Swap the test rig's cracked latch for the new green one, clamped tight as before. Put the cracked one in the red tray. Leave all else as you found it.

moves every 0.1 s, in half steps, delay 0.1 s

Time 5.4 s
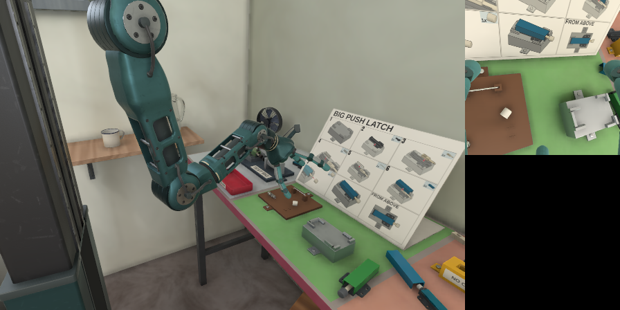C522 R558597447571570495488505401147t500416653i573542653m427542653e468576390

hold
R494484495506496508500t500506500i495497500m505497500
R484462485514490519500t500512500i490494500m510494500
R474436475523482531500t500511500i490494500m510494500
R465418469529474539500t500509500i491495500m509495500
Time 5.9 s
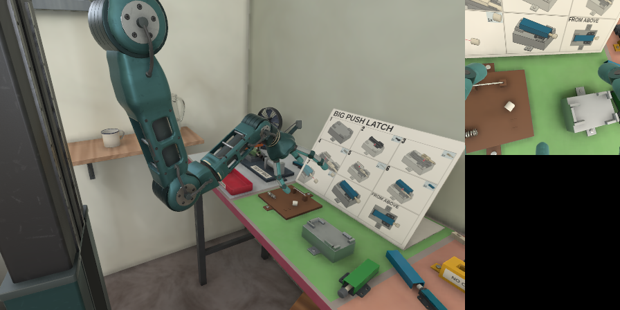C522 R556593446565576503492510401133t500425653i565537653m435537653e469576389

R465418469529474536500t500506500i491495500m509495500
R471436474523478528500t500505500i491495500m509495500
R482462486513486518500t500505500i491495500m509495500
Rt500507500i491495500m509495500
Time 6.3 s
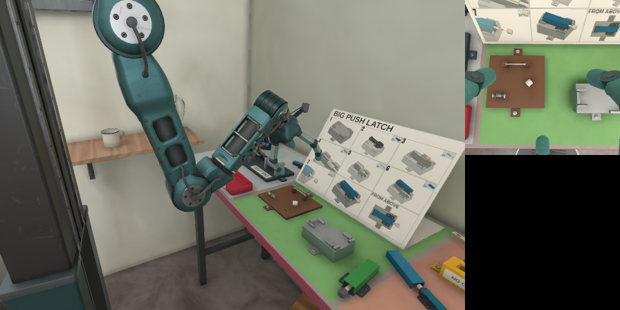C522 R548578441544586527505528404111t500434653i554531653m446531653e476575388

Rt500508500i490494500m510494500
Rt500508500i490494500m510494500
R500500500501500502500t500508500i496498500m504498500
Rt500508500i496498500m504498500
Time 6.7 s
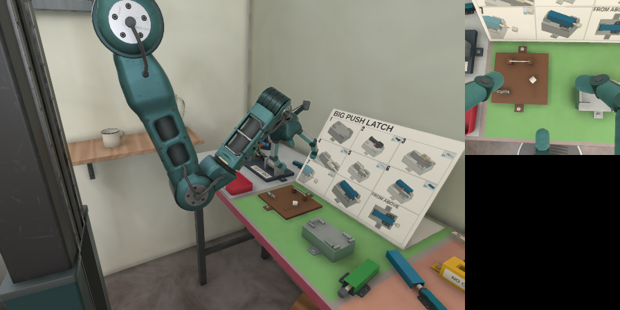C522 R548577441542586528505529404087t500443653i543525653m457525653e478575388

Rt500508500 B500500502
Rt500500499i496498499m504498499 B500500507
R500500500t500510498i484491496m516491496 B500500514
Rt500503500i500500499m500500499 B500500522
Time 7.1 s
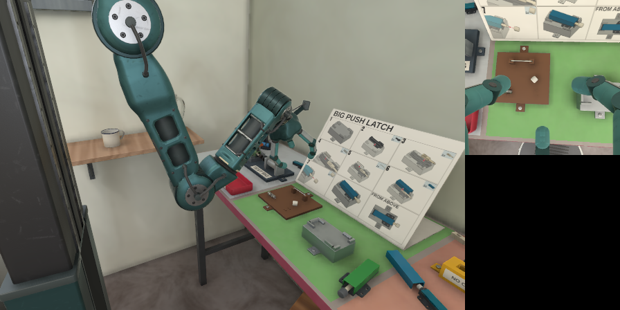C522 R547577442541586529506529405076t500450652i539522652m461522652e478575388

Ri504502501m496502501 B500500529
R498500501 B500500536
B500500541
B500500547
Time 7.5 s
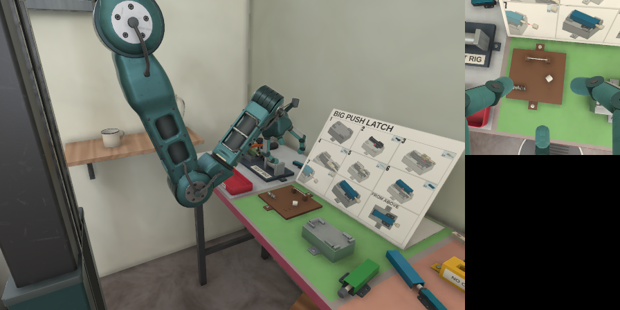C522 R541577451539586533514529405074t500453653i539523653m461523652e476575391

B500500553
R498500501 B500500559
B500500564
B500500569
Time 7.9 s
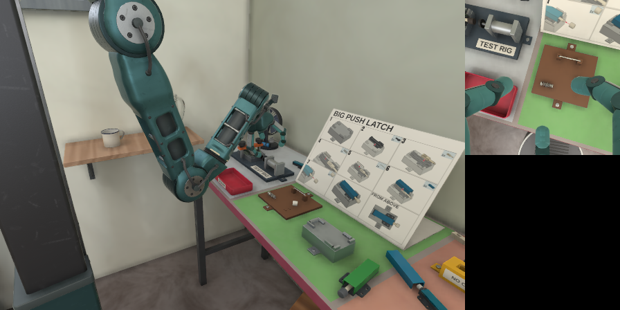C522 R527577466533586538529529409075t500453653i540523653m460523653e473575397

B500500573
B500500577
B500500580
B500500583
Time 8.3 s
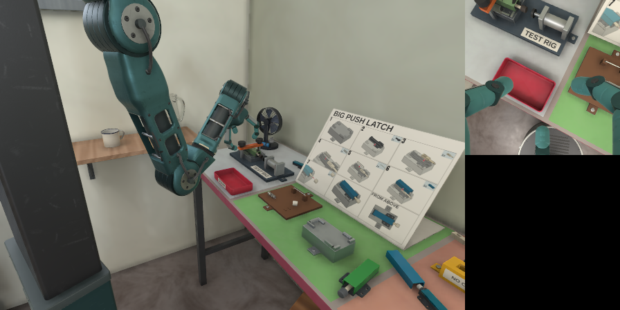C522 R505577483524586544547529417075t500453653i540523653m460523653e467575403

R498500501 B500500585
B500500588
B500500589
B500500590
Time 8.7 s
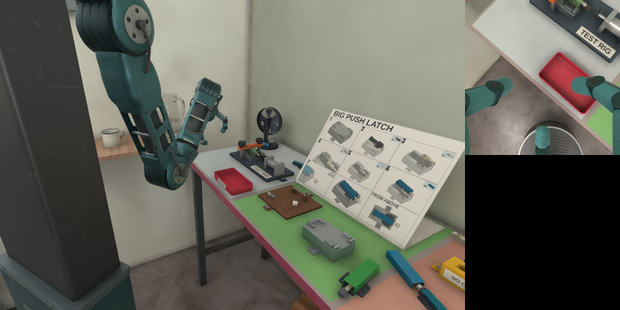C522 R476577496513586549566529431075t500453653i540523653m460523653e459575409

B500500590
B500500591
B500500590
B500500588
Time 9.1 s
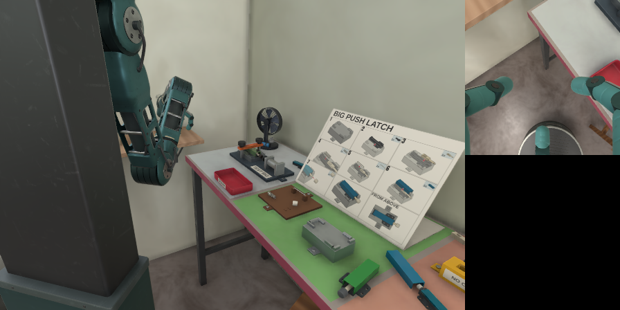C522 R443577501500586550582529450075t500453653i540523653m460523653e449575413

B500500585
B500500583
B500500580
B500500577
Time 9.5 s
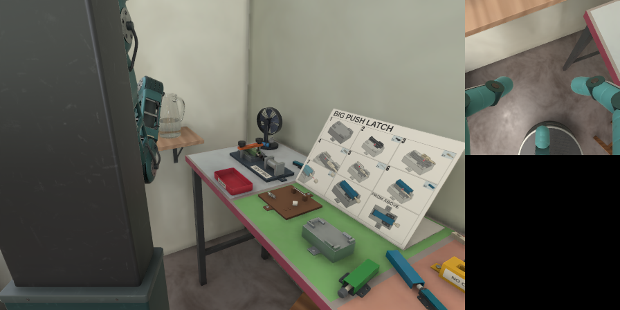C522 R412577498488586549591529472075t500453653i540523653m460523653e438575414

B500500573
B500500569
B500500563
R503498500 B500500558
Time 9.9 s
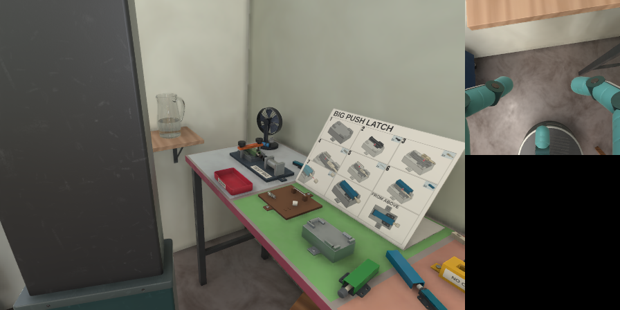C522 R386577490478586545595529491075t500453653i540523653m460523653e429575413

B500500552
B500500547
B500500540
B500500534
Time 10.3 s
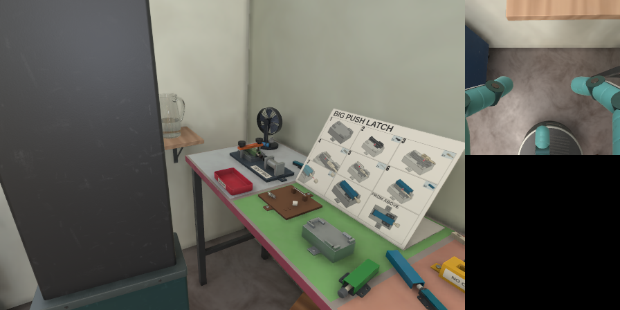C522 R370577481472586542596529505075t500453653i540523653m460523653e423575412

B500500527
R501500502 B500500521
B500500514
hold
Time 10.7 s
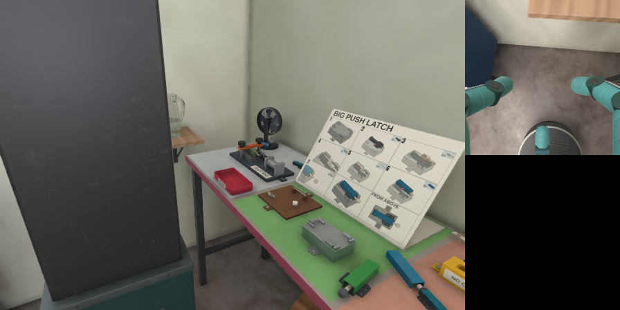C522 R362577476469586539595529512075t500453653i540523653m460523653e420575410

B501500499
B503500491
B506500482
R501502502 B509500473
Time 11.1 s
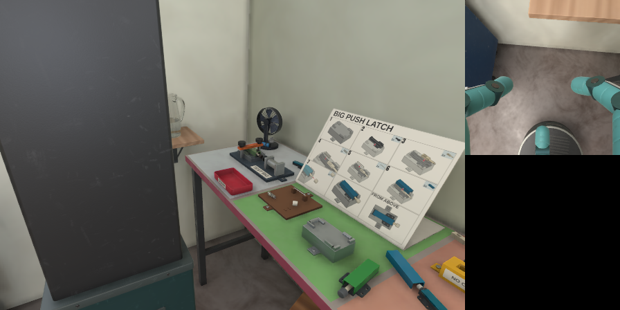C522 R362577477469586540595529511075t500453653i540523653m460523653e419575411

R502502503 B512500465
B515499458
B517499451
B519499444
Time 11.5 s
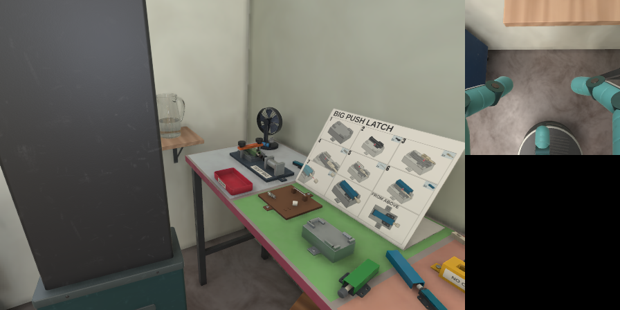C522 R372577489473586543596529501075t500453653i540523653m460523653e421575416

R501500502 B521499438
B524498432
B526498427
B527498423
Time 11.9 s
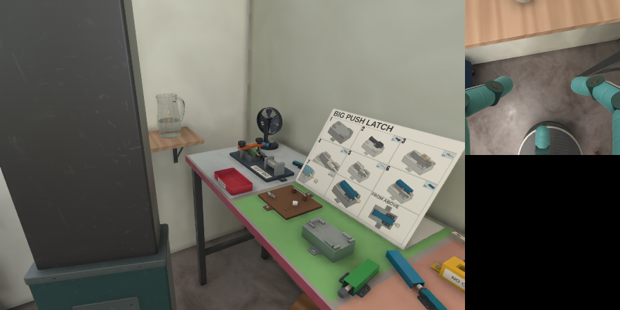C522 R391577508481586547594529484075t500453653i540523653m460523653e426575427

R502500503 B528498420
B529498417
B530497414
B530497412
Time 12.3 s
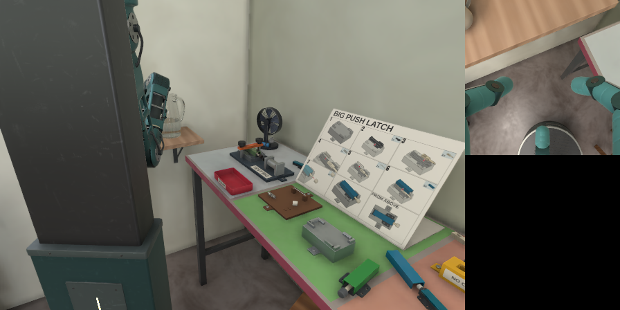C522 R420577527493586550588529463075t500453653i540523653m460523653e435575439

B531497413
B531497415
B530497415
B529497417
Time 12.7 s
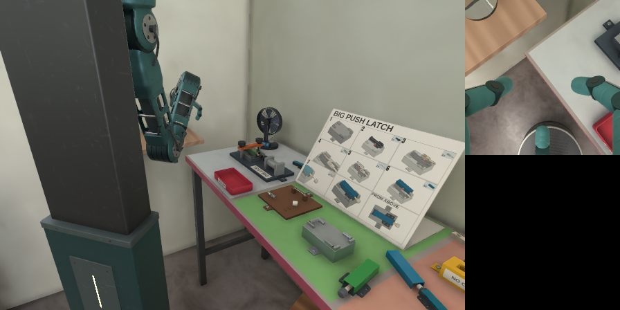C522 R456577538505586550576529441075t500453653i540523653m460523653e448575450

B528498421
B527498425
B525498427
B523498431
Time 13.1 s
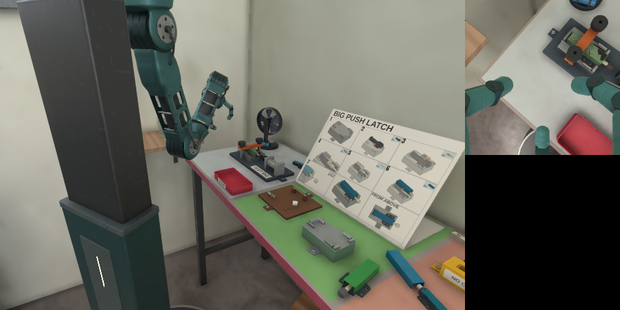C522 R489577541517586548560529426075t500453653i540523653m460523653e462575457

B521498438
R499500498 B519498445
B517498452
R497500500 B515499459
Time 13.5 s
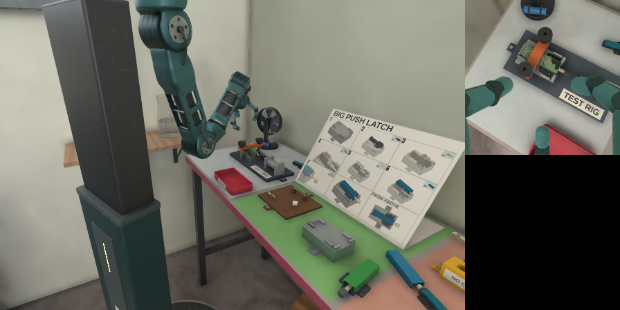C522 R515577537525586544546529416075t500453653i540523653m460523653e473575459

B512499467
B509499474
B506499481
R497498500 B503499489
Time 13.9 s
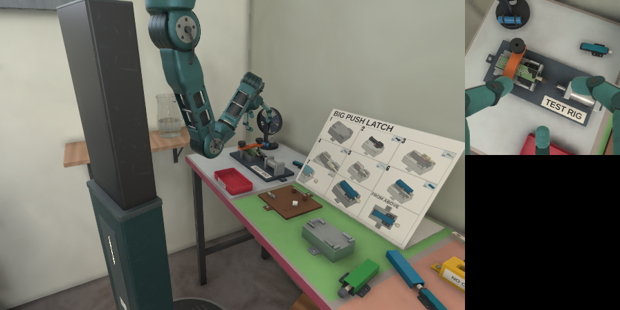C522 R527578535528586542539529413075t500453653i540523653m460523653e480575460

hold
hold
hold
R498500501
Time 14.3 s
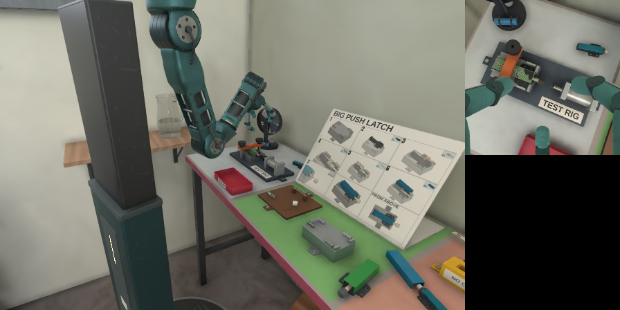C522 R528577534529586541538529412075t500453653i540523653m460523653e481575460

hold
hold
hold
hold
R500502500 B500500500
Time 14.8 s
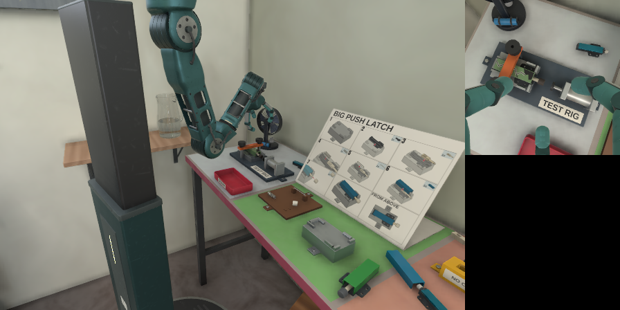C522 R528577534529586541538529412075t500453653i540523653m460523653e481575460

R500512500e500512500
R500528500e500528500
R500542500e500542500
R500546500e500546500
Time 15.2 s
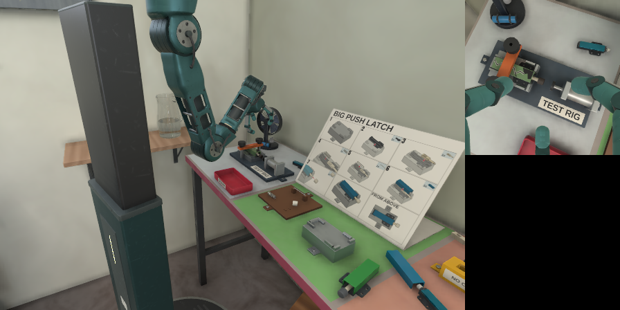C522 R528581534529586541538529412075t500453653i540523653m460523653e481577460

R500542500e501544502
R500528500e501532502
hold
hold
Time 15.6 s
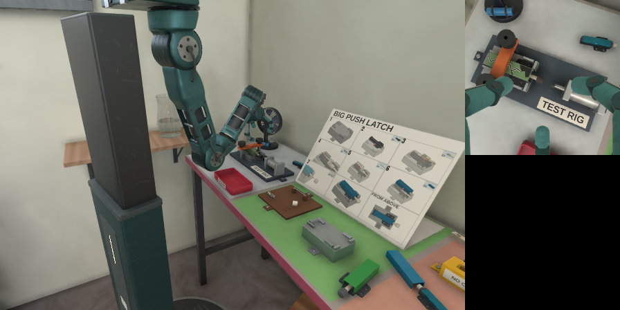C522 R528589534529586541538529412075t500453653i540523653m460523653e481586460

hold
hold
R488510521493510510500t500502500i498499500m502499500
R475522543487520522500t500507500i494496500m506496500
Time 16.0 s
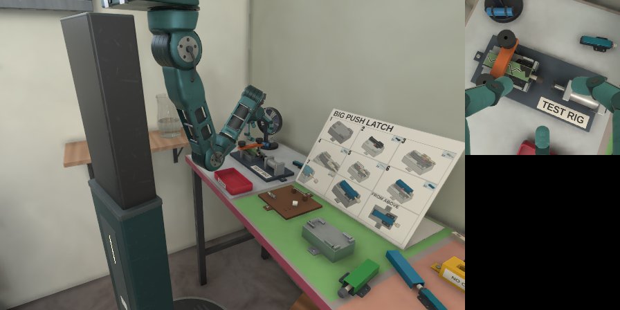C522 R528589534529587541537529412075t500453653i540523653m460523653e481586460

R461534569477530532500t500508500
R452542583471538539500t500510498i488493497m512493497
R448542591469542538500t500502500i498499500m502499500
R450540584469542533500t500502500i497498500m503498500
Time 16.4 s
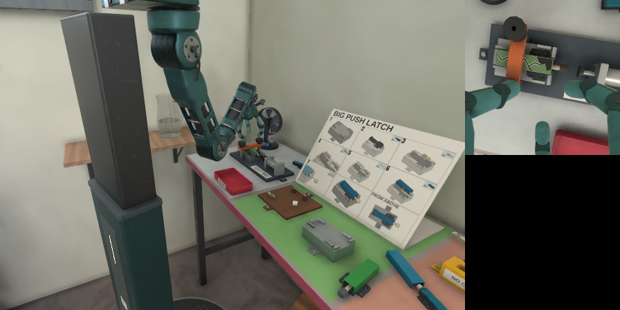C522 R519596548514597519510518402054t500463652i530517651m470517651e483582472

R460532567473534525500t500515496i483490494m517490494
R472522546482524516500t500502500i499500500m501500500
R487512522490514507500t500498501
hold
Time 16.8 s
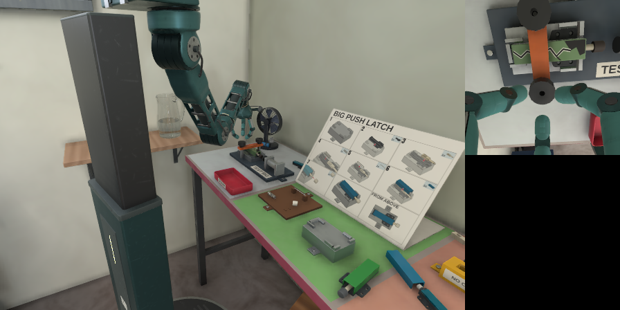C522 R512603560500600500486500401041t500469651i524514650m476514650e484575488

hold
hold
R500514500
R500528500
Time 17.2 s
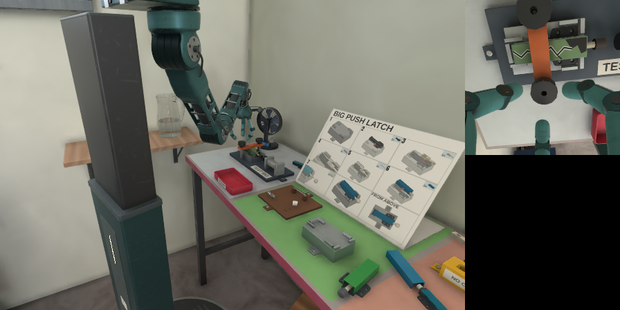C522 R511603560500600500485500401052t500465652i530517652m470517652e484574489

R500534497
R500530497501500502500
R500522497
R500512500
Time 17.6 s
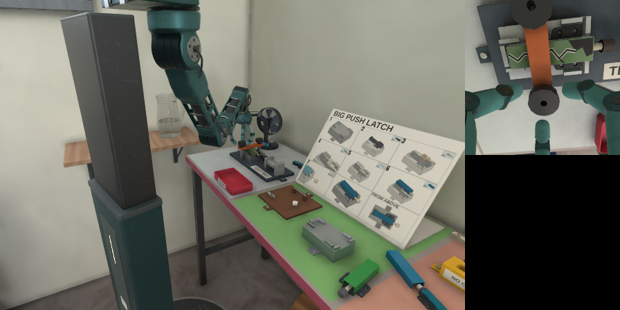C522 R511609560500600500485500401052t500465652i530517652m470517652e483576487

R501506502
R501504502
hold
hold
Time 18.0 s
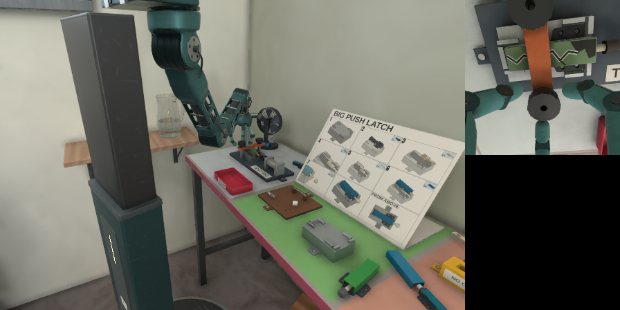C522 R512611560500600500485500401052t500465652i530517652m470517652e483576486

Rt500502500i499499500m501499500
Rt500508500i494496500m506496500
Rt500512500i491495500m509495500
Rt500512500i491495500m509495500
Rt500512500i490494500m510494500
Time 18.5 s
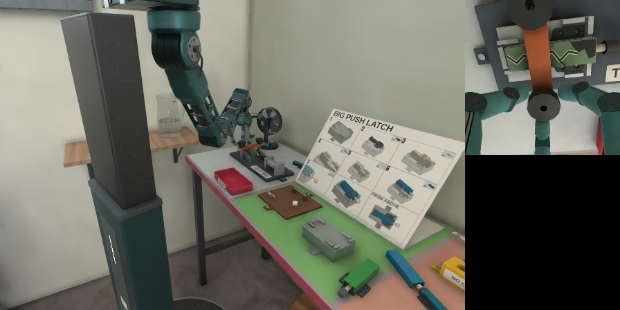C522 R512611560500600500485500401036t500475652i524514652m476514652e483576486

Rt500506500i490494500m504498500
Rt500504498i495497498m505497498
Rt500508495i490494494m511494494
R499502498500492500500t500511494i487493492m514492493
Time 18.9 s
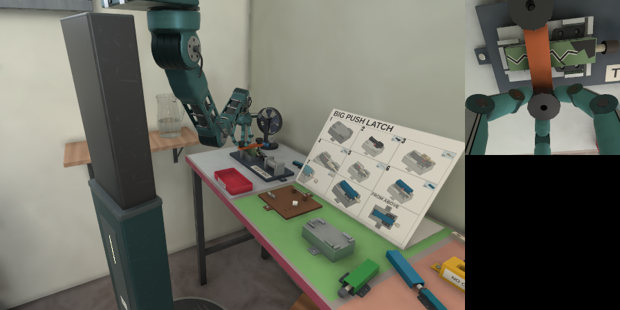C522 R512610560500600501485500401030t500478653i521512653m479512653e483576486

R499500498500454500500t500509496i490494495m510494495
R500500497499412498500t500508496i490494495
R502500499500386500500i489494494m510494495
R502500499500382500500t500510495i488493493m512493494
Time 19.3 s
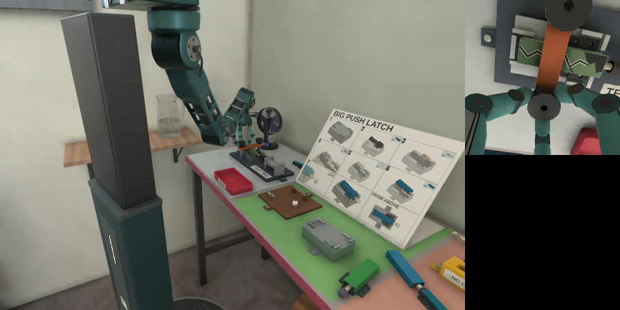C522 R511611560500600500526500403029t500478652i521512652m479512652e486575487

R502498499500382500500t500511495i486492493m513492493
R503498500500388500500t500512495m514492493
R503498500501428502500
R503498500501470502500
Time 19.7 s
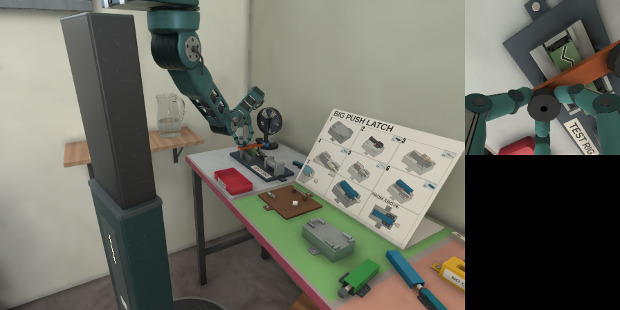C522 R511611560500600500587500451029t500479652i521512652m479512652e493567494

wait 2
Rt500509496i489494495m511494495
Rt500503499i496498499m504498499
Rt500499500i501500500m499500500
Rt500499500i501501500
Rt500499500i502501500m499501500
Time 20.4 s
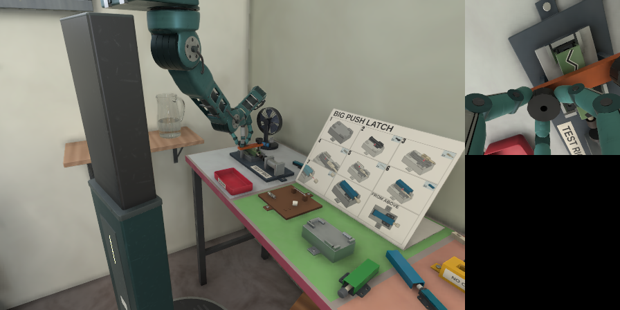C522 R511611560499600500590501456032t500477652i522513652m478513652e494565496

Rt500498500i502501500m498501500
Rt500493500i505503500m495503500
R500500500t500488500i507504500m491505500
Rt500491500m494504500
Rt500496500m497502500
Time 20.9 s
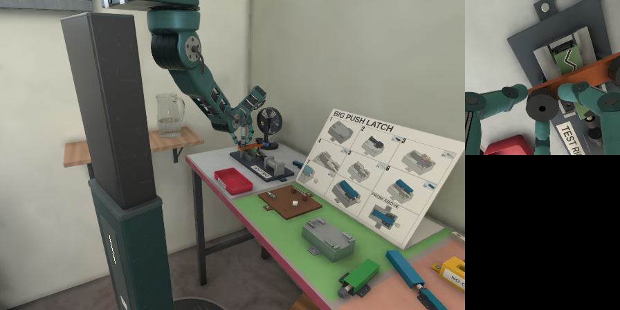C522 R512611560500600501590501456045t500469652i526515652m473516652e495565496

hold
R500500507
R504500512
R519500506
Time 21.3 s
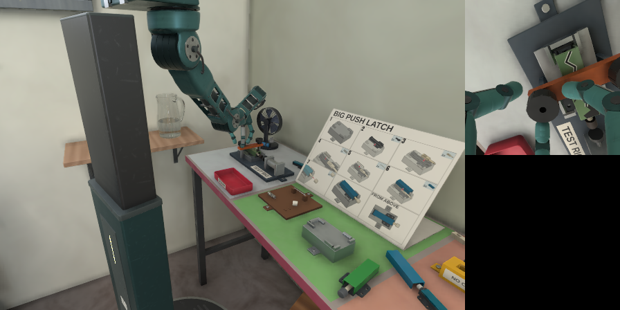C522 R511611561500600501590501456052t500465652i530517652m470517652e495565496

R529500489
R511500462
R478500449500502500500
R449500481497506500500
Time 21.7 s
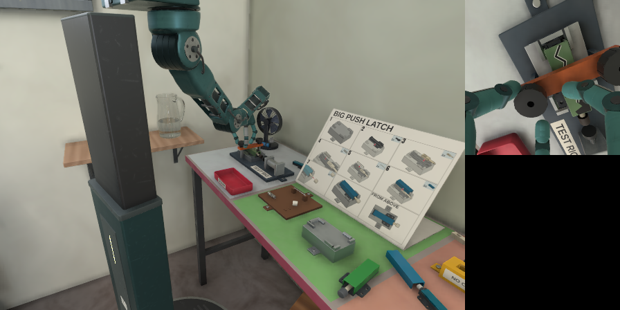C522 R514611557500600501590501456054t500463653i530517652m470517652e496565495

R441498528500510500500
R480498564500512500500
R526502565498512501500
R562500524500514500500
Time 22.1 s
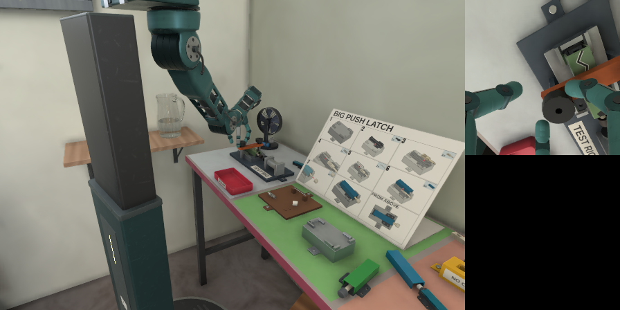C522 R508611563500600500586500449054t500465653i532518652m470517652e492567495

R567498470502514499500
R528500437504514499500m509495499
R471502434502512499500m504498500
R432502476497512500500m501499500
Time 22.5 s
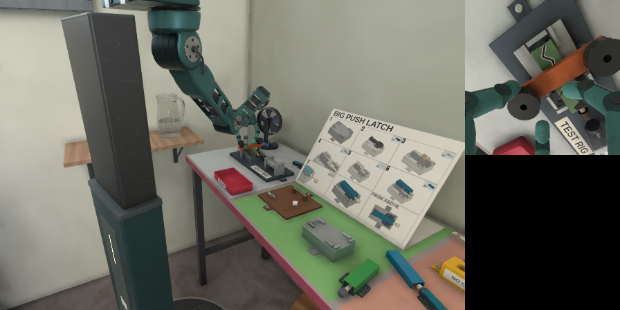C522 R516610558499600502581501441056t500460653i530517652m470517652e496566494

R432502526497512500500t500506499
R478498564500514500500
R529502566500512503500
R564502522500512500500i495497499
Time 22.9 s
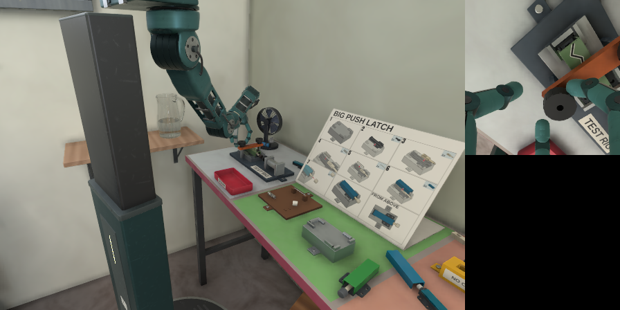C522 R508610563500600500574500433054t500466652i533519653m470517652e490569493

R566500468500514500500
R527500435502514499500m508495499
R471500434501512502500
R435500479500512500500t500501500m501499500
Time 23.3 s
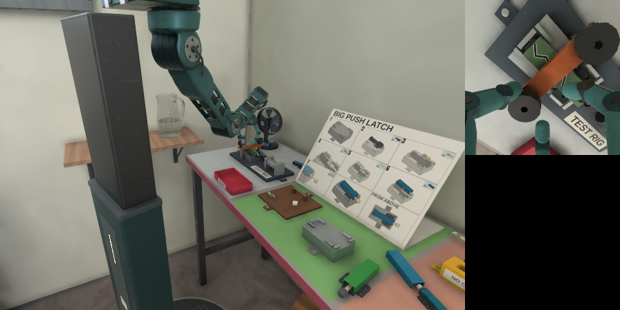C522 R516610557499600501568501426055t500461653i530517652m470518653e494568492

R433502524499514498500
R478498561499514498500
R529500566500512500500i496498500
R562502524501512502500i493496499
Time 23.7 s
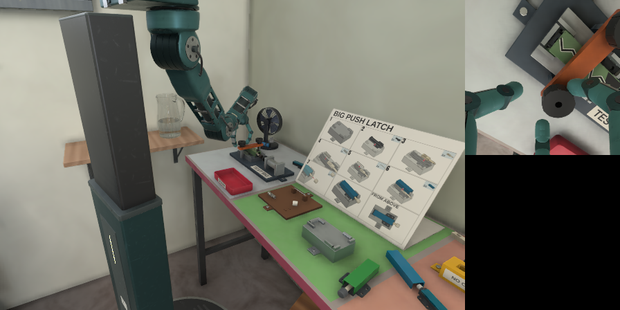C522 R508610562500600500560500420054t500466653i533519653m470517653e489571491

R565502470501514502500i498499500
R527500435502514499500
R473500433502512499500m506496499
R436500478500512500500m502499499
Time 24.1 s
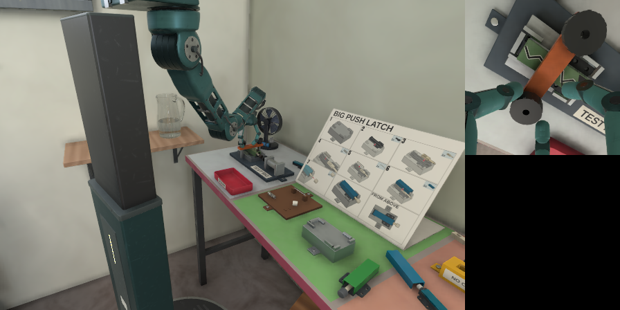C522 R516610557500600501552501415054t500463653i530517652m469518653e492571490

R432502526497512500500
R478498564499512498500t500504499
R530498567500512500500t500501499
R562502524501514502500
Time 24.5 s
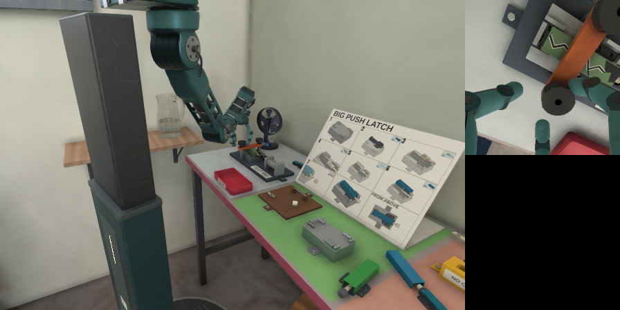C522 R508610562500600500544500410055t500466652i534520653m470517652e487573489

R566502468501514502500t500499500
R527500433502514499500m503498500
R476500433502512499500m507496500
R437500479499512498500
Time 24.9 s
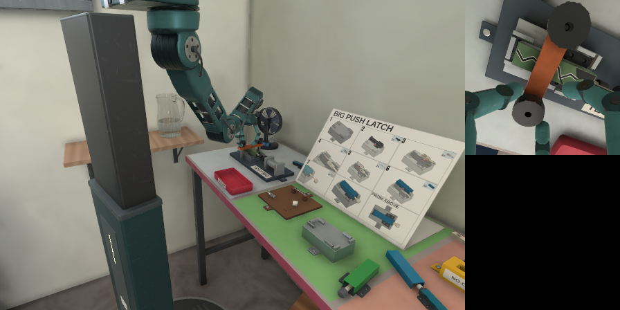C522 R515610557499600501535501406054t500464652i530517653m469518652e491572488

R431502528497512500500t500505499m501500500
R476500562500514500500t500505499
R532500563500514500500
R562500524501512502500
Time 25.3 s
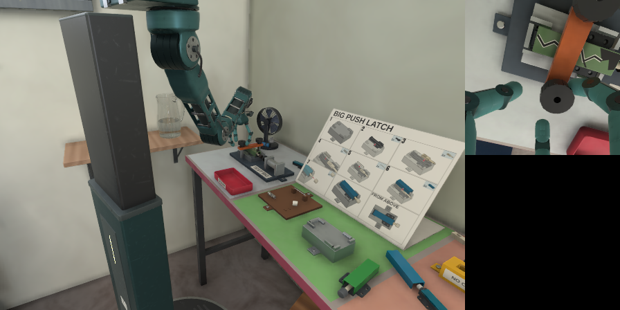C522 R508610562500600500525500403056t500465652i535520653m470517653e485575488

R566500471500512500500
R523500433500514500500
R474500432502514499500m507496499
R438500476500512500500
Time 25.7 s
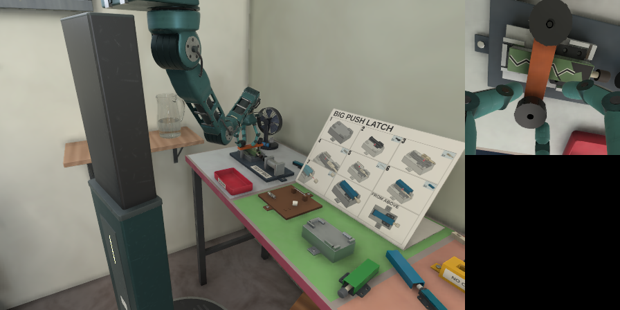C522 R515610557499600500516500401054t500465652i530517653m468518653e489574487

R433502530497512500500m501499500
R479502563497512500500t500506499
R530500565500514500500t500501500
R562500524501514502500
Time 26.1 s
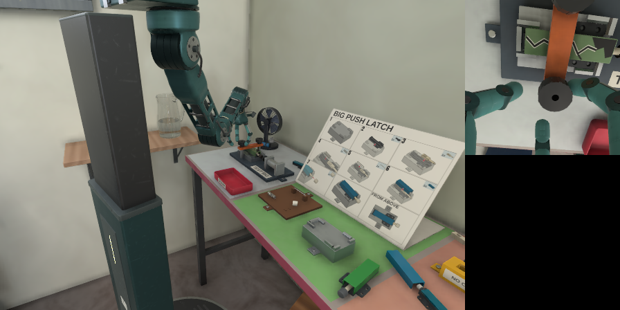C522 R508610562500600500507500400056t500466652i535520654m470517653e483576487

R565502470500512500500i495497499
R521498435502512499500i499499500
R474498432502514499500
R437500479500514500500m505497499
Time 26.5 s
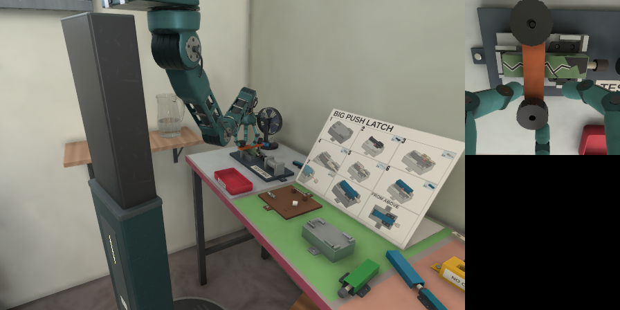C522 R515610557500600500497500400054t500465652i530517653m468519653e487575486

R436502528498512501500m501499500
R478506534497512500500t500507499
R527500520500512500500t500502500
R539498506500508500500
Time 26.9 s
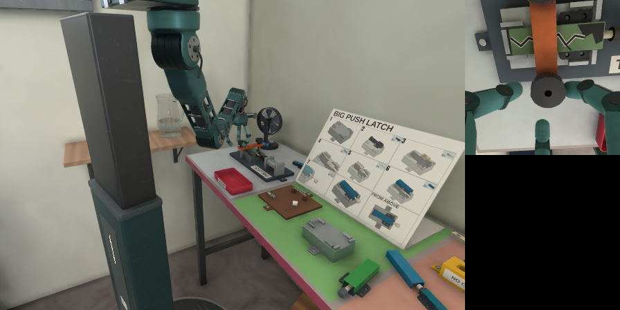C522 R508610560500600500488500401052t500466652i530517653m470517653e481577485

hold
hold
hold
hold
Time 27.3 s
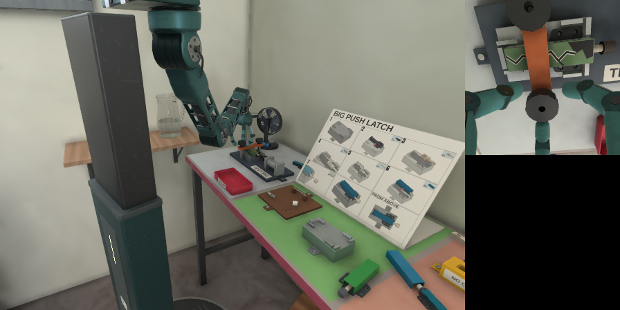C522 R512610560500600500485500401052t500466653i530517653m470517653e483576487

hold
hold
R500500500
hold
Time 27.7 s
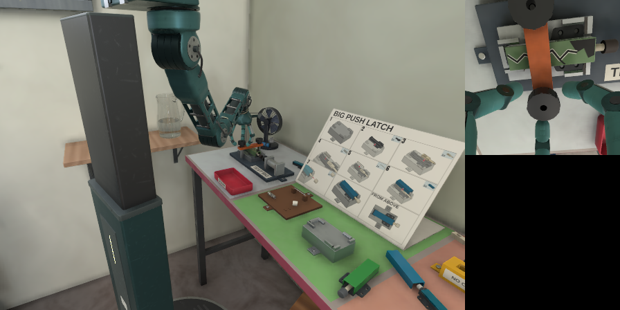C522 R512610560500600500486500401052t500466653i530517653m470517653e483576486

hold
Rt500506500i494497500m506497500
Rt500512500i490494500m511494500
Rt500512500i489494500m511493500
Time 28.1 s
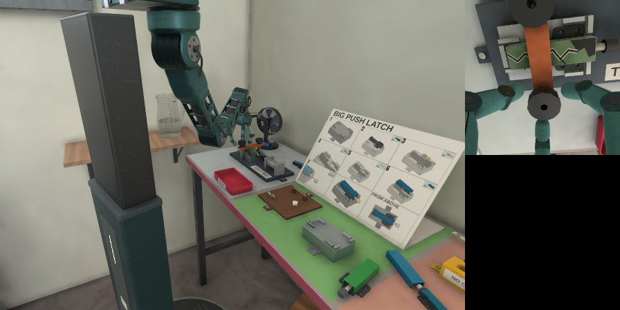C522 R511610560500600500486500401046t500469653i527516653m473516653e483576487

Rt500513500i489493500m512493500
Rt500505500i497498499m504497499
R500500500t500503497i493496495m508496495
Rt500507495i487493492m513493492
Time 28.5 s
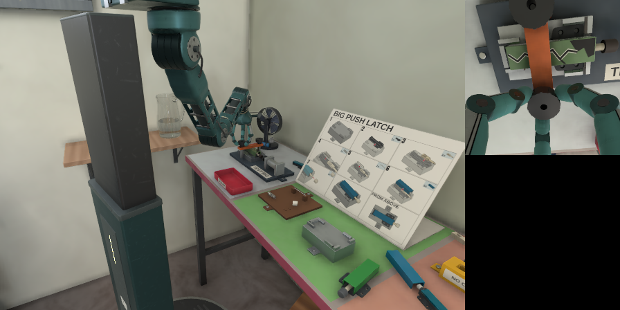C522 R511610560500600500486500401031t500478654i522513654m479512654e483576487

Rt500510494i484491492m515491491
R500498500500476500500i486492494m514492493
R500498500500432500500t500509496
R502498499500396500500
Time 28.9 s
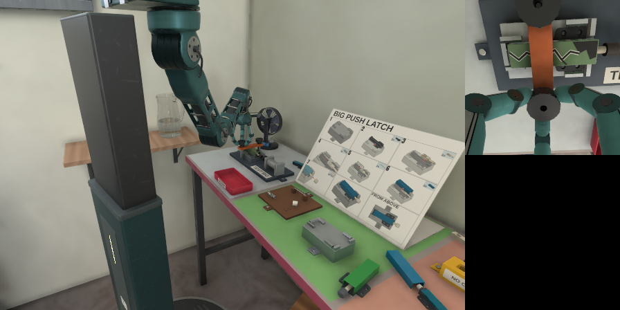C522 R511610560500600500497500400030t500478652i521512652m480512652e484576487

R503498500501384502500
R503496500501382502500
R501496502500382500500
R500496503503406500500
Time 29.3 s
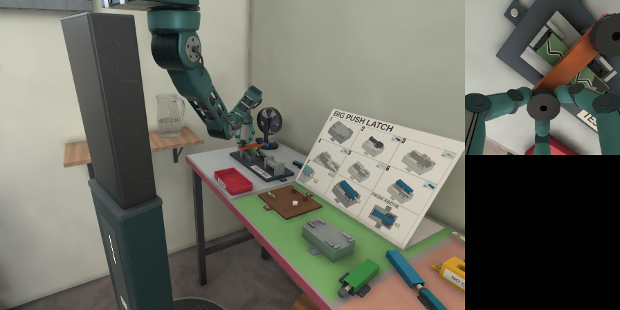C522 R511610560500600500571500430030t500478652i521512652m480512652e491570491

R500496503501452502500
hold
R501498502500500500500
hold
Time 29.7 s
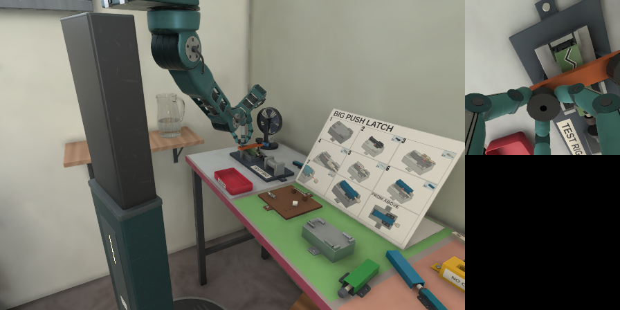C522 R511609560499600500590501456030t500478652i521512652m480512652e495565496

R501496502
R501492502
R495484496499506498500
R486478488500518500500
R470480470500540500500
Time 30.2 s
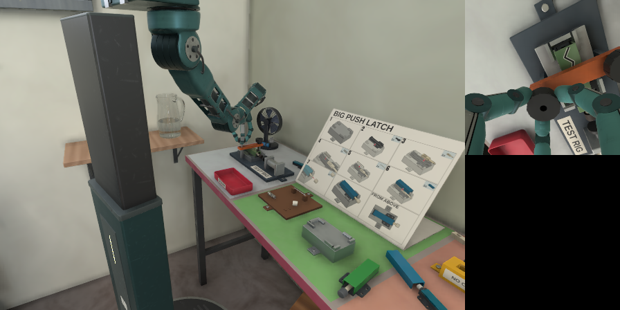C522 R511607559500600500588500453030t500478652i521512652m480512652e494565496

R454486452500562500500
R442508441500576500500
R440538440500580500500
R452570451500564500500
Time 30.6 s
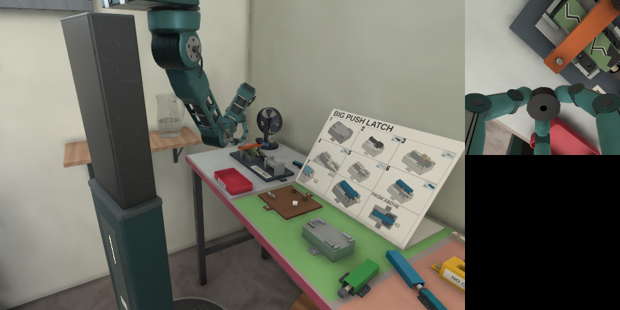C522 R501606550500600500559500420030t500478652i521512652m480512652e486576485

R473592473500538500500
R490594490
R499578498500504500500
R500552500
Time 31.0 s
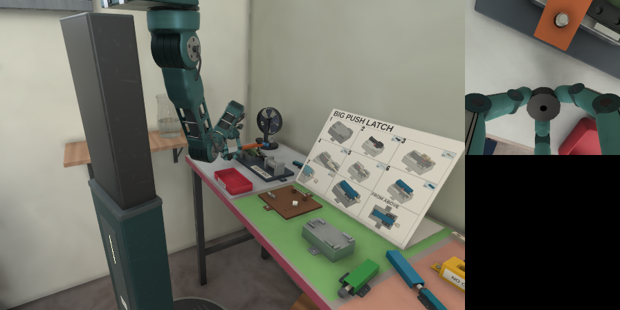C522 R496624544500600500538500408030t500478652i521512652m480512652e476584471

R500526500500500500500
R500510500
hold
R500502500
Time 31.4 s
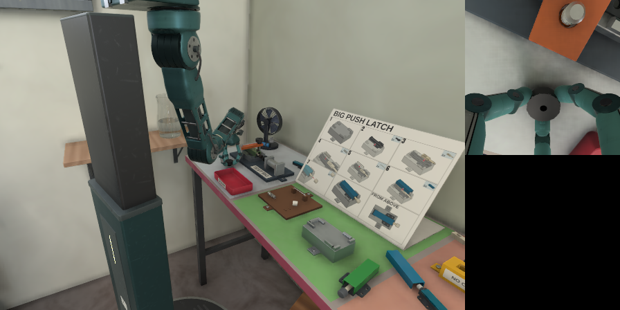C522 R496629544500600500538500407030t500478652i521512652m480512652e476585470

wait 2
Rt500507497i489494495m511494495
Rt500502499i496498499m504498499
R500500500t500499500i501500500m499500500
Rt500499500i501501500m499501500
Rt500498500i501501500m499501500
Rt500498500i502501500m498501500
Rt500494500i505503500m495503500
Rt500491501i507504500m493504500
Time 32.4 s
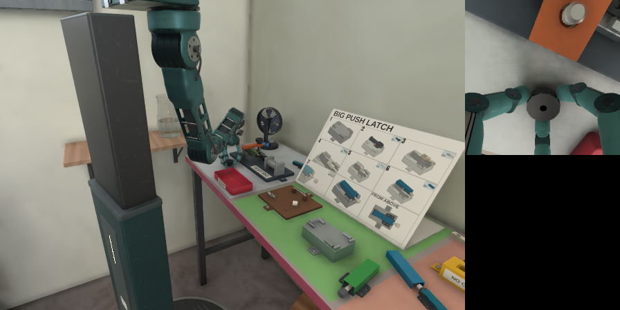C522 R496629544500600500538500407035t500475652i523513653m477513653e476585470

hold
Rt500495500m496502500
hold
hold
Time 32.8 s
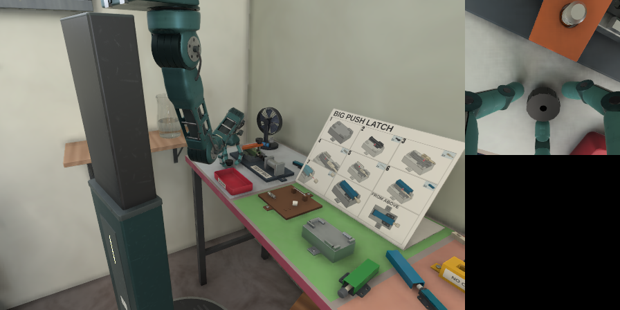C522 R496629544500600500538500407051t500466653i530517653m471517653e476585470

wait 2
R500494500
R503474500
R506450505500504500500
R523428518500512500500
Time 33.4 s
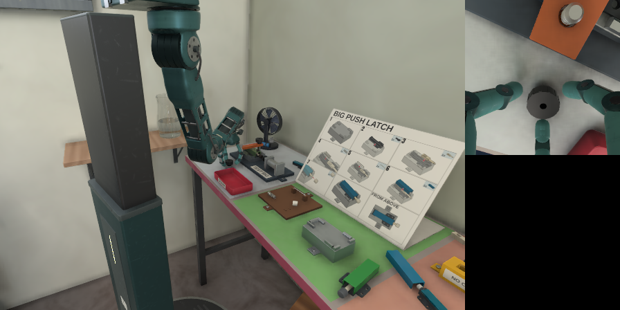C522 R496627544500600500538500408053t500465652i530517653m470517653e476585470

R543418531500522500500
R566430546500536500500
R581450559498546501500
R592464567500552500500
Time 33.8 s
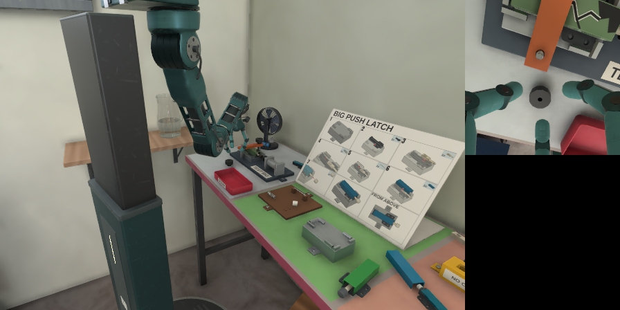C522 R504612550500600501524501403053t500465652i530517653m470517653e481580479

R596470569500552500500
R590474565502550499500
R581476559502546499500
R564482547500536497500
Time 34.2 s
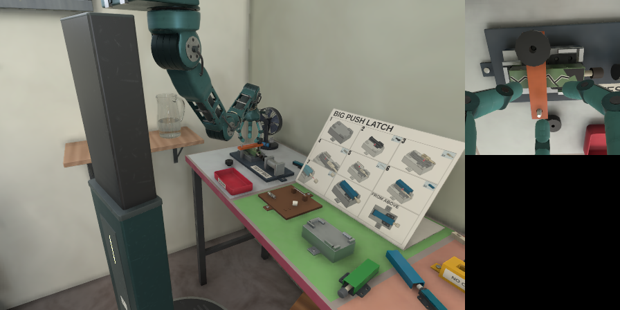C522 R523606564499600500487500401053t500465652i530517653m470517653e491570492

R545486534500526497500
R523494518
R509498506502504499500
hold
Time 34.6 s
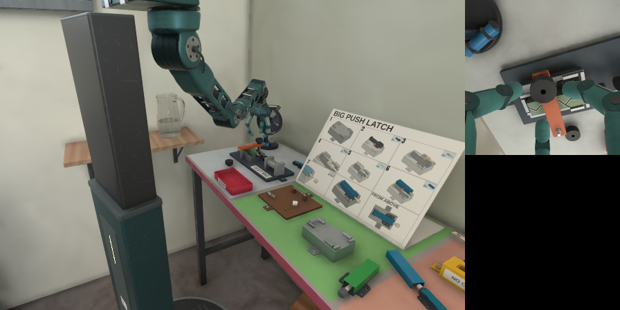C522 R533603572500600500468500405053t500465652i530517653m470517653e496561499

R499500498
hold
hold
R500516500
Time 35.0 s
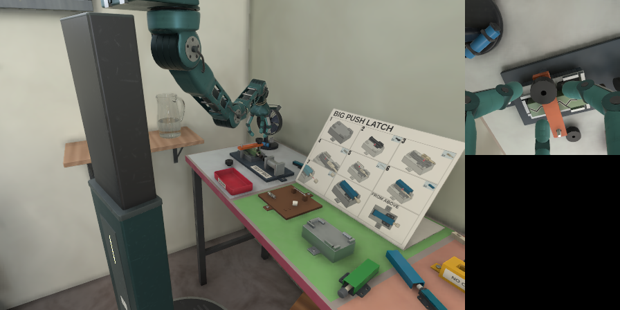C522 R533603571500600500468500405053t500465652i530517653m470517653e496562499

R500530500
R500534500
R500530500
R500522500
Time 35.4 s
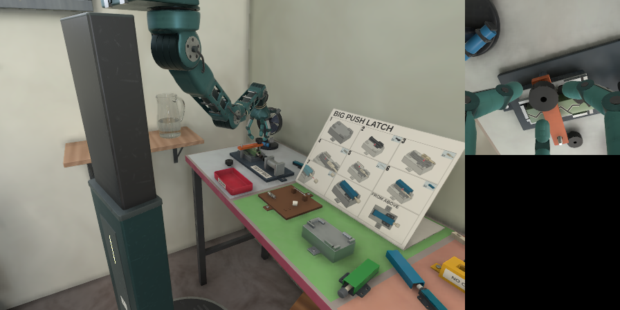C522 R533608571500600500468500405053t500465652i530517653m470517653e495563499

R500514500
hold
R500502500
hold
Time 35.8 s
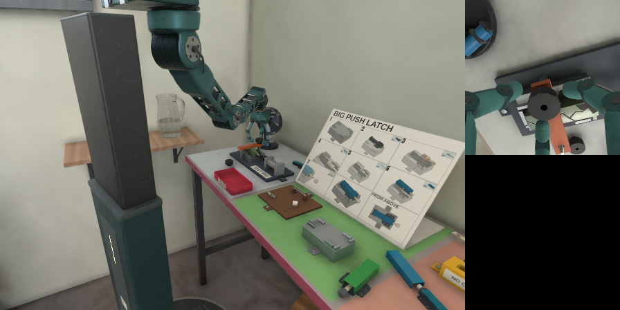C522 R533611571500600500468500405053t500465652i530517653m470517653e495563498

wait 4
R502500499
hold
hold
hold
Rt500505500i495497500m505497500
Rt500511500i490494500m510494500
Rt500511500i489494500m511494500
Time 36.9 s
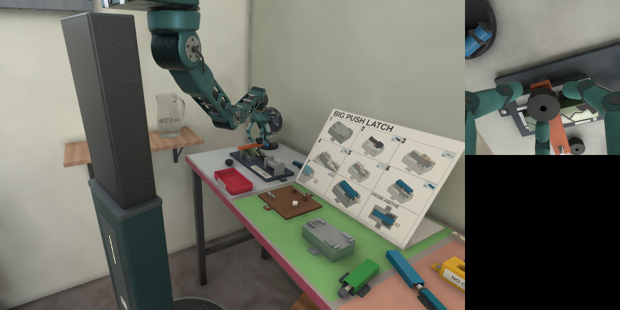C522 R534611571500600500468500405050t500466652i529517653m471517653e495563498

Rt500512500i489493499m511494499
Rt500512500i489494499m511494499
Rt500502499i495497498m505497498
Rt500506496i489494494m511494494
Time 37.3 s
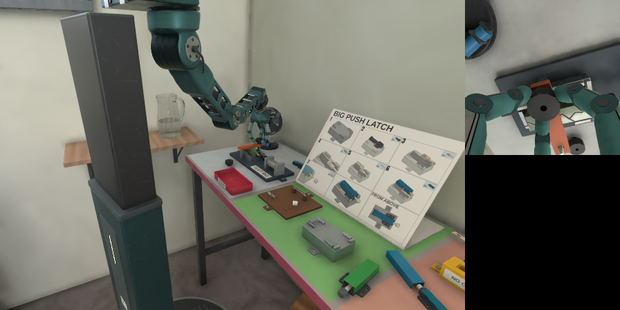C522 R534611571500600501468501405030t500477654i521512654m479512654e495563498

Rt500511493i483491490m517490490
R500500500498478501500t500512494
R499500498498436501500
R499498498500404500500
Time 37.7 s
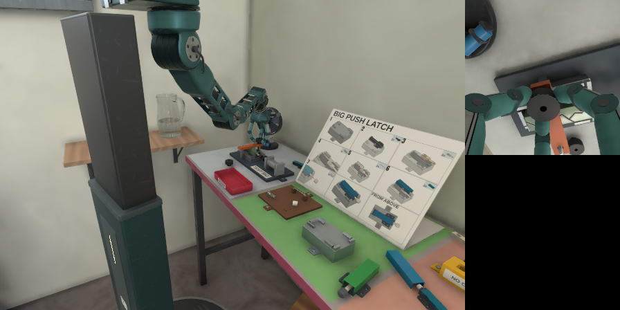C522 R534611571500600500473500404029t500477652i520512653m480512653e496563498

R500498500502394499500
R502498499500398500500
R502498499501406502500
R502498499501416502500
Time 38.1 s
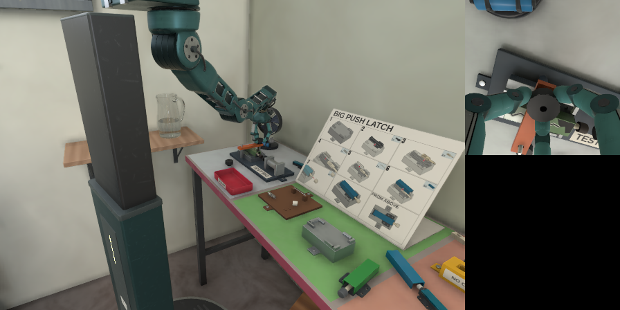C522 R533611571501600499541499409029t500477652i520512653m480512653e503555501

R502498499500446500500
R502498499500476500500
hold
hold
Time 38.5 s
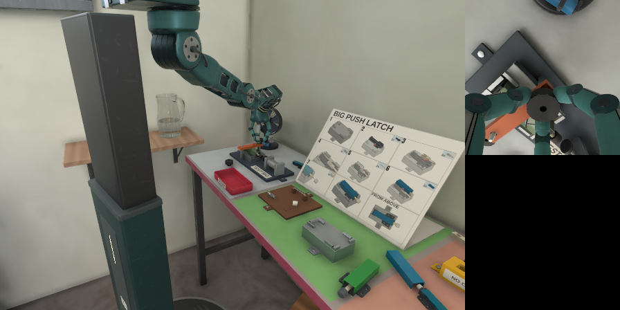C522 R533611571500600500574500432029t500477652i520511653m480512653e508544506

Rt500509496i487493493m513492493
R500498500t500503499i495497498m505497498
Rt500499500i501500500m499500500
Rt500499500
Rt500498500i501501500m499501500
Rt500498500i502501500m498501500
Rt500495500i505503500m495503500
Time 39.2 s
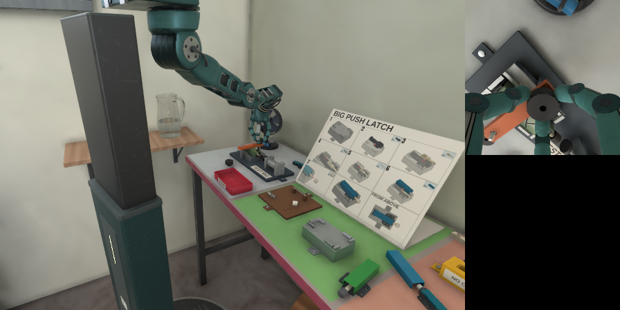C522 R533611571500600500574500432034t500475652i522513653m478513653e508544506

Rt500491500i508505500m492505500
Rm493504499
Rm496502499
hold
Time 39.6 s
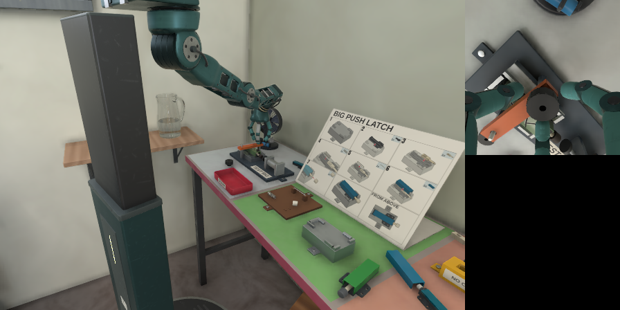C522 R533611571500600500574500432051t500466652i529517653m470517653e508544506

hold
hold
R502500506
R506500511
R518498501
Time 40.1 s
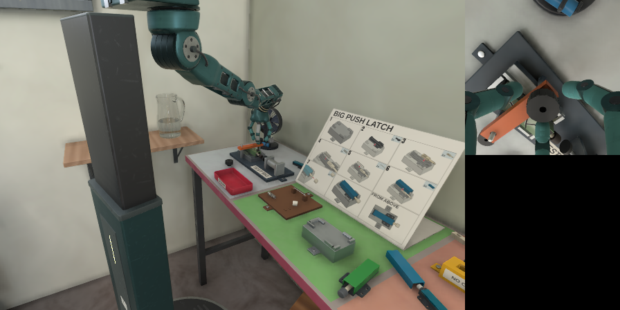C522 R534611572500600500574500432053t500465652i530517653m470517652e509543507

R529500486
R517500475
R490500473
R471502467
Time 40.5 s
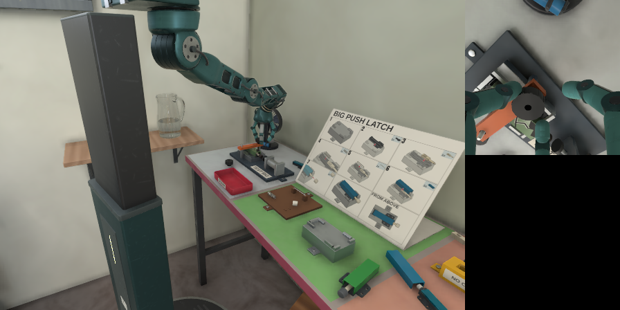C522 R537611570500600500574500432054t500463653i530517653m470517652e511540507

R465500469
R460500507500504500500t500503499
R457500549500510500500
R477500557498510501500i500500499
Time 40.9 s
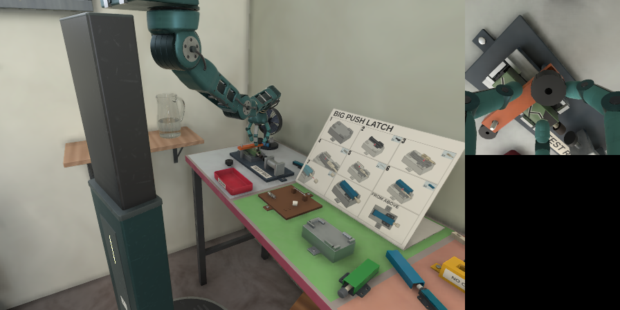C522 R530611568500600500572500431055t500465652i533519654m470517652e505554501

R498502541i495497498
R517500523500504500500t500499500i493496498
R525498517i497498499
R524498509502504499500i499500500e530412530
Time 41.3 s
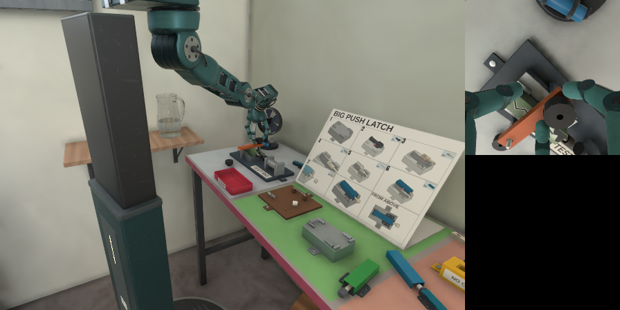C522 R530611576500600499569500427052t500465652i530517652m470517652e506544508

R516496505e521428522
hold
Rm504498499
R506498501
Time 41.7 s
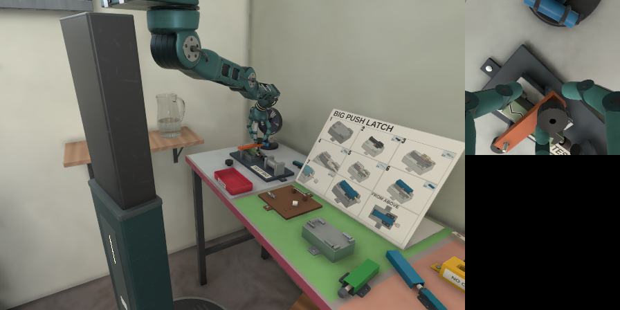C522 R532611577500600500568500427055t500465652i530517652m466520653e510531512

Rm506497499
Rm506496499
R509500498500502500500m507496499e498516491
R512500493500510500500m508495498e492562476
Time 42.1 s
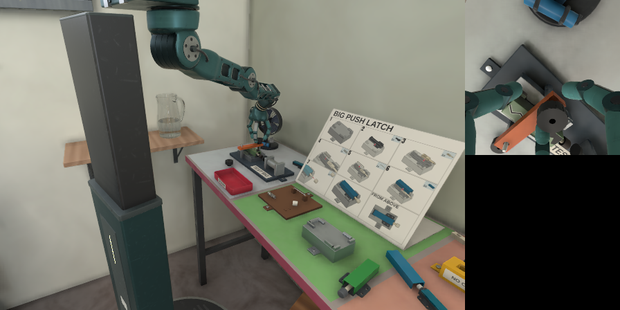C522 R532611576500600500568500426055t500465652i530517652m466520653e510531512

R517498485502516499500e485590464
R519498479502520499500m509495498
R523498473502526499500m509495498
R525498467499532498500
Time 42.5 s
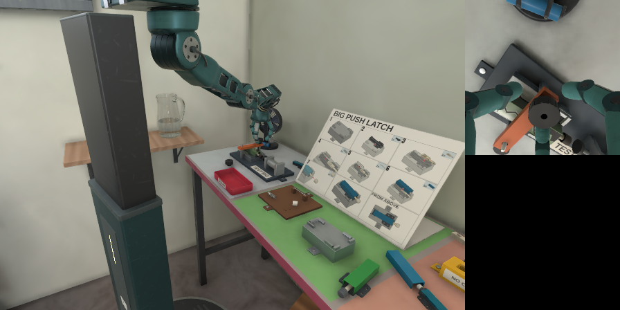C522 R535611573500600500558500419052t500465652i530517652m470517653e508545506

R503500463499526498500
R463500463500514500500m499500500
R444502494500506500500m496503501
R454502542498506501500t500504500m495503501
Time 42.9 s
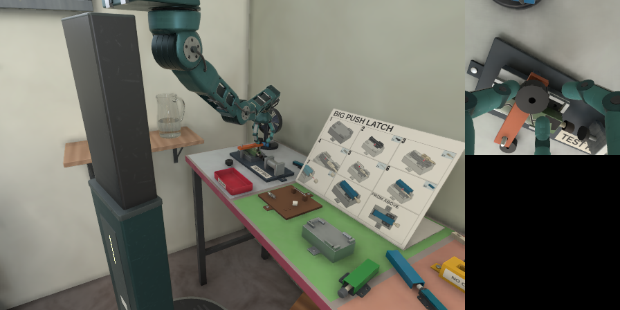C522 R533610567500600501545501411050t500463652i530517652m475515651e503558498

R496498565498506501500
R538500551500506500500
R563502521500506500500
R551500478500508500500t500499500
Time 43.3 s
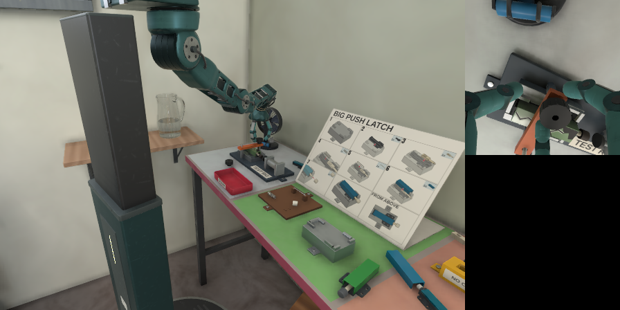C522 R534611577500600500541500409055t500466653i531518652m467519653e504550505

R540500443503508498500
R510502436503506498500m512493498
R458502454500506500500m505497499
R431502494500508500500m501499500
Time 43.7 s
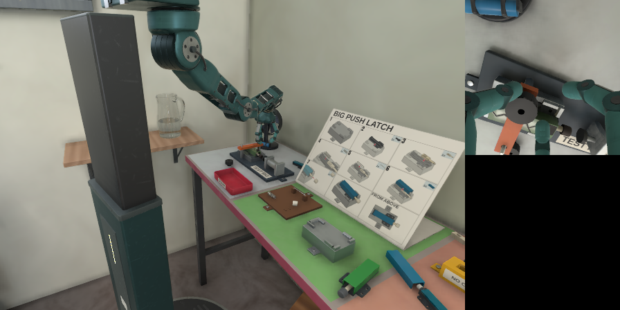C522 R539610568501600501536501407054t500463653i530517652m470517652e506555499

R434504539497508502500t500506499
R480498564499508498500t500505499
R538496554500508500500t500501500m499500500
R567500517501508502500
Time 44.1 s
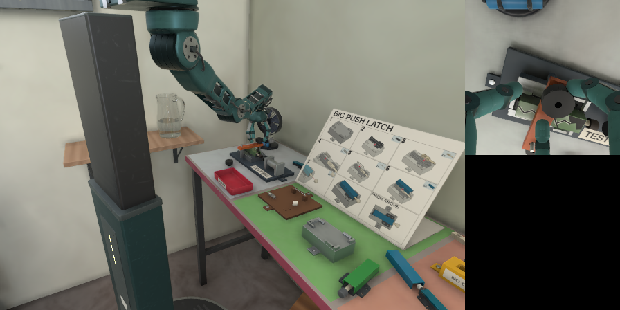C522 R530610575501600500530500404054t500466652i533519653m470517652e500557501

R560500463500510500500
R527500433500508497500
R472502439502508499500m510494499
R435500476500508500500m504498500
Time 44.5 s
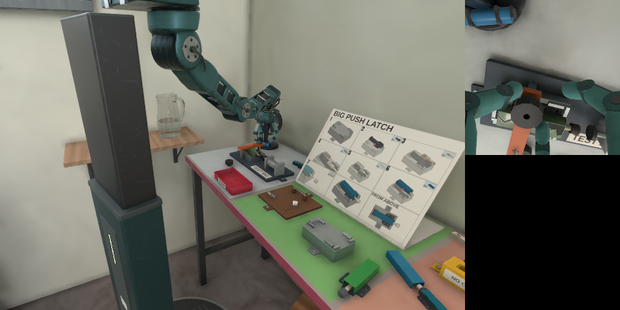C522 R539610568500600500524500403054t500465653i530517652m468518652e504556500

R435502530498508501500m501499500
R472502563497508500500t500506499
R530498560500510500500
R563500525500510500500t500501500
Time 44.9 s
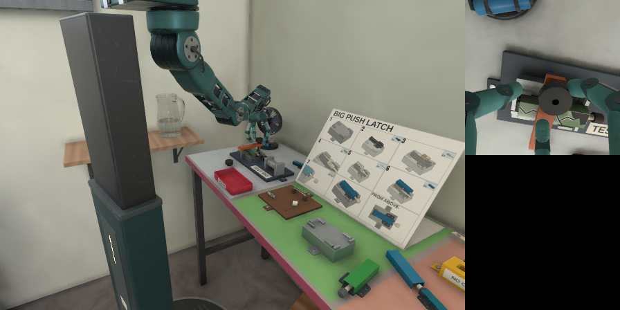C522 R530610574500600500517500401055t500465653i534520653m470517652e498560500

R562500469500510500500
R529500431502508499500t500499500
R477502435502508499500m509495499
R435500473500508500500
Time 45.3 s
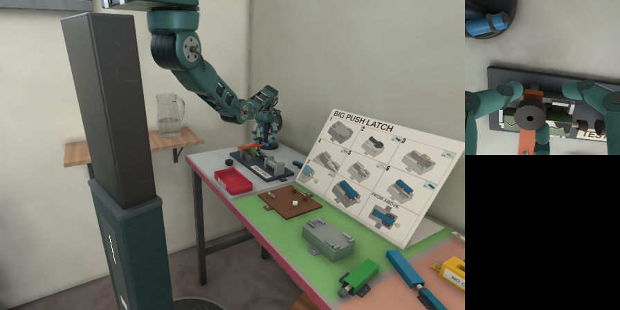C522 R538610568500600500510500401054t500465653i530517652m468518653e503558499

R438500531499508498500m501499500
R470502564497508500500t500506499
R528498561500508500500
R563498525501510502500t500501500
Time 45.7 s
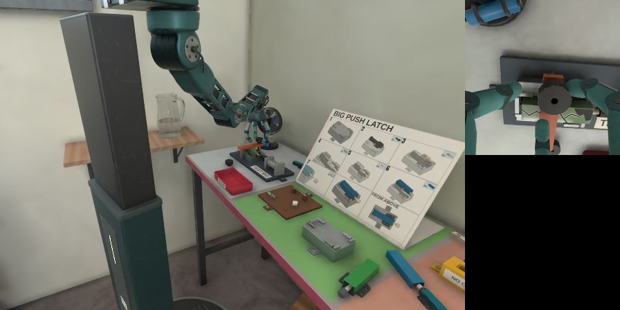C522 R530610574501600500504500400056t500465653i535520653m471517653e497561499

R562500466501510502500
R526500431502508499500
R476502433500508497500
R437500475500508500500m506497499
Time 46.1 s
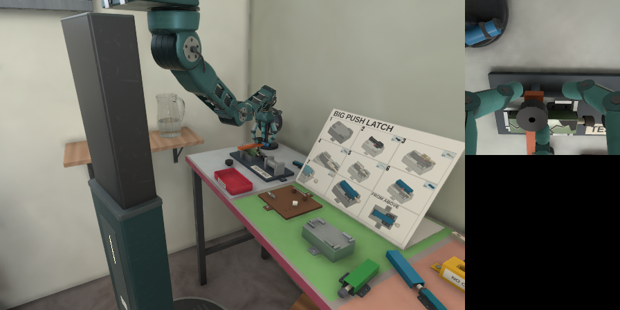C522 R538610568500600501497501400054t500465653i530517652m468519653e501559498

R439500532500510500500m502499499
R470502564497508500500
R527500560499508498500t500502499m499500500
R562498524501508502500
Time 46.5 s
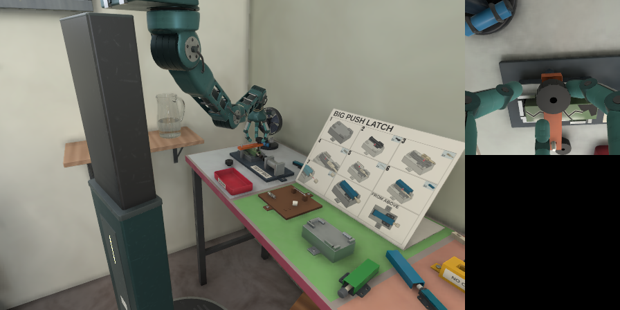C522 R531610575501600500490500400055t500465653i535520653m471517652e495562499

R559500466501510502500
R526498431500510500500
R474502435500510497500m507496499
R435500476502508499500m506496499
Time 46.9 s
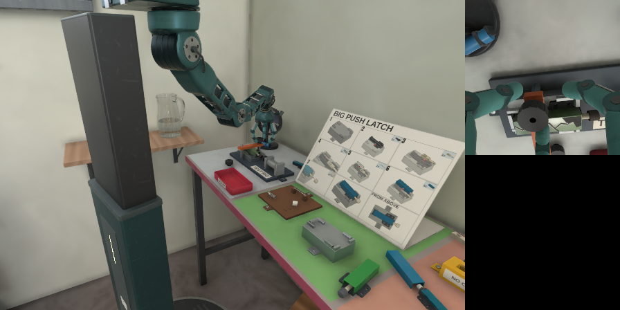C522 R539610568500600500484500401054t500466652i530517652m467519653e500561498

R438502534500508500500m502499499
R473506565496508501500
R532498561498510501500m499500500
R565498524501510502500
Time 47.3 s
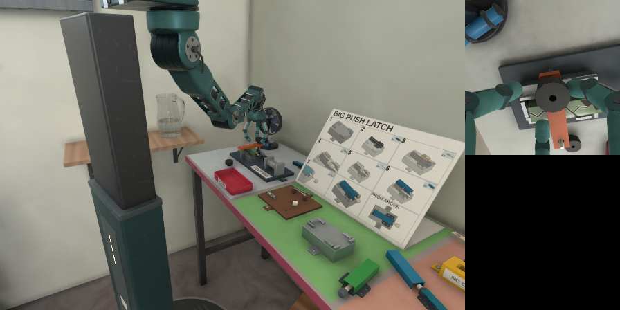C522 R530610575501600499477500403056t500465652i535520653m470517652e494563499

R559500466503510500500
R526500438502508499500
R490500460m506497499
R468500504m509495499
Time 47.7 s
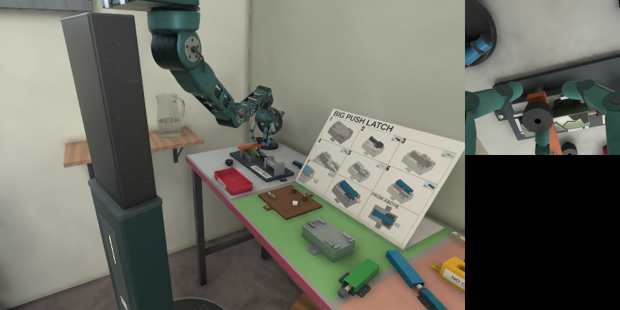C522 R539610569500600500471500404056t500465652i530517652m465520653e499561498

R471502519m504498499
Rm501499500
R498500501m499500500
hold
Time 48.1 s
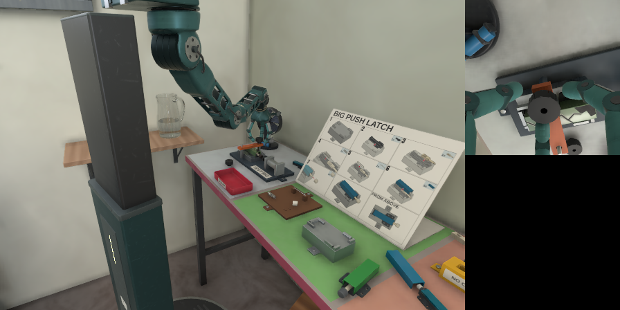C522 R534610572500600500471500404052t500465652i530517652m471517652e496563498

hold
hold
hold
Rt500506500i495497500m505497500
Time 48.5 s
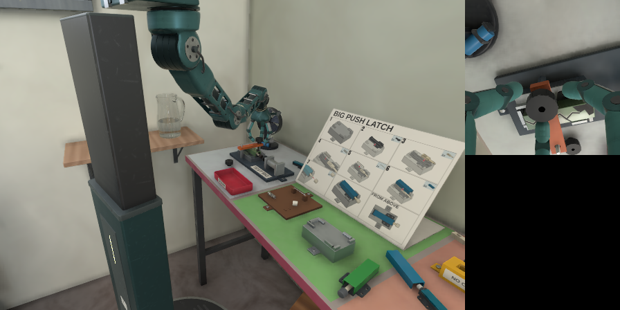C522 R534610571500600500471501404052t500465652i530517652m470517652e496563498

Rt500511500i490494500m510494500
Rt500511500i490494500m510494500
Rt500511500i490494500m510494500
Rt500511500i490494500m499500500
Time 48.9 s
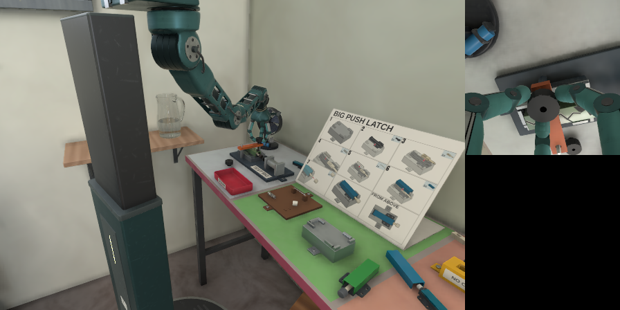C522 R534610571500600500471500404033t500476652i521512652m477513653e496563498

Rt500502499i498499499m504497498
Rt500504497i494496496m510494495
Rt500506496i491495494m514492494
R500500500500472500500m512493495
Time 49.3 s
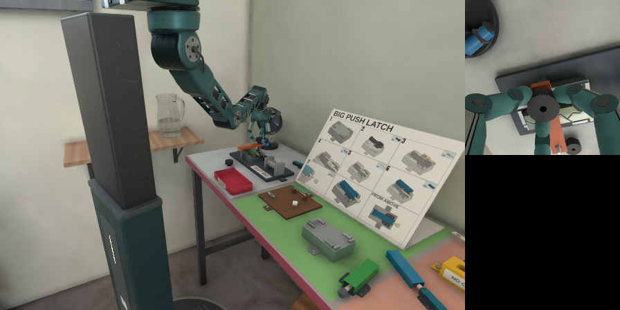C522 R534610571500600500471500404030t500477653i520511653m478513653e496563498

R502498499500432500500
R503496500500406500500t500507497
R503496500500398500500t500508496i490495495m513493494
R503496500500398500500t500509496i488494495m514492494
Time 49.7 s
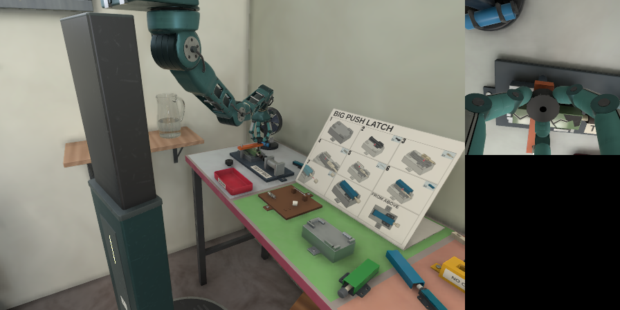C522 R534610572500600500519500402030t500478652i519511652m478513653e500560499

R504496499500400500500t500510496i488493494m515491493
R504496499500428500500
R503496498501464502500
R503496498
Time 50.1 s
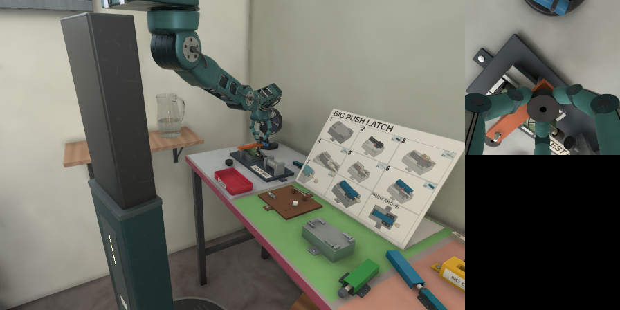C522 R534609572500600500570500429029t500478652i519511652m478513653e507547505

hold
hold
R504494499
R504488499499502498500
R500480497500502497500
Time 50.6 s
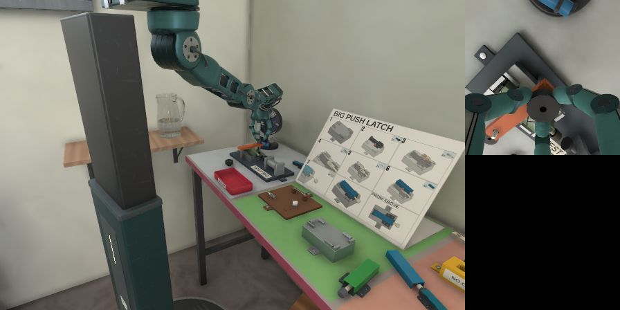C522 R534609572499600501571501430029t500478652i519511652m478513653e508545506

R494474492503502498500
R477476485508502497500t500507497i490495496m512493495
R459484475512502496500t500506497i492496496m510493495
R443492467516504495500t500507497i490495496m511493495
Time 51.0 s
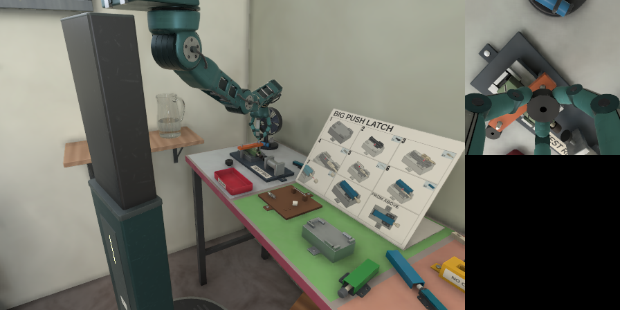C522 R533604570501600503571502429029t500478652i519511652m478513653e506552502

R430494460520506493500t500509497i489494495m513492495
R421492454524506492500t500510496i487494494m514491493
R412492445522506493500i487493494m514491493
R405492439519506496500i487493494m514491493
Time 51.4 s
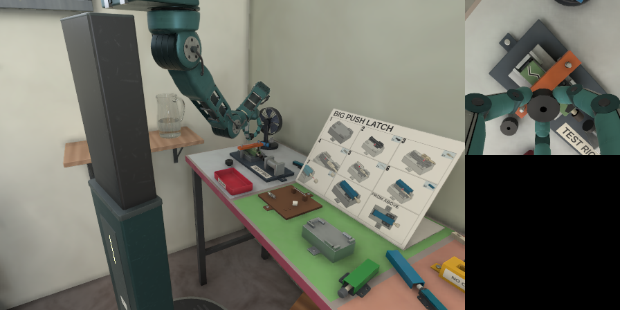C522 R519603563507598517568508428029t500478652i519511652m478513653e493571489

R401496434509506498500i487494494
R404502431497508502500i487494494m514491494
R410506429483508507500
R414512427472508513500
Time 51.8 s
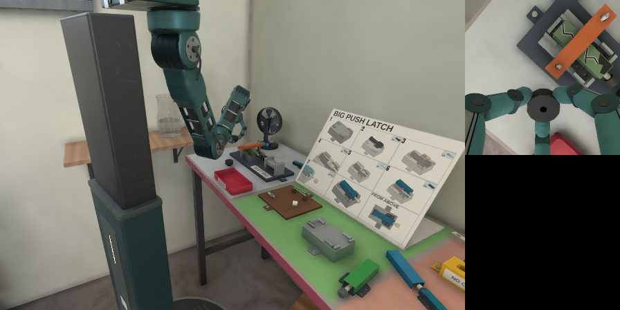C522 R500602549509597524565513425029t500478652i519511652m478513652e479583473

R426532433468506514500
R438558444470506513500
R460582463479504508500t500507497i490495496m511493495
R481596484t500506498i491496497m510493496
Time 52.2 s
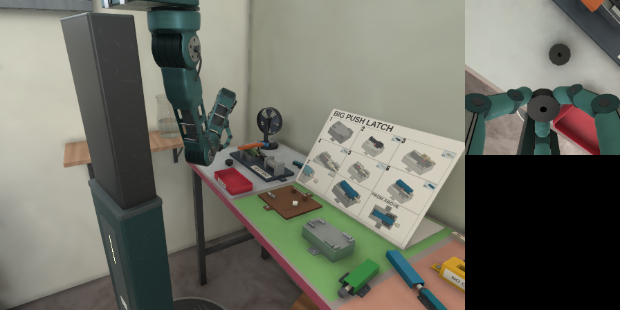C522 R484609535502600504561502420029t500478652i519511652m478513653e473586466

R496588495i491496496m511493495
R502570499t500508497i489495495m512492495
R501542502t500509496i487494494m513491494
R501522502t500507497i490496496m511493495
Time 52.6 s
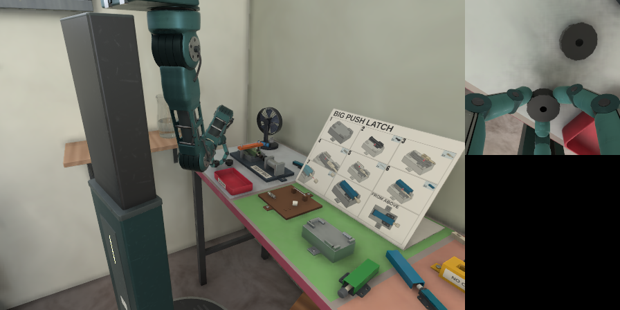C522 R481626533500600500560500420030t500478652i519511652m478513653e470588460

R500508500i491496496m510493495
R500504500i491496496
Ri490496495m511493495
Rt500508497i488495495m513492495
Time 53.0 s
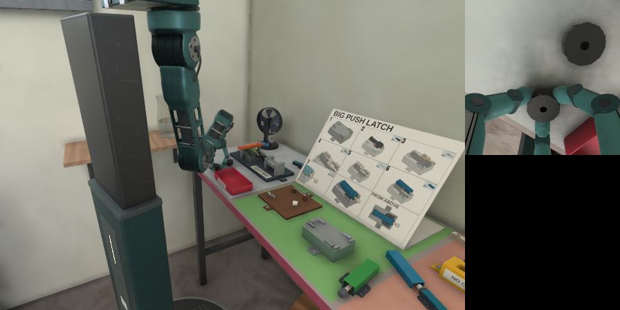C522 R481629533500600501560500420030t500478652i519511652m478513652e469588459

Rt500509496i487494494m514491494
Rt500510496i487494494m514491494
Rt500509496i488495495m513492494
Rt500504499i495498498m506496498
Rt500499500i501500500m500500501
Rt500499500m499501500
Rt500498500i501501500m499501500
Rt500498500i502501500m498501500
Rt500496500i503502500m497502500
Rt500491500i508505500m493504499
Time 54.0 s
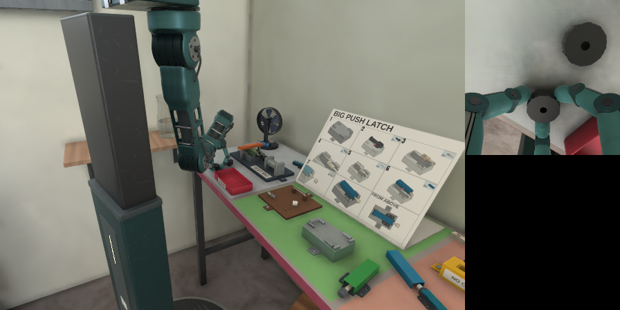C522 R481629533500600500560500420035t500475652i522513652m476514653e469588459

hold
Rt500494501m496502500
Rt500497500
hold
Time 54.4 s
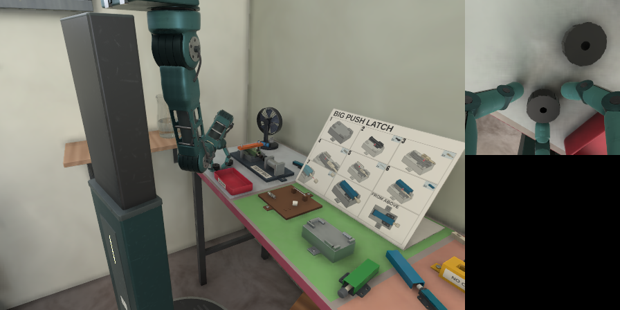C522 R481629533500600500560500420052t500466653i529517652m470517652e469588459

R500498500
R501480502
R504456502
R519434516
R537422530
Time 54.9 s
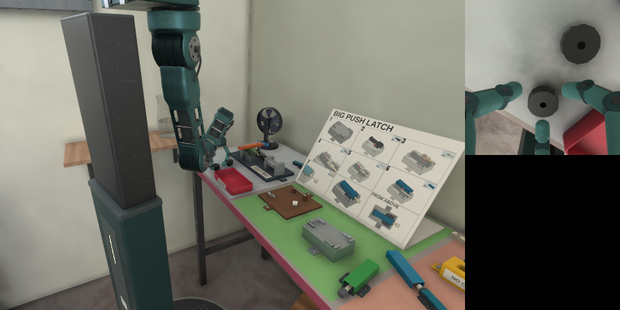C522 R482625533500600500560500420053t500465652i530517652m470518652e470588460

R555428544
R567444550
R562462546
R546474536
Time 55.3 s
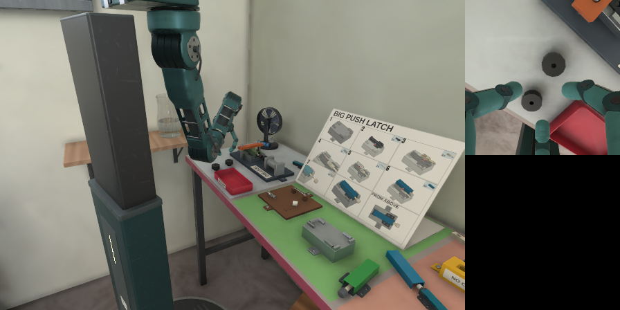C522 R491611541500600501560500420053t500465652i530517652m470518652e477583473

R525486521
R510494507
hold
hold
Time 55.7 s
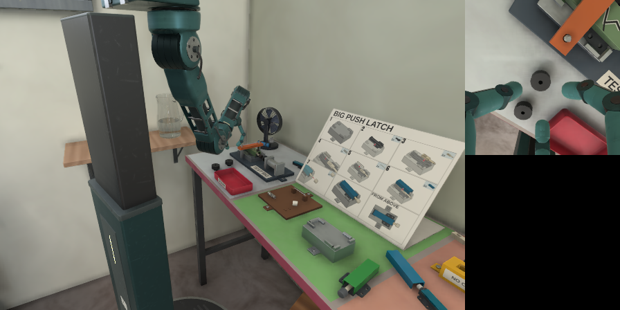C522 R498607546500600500560500420053t500465652i530517652m470518652e482580480

hold
Rt500496502i504502502m497502501
Rt500482504i516509504m485509503
Rt500466503i531518503m470517503
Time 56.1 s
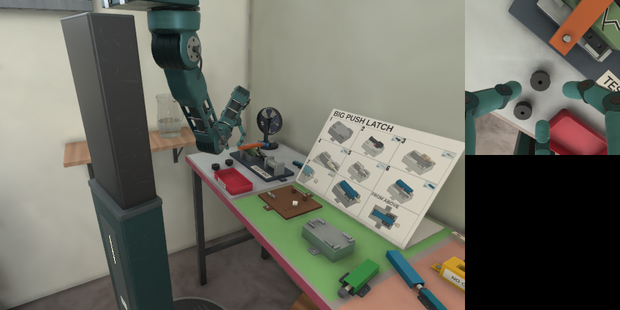C522 R498607546500600500560500420058t500462653i532518653m468519653e482580479

Rt500460499i536521499m464521499
Rt500472497i528516496m472516496
Rt500483496
hold
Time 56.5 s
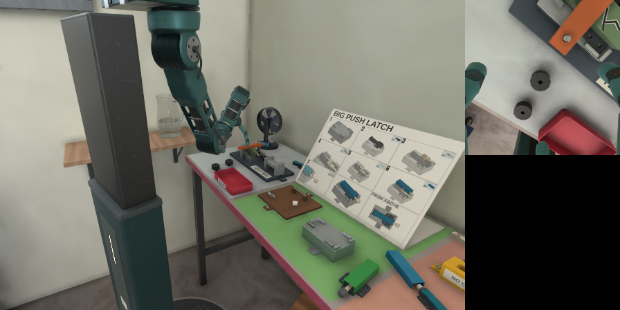C522 R498607546500600500560500420144t500420654i570540654m430540654e482580479

hold
Rt500501500
Rt500503500i499499500m501499500
R514500509500502500500t500512500i494497500m506496500
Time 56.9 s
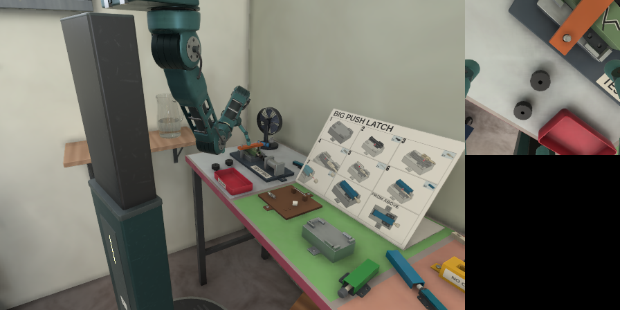C522 R498607546500600500560500420147t500416652i573542652m427542652e482580479

R536500525500506500500t500513500i489494500m511494500
R562502544500510500500t500510500i490494500m510494500
R582502557500512500500t500506500i490494500m510494500
R590502561500514500500t500505500i490494500m510494500
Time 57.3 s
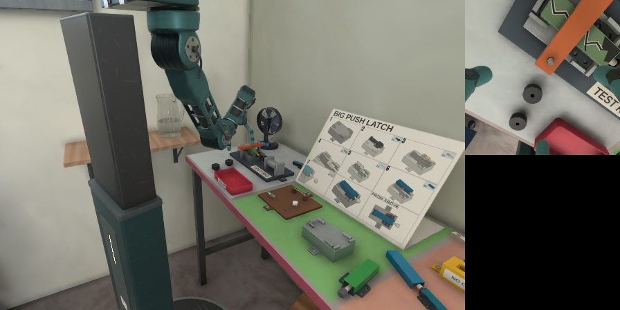C522 R507608552500600500556500417124t500430653i561535653m439535652e486577483

R588502559502514499500t500505500i490494500m510494500
R574502550502512499500t500506500i490494500m510494500
R557500537502508499500t500507500i490494500m510494500
R533498521t500508500i490494500m510494500
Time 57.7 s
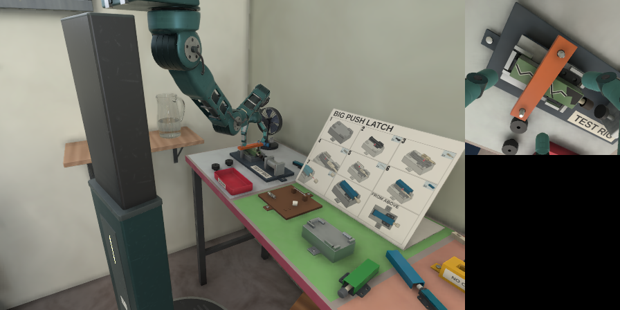C522 R523608563500600500548500412101t500437653i549528653m451528652e496567493

R512498509502502499500t500508500i490494498m510494498
R501500502t500509500i490494493m510494493
Rt500509500i490494489m510494489
Rt500509500i491495487m508495489
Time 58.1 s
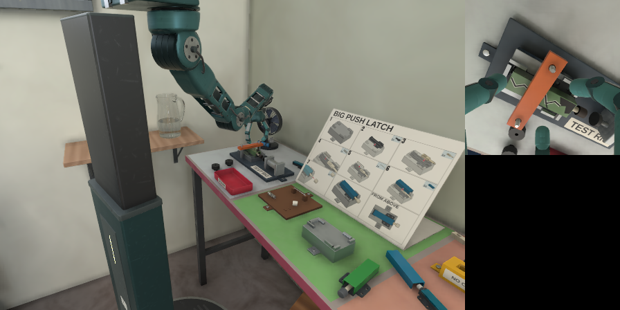C522 R526608565500600500547500412073t500448653i536521648m465520648e499563496

Rt500512493i496498493m504498493
Rt500512489i497498495m503498495
Rt500511486i499499498
Rt500507495i497498497m503498497
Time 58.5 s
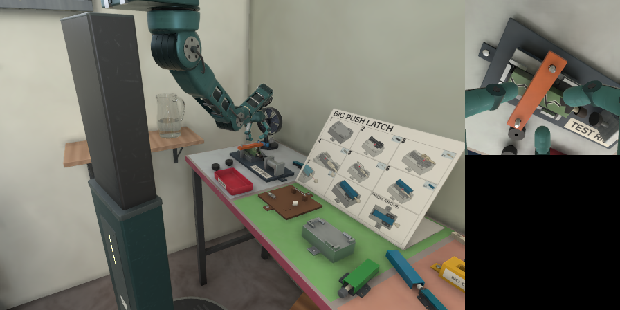C522 R526608565500600500547500412052t500463644i528516638m472516638e498564496

Rt500498502i500500499m500500499
Rt500500499
R500506500t500502498i499500500m501500500
R497526500t500504498i495497498m505497498
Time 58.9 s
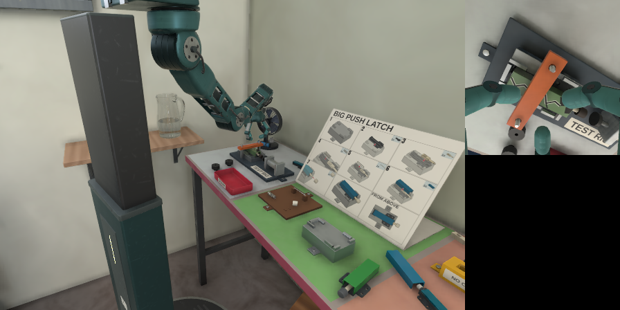C522 R526608565500600501547500412048t500466640i528516636m472516636e498564496

R497544500t500500499i501500501m499500501
R497550500t500500498i502501501m498501501
R498542501t500500498
R498526501t500500498
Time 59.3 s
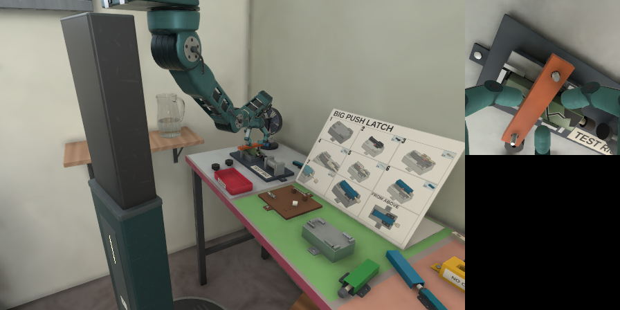C522 R526617565500600500547500412046t500467638i527516636m473516637e498565495

R500512500
R500504500
R500504500
hold
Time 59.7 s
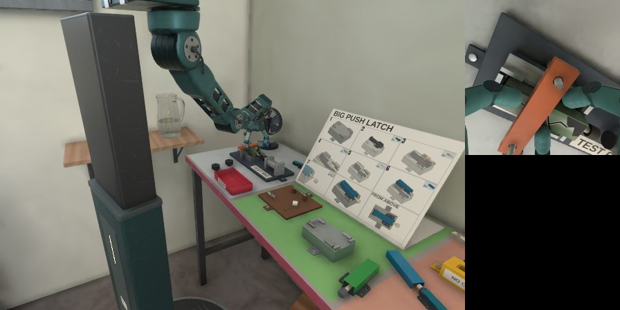C522 R526619565500600500547500412047t500467637i528516637m472516637e497565495

hold
Rt500501500i499499500m501499500
Rt500507500i494497500m506497500
Rt500512500i490494500m511494500
Ri489494500m511494500
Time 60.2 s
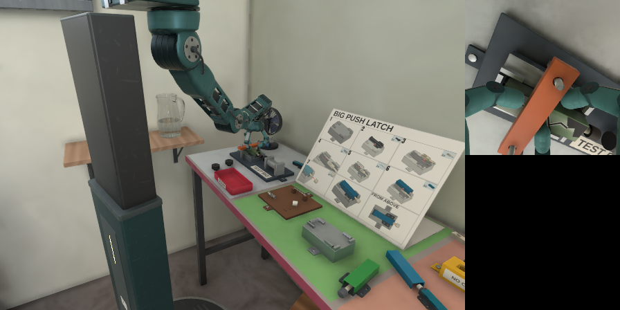C522 R526620565500600500547500412040t500472637i525514637m475514637e497565495

Rt500499500i489494500m502499500
Rt500501498i498499498m502499498
Rt500504496i497498495m504497496
Rt500506496i497498495m506496496
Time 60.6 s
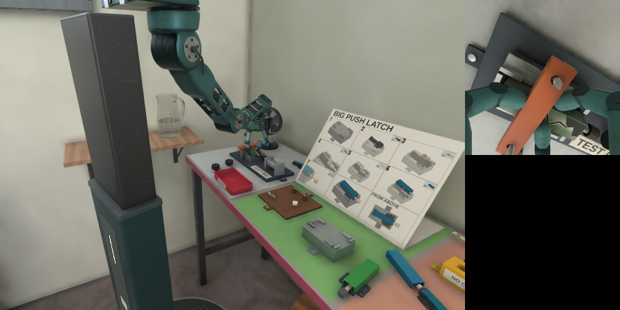C522 R526619565500600501547500412033t500472637i520512638m479512637e497565495

Ri496497496m505497497
R498498501t500505498i496497497
R498496501i496497497
R500488500
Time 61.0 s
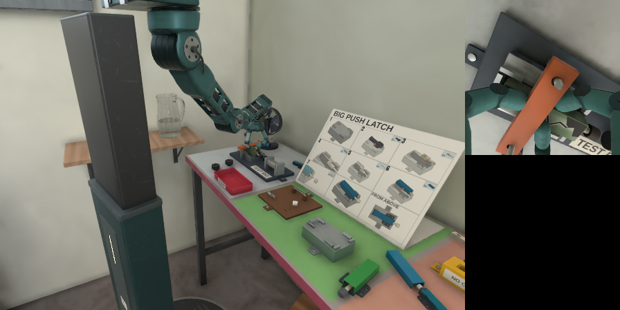C522 R526619565500600500547500412032t500473636i520512636m480512636e497565495

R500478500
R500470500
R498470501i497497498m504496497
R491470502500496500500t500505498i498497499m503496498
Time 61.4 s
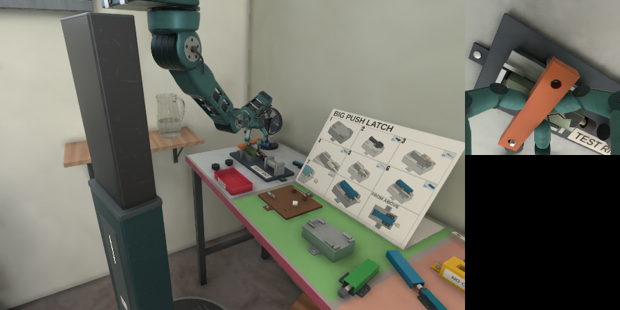C522 R526615565500600501547500412031t500473637i519511635m480511636e497565495

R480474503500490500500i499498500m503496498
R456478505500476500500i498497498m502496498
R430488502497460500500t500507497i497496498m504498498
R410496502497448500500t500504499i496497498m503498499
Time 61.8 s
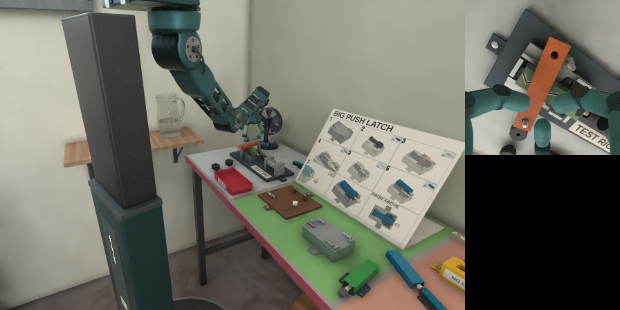C522 R520611566500600500557500418024t500477635i517510635m484509634e496565495

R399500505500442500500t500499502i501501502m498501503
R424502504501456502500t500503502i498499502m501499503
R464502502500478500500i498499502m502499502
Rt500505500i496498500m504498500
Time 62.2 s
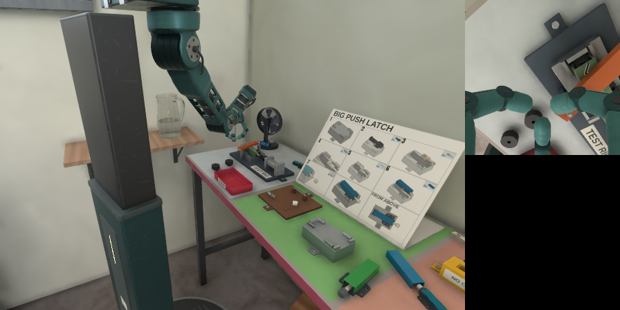C522 R502610566501600501581500442020t500480636i515509636m485509637e489566497

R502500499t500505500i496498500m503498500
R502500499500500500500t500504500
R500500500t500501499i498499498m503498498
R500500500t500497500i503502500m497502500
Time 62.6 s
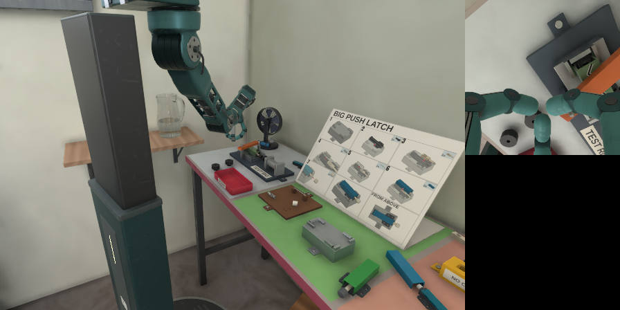C522 R502610566501600500582499443010t500486636i511507636m488507637e489566498

R519500499500506500500t500492500i508505500m492505500
R542502499500512500500t500487501i513507501m487508501
R565504497501518502500t500485502i514508501m486508501
R574504495501522502500
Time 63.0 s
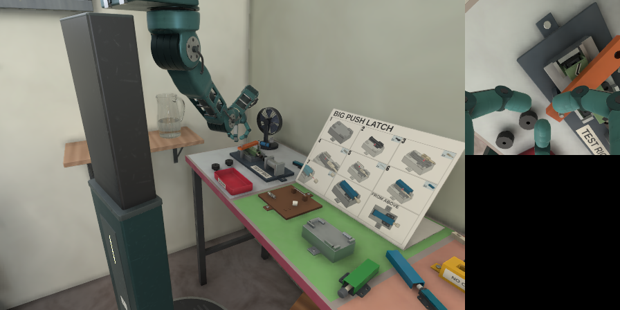C522 R508611566501600500579499439031t500475637i520512636m479512636e491566498

R566504496500520503500t500495500m495503500
R548502497500514500500
R526502498500508500500t500500499
hold
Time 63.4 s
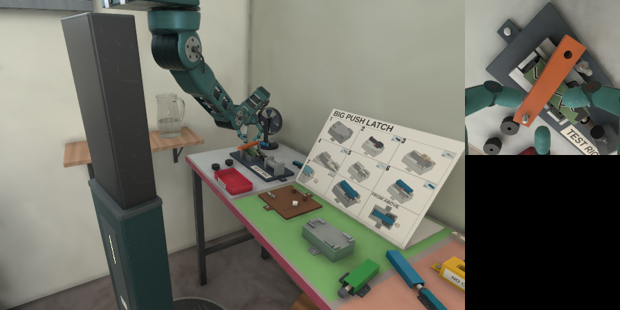C522 R520612565500600500571500429047t500468637i528516637m472516637e497563498

hold
hold
R500514500
R498528501
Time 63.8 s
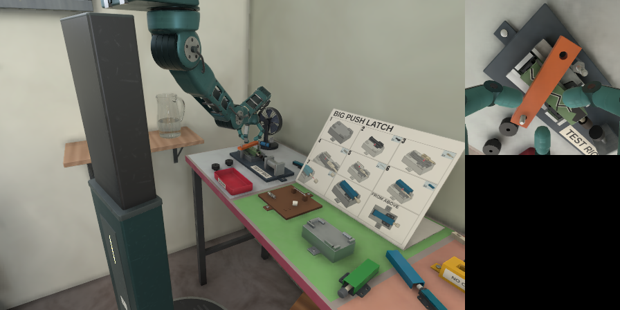C522 R520612565500600500570500429048t500468637i528516637m472516637e498562497

R497534500
R498530501
R500522500
R498518501
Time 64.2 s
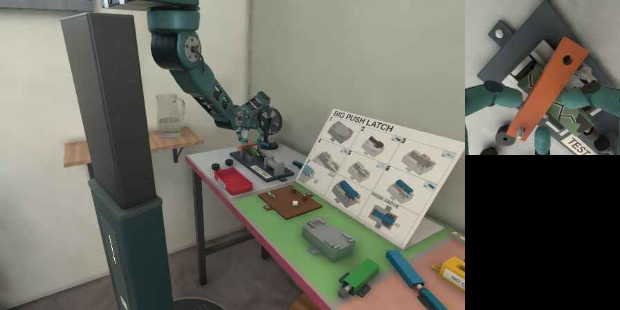C522 R520617565500600501570500429047t500468637i527516636m472516637e497563497

R500514503
R502506506
Ri502501501
R501504504
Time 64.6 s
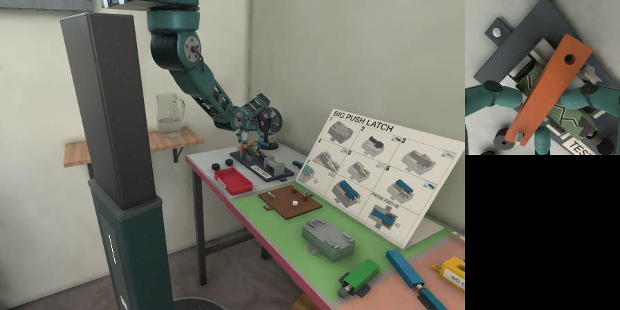C522 R520619565500600501570500428046t500468637i526515636m472516637e497564497

Ri503502501
hold
Rt500502500i499500501m503498500
Rt500508500i494496501m508496500
Rt500511500i490494501m511494500
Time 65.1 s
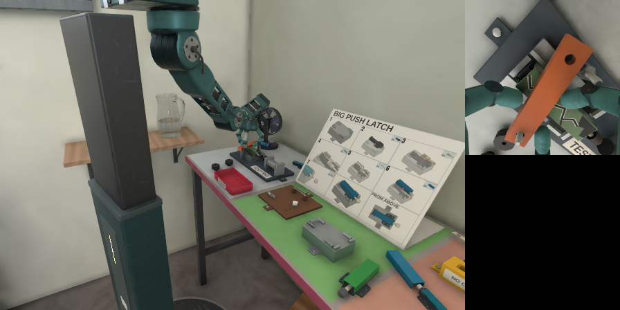C522 R520619565500600501570500428044t500469637i526515636m474515637e497564496

Rt500512500i490494500m511494500
Rt500498499i501500499m511494499
Rt500502497i496498496m504498496
Rt500505495i493496494m505497493
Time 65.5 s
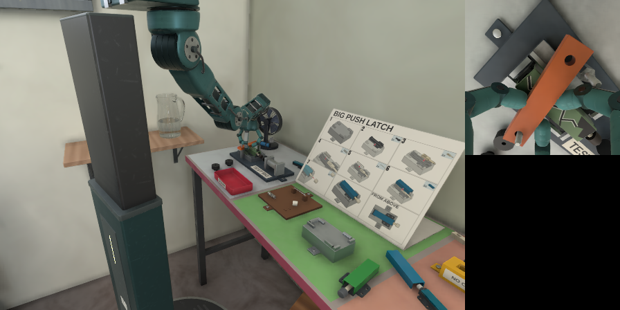C522 R520619565500600500570500429033t500472638i521512637m481511639e497563497

Rt500508495i491495494m508496492
Rt500507497i494497497m507496495
R498498501t500507497
R498494501i496498498m506497496
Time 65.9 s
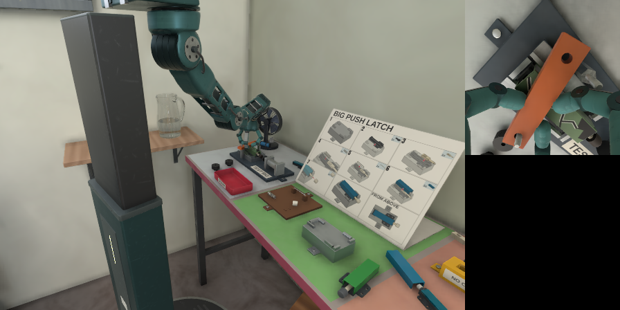C522 R520620565500600500570500429030t500472636i518510635m481511636e497563497

R498490501i495497498m507496496
R500484503t500508496i495497497
R498480501
R500476500
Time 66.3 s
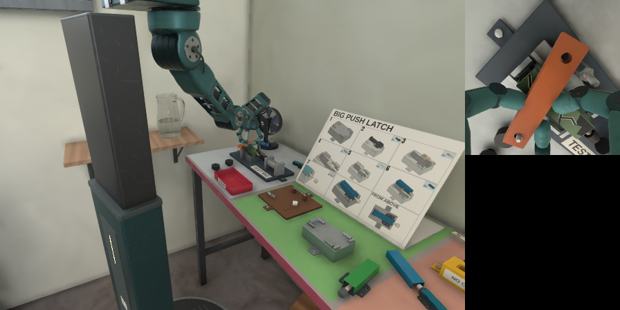C522 R520617565500600500570500429030t500472637i518510635m481511636e497563497

R500476500m507495495
R498476501
R498480501
R500484500t500507497i496498497m504496497
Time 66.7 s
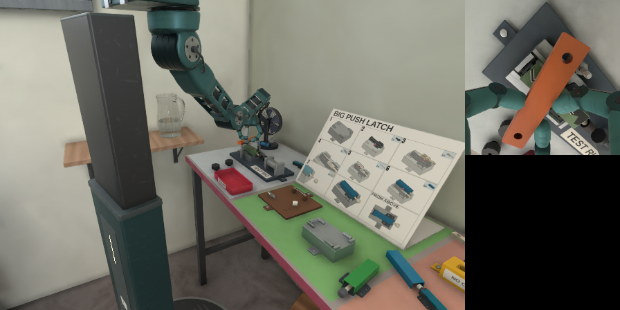C522 R520613566500600500570500429030t500472636i518510635m482511636e497563497

Rt500506497i497499498m503497498
R502496499i497498498m503497498
Rt500507497i496498497m504496497
Rt500508497i495497497m505496497
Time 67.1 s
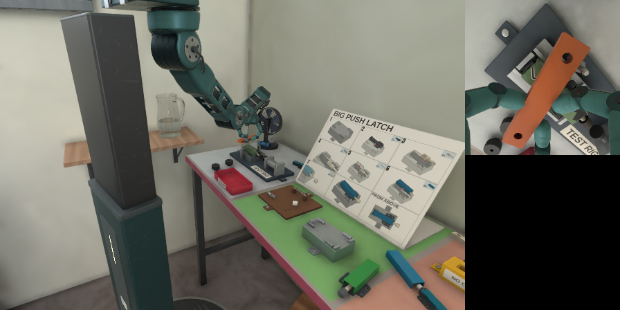C522 R520611565500600500570500429030t500472636i518510635m481511636e497562498

R497500500499498498500t500509496i495497496m505495496
R478502497499492498500t500508496m505495497
R455504493502484499500m505495497
R426506487502474499500m505495497
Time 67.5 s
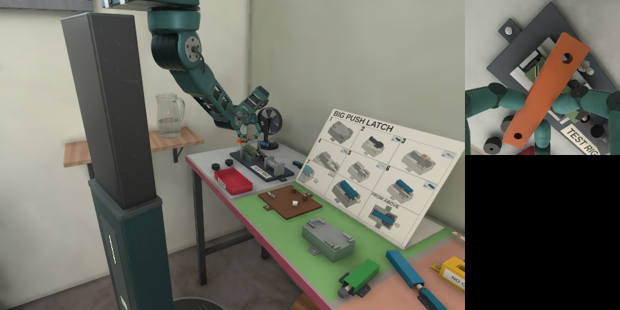C522 R517611565500600500573500432029t500472636i518510635m482511636e497563498

R409506485502468499500m504495496
R395508483500464497500m504495496
R394514484500464497500m504495496
R401532484499464498500m504495497
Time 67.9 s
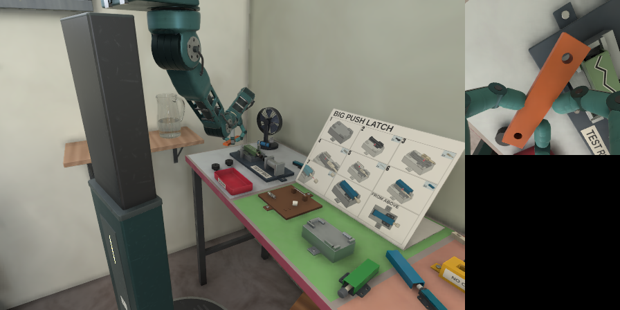C522 R498613562502600501587499450029t500472636i518510635m482511636e488569494

R412550485500468500500m504495497
R439570488500478500500m504495497
R465580493500488500500m504495497
R488572497i496497497m503495497
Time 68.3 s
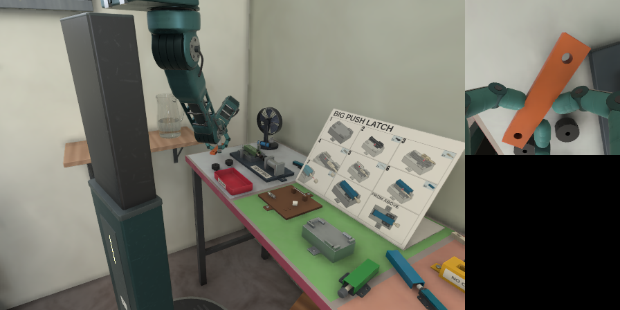C522 R483624559503600502595498468029t500472636i518510635m482511636e479575491

R497554500i495497496m504495497
R500532500m504495497
R500516500m504494497
Rt500506497i498498498m502496498
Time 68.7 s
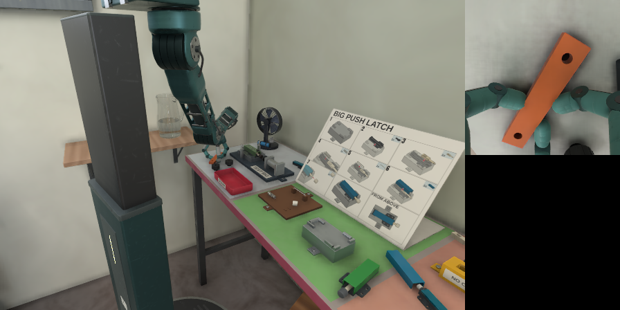C522 R482634559503600502595498469029t500472636i518510635m482511636e478575490

R502502499m502496498
Rm501496498
Rt500507497m501496498
Rm502496499
Rm502496499
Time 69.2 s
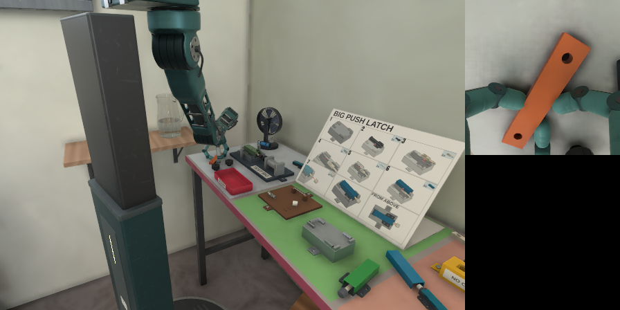C522 R482635559503600502595498469030t500472636i518510635m482511636e478575490

Rt500505498i498499499m501497499
Rt500502499i499500499m500499499
Rt500499500i501500500m499500500
Rt500499500i501501500m499501500
Rt500498500i502501500m498501500
Rt500498500i503501500m498501500
Rt500495501i507504500m493504500
Rt500495502i508504501m492504500
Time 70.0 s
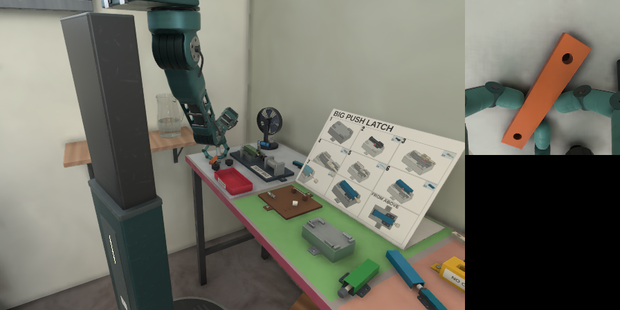C522 R482635559503600502595498469035t500469636i520512635m479512636e478575490

Rt500495503
hold
Rt500497503i502501501
R498502501
R498498501
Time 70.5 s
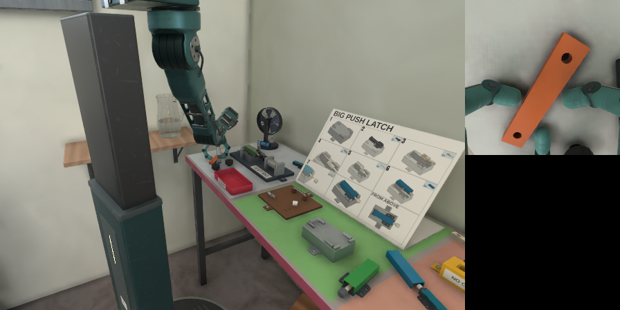C522 R482634559503600502595498469048t500466638i528516636m472516636e478575490

R498480501
R500458500t500498501
R508430501500506500500t500502499
R521414502501516502500t500504497
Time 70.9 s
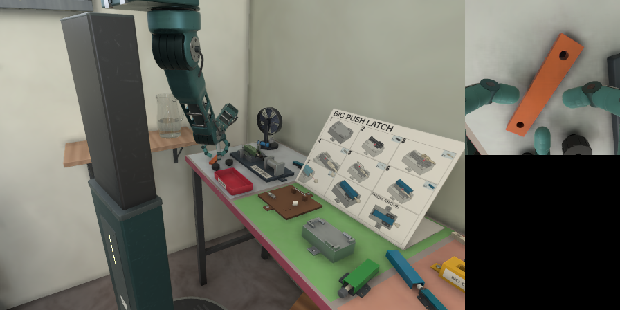C522 R482629559503600502595498468050t500464639i528516636m472516636e478575490

R548416502501538502500
R574432503500560503500
R594454505500576503500
R601474505500582503500
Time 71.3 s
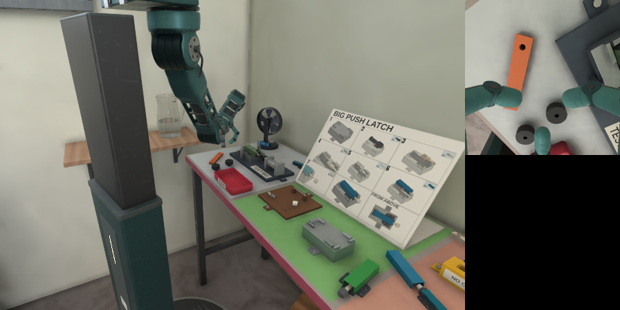C522 R493613560502600502580500440048t500467637i528516636m472516636e482574490

R602486504498584501500
R601488505500582500500
R595488504500578500500
R584490503500570500500
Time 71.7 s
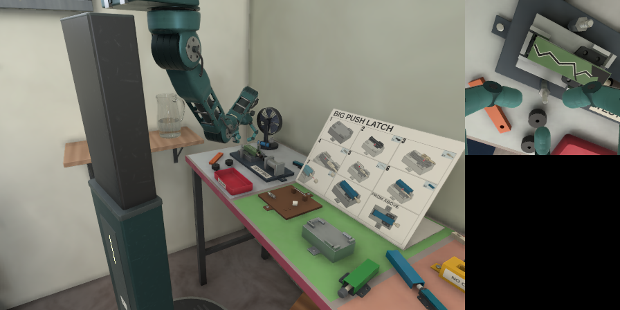C522 R514610561501600500533500406048t500467637i528516636m472516636e488573489

R567492503500556500500
R548494502500540500500
R526496501500520500500
hold
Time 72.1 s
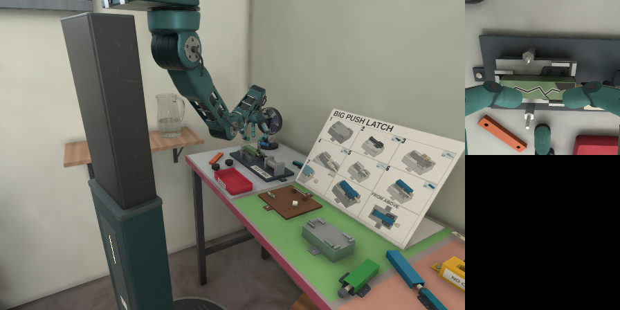C522 R527608561500600500497500400048t500467637i528516636m472516636e493570490

hold
hold
hold
R500518500t500498502i502501503m498501503
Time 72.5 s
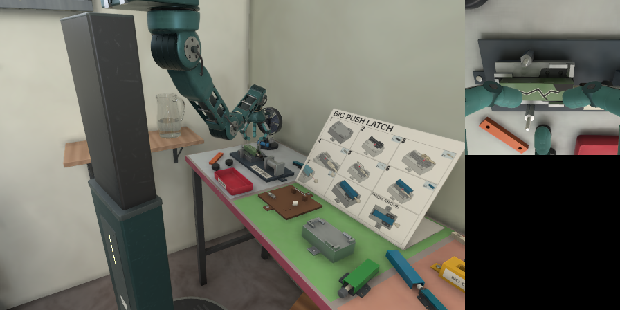C522 R527608561500600500497500400048t500467637i528516636m472516636e493570490

R500536500
R500552500500502500500t500499502
R498556501
R498550501
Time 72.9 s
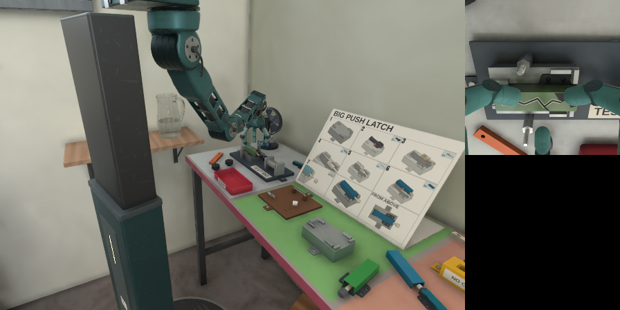C522 R527616561500600500496500400052t500466639i530517639m470517639e492571489

R500538500
R500524500
R500514500
R500506500
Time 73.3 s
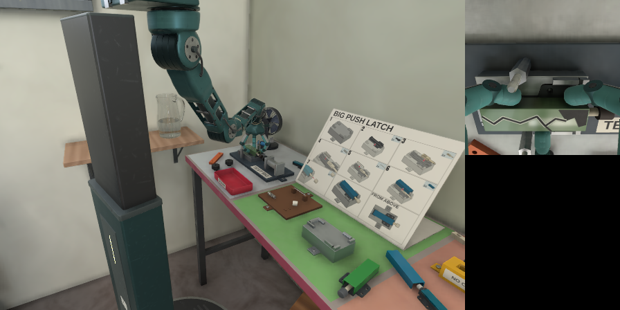C522 R527623561500600500496500400052t500466639i530517639m470517639e491572488

R500504500
hold
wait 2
Rt500507497i495497497m505497497
Rt500512497i490494497m510494497
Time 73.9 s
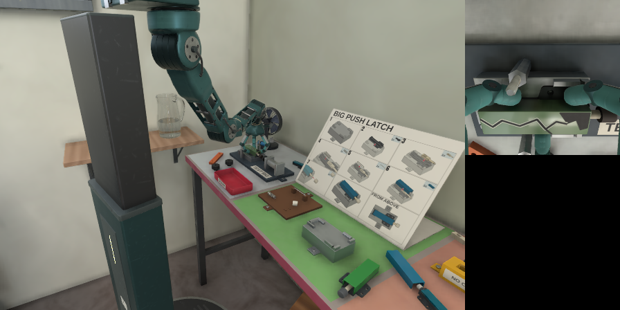C522 R527624562500600500496500400052t500466639i530517639m470517639e491572488

Rt500511498i490494498m510494498
Rt500494501i491495499m498501500
Ri488493499
Rt500507498i497498498m505497498
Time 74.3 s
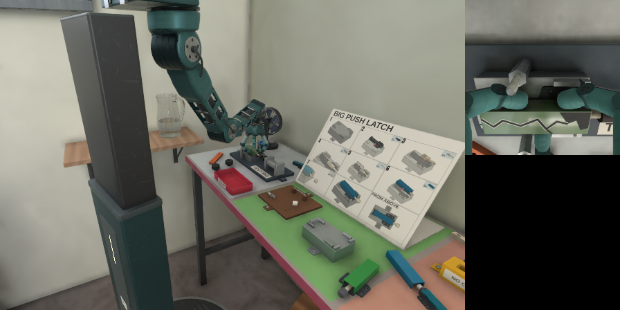C522 R527623562500600500496500400039t500472638i523513638m473515638e491572488

Rt500514496i496497495m510494496
Rt500515495i493496493m513492494
Ri493496494
Rt500506497i495497497m511494495
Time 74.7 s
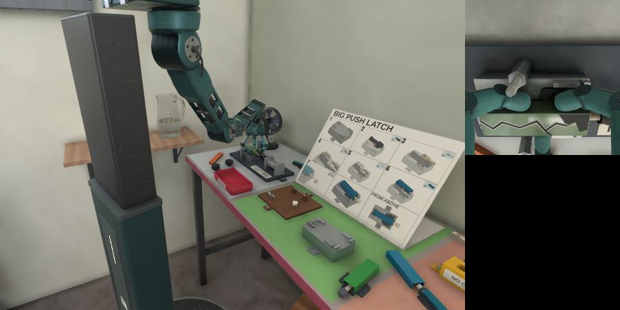C522 R527624562500600500496500400035t500477637i520512636m473516638e491572488

Rt500506497i495497497m512493494
R497498500t500507496i494497496m513492493
R497492500i493497496m514492493
R496484498
R498470497
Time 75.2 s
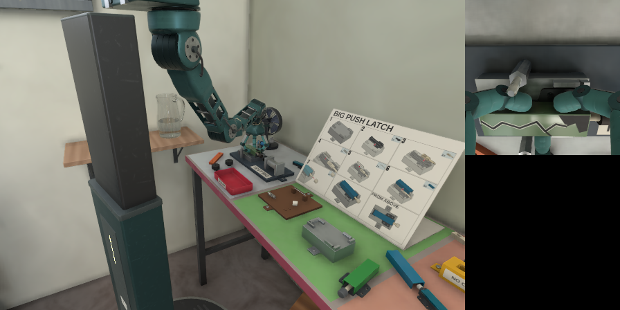C522 R527623562500600500496500400034t500478637i519511636m472516638e491572488

R496460495i494497497
R493446483505500496500i493496496
R483436457511500492500
R472442429520500487500
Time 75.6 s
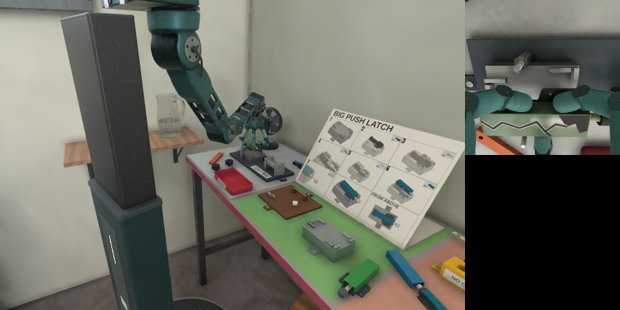C522 R526614559502600502496503400033t500479637i519511636m472516638e491573488

R463458403528500484500
R455476389527500485500
R453488386520500487500
R454496390510502493500
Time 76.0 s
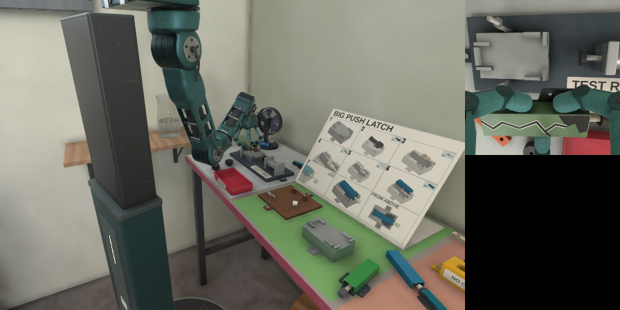C522 R518606540512597521497521402033t500479637i519511636m472516638e480585467

R452502391500502500500
R452508394486500508500
R451512397476500515500
R455522402470500517500
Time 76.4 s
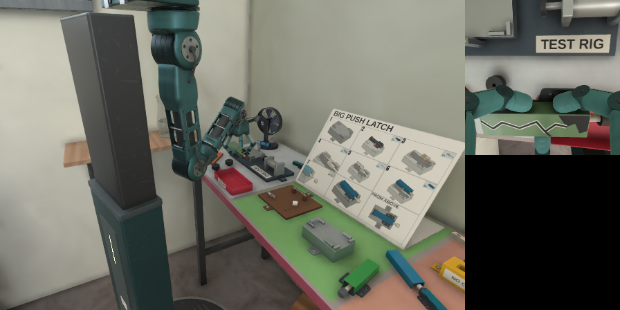C522 R508606518511598518497519402033t500479637i519511636m472516638e467589448

R460538413470502517500
R470548435477500512500
R484548465486500508500
R493536488
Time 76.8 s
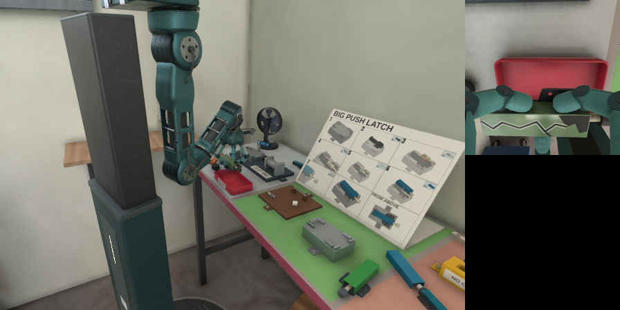C522 R501614502502600501495501400033t500479637i519511636m472516638e461589442

hold
R500504500
hold
hold
R503510500495502516500
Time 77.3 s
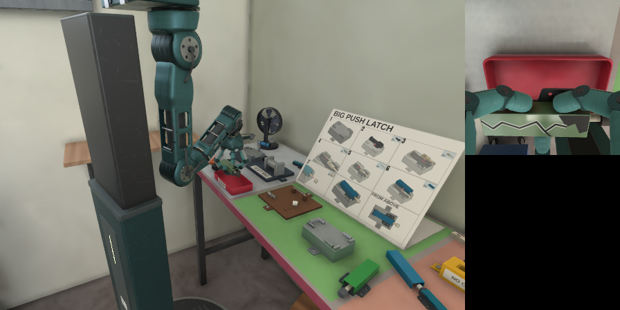C522 R500617501501600500495500400033t500479637i519511636m472516638e459589440

R506522501490502530500
R508536501492502526500
R506546501497500512500
R500548500
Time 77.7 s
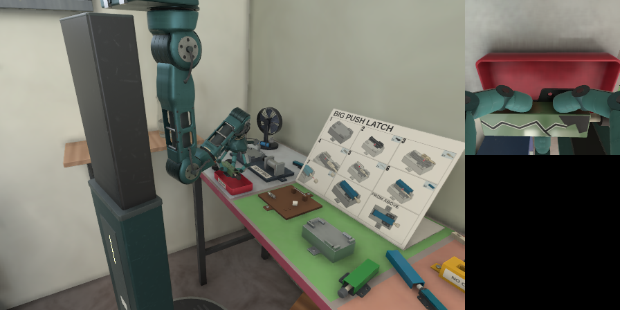C522 R501621501486599495494494400033t500479637i519511636m472516638e463589444

R498542497500500500500
R498528497
R500514500
R501506502
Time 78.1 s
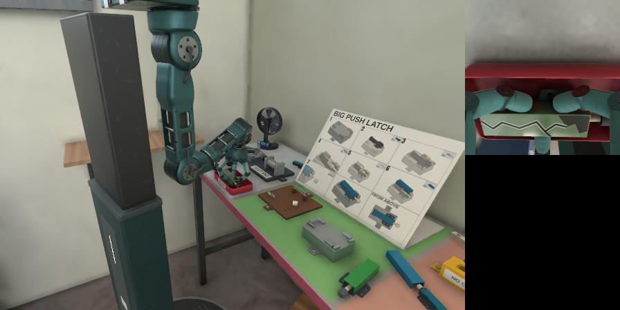C522 R500630500485599495495494400033t500479637i519511636m472516638e462589443

hold
hold
R500500500
hold
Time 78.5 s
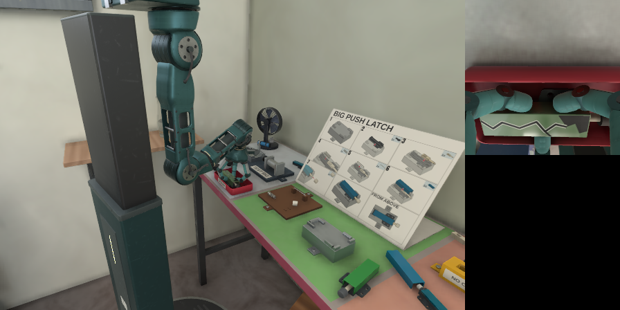C522 R501631501485599495495494400033t500479637i519511636m472516638e462589443

hold
Rt500503498i496498498m507496497
Rt500500501i499500500m501500500
Rt500499500i501501500m500500502
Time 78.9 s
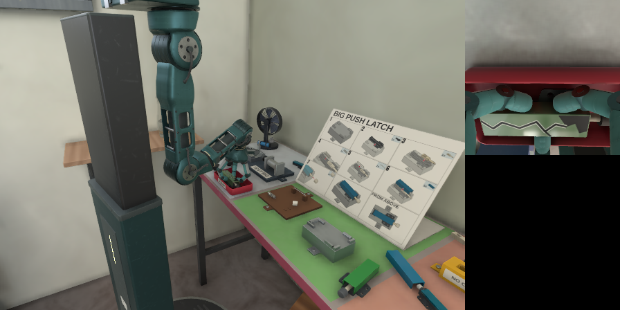C522 R501631501485599495495494400034t500479637i519511636m472516638e462589443

Rt500498500i502501500m499500503
Rt500497500i502501500m499501504
Rt500497500i503502500m498501504
Rt500492499i507504500m495503507
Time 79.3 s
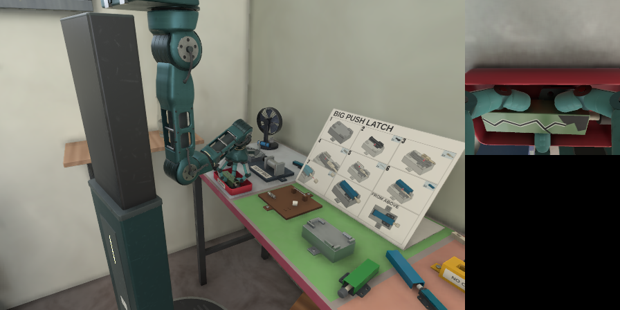C522 R501630501485599495495494400038t500476637i521512636m470517642e462589443

Rm494503507
Rt500494500m494503506
Rt500495501i503502501m493504505
Ri503502501m492504503
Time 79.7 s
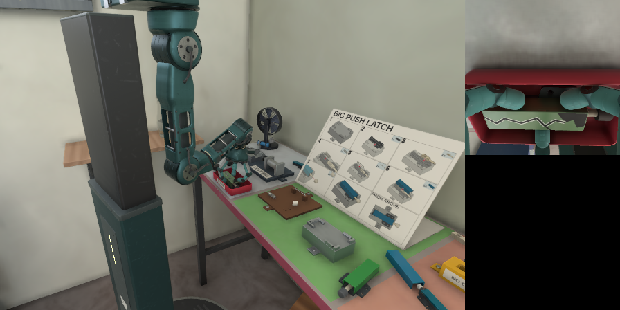C522 R501630501484599495495494400047t500470636i526515636m469518648e462589443

Rm495503499
R500492500t500498500i502501500m499501494
R500468500t500499500m499500494
R502434499m502499494
R508406497502502496500m503498493
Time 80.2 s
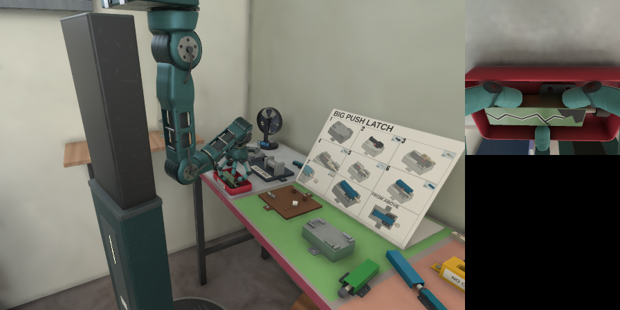C522 R501627501485599495495494400051t500467636i528516636m468518644e462589443

R524398489506508488500t500500502i498499500m501499500
R552410479509518476500t500503500i494497498m504498500
R578432467514526465500t500500501i498499500m501499499
R597458460520532456500t500502500i497498499m505497496
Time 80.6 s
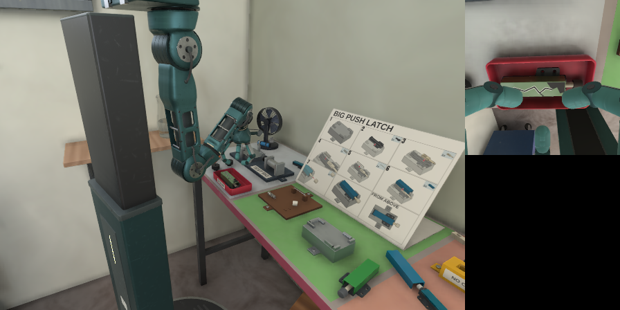C522 R506608499494600500488499401047t500468637i526515636m471517641e467589447

R606478454523536453500t500498499i503502501m500500496
R606486452527536455500t500499499
R604490446525534459500
R602492439521534465500m499501500
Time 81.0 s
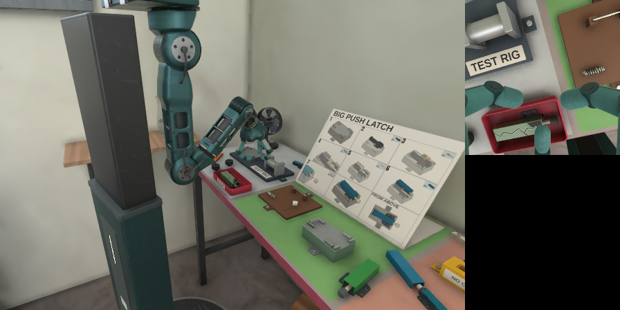C522 R528601490525596514468522408045t500468636i527515636m473515636e460589443

R600494433517532470500
R597496426513532478500
R592498419511532484500
R586498414506530488500
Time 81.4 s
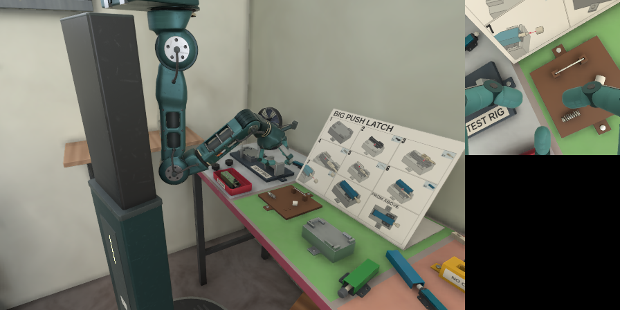C522 R549600477547586517454541421047t500468637i528516636m472516636e456589444

R577500409501528494500
R570502403500528500500
R564504398501528504500
R555504392502528509500
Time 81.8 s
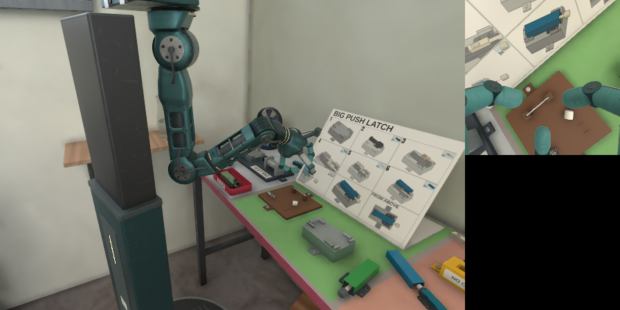C522 R565599458554584509441545433047t500468637i528516636m472516636e465589445

R545504390503528515500
R537504385506528518500
R528506383505526521500
R521506380505524524500
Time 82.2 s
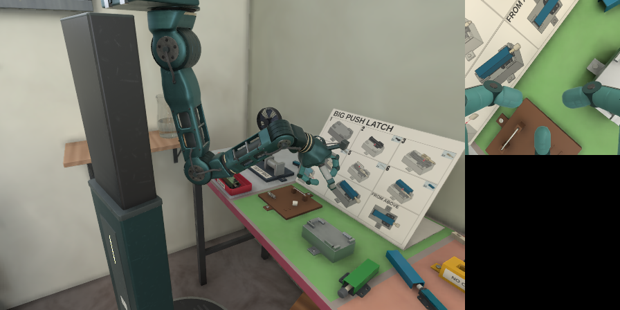C522 R575600435547588502425541447047t500468637i528516636m472516636e479588441

R516508381506524525500
R511508380506524528500
R506508381506524528500
R505508379504524529500
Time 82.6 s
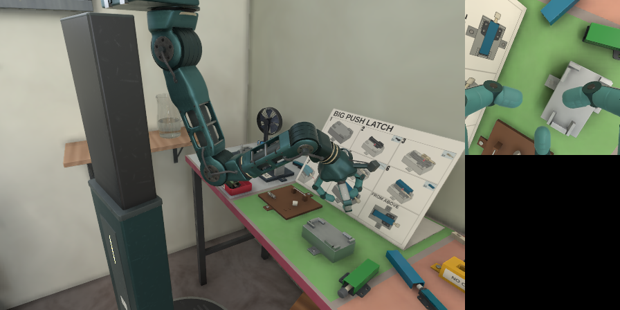C522 R578602411530595500411528463047t500468637i528516636m472516636e493583430

R504514380504524529500
R503522383503524530500
R503540400502522526500
R504564425499516518500
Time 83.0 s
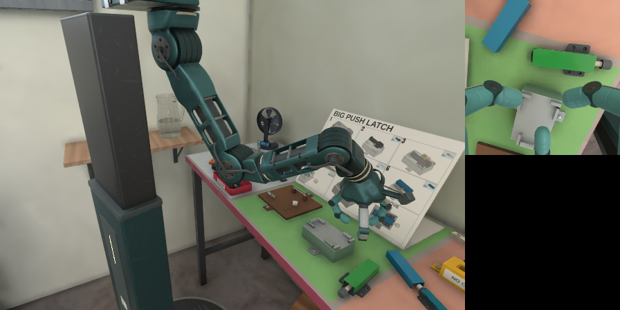C522 R578606386510600501403509480047t500468637i528516636m472516636e505573417

R502574456498508511500
R501564482498504504500
R500542497
R500520503
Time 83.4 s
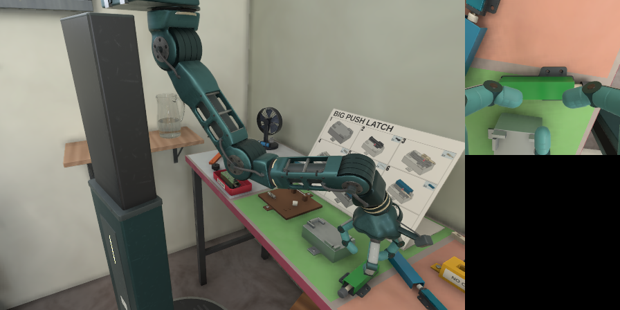C522 R579618375499600501401499488047t500468637i528516636m472516636e509568411

hold
hold
R500500500
R500512500t500498503i502501503m498501503
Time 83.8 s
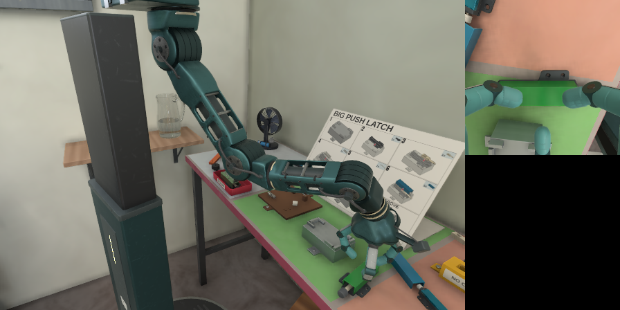C522 R579621375500600500401500488047t500468637i528516636m472516636e509569412

R500532500
R500546500
R500548500500498500500
R502538499
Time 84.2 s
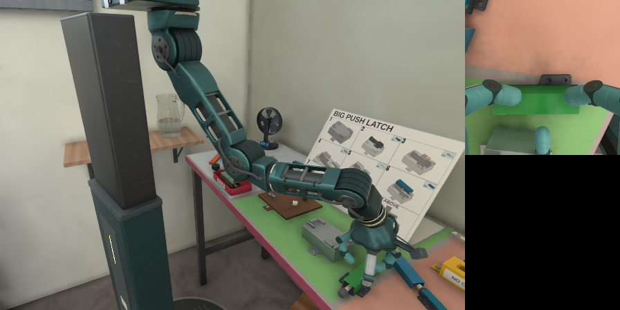C522 R579626375500600500401500488052t500466639i530517639m470517639e508569412

R500522500
R500510500
hold
R500502500
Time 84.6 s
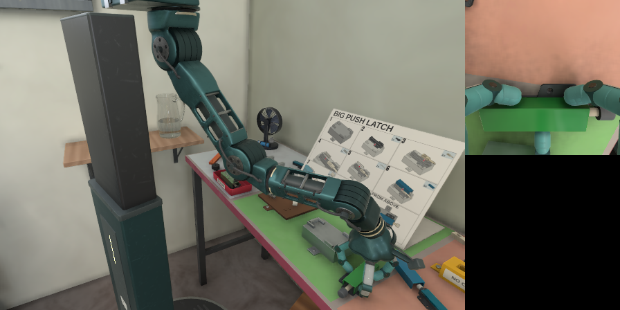C522 R579632375500600500401500487052t500466640i530517639m470517639e509569412

hold
hold
hold
Rt500507497i495497497m505497497
Rt500512497i490494497m510494497
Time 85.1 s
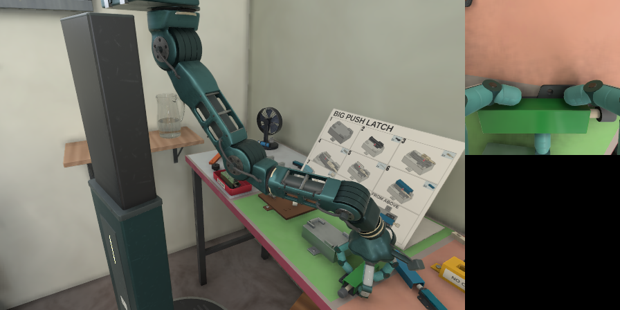C522 R579632375500600500401500487051t500466639i530517639m470517639e509569412

Rt500511498i490494498m510494498
Rt500495501i490494499m497501500
Ri488493499
Rt500507497i497499498m498501500
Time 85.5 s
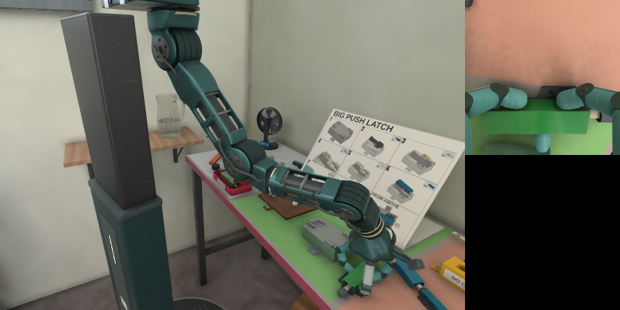C522 R579632375500600500401500487040t500471638i521512638m472516638e509569412

Rt500513496i497498496m505497499
Rt500514495i495497494m509495497
Ri493496494m510494496
hold
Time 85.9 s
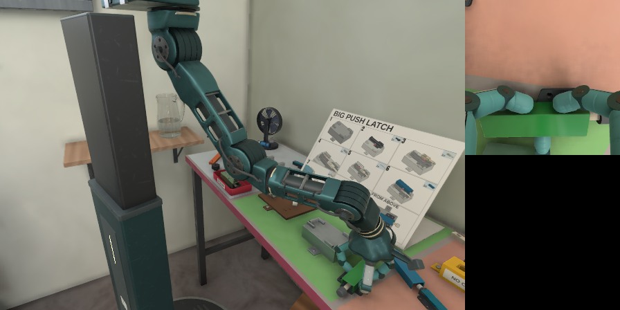C522 R579632375500600500401500487032t500480635i518510635m471517638e509569412

Ri495497497m510494496
R500496500i496498498
R500486500
R500468500
R500444500
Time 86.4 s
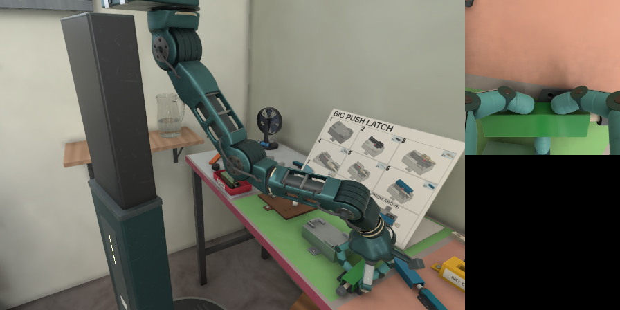C522 R579631375500600500401500487032t500481636i517510635m471517638e509569412

R500418500
R498400507499498498500
R494394522499496496500
R487406550501492492500
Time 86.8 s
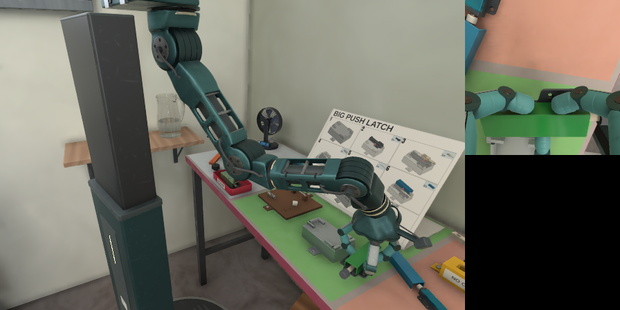C522 R579616375501600499401501486032t500481636i517510635m471517638e509569412

R480430577500486487500
R474458599500480483500t500504497i496499499
R472480613499478478500
R470492617499478478500i496499499
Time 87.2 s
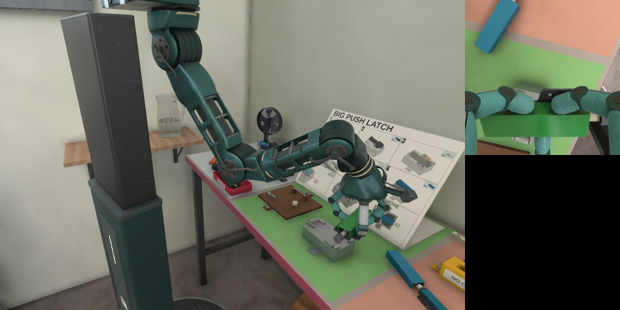C522 R576601389510599499403510477032t500481636i517510635m471517638e504575418

R470496617499478478500i496499498
R473494615497478480500i496500498
R473494615496478478500i496500498
R473494615496476481500i496500498
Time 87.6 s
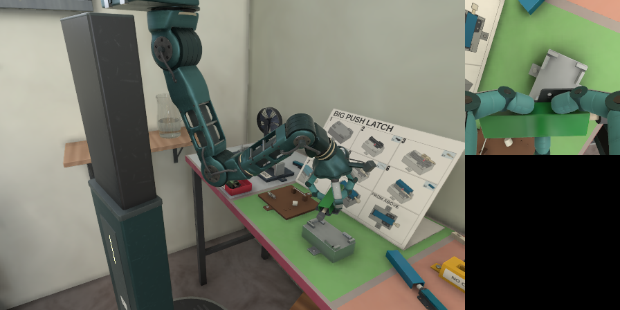C522 R570599412526597500410524463031t500481635i517510635m471517638e490584431

R470496614496476481500i496500498
R470496614497476482500i496500498
R469496613497476485500i496500498
R470496611498476487500i496500499
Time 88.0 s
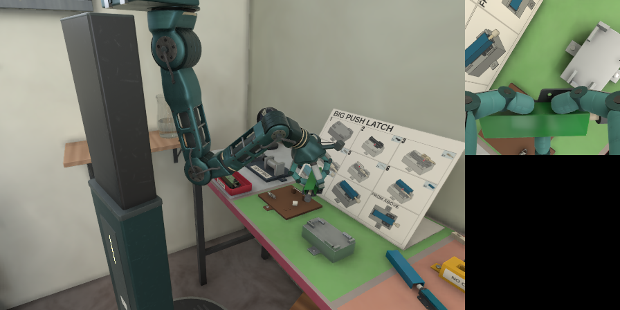C522 R564598436539592502422534447031t500481635i517510635m471517638e476588441

R470496611497474490500i496500499
R470496611500474493500i496501499
R470498611502472496500i496501498
R468500611502470499500i496501498
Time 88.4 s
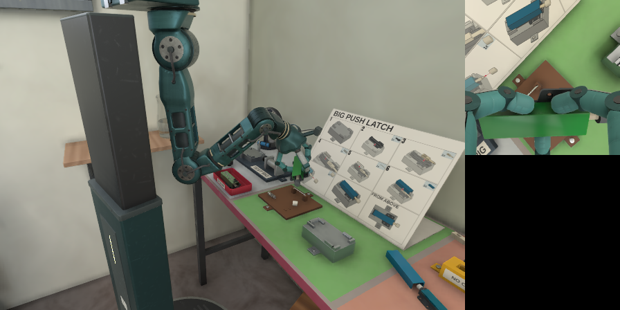C522 R558597459545589507435538434031t500481635i517510636m471517638e466589445

R468500611501470502500i496501498
R468502611498472504500i497501499
R468504611498472507500i497501499
R468504611494474509500i497501499m510493495
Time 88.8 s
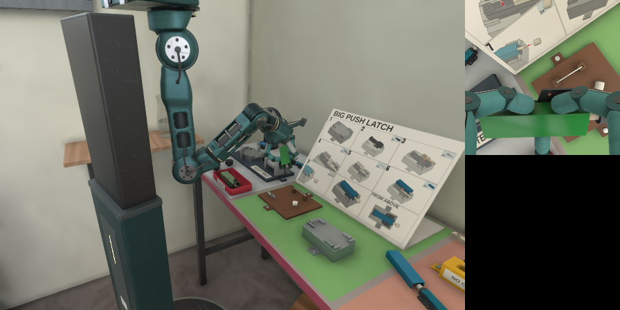C522 R551597482543589515450537422031t500481635i517510636m471517638e466589445

R469504613491476512500i497501499
R467504614488476511500i497501499
R466504612490476513500i497501499
R466504612488476514500i497501499
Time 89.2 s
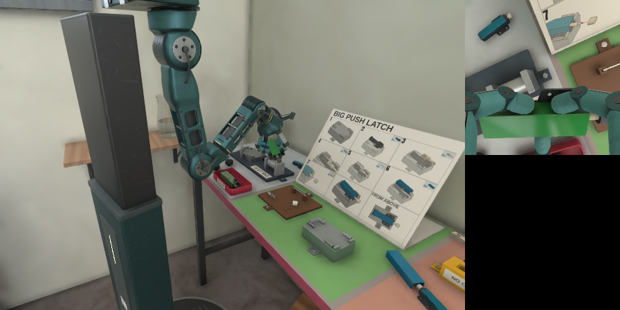C522 R544598506533593516462529412031t500481635i517510636m471517638e474588451

R468506611487476517500i497501499
R469506613486476518500i497502499
R468506611486478518500i497502499m510493495
R466506612486478518500i497502499
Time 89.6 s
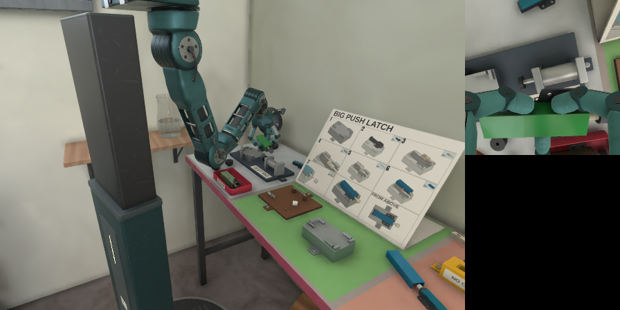C522 R537600529521597511475516404031t500481635i517510636m471517638e484584466

R466508612487478520500i497502499
R468514605489478518500i497502499m510493495
R473526595490480517500i497502499
R480536570495486514500i497502499
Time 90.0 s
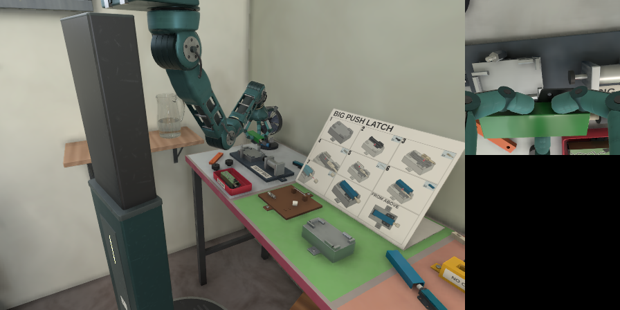C522 R530602551507600502489503401031t500481635i517510636m471517638e491575484

R490540540499492508500i497502499
R498532514i497502499
Ri497502499
Ri497502499
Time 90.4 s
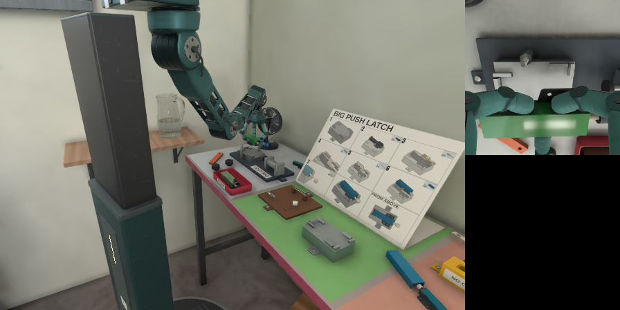C522 R527609561500600499497499400032t500481635i517510636m471517638e493570491

Ri497502499
Ri497502499
R503508500i497502500m511493495
R507518502499502496500i497502500m511493495
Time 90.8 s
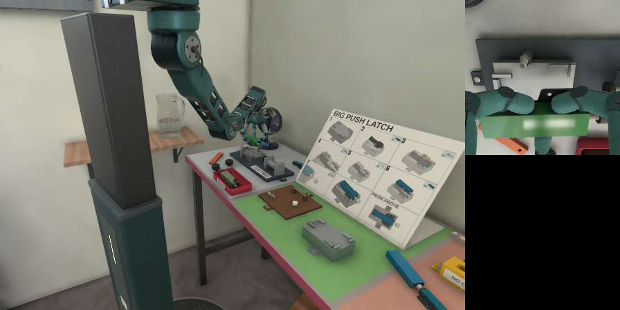C522 R527609561500600500497500400032t500481635i517510636m471517638e493571490

R510518503498504494500i497502499m511493495
R504510502i497502499m511493495
R501508502i497502499m511493495
R500516500i497502499m511493495
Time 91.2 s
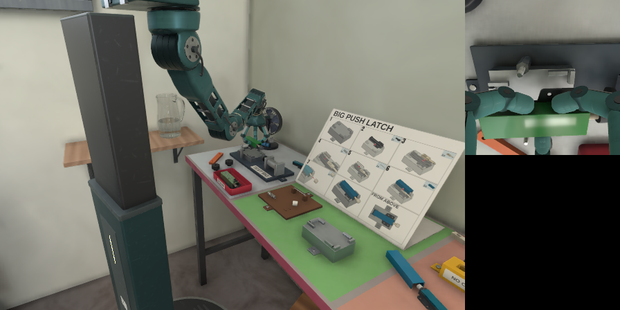C522 R528612562503600499495499400032t500481635i518510636m471517638e492571490

R500524500i497502499m511493495
R499530498i497502499m511493495
R500530500i497502499m511493495
R500530500i497502499m511493495
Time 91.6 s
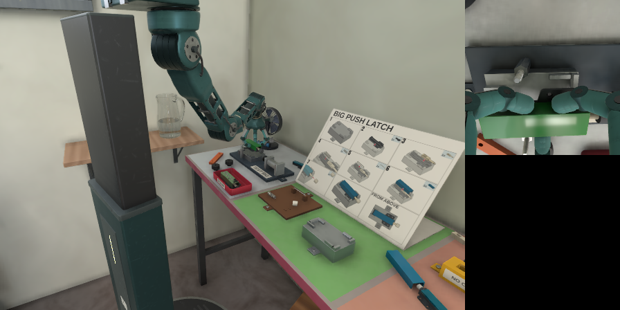C522 R528617562503600499495499400032t500481635i518510636m471517638e492571489

R500524500i497502499m511493495
R500518500i497502499m511493495
R500510500i497502499m511493495
R500508500i497502499m511493495
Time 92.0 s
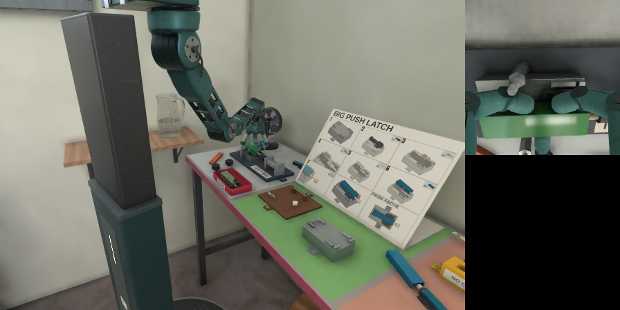C522 R528622562503600499495499400032t500481635i518510636m471517638e491572489

R500506500i497502499m511493495
R500504500i497502499m511493495
Ri497502499m511493495
Ri497502499m511493495
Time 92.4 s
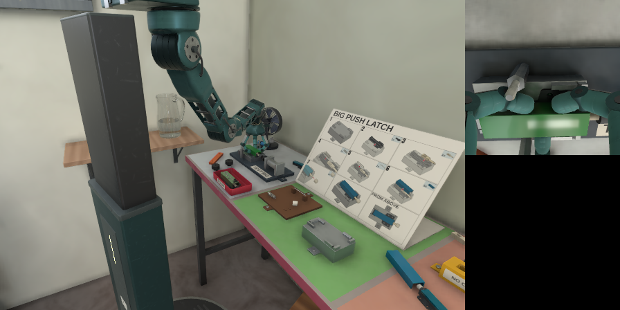C522 R528623562503600499495499400033t500480636i518510636m470517638e491572489

Ri497502499m511493495
Ri497502499m510493495
Ri497502499
Rt500502499i498501500m506496498
Rt500499500i499500500m501500500
Ri501501500m499500502
Rt500498500i502501500m499501503
Rt500498500i503502500m499501504
Rt500497500i503502500m498501505
Rt500489502i510506502m494503510
Rt500489503m493504510
Ri507504502m492505509
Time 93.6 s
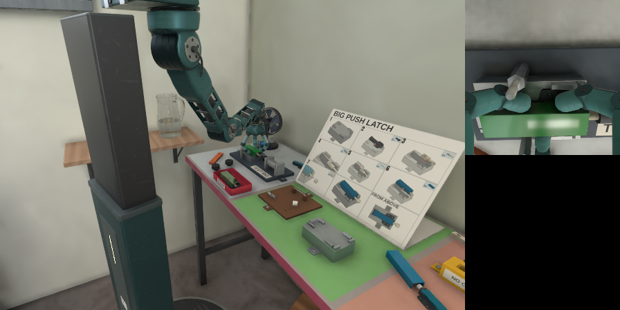C522 R528623562503600499495499400041t500475636i523513636m469518644e491572489

Rm490506507
Rt500499500m489507506
Rt500499500m488507505
R498504497m487507504
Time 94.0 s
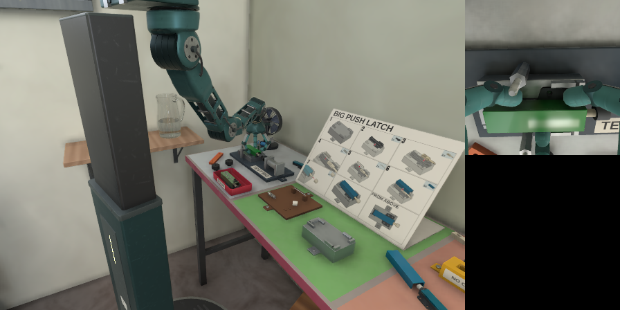C522 R528621562502600499495500400052t500467639i529517638m468519650e492571489

R496482498m487508504
R484456499499490498500m488507502
R464434502500470500500m499501498
R434442499500448500500m507496495
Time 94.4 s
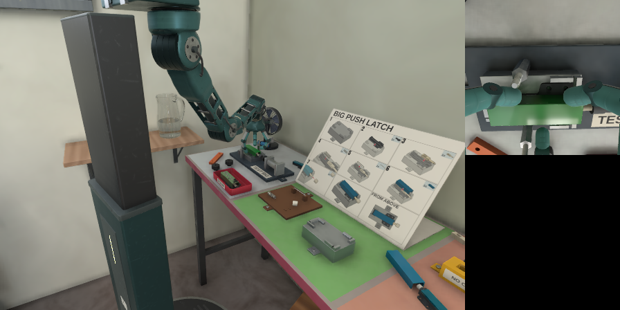C522 R527617562502600499497499400062t500466639i529517638m456526654e492572489

R410470499498426501500m510494493
R394494501500414503500m508495493
R388500503500410503500m506497493
R388506503500410503500m504498494
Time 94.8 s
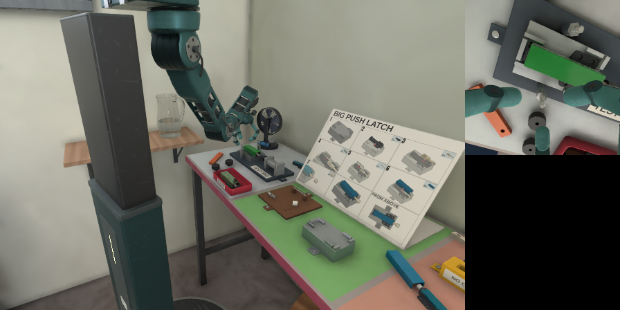C522 R511610562502600500543499410055t500466639i529517638m465520647e488572491

R390510502498408504500m504498494
R401526501498418504500
R420550499500434503500
R447564499500458503500
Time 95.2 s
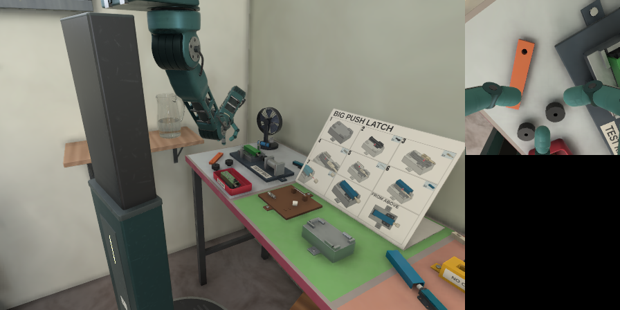C522 R488612562501600500588499452051t500466638i529517638m471517639e482572494

R476558501500480503500
R493538500
R500518500500500500500
hold
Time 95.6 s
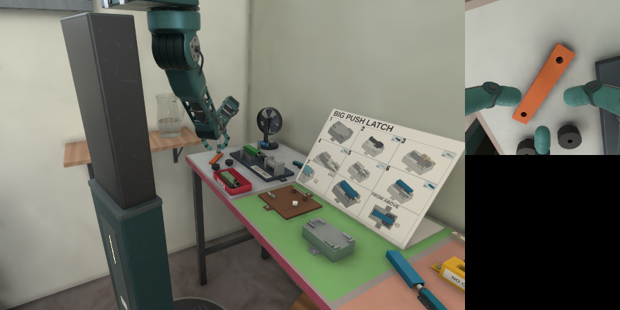C522 R481623562500600500596500471050t500466639i529517638m471517639e479572494

hold
R502518499t500501498i499499498m501499498
R503540500t500501501i497498499m502499499
R503550498t500504500i494497498m505497498
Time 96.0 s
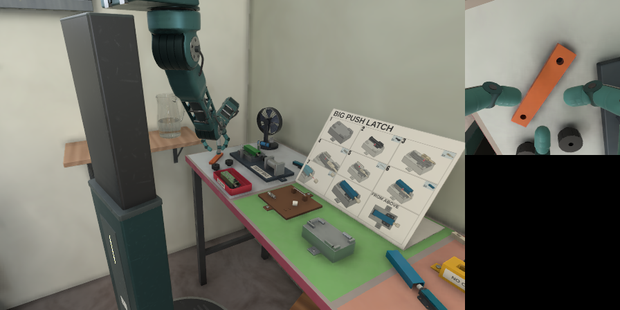C522 R481625562500600500596500470050t500466638i529517638m471516638e479572494

R503544500t500501500i499500500m500500499
R502530499i502501500
R500516500t500499499
Rt500499499
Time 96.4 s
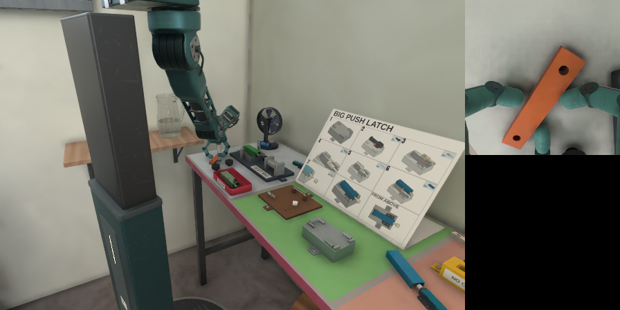C522 R482634562500600500596500470045t500468638i526515637m473516636e479572494

R500502500
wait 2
R500500500
hold
Rt500503500i498499500m502499500
Rt500508500i493496500m507496500
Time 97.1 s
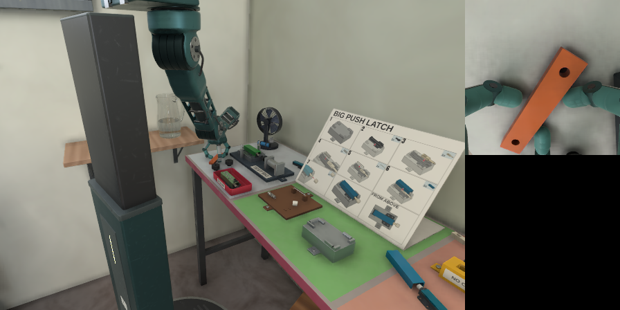C522 R482635562500600500595500470048t500467637i528516637m472516636e479572494

Rt500511500i490494500m510494500
Rt500511500i489494500m510494500
Rt500499499i489494499m499500499
Rt500501497i497498497m503498497
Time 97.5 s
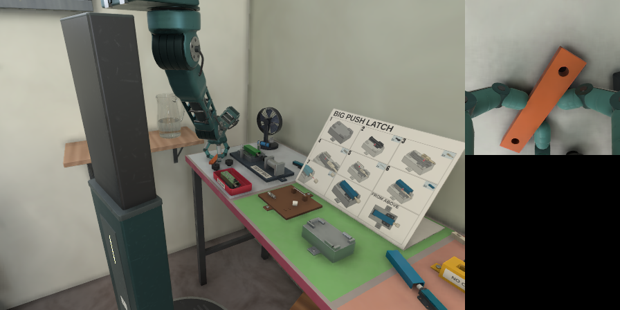C522 R482634562500600500595500470034t500474639i522513639m478513638e479572494

Rt500505495i495497495m506496495
Rt500509495i495497494m509495495
Ri493496495m508495496
R500498500
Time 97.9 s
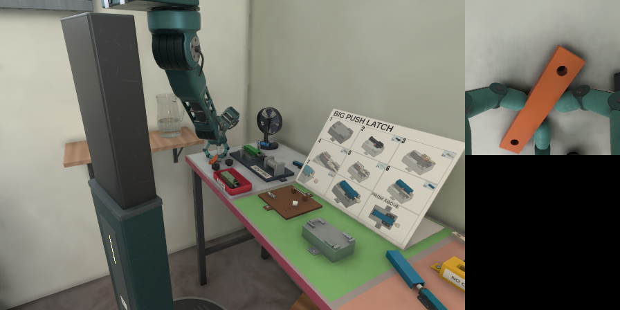C522 R482635562500600500595500470031t500473636i519511636m480511636e479572494

R500492500i494496496m506495497
R500476500i495496496m506495496
R500454500500502500500i495496496m506495496
R508426501500506500500i495496496m506495496
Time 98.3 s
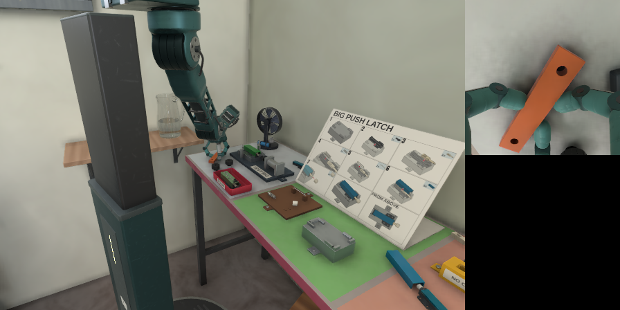C522 R482632562500600500595500470031t500473637i519511636m481511636e479572494

R520408500500512500500i495496496m505495496
R554414502500528500500i495495496m505494496
R587436503500546500500i495495496m505494496
R611464505500558500500i496495496m505494496
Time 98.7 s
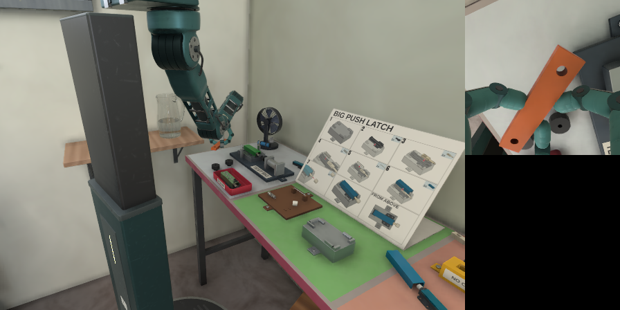C522 R489615562500600500590500457031t500473637i519511636m481511636e481571494

R618488505500562500500i496495496m505494496
R618498505500562500500i496495496m505494496
R608500505500558500500i496495497m505494496
R582500504500546500500i496495497m505493496
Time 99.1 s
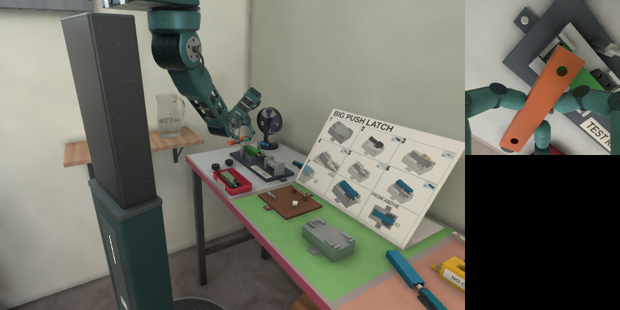C522 R513612564500600500564500423031t500473637i519511636m481511636e491569494

R560500503502532499500i496495497m504493496
R531500502500516497500i496495497m504493496
Ri496494497m504493496
Ri497494497m504493496
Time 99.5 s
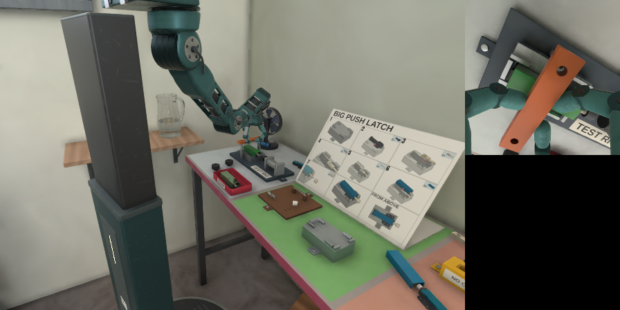C522 R524612564500600500547500412031t500473637i519511636m481511636e496566494

Ri497494497m504493496
Ri497494497m504493496
Ri497494497m504493496
R500502497498500501500i497494497m504493496
R502508496497502502500i497494497m504493496
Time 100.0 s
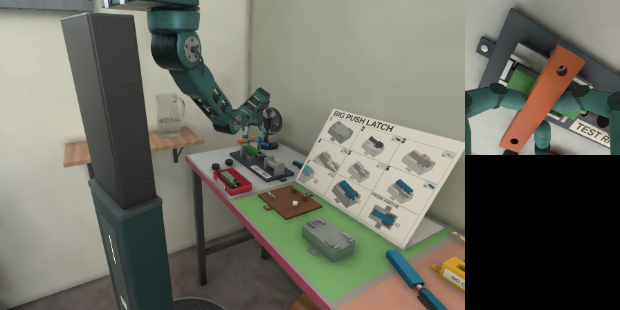C522 R523612564500600500547500412031t500473637i519511636m481511636e496566494

R502508496497502502500i498494497m504493496
R500506497i498494497m504493496
R499510498i498494497m504493496
R499522498i498494497m504493496
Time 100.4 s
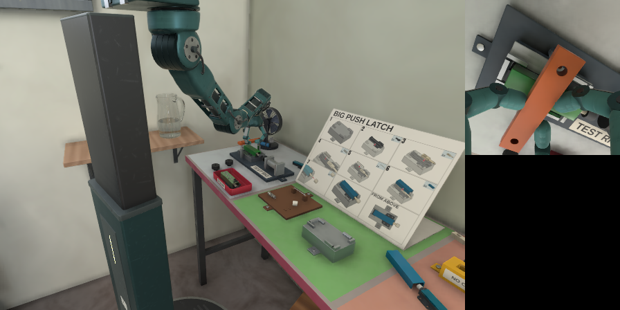C522 R524614563499600498546499411031t500473637i519511636m481511636e497566494

R500528500i498494497m504493496
R500522500i498494498m504493497
R500512500i498494498m504493497
R500508500i498494497m504493496
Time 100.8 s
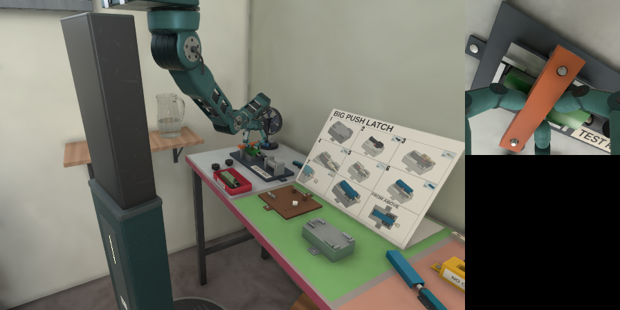C522 R524618563499600498546499411031t500473637i519511636m481511636e496566494

R500506500i498494497m504493496
Ri498494497m504493496
R500502500i498494497m504493496
Ri498494497m504493496
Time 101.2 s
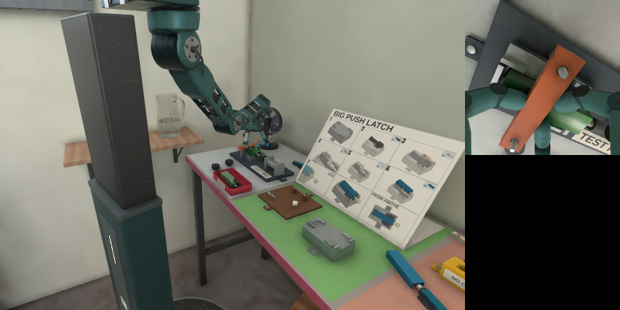C522 R524620563499600498546499411030t500473637i519511636m481511636e496566494

Ri498494497m504493496
Ri498494497m504493496
Ri498494497m504493496
Rt500504498i499497499m502496498
Rt500500501i499500500m501500500
Rt500499500i501501500m499500500
Rt500498500i502501500m498501500
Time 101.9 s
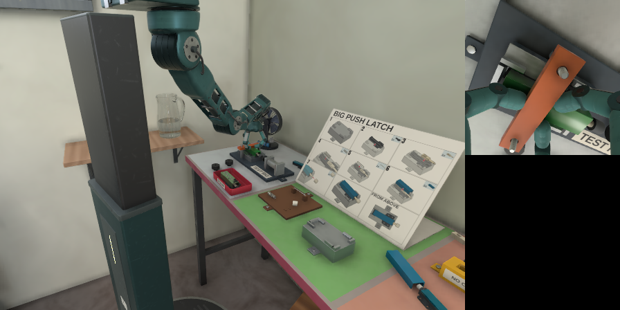C522 R524620563499600498546499411031t500472637i519511636m481511636e496566494

Rt500498500i502501500m498501500
Rt500497500i503502500m497502500
Rt500494502i508504500m492504500
Rt500494503
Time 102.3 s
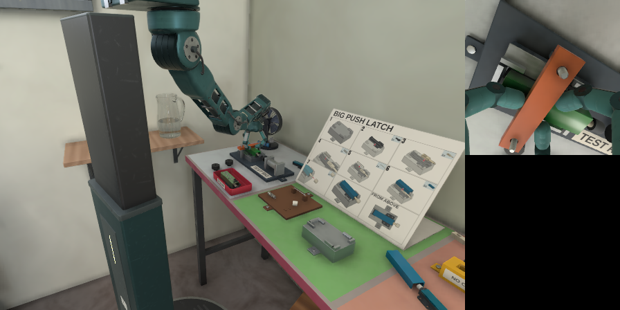C522 R524620563499600498546499411036t500470636i521512636m478512636e496566494

Rt500494503
hold
hold
hold
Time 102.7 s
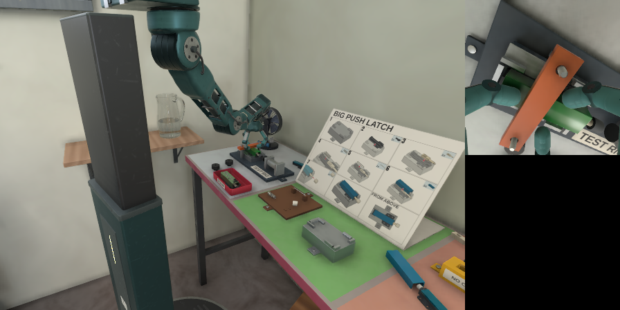C522 R524619563499600499546499411049t500465638i528516636m472516636e496566494

R500490500t500498502
R499466498
R483450490t500501500
R457450472t500504497
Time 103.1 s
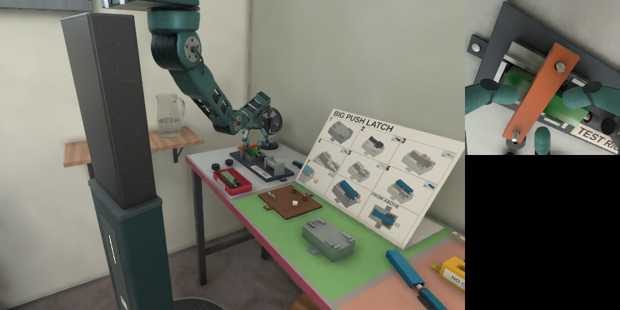C522 R523615563499600498546499411051t500463640i528516636m472516636e496566494

R444462462
R451474464
R469484478
R487494492
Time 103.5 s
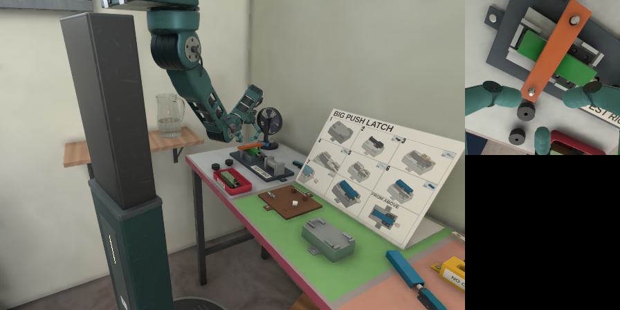C522 R513608556500600499546499411049t500467637i528516636m472516636e491572489

hold
hold
hold
Rt500499502i502501503m499501503
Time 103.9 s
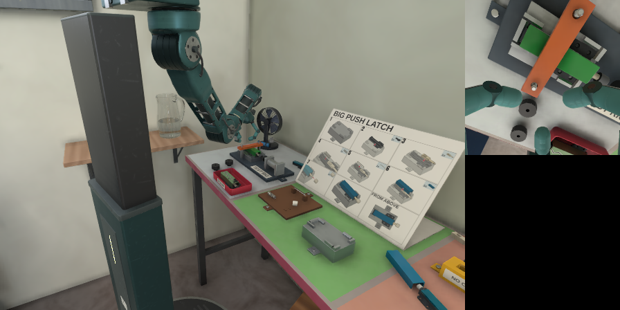C522 R513607556499600498546499411048t500467637i528516636m472516636e490573488

R499500498t500489510i511506511m489506511
Rt500471516i527516517m473516517
Rt500458513i535520513m464521513
Rt500463504i531518504m469518504
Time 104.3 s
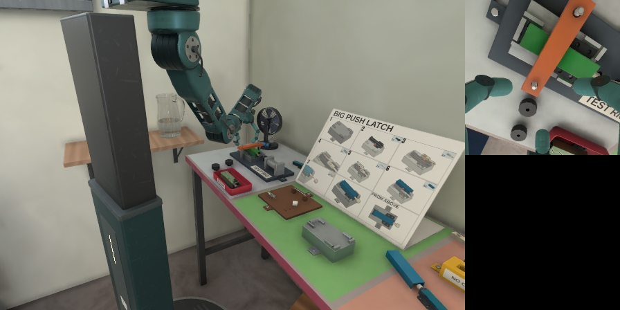C522 R513607556499600498546499411093t500446651i548528652m452528652e490573488

Rt500478499i519511499m482511499
hold
hold
Rt500499500
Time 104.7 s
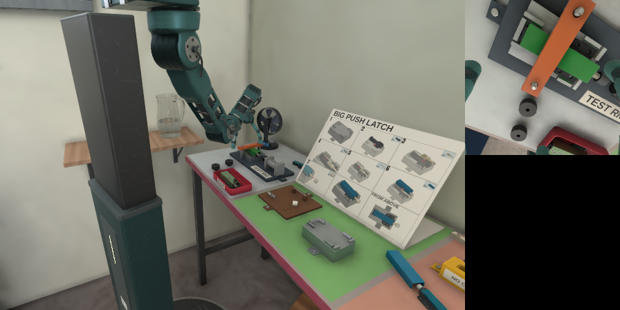C522 R513607556499600498546499411147t500416653i573542652m427542653e490573488

hold
R494504495500496500500t500511500i495497500m505497500
R479510485500488500500t500513500i490494500m510494500
R461520474502478499500t500511500i490494500m510494500
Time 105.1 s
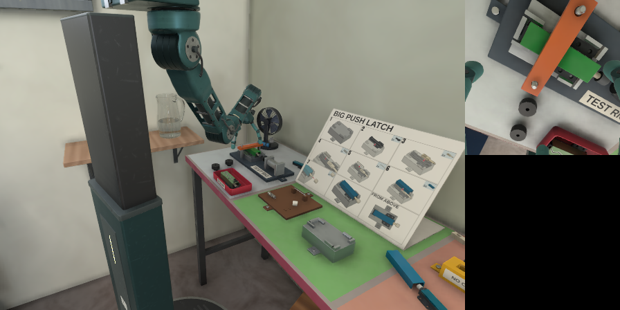C522 R512608555499600498548499412142t500422653i570540653m430540653e490573488

R445528463503470500500t500506500i490494500m509495500
R440536460503466500500t500505500i490494500m509495500
R444540462503468500500t500504500i490494500m509495500
R457540472500476500500t500505500i490494500m509495500
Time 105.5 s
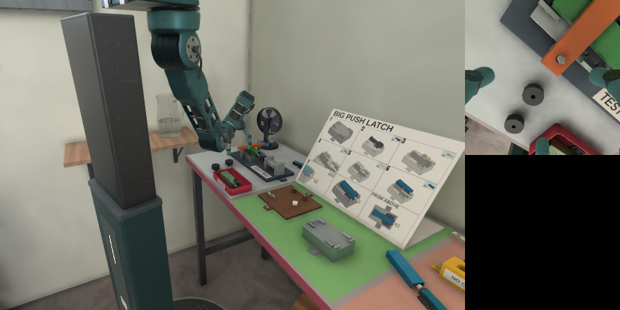C522 R501614548500600500565500424116t500432653i556533653m443533653e484578481

R474536485500486500500t500507500i490494500m509495500
R490526493500494500500t500508500i490494500m509495500
R498514497t500508500i490494500m510494500
Rt500508500i490494500m510494500
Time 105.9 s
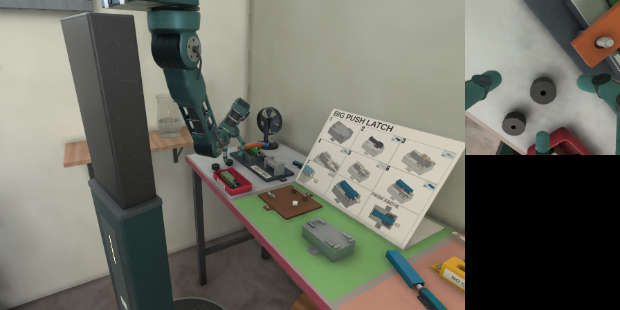C522 R496620545500600500572500431092t500441653i544526653m454527653e480582476

Rt500508500i490494500m510494500
Rt500508500i490494500m511494500
Rt500510500i495497500m505497500
Rt500512500i496498500m505497500
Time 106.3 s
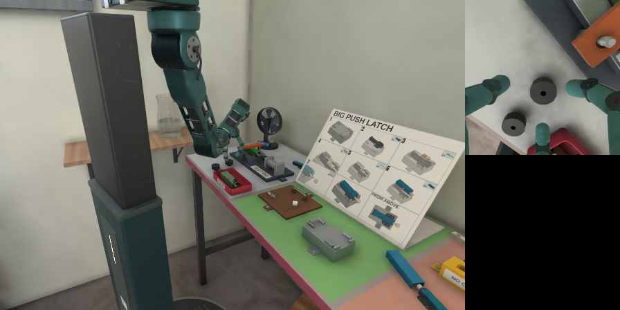C522 R496621545500600500572500431067t500451653i532519653m466520653e480582476

Rt500512500
Rt500502499i495497499m507496499
R500502500t500505498i491495497m510494497
R500516500t500503499i499499499m502499499
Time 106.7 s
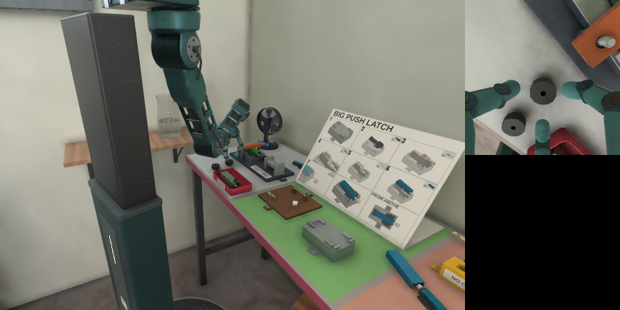C522 R496621545500600500572500431052t500461652i528516652m472516652e480582476

R500528500i504502501m496502501
R500534500t500501501
R500530500
R501520502
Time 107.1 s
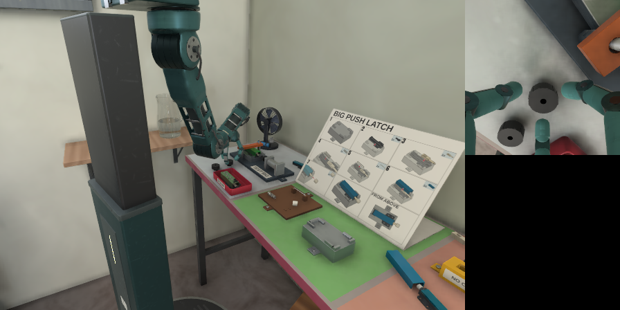C522 R496626545500600500572500431052t500465652i530517652m470517653e480582475

R501510502
R500506500
hold
hold
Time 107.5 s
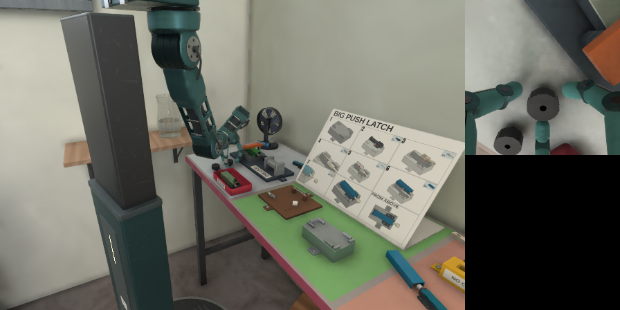C522 R496629545500600500572500431053t500465653i530517653m470517653e480582475

hold
Rt500504500i497498500m504498500
Rt500509500i492495500m508495500
Rt500512500i489494500m511494500
Rt500512500i489494500m511493500
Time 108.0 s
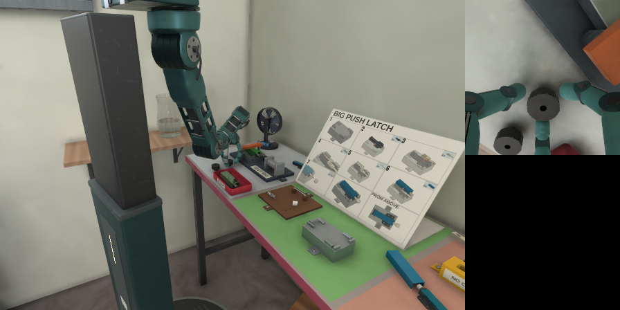C522 R496629545500600500572500431041t500471653i525515653m475514653e479582475

Rt500512500i489494500m512493500
Rt500502499i497498498m504498498
R500502500t500506496i491495495m509495494
Rt500510494i486492492m514492491
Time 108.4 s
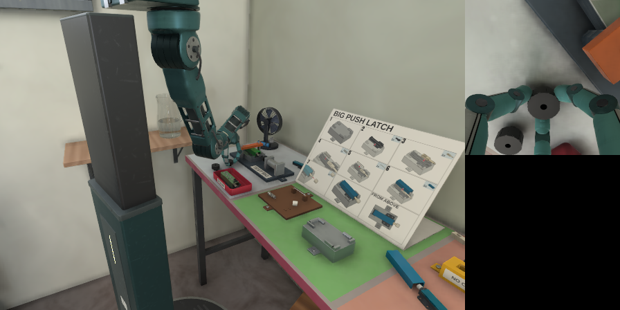C522 R496628545500600500572500431031t500477654i521512654m479512654e479582475

Rt500511494i485492492m515491491
R500498500t500511495m515491493
R500492500i486492493
R500476500t500510496
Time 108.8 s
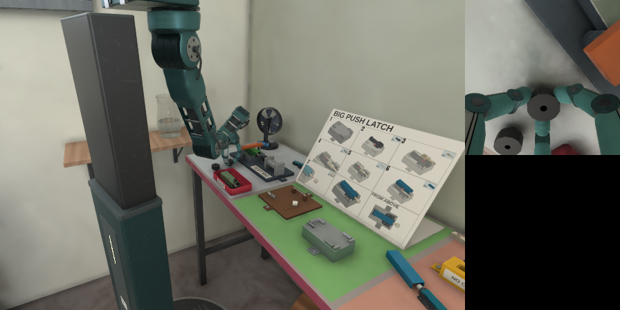C522 R496628545500600500572500431029t500478652i520512652m480512653e479582475

R500458500
R500434500
R506418505500498500500
R525420524500486500500
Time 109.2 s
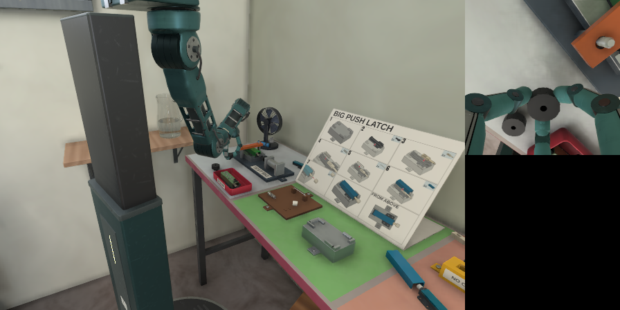C522 R496618545500600501572500431029t500478652i520512652m480512653e480582476

R544436542498474501500
R559462556498464501500
R561482559500464500500
R550494548500470500500
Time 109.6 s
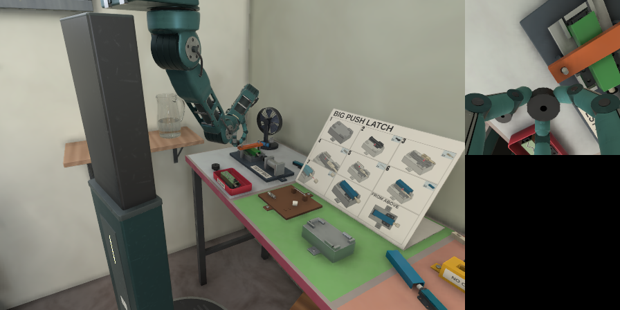C522 R506607554500600500584500446029t500478652i520512652m480512653e489573488

R531496532500478500500
R513496515
hold
hold
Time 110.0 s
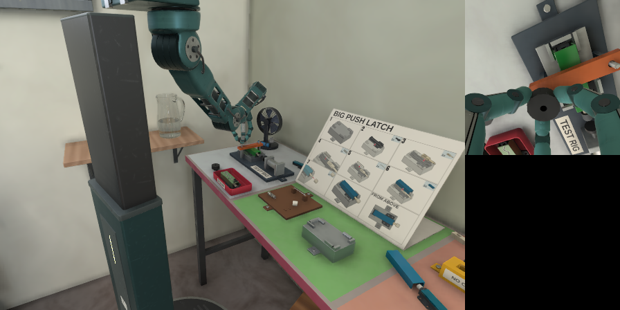C522 R511606560499600500590500457029t500478652i520512652m480512653e495564497

hold
R502502499
R502504499
R500506500
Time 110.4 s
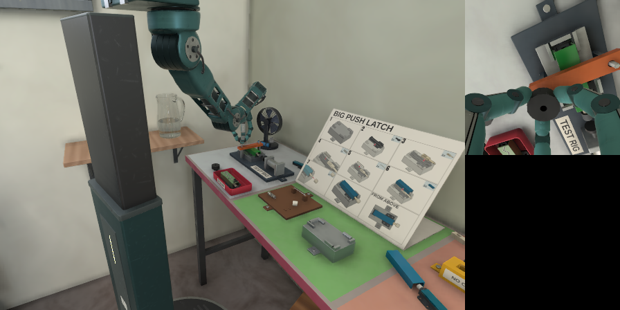C522 R511606560500600500590500457029t500478652i520512652m480512653e495564497

R500506500
R500508500
R500512500
R500514500
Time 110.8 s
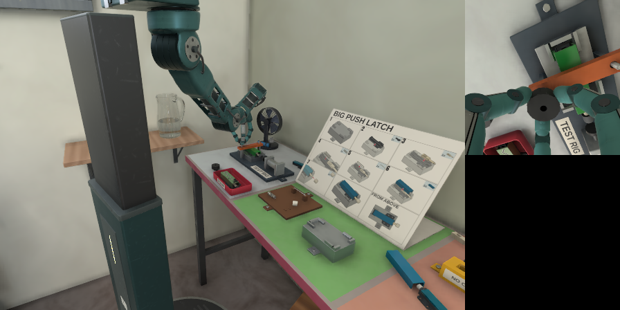C522 R511608560500600500590500457029t500478652i520512652m480512653e495565497

R500512500
hold
R500504500502508499500
R502502499500546500500
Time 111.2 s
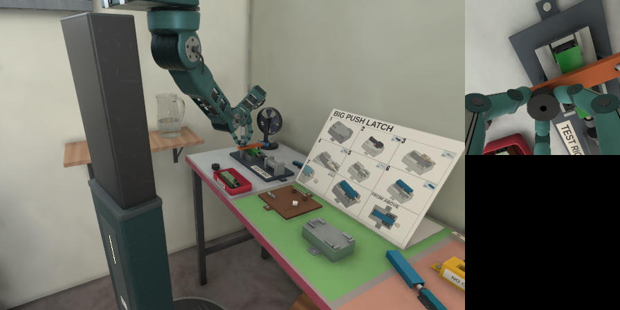C522 R511610560500600500590500457029t500477652i520512652m480512653e495565496

R502502499500588500500
R502502499500614500500
R500502500500618500500
R500502500500618500500
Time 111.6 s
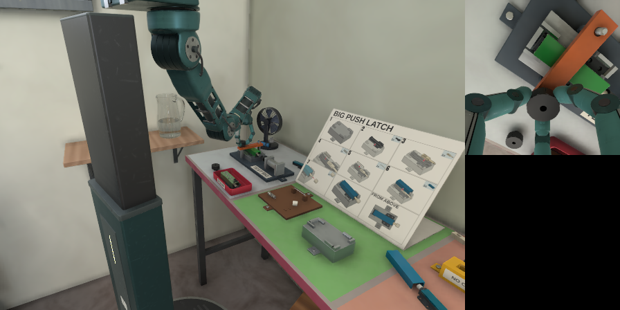C522 R511610560500600500548500412029t500477652i520511652m480512653e490571490

R500502500500610500500
R498502501502572499500
R498502501502530499500
hold
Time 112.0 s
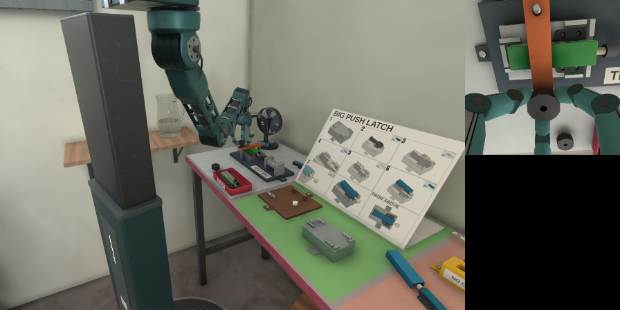C522 R512610560500600500488500401029t500477652i520512652m480512653e484576486

hold
Rt500508497i489494495m511493495
Rt500503499i496498499m504498499
R500500500t500499500i501500500m499500500
Rt500499500m499501500
Rt500498500i501501500m499501500
Rt500498500i502501500m498501500
Rt500494500i505503500m495503500
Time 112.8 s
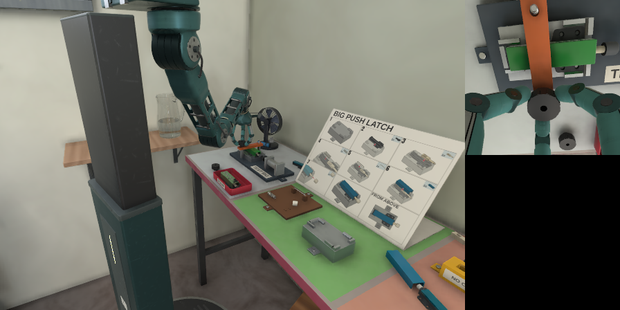C522 R512610560500600500487500401034t500475652i522513653m478513653e483576486

Rt500491500i508505500m492505500
hold
R500500500i504502500
hold
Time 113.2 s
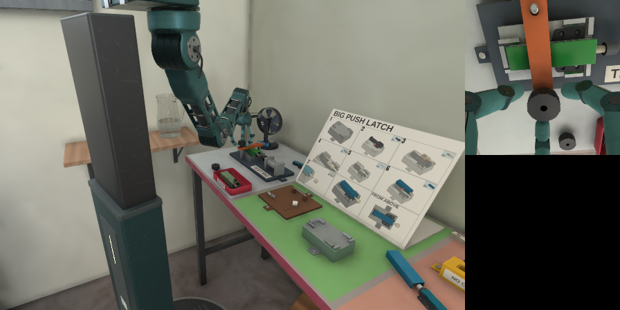C522 R512610560500600500487500401051t500466652i530517653m470517653e483576486

Rt500499500
R499500498
R500500493m500500499
R502500489
R518500494
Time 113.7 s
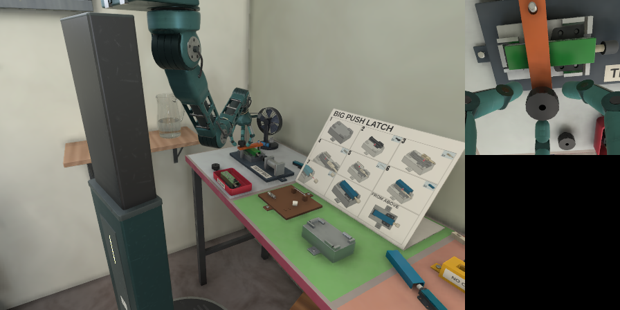C522 R511610559500600501487501401053t500465652i530517653m470518653e483576486

R530500507
R516498535
R484498552
R451500524500494500500m504498500
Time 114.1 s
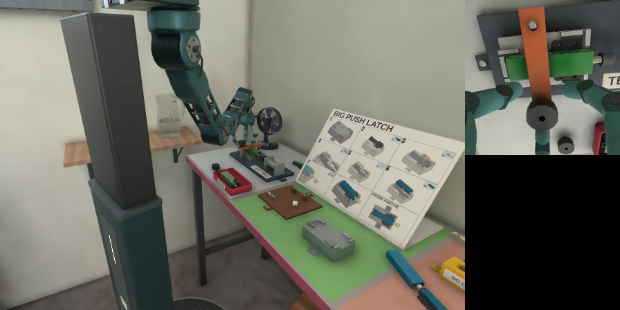C522 R515610562500600500487500401055t500465652i530517653m466519653e485575488

R438502474500488500500
R475500436500486500500
R519500429501486502500
R560500473500486500500i495497499
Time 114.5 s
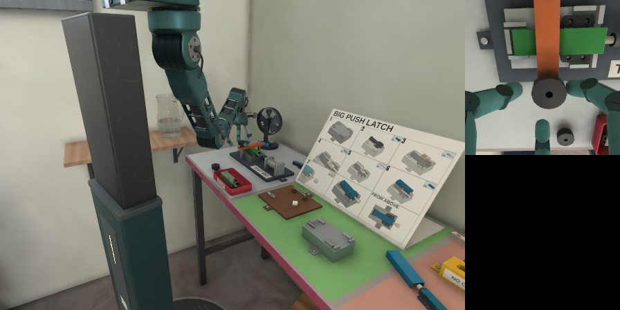C522 R508610557500600500495500400054t500465652i532519653m470517653e482577485

R569502526498486501500i498499500
R531504562498488501500t500507499
R477502567500488500500
R437498529502486499500t500501500
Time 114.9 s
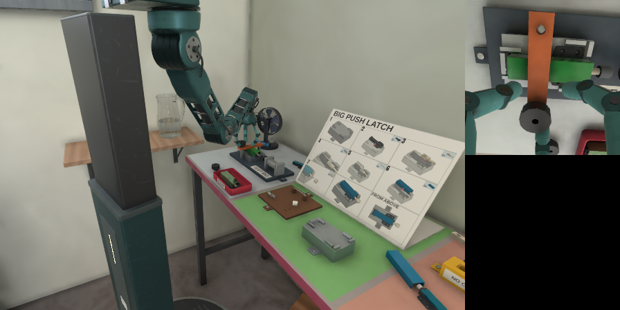C522 R516610562499600500505500400057t500465653i530517653m464521654e488574488

R431500477500486497500m507496499
R474502437500486500500m502499499
R522502429500486503500
R561500472501486502500i494497498
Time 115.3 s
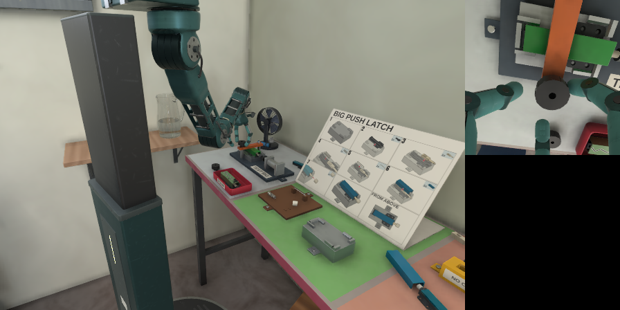C522 R508610557500600500515500401054t500466653i533519653m470517652e483576486

R566500526500486500500
R531502562497488500500
R476502568500488500500i501500500
R436500528502486499500
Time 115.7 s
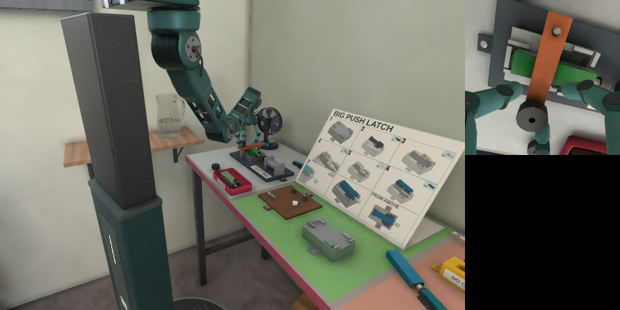C522 R516611562499600499525499403056t500465653i529517652m465520653e490572489

R432500478502486499500
R473500440500486500500
R524500432498486501500
R560502470500488500500i492495499
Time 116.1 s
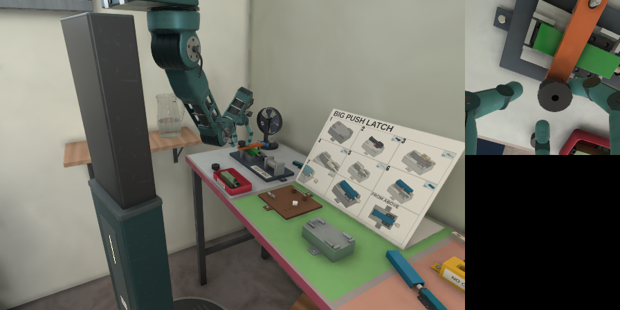C522 R508610557500600500535500406056t500465653i534520653m470518652e485575487

R566500526500488500500i497499500
R531502562500488500500
R478500568498486501500t500505499
R437500526500486500500t500501499
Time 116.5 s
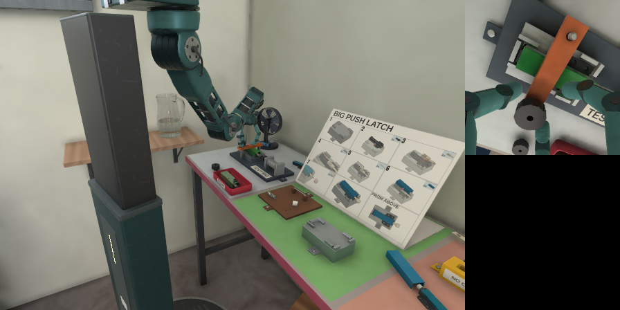C522 R516611562500600500543500410055t500465653i530517652m467519652e491571490

R430498480502486499500
R473502440502486499500t500499500m505497499
R526500434500486500500m502499500
R560502470498488501500
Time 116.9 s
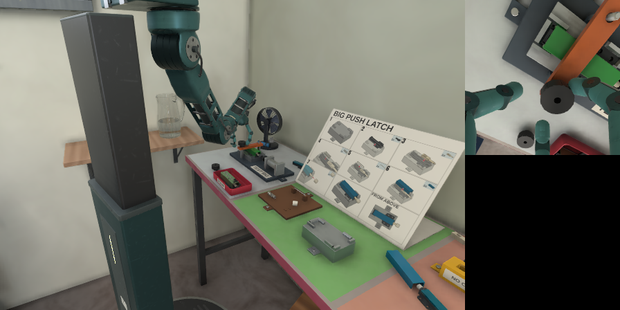C522 R508611557501600501553500415056t500465652i534520653m470517652e487574488

R566498526498488501500
R530500565500486500500
R478502568500486500500t500506499
R437500526500486500500t500502500
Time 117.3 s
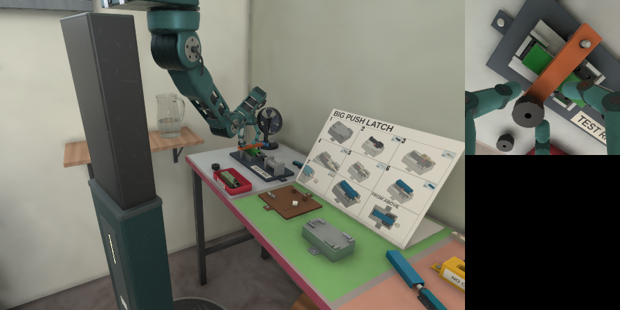C522 R516611562500600500561500421054t500464652i530517653m468518653e493569492

R431498477502486499500
R473502440502488499500m507496499
R527500435500488500500m502499500
R563502471498486501500
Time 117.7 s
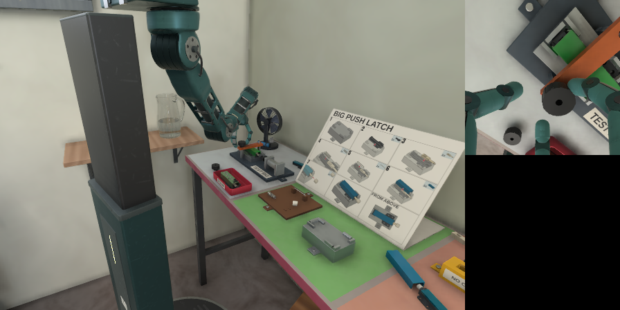C522 R508611558501600501568500427056t500466652i535520654m470517652e489572490

R568500524500486500500
R526498563500486500500t500501500
R478500568499488498500t500506499
R439500528500486500500
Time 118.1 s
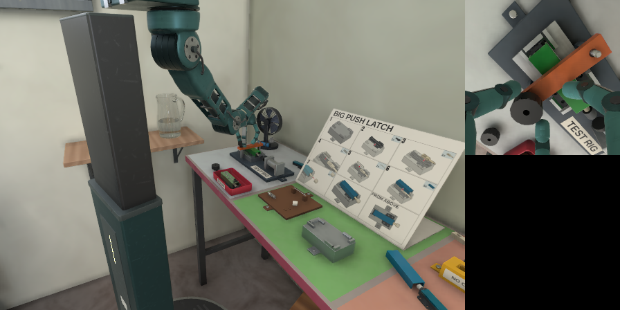C522 R516611562500600500576500434053t500464653i530517653m470517653e495566494

R431500477503486500500
R470502440502488499500m509495498
R524500435500488500500m503498499
R563502468497488502500
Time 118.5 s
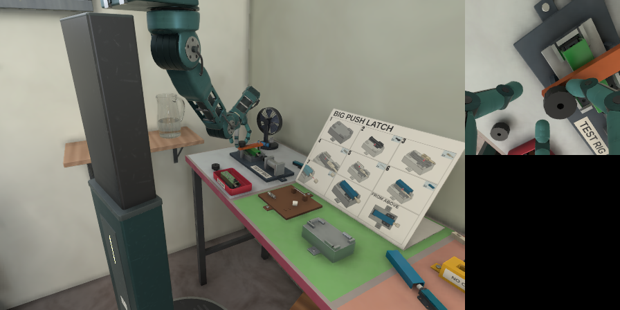C522 R507610558501600502582500443056t500465653i536521654m470517652e490570492

R570500518498486501500m499500501
R528498559500486500500
R483498575502488496500m499500500
R442502533499488498500t500506499
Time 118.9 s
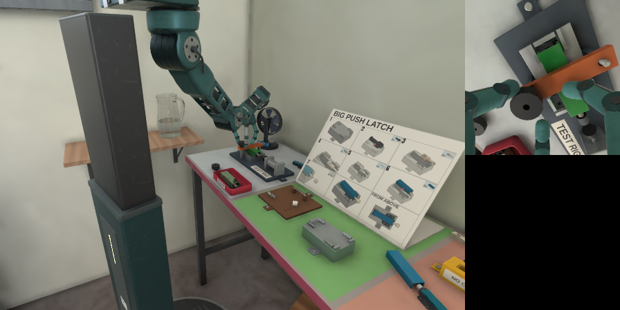C522 R515611562500600501587501451054t500463653i530517653m470517653e497564496

R434500482500488500500t500501500
R469500465m508495499
R522498476t500499500m505497499
R538498491m502499500
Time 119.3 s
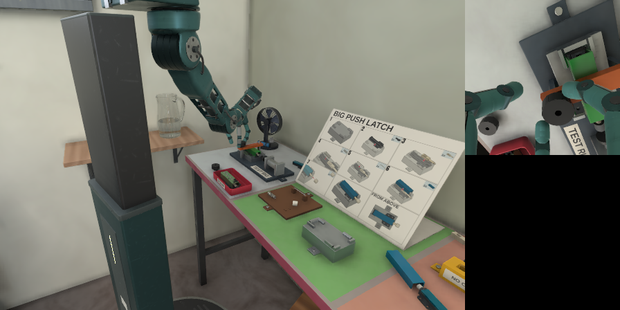C522 R508611560500600500590500457053t500466653i530517653m469518653e492566496

hold
Rm499500500
hold
hold
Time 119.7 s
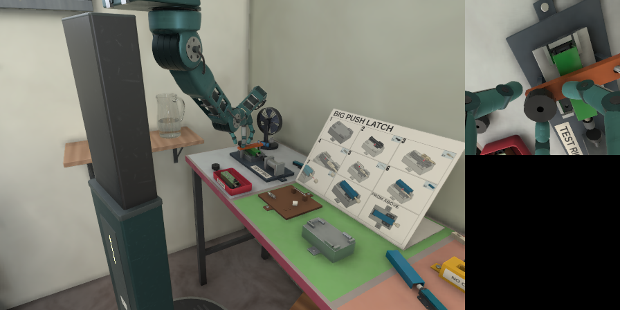C522 R512611560500600500590500457052t500465653i530517653m470517653e495565496

hold
R500500497
hold
R500500500
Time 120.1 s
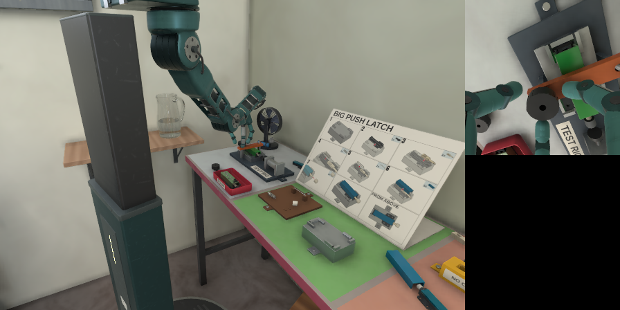C522 R512611560500600500590500457053t500465653i530517653m470517652e495565496

hold
hold
Rt500506500i495497500m505497500
Rt500512500i490494500m510494500
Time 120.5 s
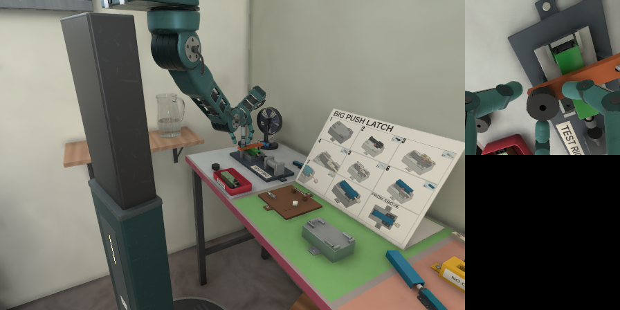C522 R511611560500600500590500457052t500465653i530517653m470517652e495565496

Rt500513500i489494500m510494500
Rt500513500i489494500m511494500
Rt500509500i492495500m511494500
Rt500504498i495497498m504497498
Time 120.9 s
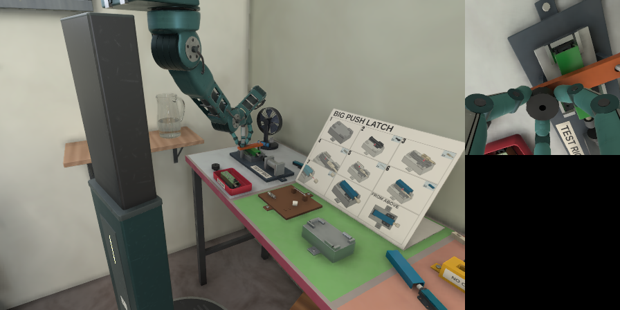C522 R511610560500600500590500457030t500477654i521512654m479512654e495565496

Rt500508495i489494494m510494494
Rt500512493i484491490m515491490
R500502500500512500500i484491491
R499500498500534500500
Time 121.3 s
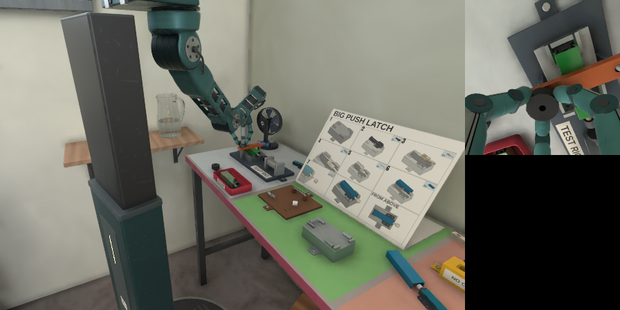C522 R512611560500600500590500456029t500478653i520511653m479512653e495565496

R499498498500552500500
R499498498500558500500
R499498498500552500500
R499500498500498500500
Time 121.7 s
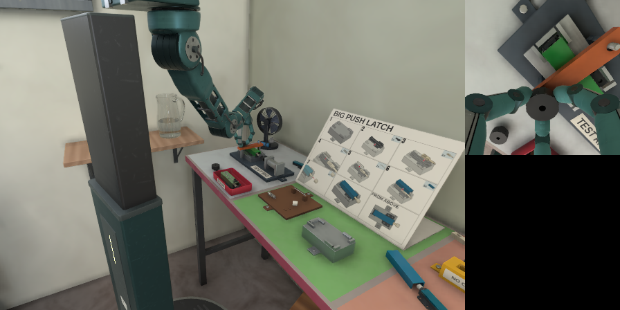C522 R512611560500600500570500429029t500478652i520512653m479512652e492569493

hold
hold
hold
hold
Rt500511496i486492494m513492494
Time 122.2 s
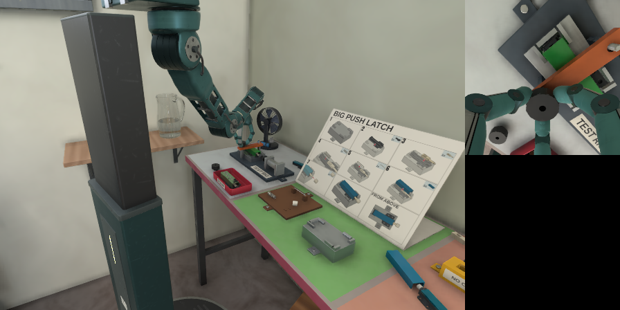C522 R512611560500600500574500433029t500478652i520512652m479512652e492569493

Rt500505498i494496497m506496497
Rt500499500i501500500m499500500
Rt500499500
R500498500t500499500i501501500m499501500
Rt500498500i501501500m498501500
Rt500496500i503502500m497502500
Rt500490500i507504500m492504500
R500500500i507504500
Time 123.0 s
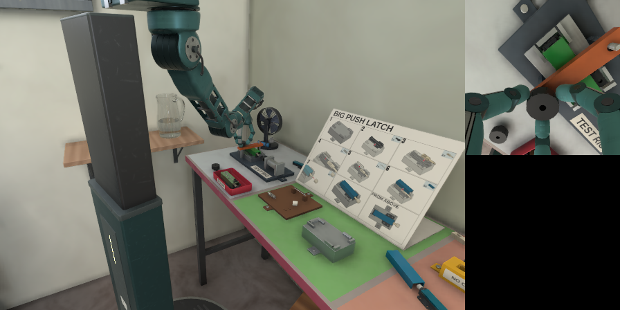C522 R512611560500600500574500433038t500473653i524514653m476514652e492569493

hold
hold
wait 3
R500498500
R494484495
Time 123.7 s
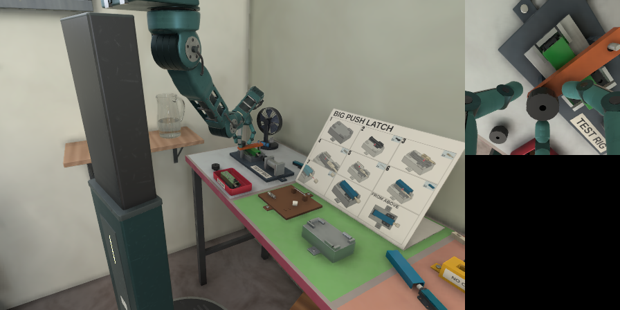C522 R512611560500600500574500433052t500465653i530517653m470517653e492569493

R486464488
R463458467
R438466446
R416482430
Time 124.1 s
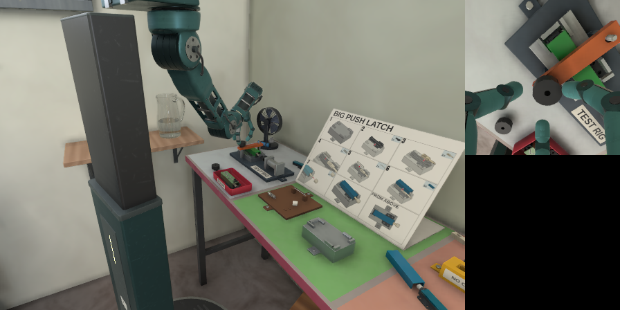C522 R508605557500600500574500433052t500465653i530517653m470517653e491571491

R410494425
R410510425
R414526427
R432552441498502501500
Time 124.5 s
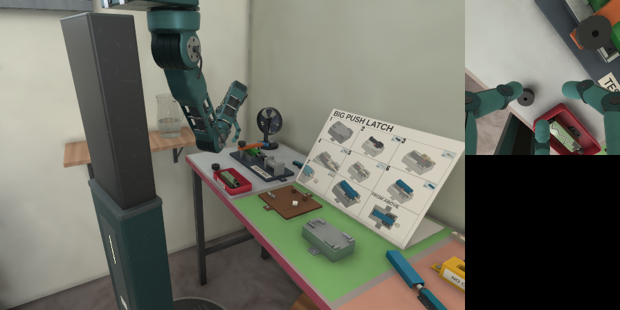C522 R491603542501600501574500433052t500465653i530517653m470518653e480580479

R456576460
R479576481
R492560493
R498536501
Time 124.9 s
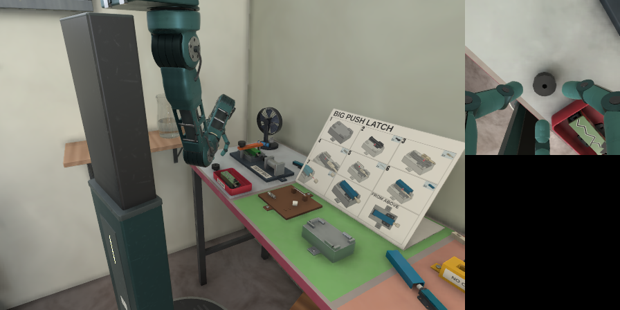C522 R480616533500600500573500432053t500465653i530517653m470518653e472586465

hold
R500502500
hold
hold
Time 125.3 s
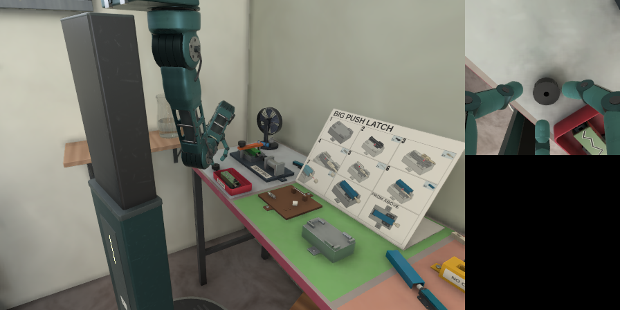C522 R480621533500600500574500432053t500465653i530517653m470518653e471587464

hold
R501500502
R502502503
hold
hold
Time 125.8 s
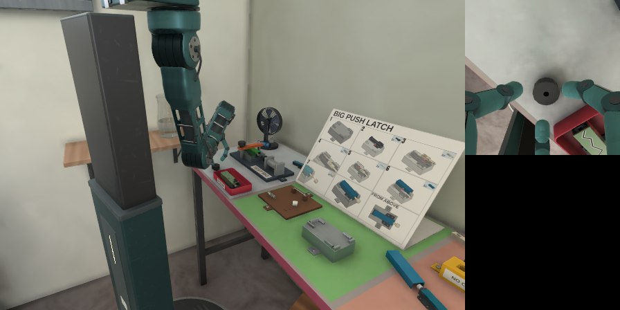C522 R480621533500600500574500432053t500465653i530517653m470518653e471587464

hold
R503514498
R505528496
R505534496
R503530498
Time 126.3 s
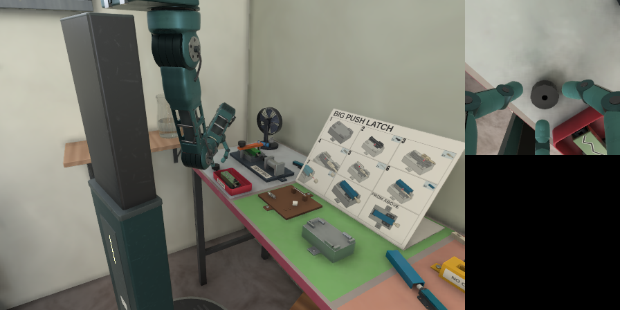C522 R481624533500600500574500432053t500465653i530517653m470518653e471587463

R502522499
R500512500
R500506500
hold
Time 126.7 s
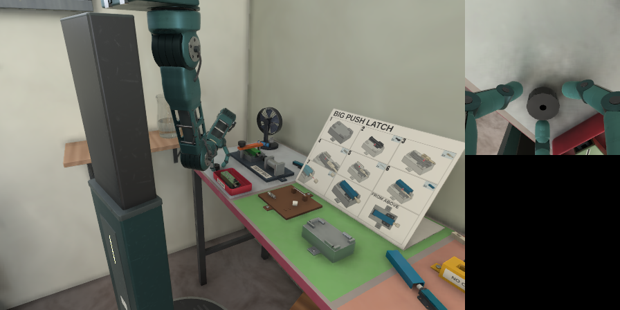C522 R481628533500600500574500432053t500465653i530517653m470518653e471587462

hold
hold
Rt500507500i494497500m505497500
Rt500512500i489494500m510494500
Rt500513500i488493500m511494500
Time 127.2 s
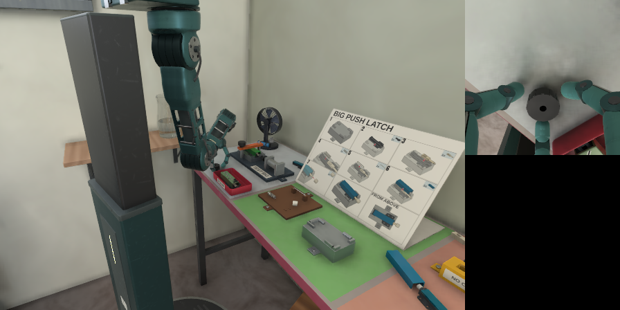C522 R481629533500600500574500432046t500469653i527516653m472516653e471587461

Rt500513500i488493500m511494500
Rt500507499i494497499m506497499
Rt500505497i493496496m506496497
Rt500508494i487493492m512493493
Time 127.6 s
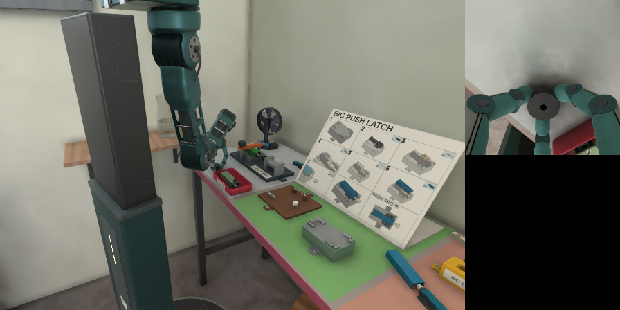C522 R481628533500600500574500432031t500478654i521512655m478513654e471587461

Rt500512494i484491491m515491492
Rt500511495m514492493
R500496500
R500486500
R500468500
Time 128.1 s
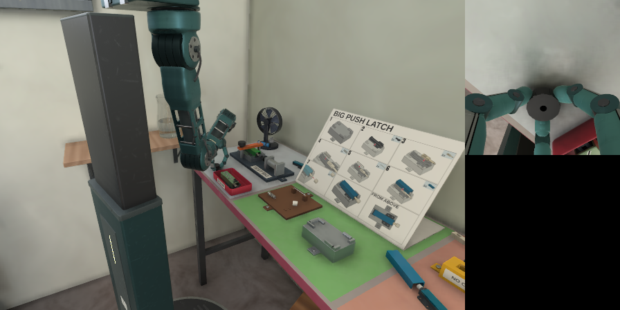C522 R481629533500600500574500432029t500478652i520512653m479512653e471587461

R501444502
R504420505503498500500
R516408515508498497500
R535410531515500494500
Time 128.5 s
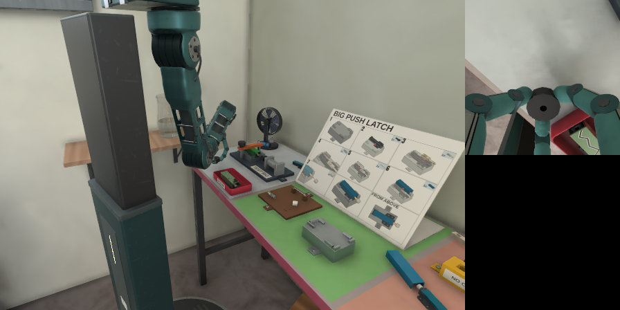C522 R481618533500600501574500432029t500478652i520512653m479512653e472587464

R557428550523502491500
R570456565528500491500
R581478572527500490500
R588490572520500493500
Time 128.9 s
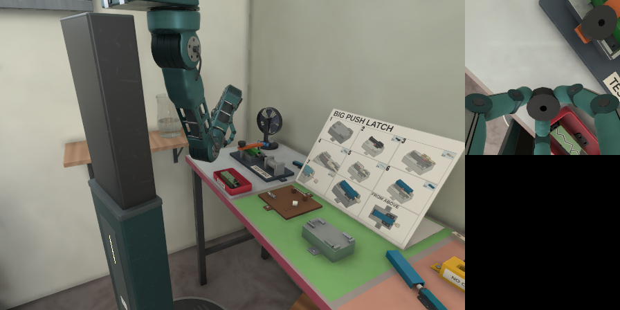C522 R492603543505599516574507433029t500478652i520512653m479512653e478584472

R592496571
R596502569496500501500
R595506564485502503500
R589508556480502507500
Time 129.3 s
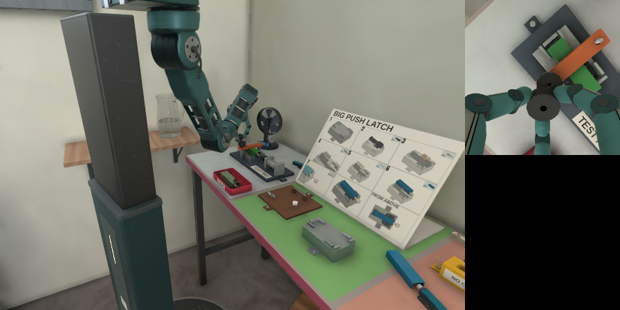C522 R510602558508597522574510434029t500478652i520512653m479512653e488577483

R581508549479500508500
R568508542479500508500
R557510533482500506500
R541512525485500503500
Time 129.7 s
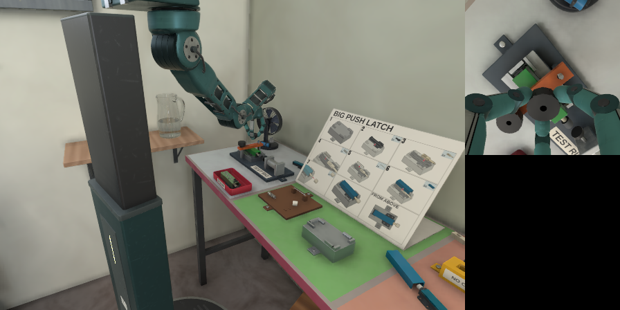C522 R527604568502600508574504432029t500478652i520512653m479512652e502559499

R526512515491500502500
R512510506
hold
R500500500500500500500
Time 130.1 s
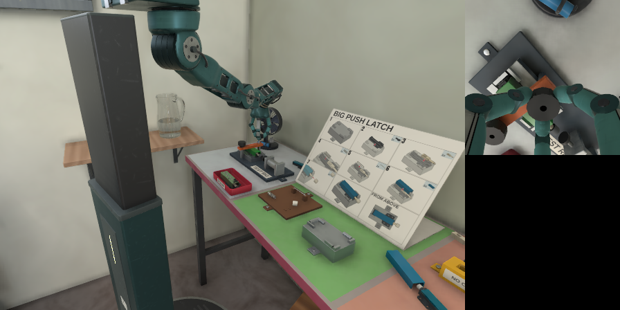C522 R534606572500600500573500432029t500478652i520512653m479512652e508545506

R500500500
R500500500
hold
R499500498
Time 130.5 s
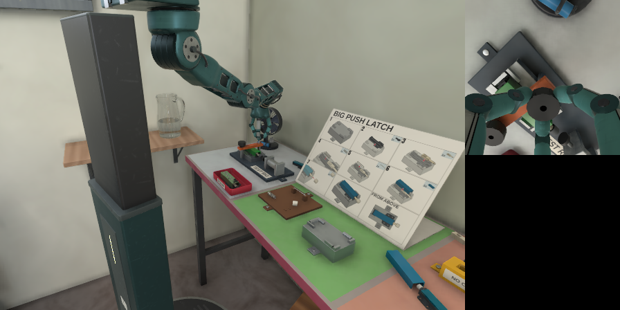C522 R534606572500600500573500432029t500478652i520512653m479512652e508545506

R498502497
R498504497
R499506498
R500508500
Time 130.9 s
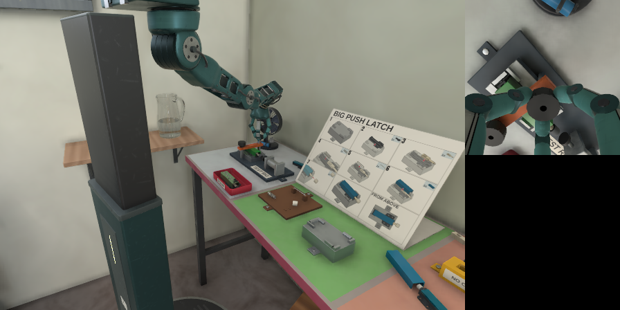C522 R533607571500600500573500432029t500478652i520512653m479512652e508546505

R500512500
R500512500
R500512500
R500508500
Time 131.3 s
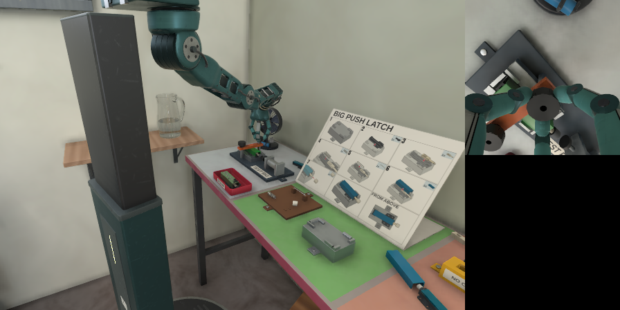C522 R533609571500600500573500432029t500478652i520512653m479512652e508546506

R500506500500502500500
R500504500500526500500
R500502500500560500500
R499502498500586500500
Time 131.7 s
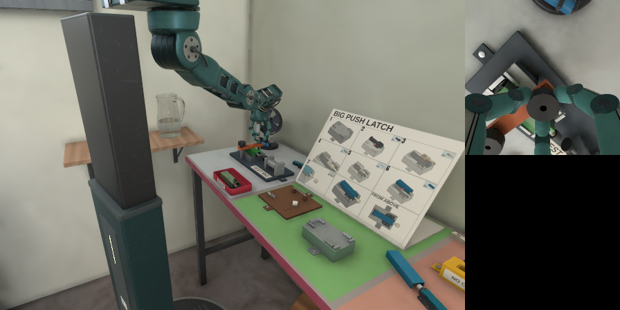C522 R533610571500600500569500428029t500478652i520512653m479512652e507547505

R499502498500598500500
R499502498500606500500
R499502498500608500500
R497502500500594500500
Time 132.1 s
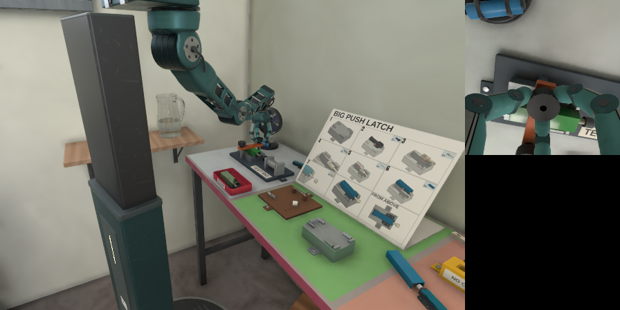C522 R533610571500600500510500401029t500478652i520512653m479512652e499560499

R498502501500554500500
hold
R497502500500502500500
hold
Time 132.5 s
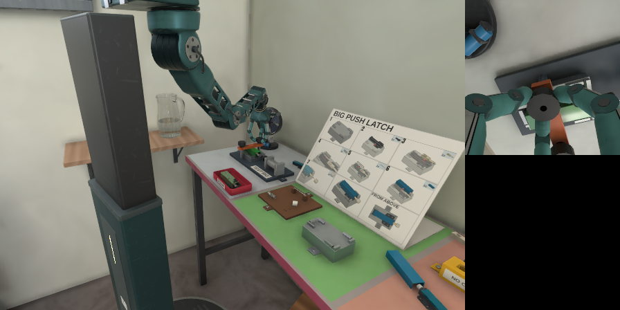C522 R533610571500600500468500405029t500478652i520512653m479512652e495563498

hold
R498500501t500506498i491494496m509496497
R499498498t500501500i498499500m502499500
R498498494t500499500i501500500m499500500
R499500488t500499500i501501500m499501500
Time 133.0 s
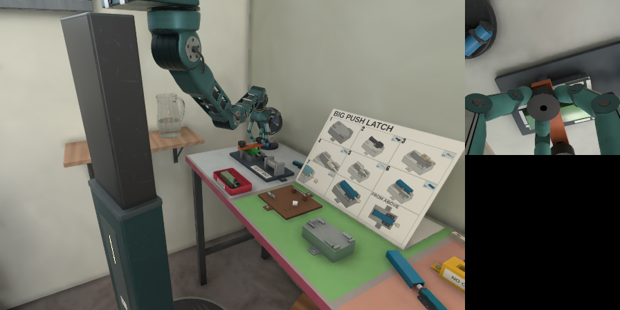C522 R533610571500600500468500405031t500477653i521512653m479512653e495563498

R516500488t500499499i501501499m498501499
R532500499t500499499i502501500m497501500
R523500528t500494499i506504500m494504500
R498500551t500490500i508505500m493504500
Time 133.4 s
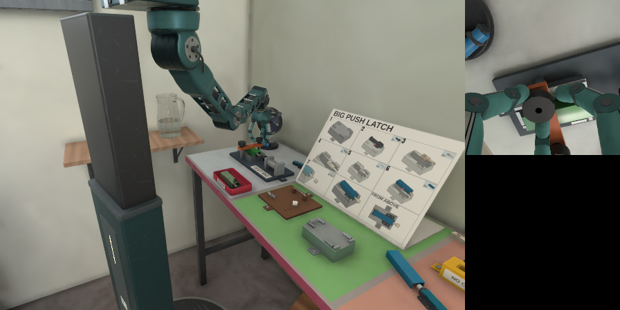C522 R535610570499600500468500405037t500474653i522513653m474515653e496563498

R462500533502496499500t500493500m496502498
R440502490500492500500m498501499
R463502443500492500500m501499500
R503502426500492500500i494497499
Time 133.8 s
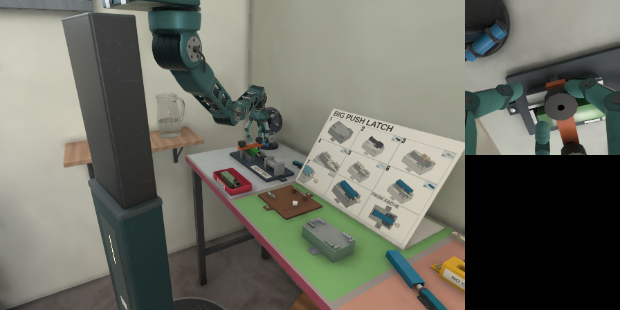C522 R531610575500600500470500404058t500466652i535520654m468519652e494562500

R553500461500492500500
R574500513498490501500
R546502553498492501500t500507499
R491500569500490500500
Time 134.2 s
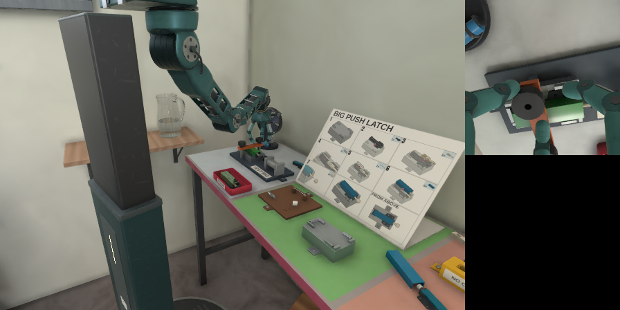C522 R536610568500600500477500403054t500464653i530517653m469518653e498563497

R444498539502490499500t500501500m506497499
R428500491500492497500t500499500m507496499
R461502444502492499500m503499500
R506502428501490502500
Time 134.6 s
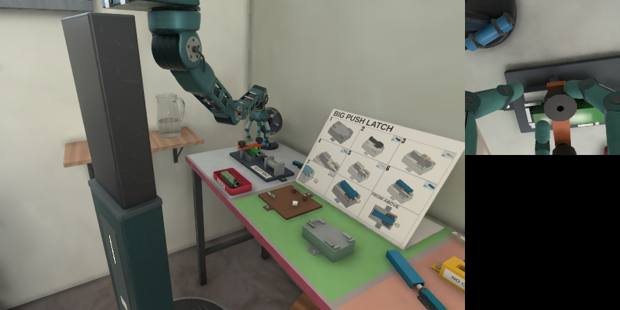C522 R531610575501600500483500401056t500466652i535520654m470518653e495561500

R556500461500490500500m499500500
R572500514498492501500
R542502553498492501500t500507499
R490500570500492500500
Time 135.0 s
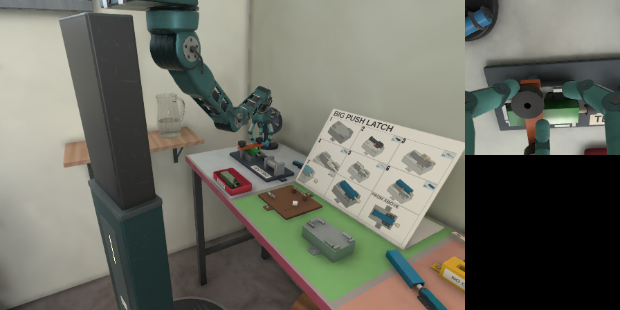C522 R537610568500600500490500400054t500463653i530517653m470517653e499562497

R443498540502492499500t500501500
R430500492502492499500m507496499
R461504444500490500500
R508502427498490501500m501499500
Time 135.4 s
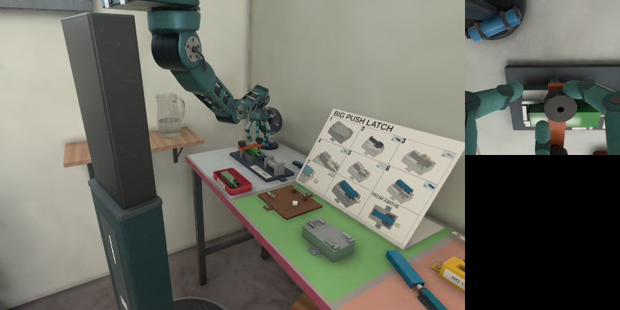C522 R531610575500600500496500400056t500466653i534520654m469518653e497560500

R552500459500492500500
R570498513500492500500
R542502553498492501500
R491500572500490500500t500503499
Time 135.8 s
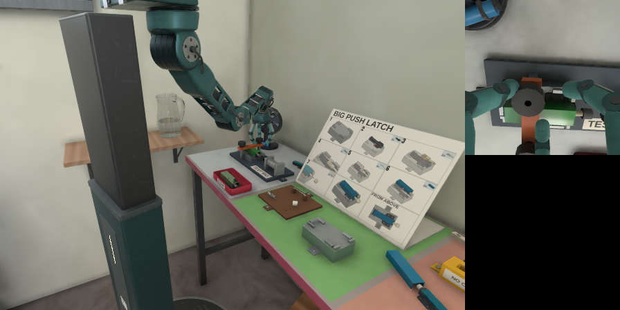C522 R537610568500600500503500400054t500463653i530517653m470517653e500561497

R443500540502490499500
R430500492502492499500m507496499
R461504444500492500500t500499500m503498499
R508502427500492503500i497498499
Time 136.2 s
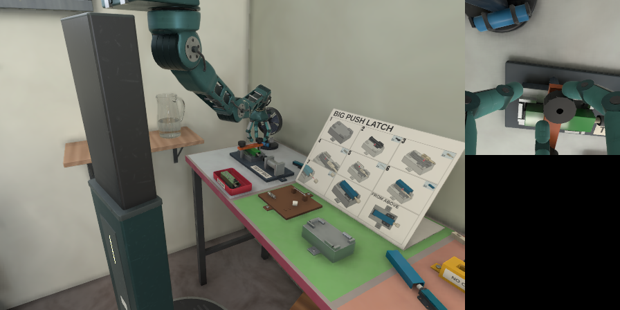C522 R530610575501600500510500401055t500466652i533519653m469518653e498559501

R552502459501492502500i493496498
R571498512500490500500m499500500
R543500555499492498500t500505499i499500500
R491500572500492500500
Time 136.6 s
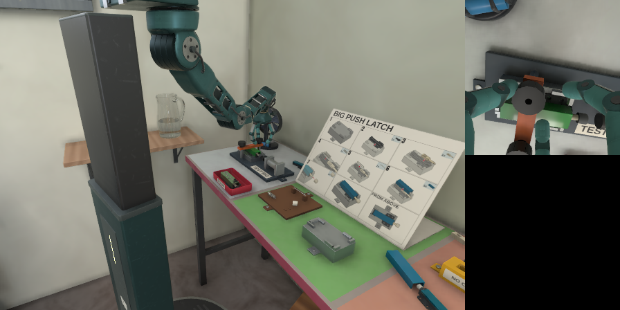C522 R537611568500600501517501401054t500462653i530517652m470517652e502560497

R441500538500490500500
R428500494502490499500m507496499
R462504446500492500500
R511502427498492501500
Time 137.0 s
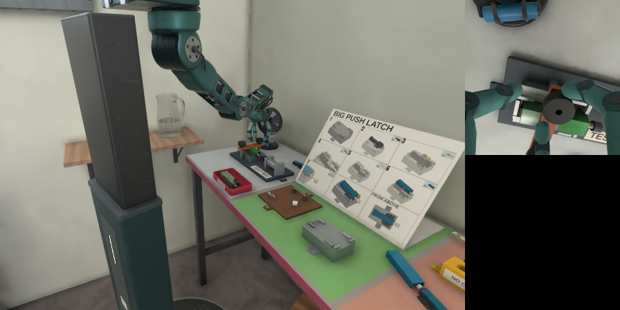C522 R530610575500600500524500403055t500465652i532519653m469518652e499557501

R552502459498492501500i493496498
R571498512500490500500i498499499
R544500557500492500500
R495500574500492500500t500505499
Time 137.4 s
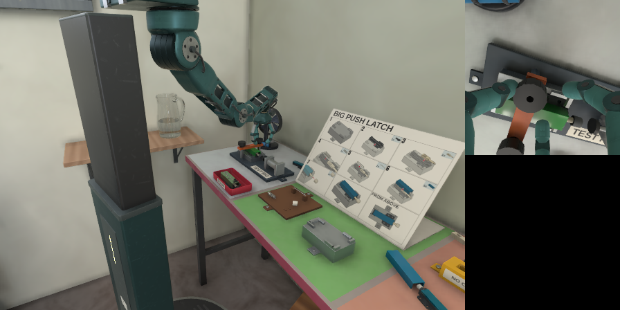C522 R536611568500600500530500405055t500461653i530517652m470517652e503558498

R451500541500492500500m499500500
R431496504503492498500m506496499
R448500464502494499500t500500501m508495499
R494500435500492500500i500500501m503499500
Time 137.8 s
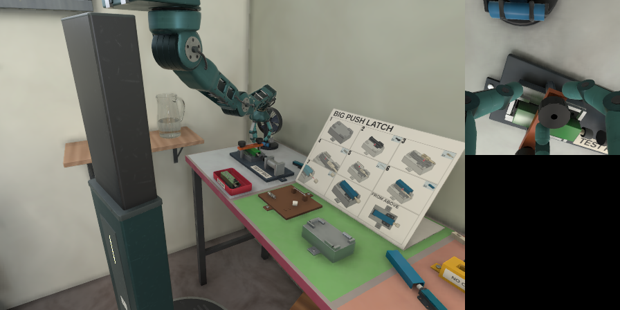C522 R531611575500600500536500407054t500466652i530517652m468519652e502554503

R536502438497492502500i493496499
R565500480498492501500i492495499m499500500
R561496529500492500500t500500499i498499499
R532498561500494497500
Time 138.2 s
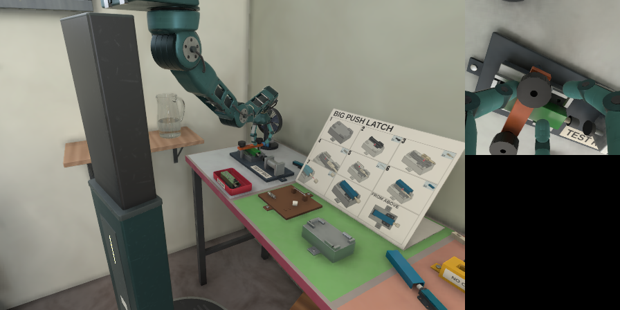C522 R534611566499600500542500409055t500461654i530517652m471517652e503559498

R493502568500492500500t500506498i501501500
R471502524500480500500t500501500
R466498481503468500500
R475502473502456499500m509495499
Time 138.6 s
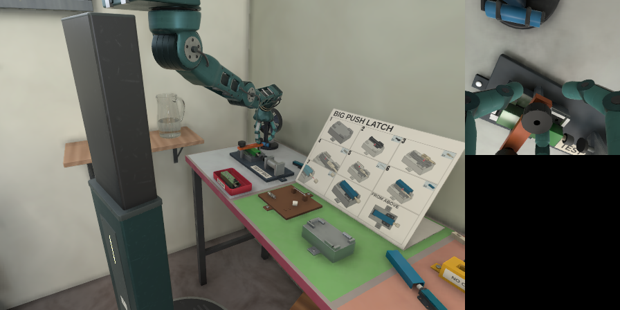C522 R537611575499600499550500413057t500466652i530517652m463521653e508544507

R489500488500452500500m503498500
R500498500500466500500m501500500
R506500498
hold
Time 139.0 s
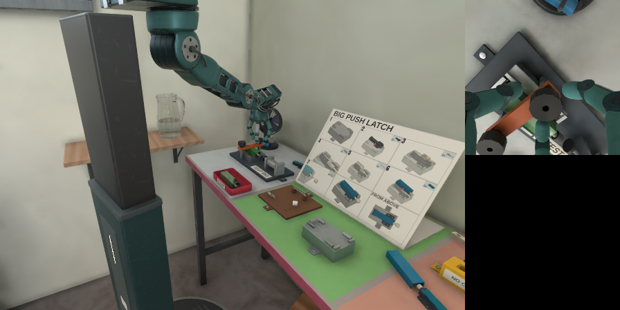C522 R533611572500600500573500432052t500465652i530517652m471517652e508544506

hold
hold
hold
hold
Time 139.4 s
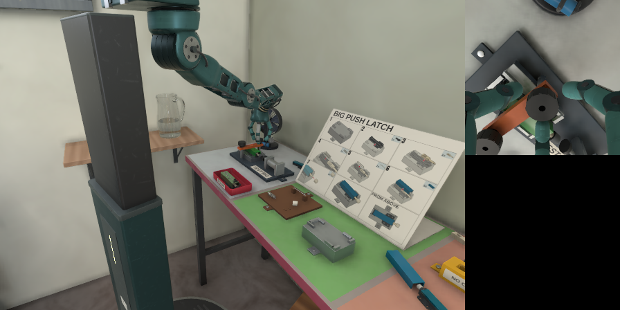C522 R533611571500600500573500432052t500465652i530517652m470517652e508544506

R500500500
R499500498
hold
hold
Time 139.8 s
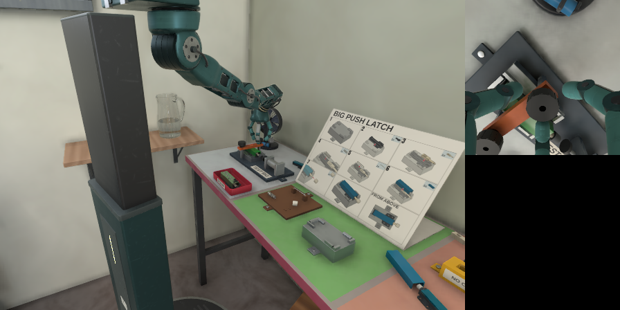C522 R533611571500600500573500432052t500465652i530517652m470517652e508544506

hold
Rt500505500i496498500m505497500
Rt500511500i491495500m510494500
Rt500512500i490494500m510494500
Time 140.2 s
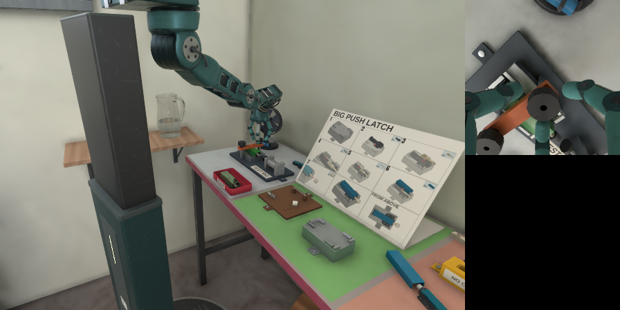C522 R533611571500600500573500432050t500467652i530517652m471517652e508545506

Rt500512500i490494500m511494500
Rt500512500i490494500m508495500
Rt500503499i497499499m504498498
Rt500506496i492495495m510494494
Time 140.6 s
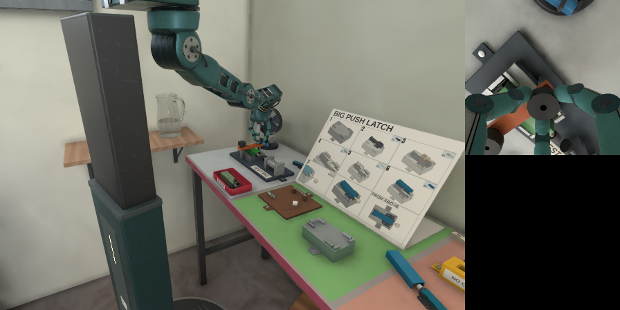C522 R533610571500600500573500432030t500478654i521512654m479512654e508545506

Rt500511493i486492491m516491490
R500502500500512500500t500512494m516491491
R500500500500532500500
R500498500500548500500m515491493
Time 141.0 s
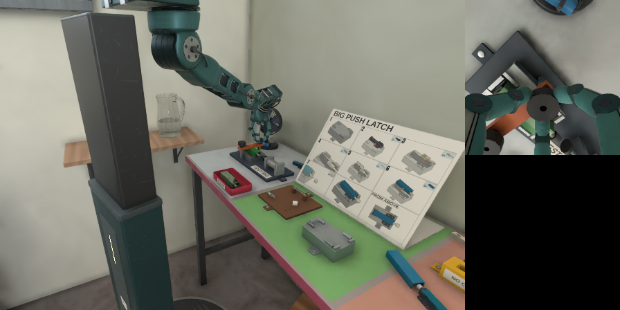C522 R533611571500600500572500430029t500478652i520512652m480512652e508546506

R500498500500554500500
R500500500500490500500
hold
hold
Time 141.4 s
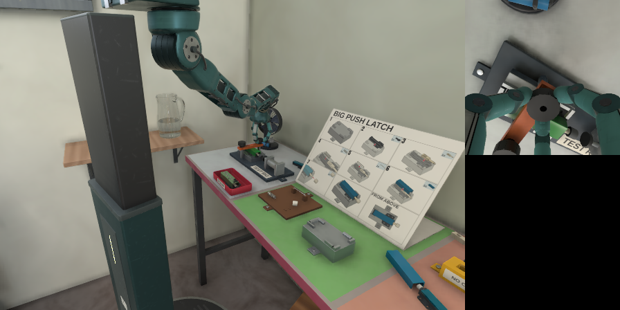C522 R533611571500600500556500417029t500478652i520512652m480512652e505551503

hold
hold
R500500500500512500500
R500500500500524500500
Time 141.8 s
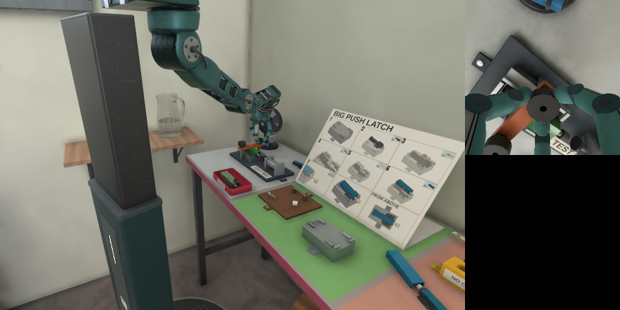C522 R533611571500600500562500422029t500478652i520512652m480512652e506549504

R499498498500530500500
R499500498500532500500
R500500500500534500500
R499498498500532500500
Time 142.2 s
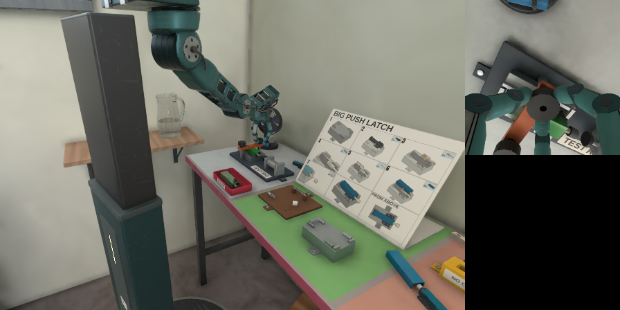C522 R533611571500600500547500412029t500478652i520512652m480512652e504554502

R499498498502520499500
hold
R499500498500504500500
hold
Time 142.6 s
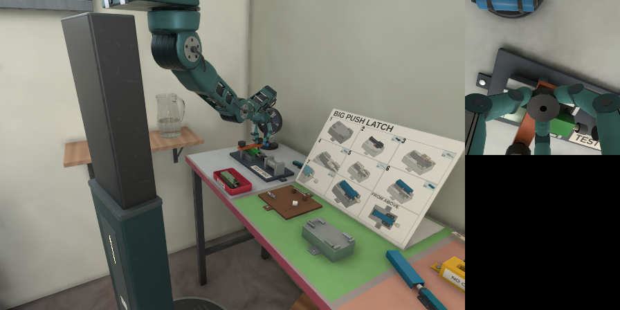C522 R533611571500600500534500406029t500478652i520512652m480512652e502557500

hold
Rt500508497i490495496m512493495
Rt500503499i496498499m504498499
Rt500499500i501500500m499500500
Rt500499500
R500500500t500498500i501501500m499501500
Rt500498500i502501500m498501500
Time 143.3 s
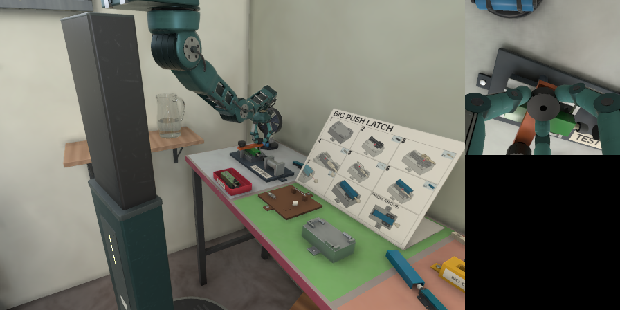C522 R533611571500600500533500406033t500476653i522513652m478513653e502557500

Rt500494500i505503500m495503500
Rt500489500i511506500m491505500
Rt500487500i511506500m489506500
Ri507504500
hold
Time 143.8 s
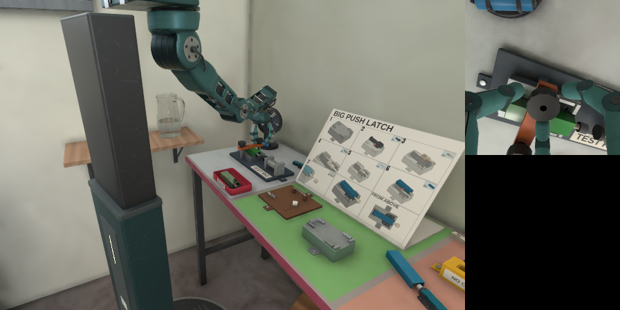C522 R533611571500600500532500405054t500465653i531518652m470517653e502557500

hold
hold
hold
R499496498
R494484492506500495500
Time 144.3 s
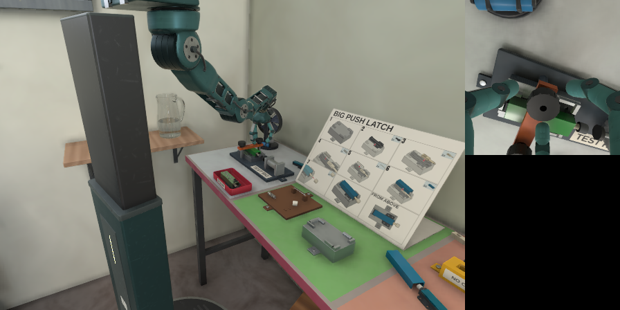C522 R533611571500600500532500405062t500461653i534520652m466520653e502557500

R490470483514500492500
R484454472523500488500
R481438464530500483500
R476428458535500479500
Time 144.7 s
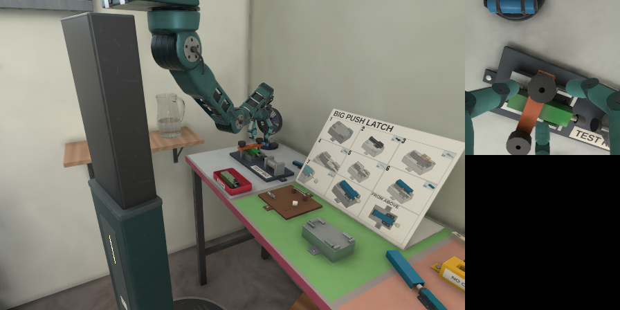C522 R531604568507599512533509406062t500460653i534520652m466520653e498565494

R474422455536500478500
R476430458533500481500
R481444467527500485500
R489464481518498491500
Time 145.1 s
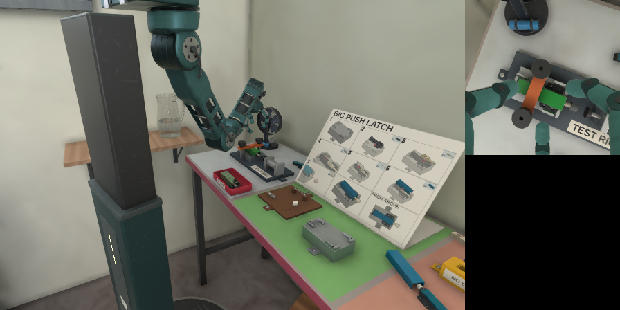C522 R527588560521591536535527410062t500461653i534520652m466520653e490577481

hold
R500498500502500499500
hold
hold
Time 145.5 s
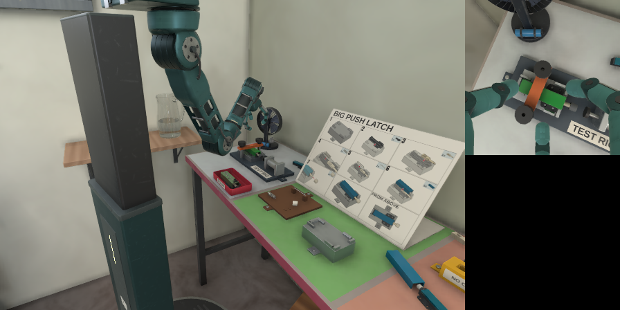C522 R526585558523588541537531412062t500460653i534520652m466520653e488579477

hold
hold
hold
hold
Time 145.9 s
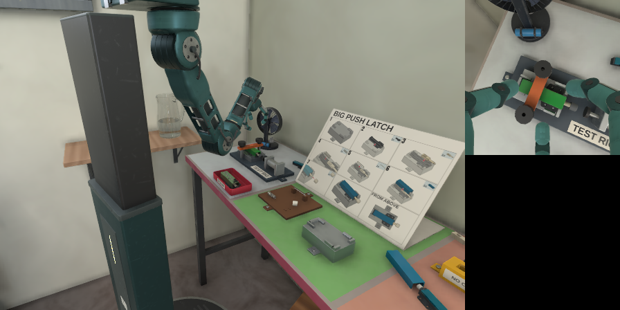C522 R526585558523588541537531412062t500460653i534520652m466520653e488579477

hold
hold
hold
hold
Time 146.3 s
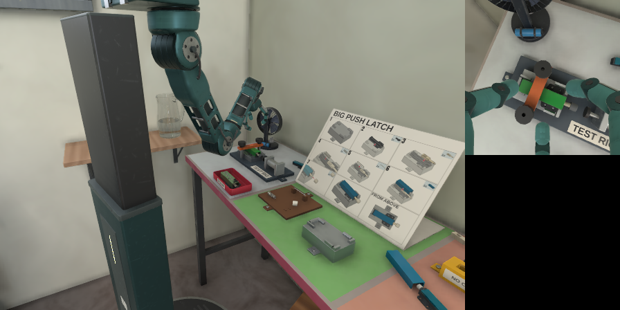C522 R526585558523588541537531412062t500460653i534520652m466520653e488579477

hold
hold
hold
hold
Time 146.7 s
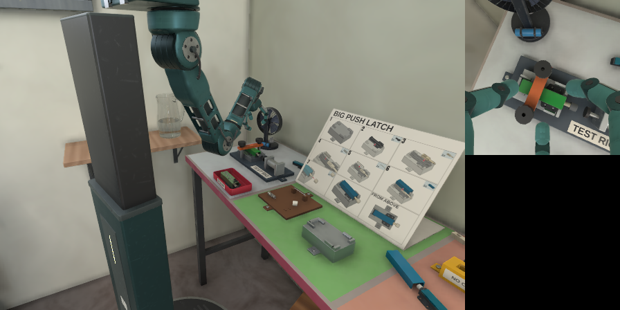C522 R526585558523588541537531412062t500460653i534520652m466520653e488579477

done
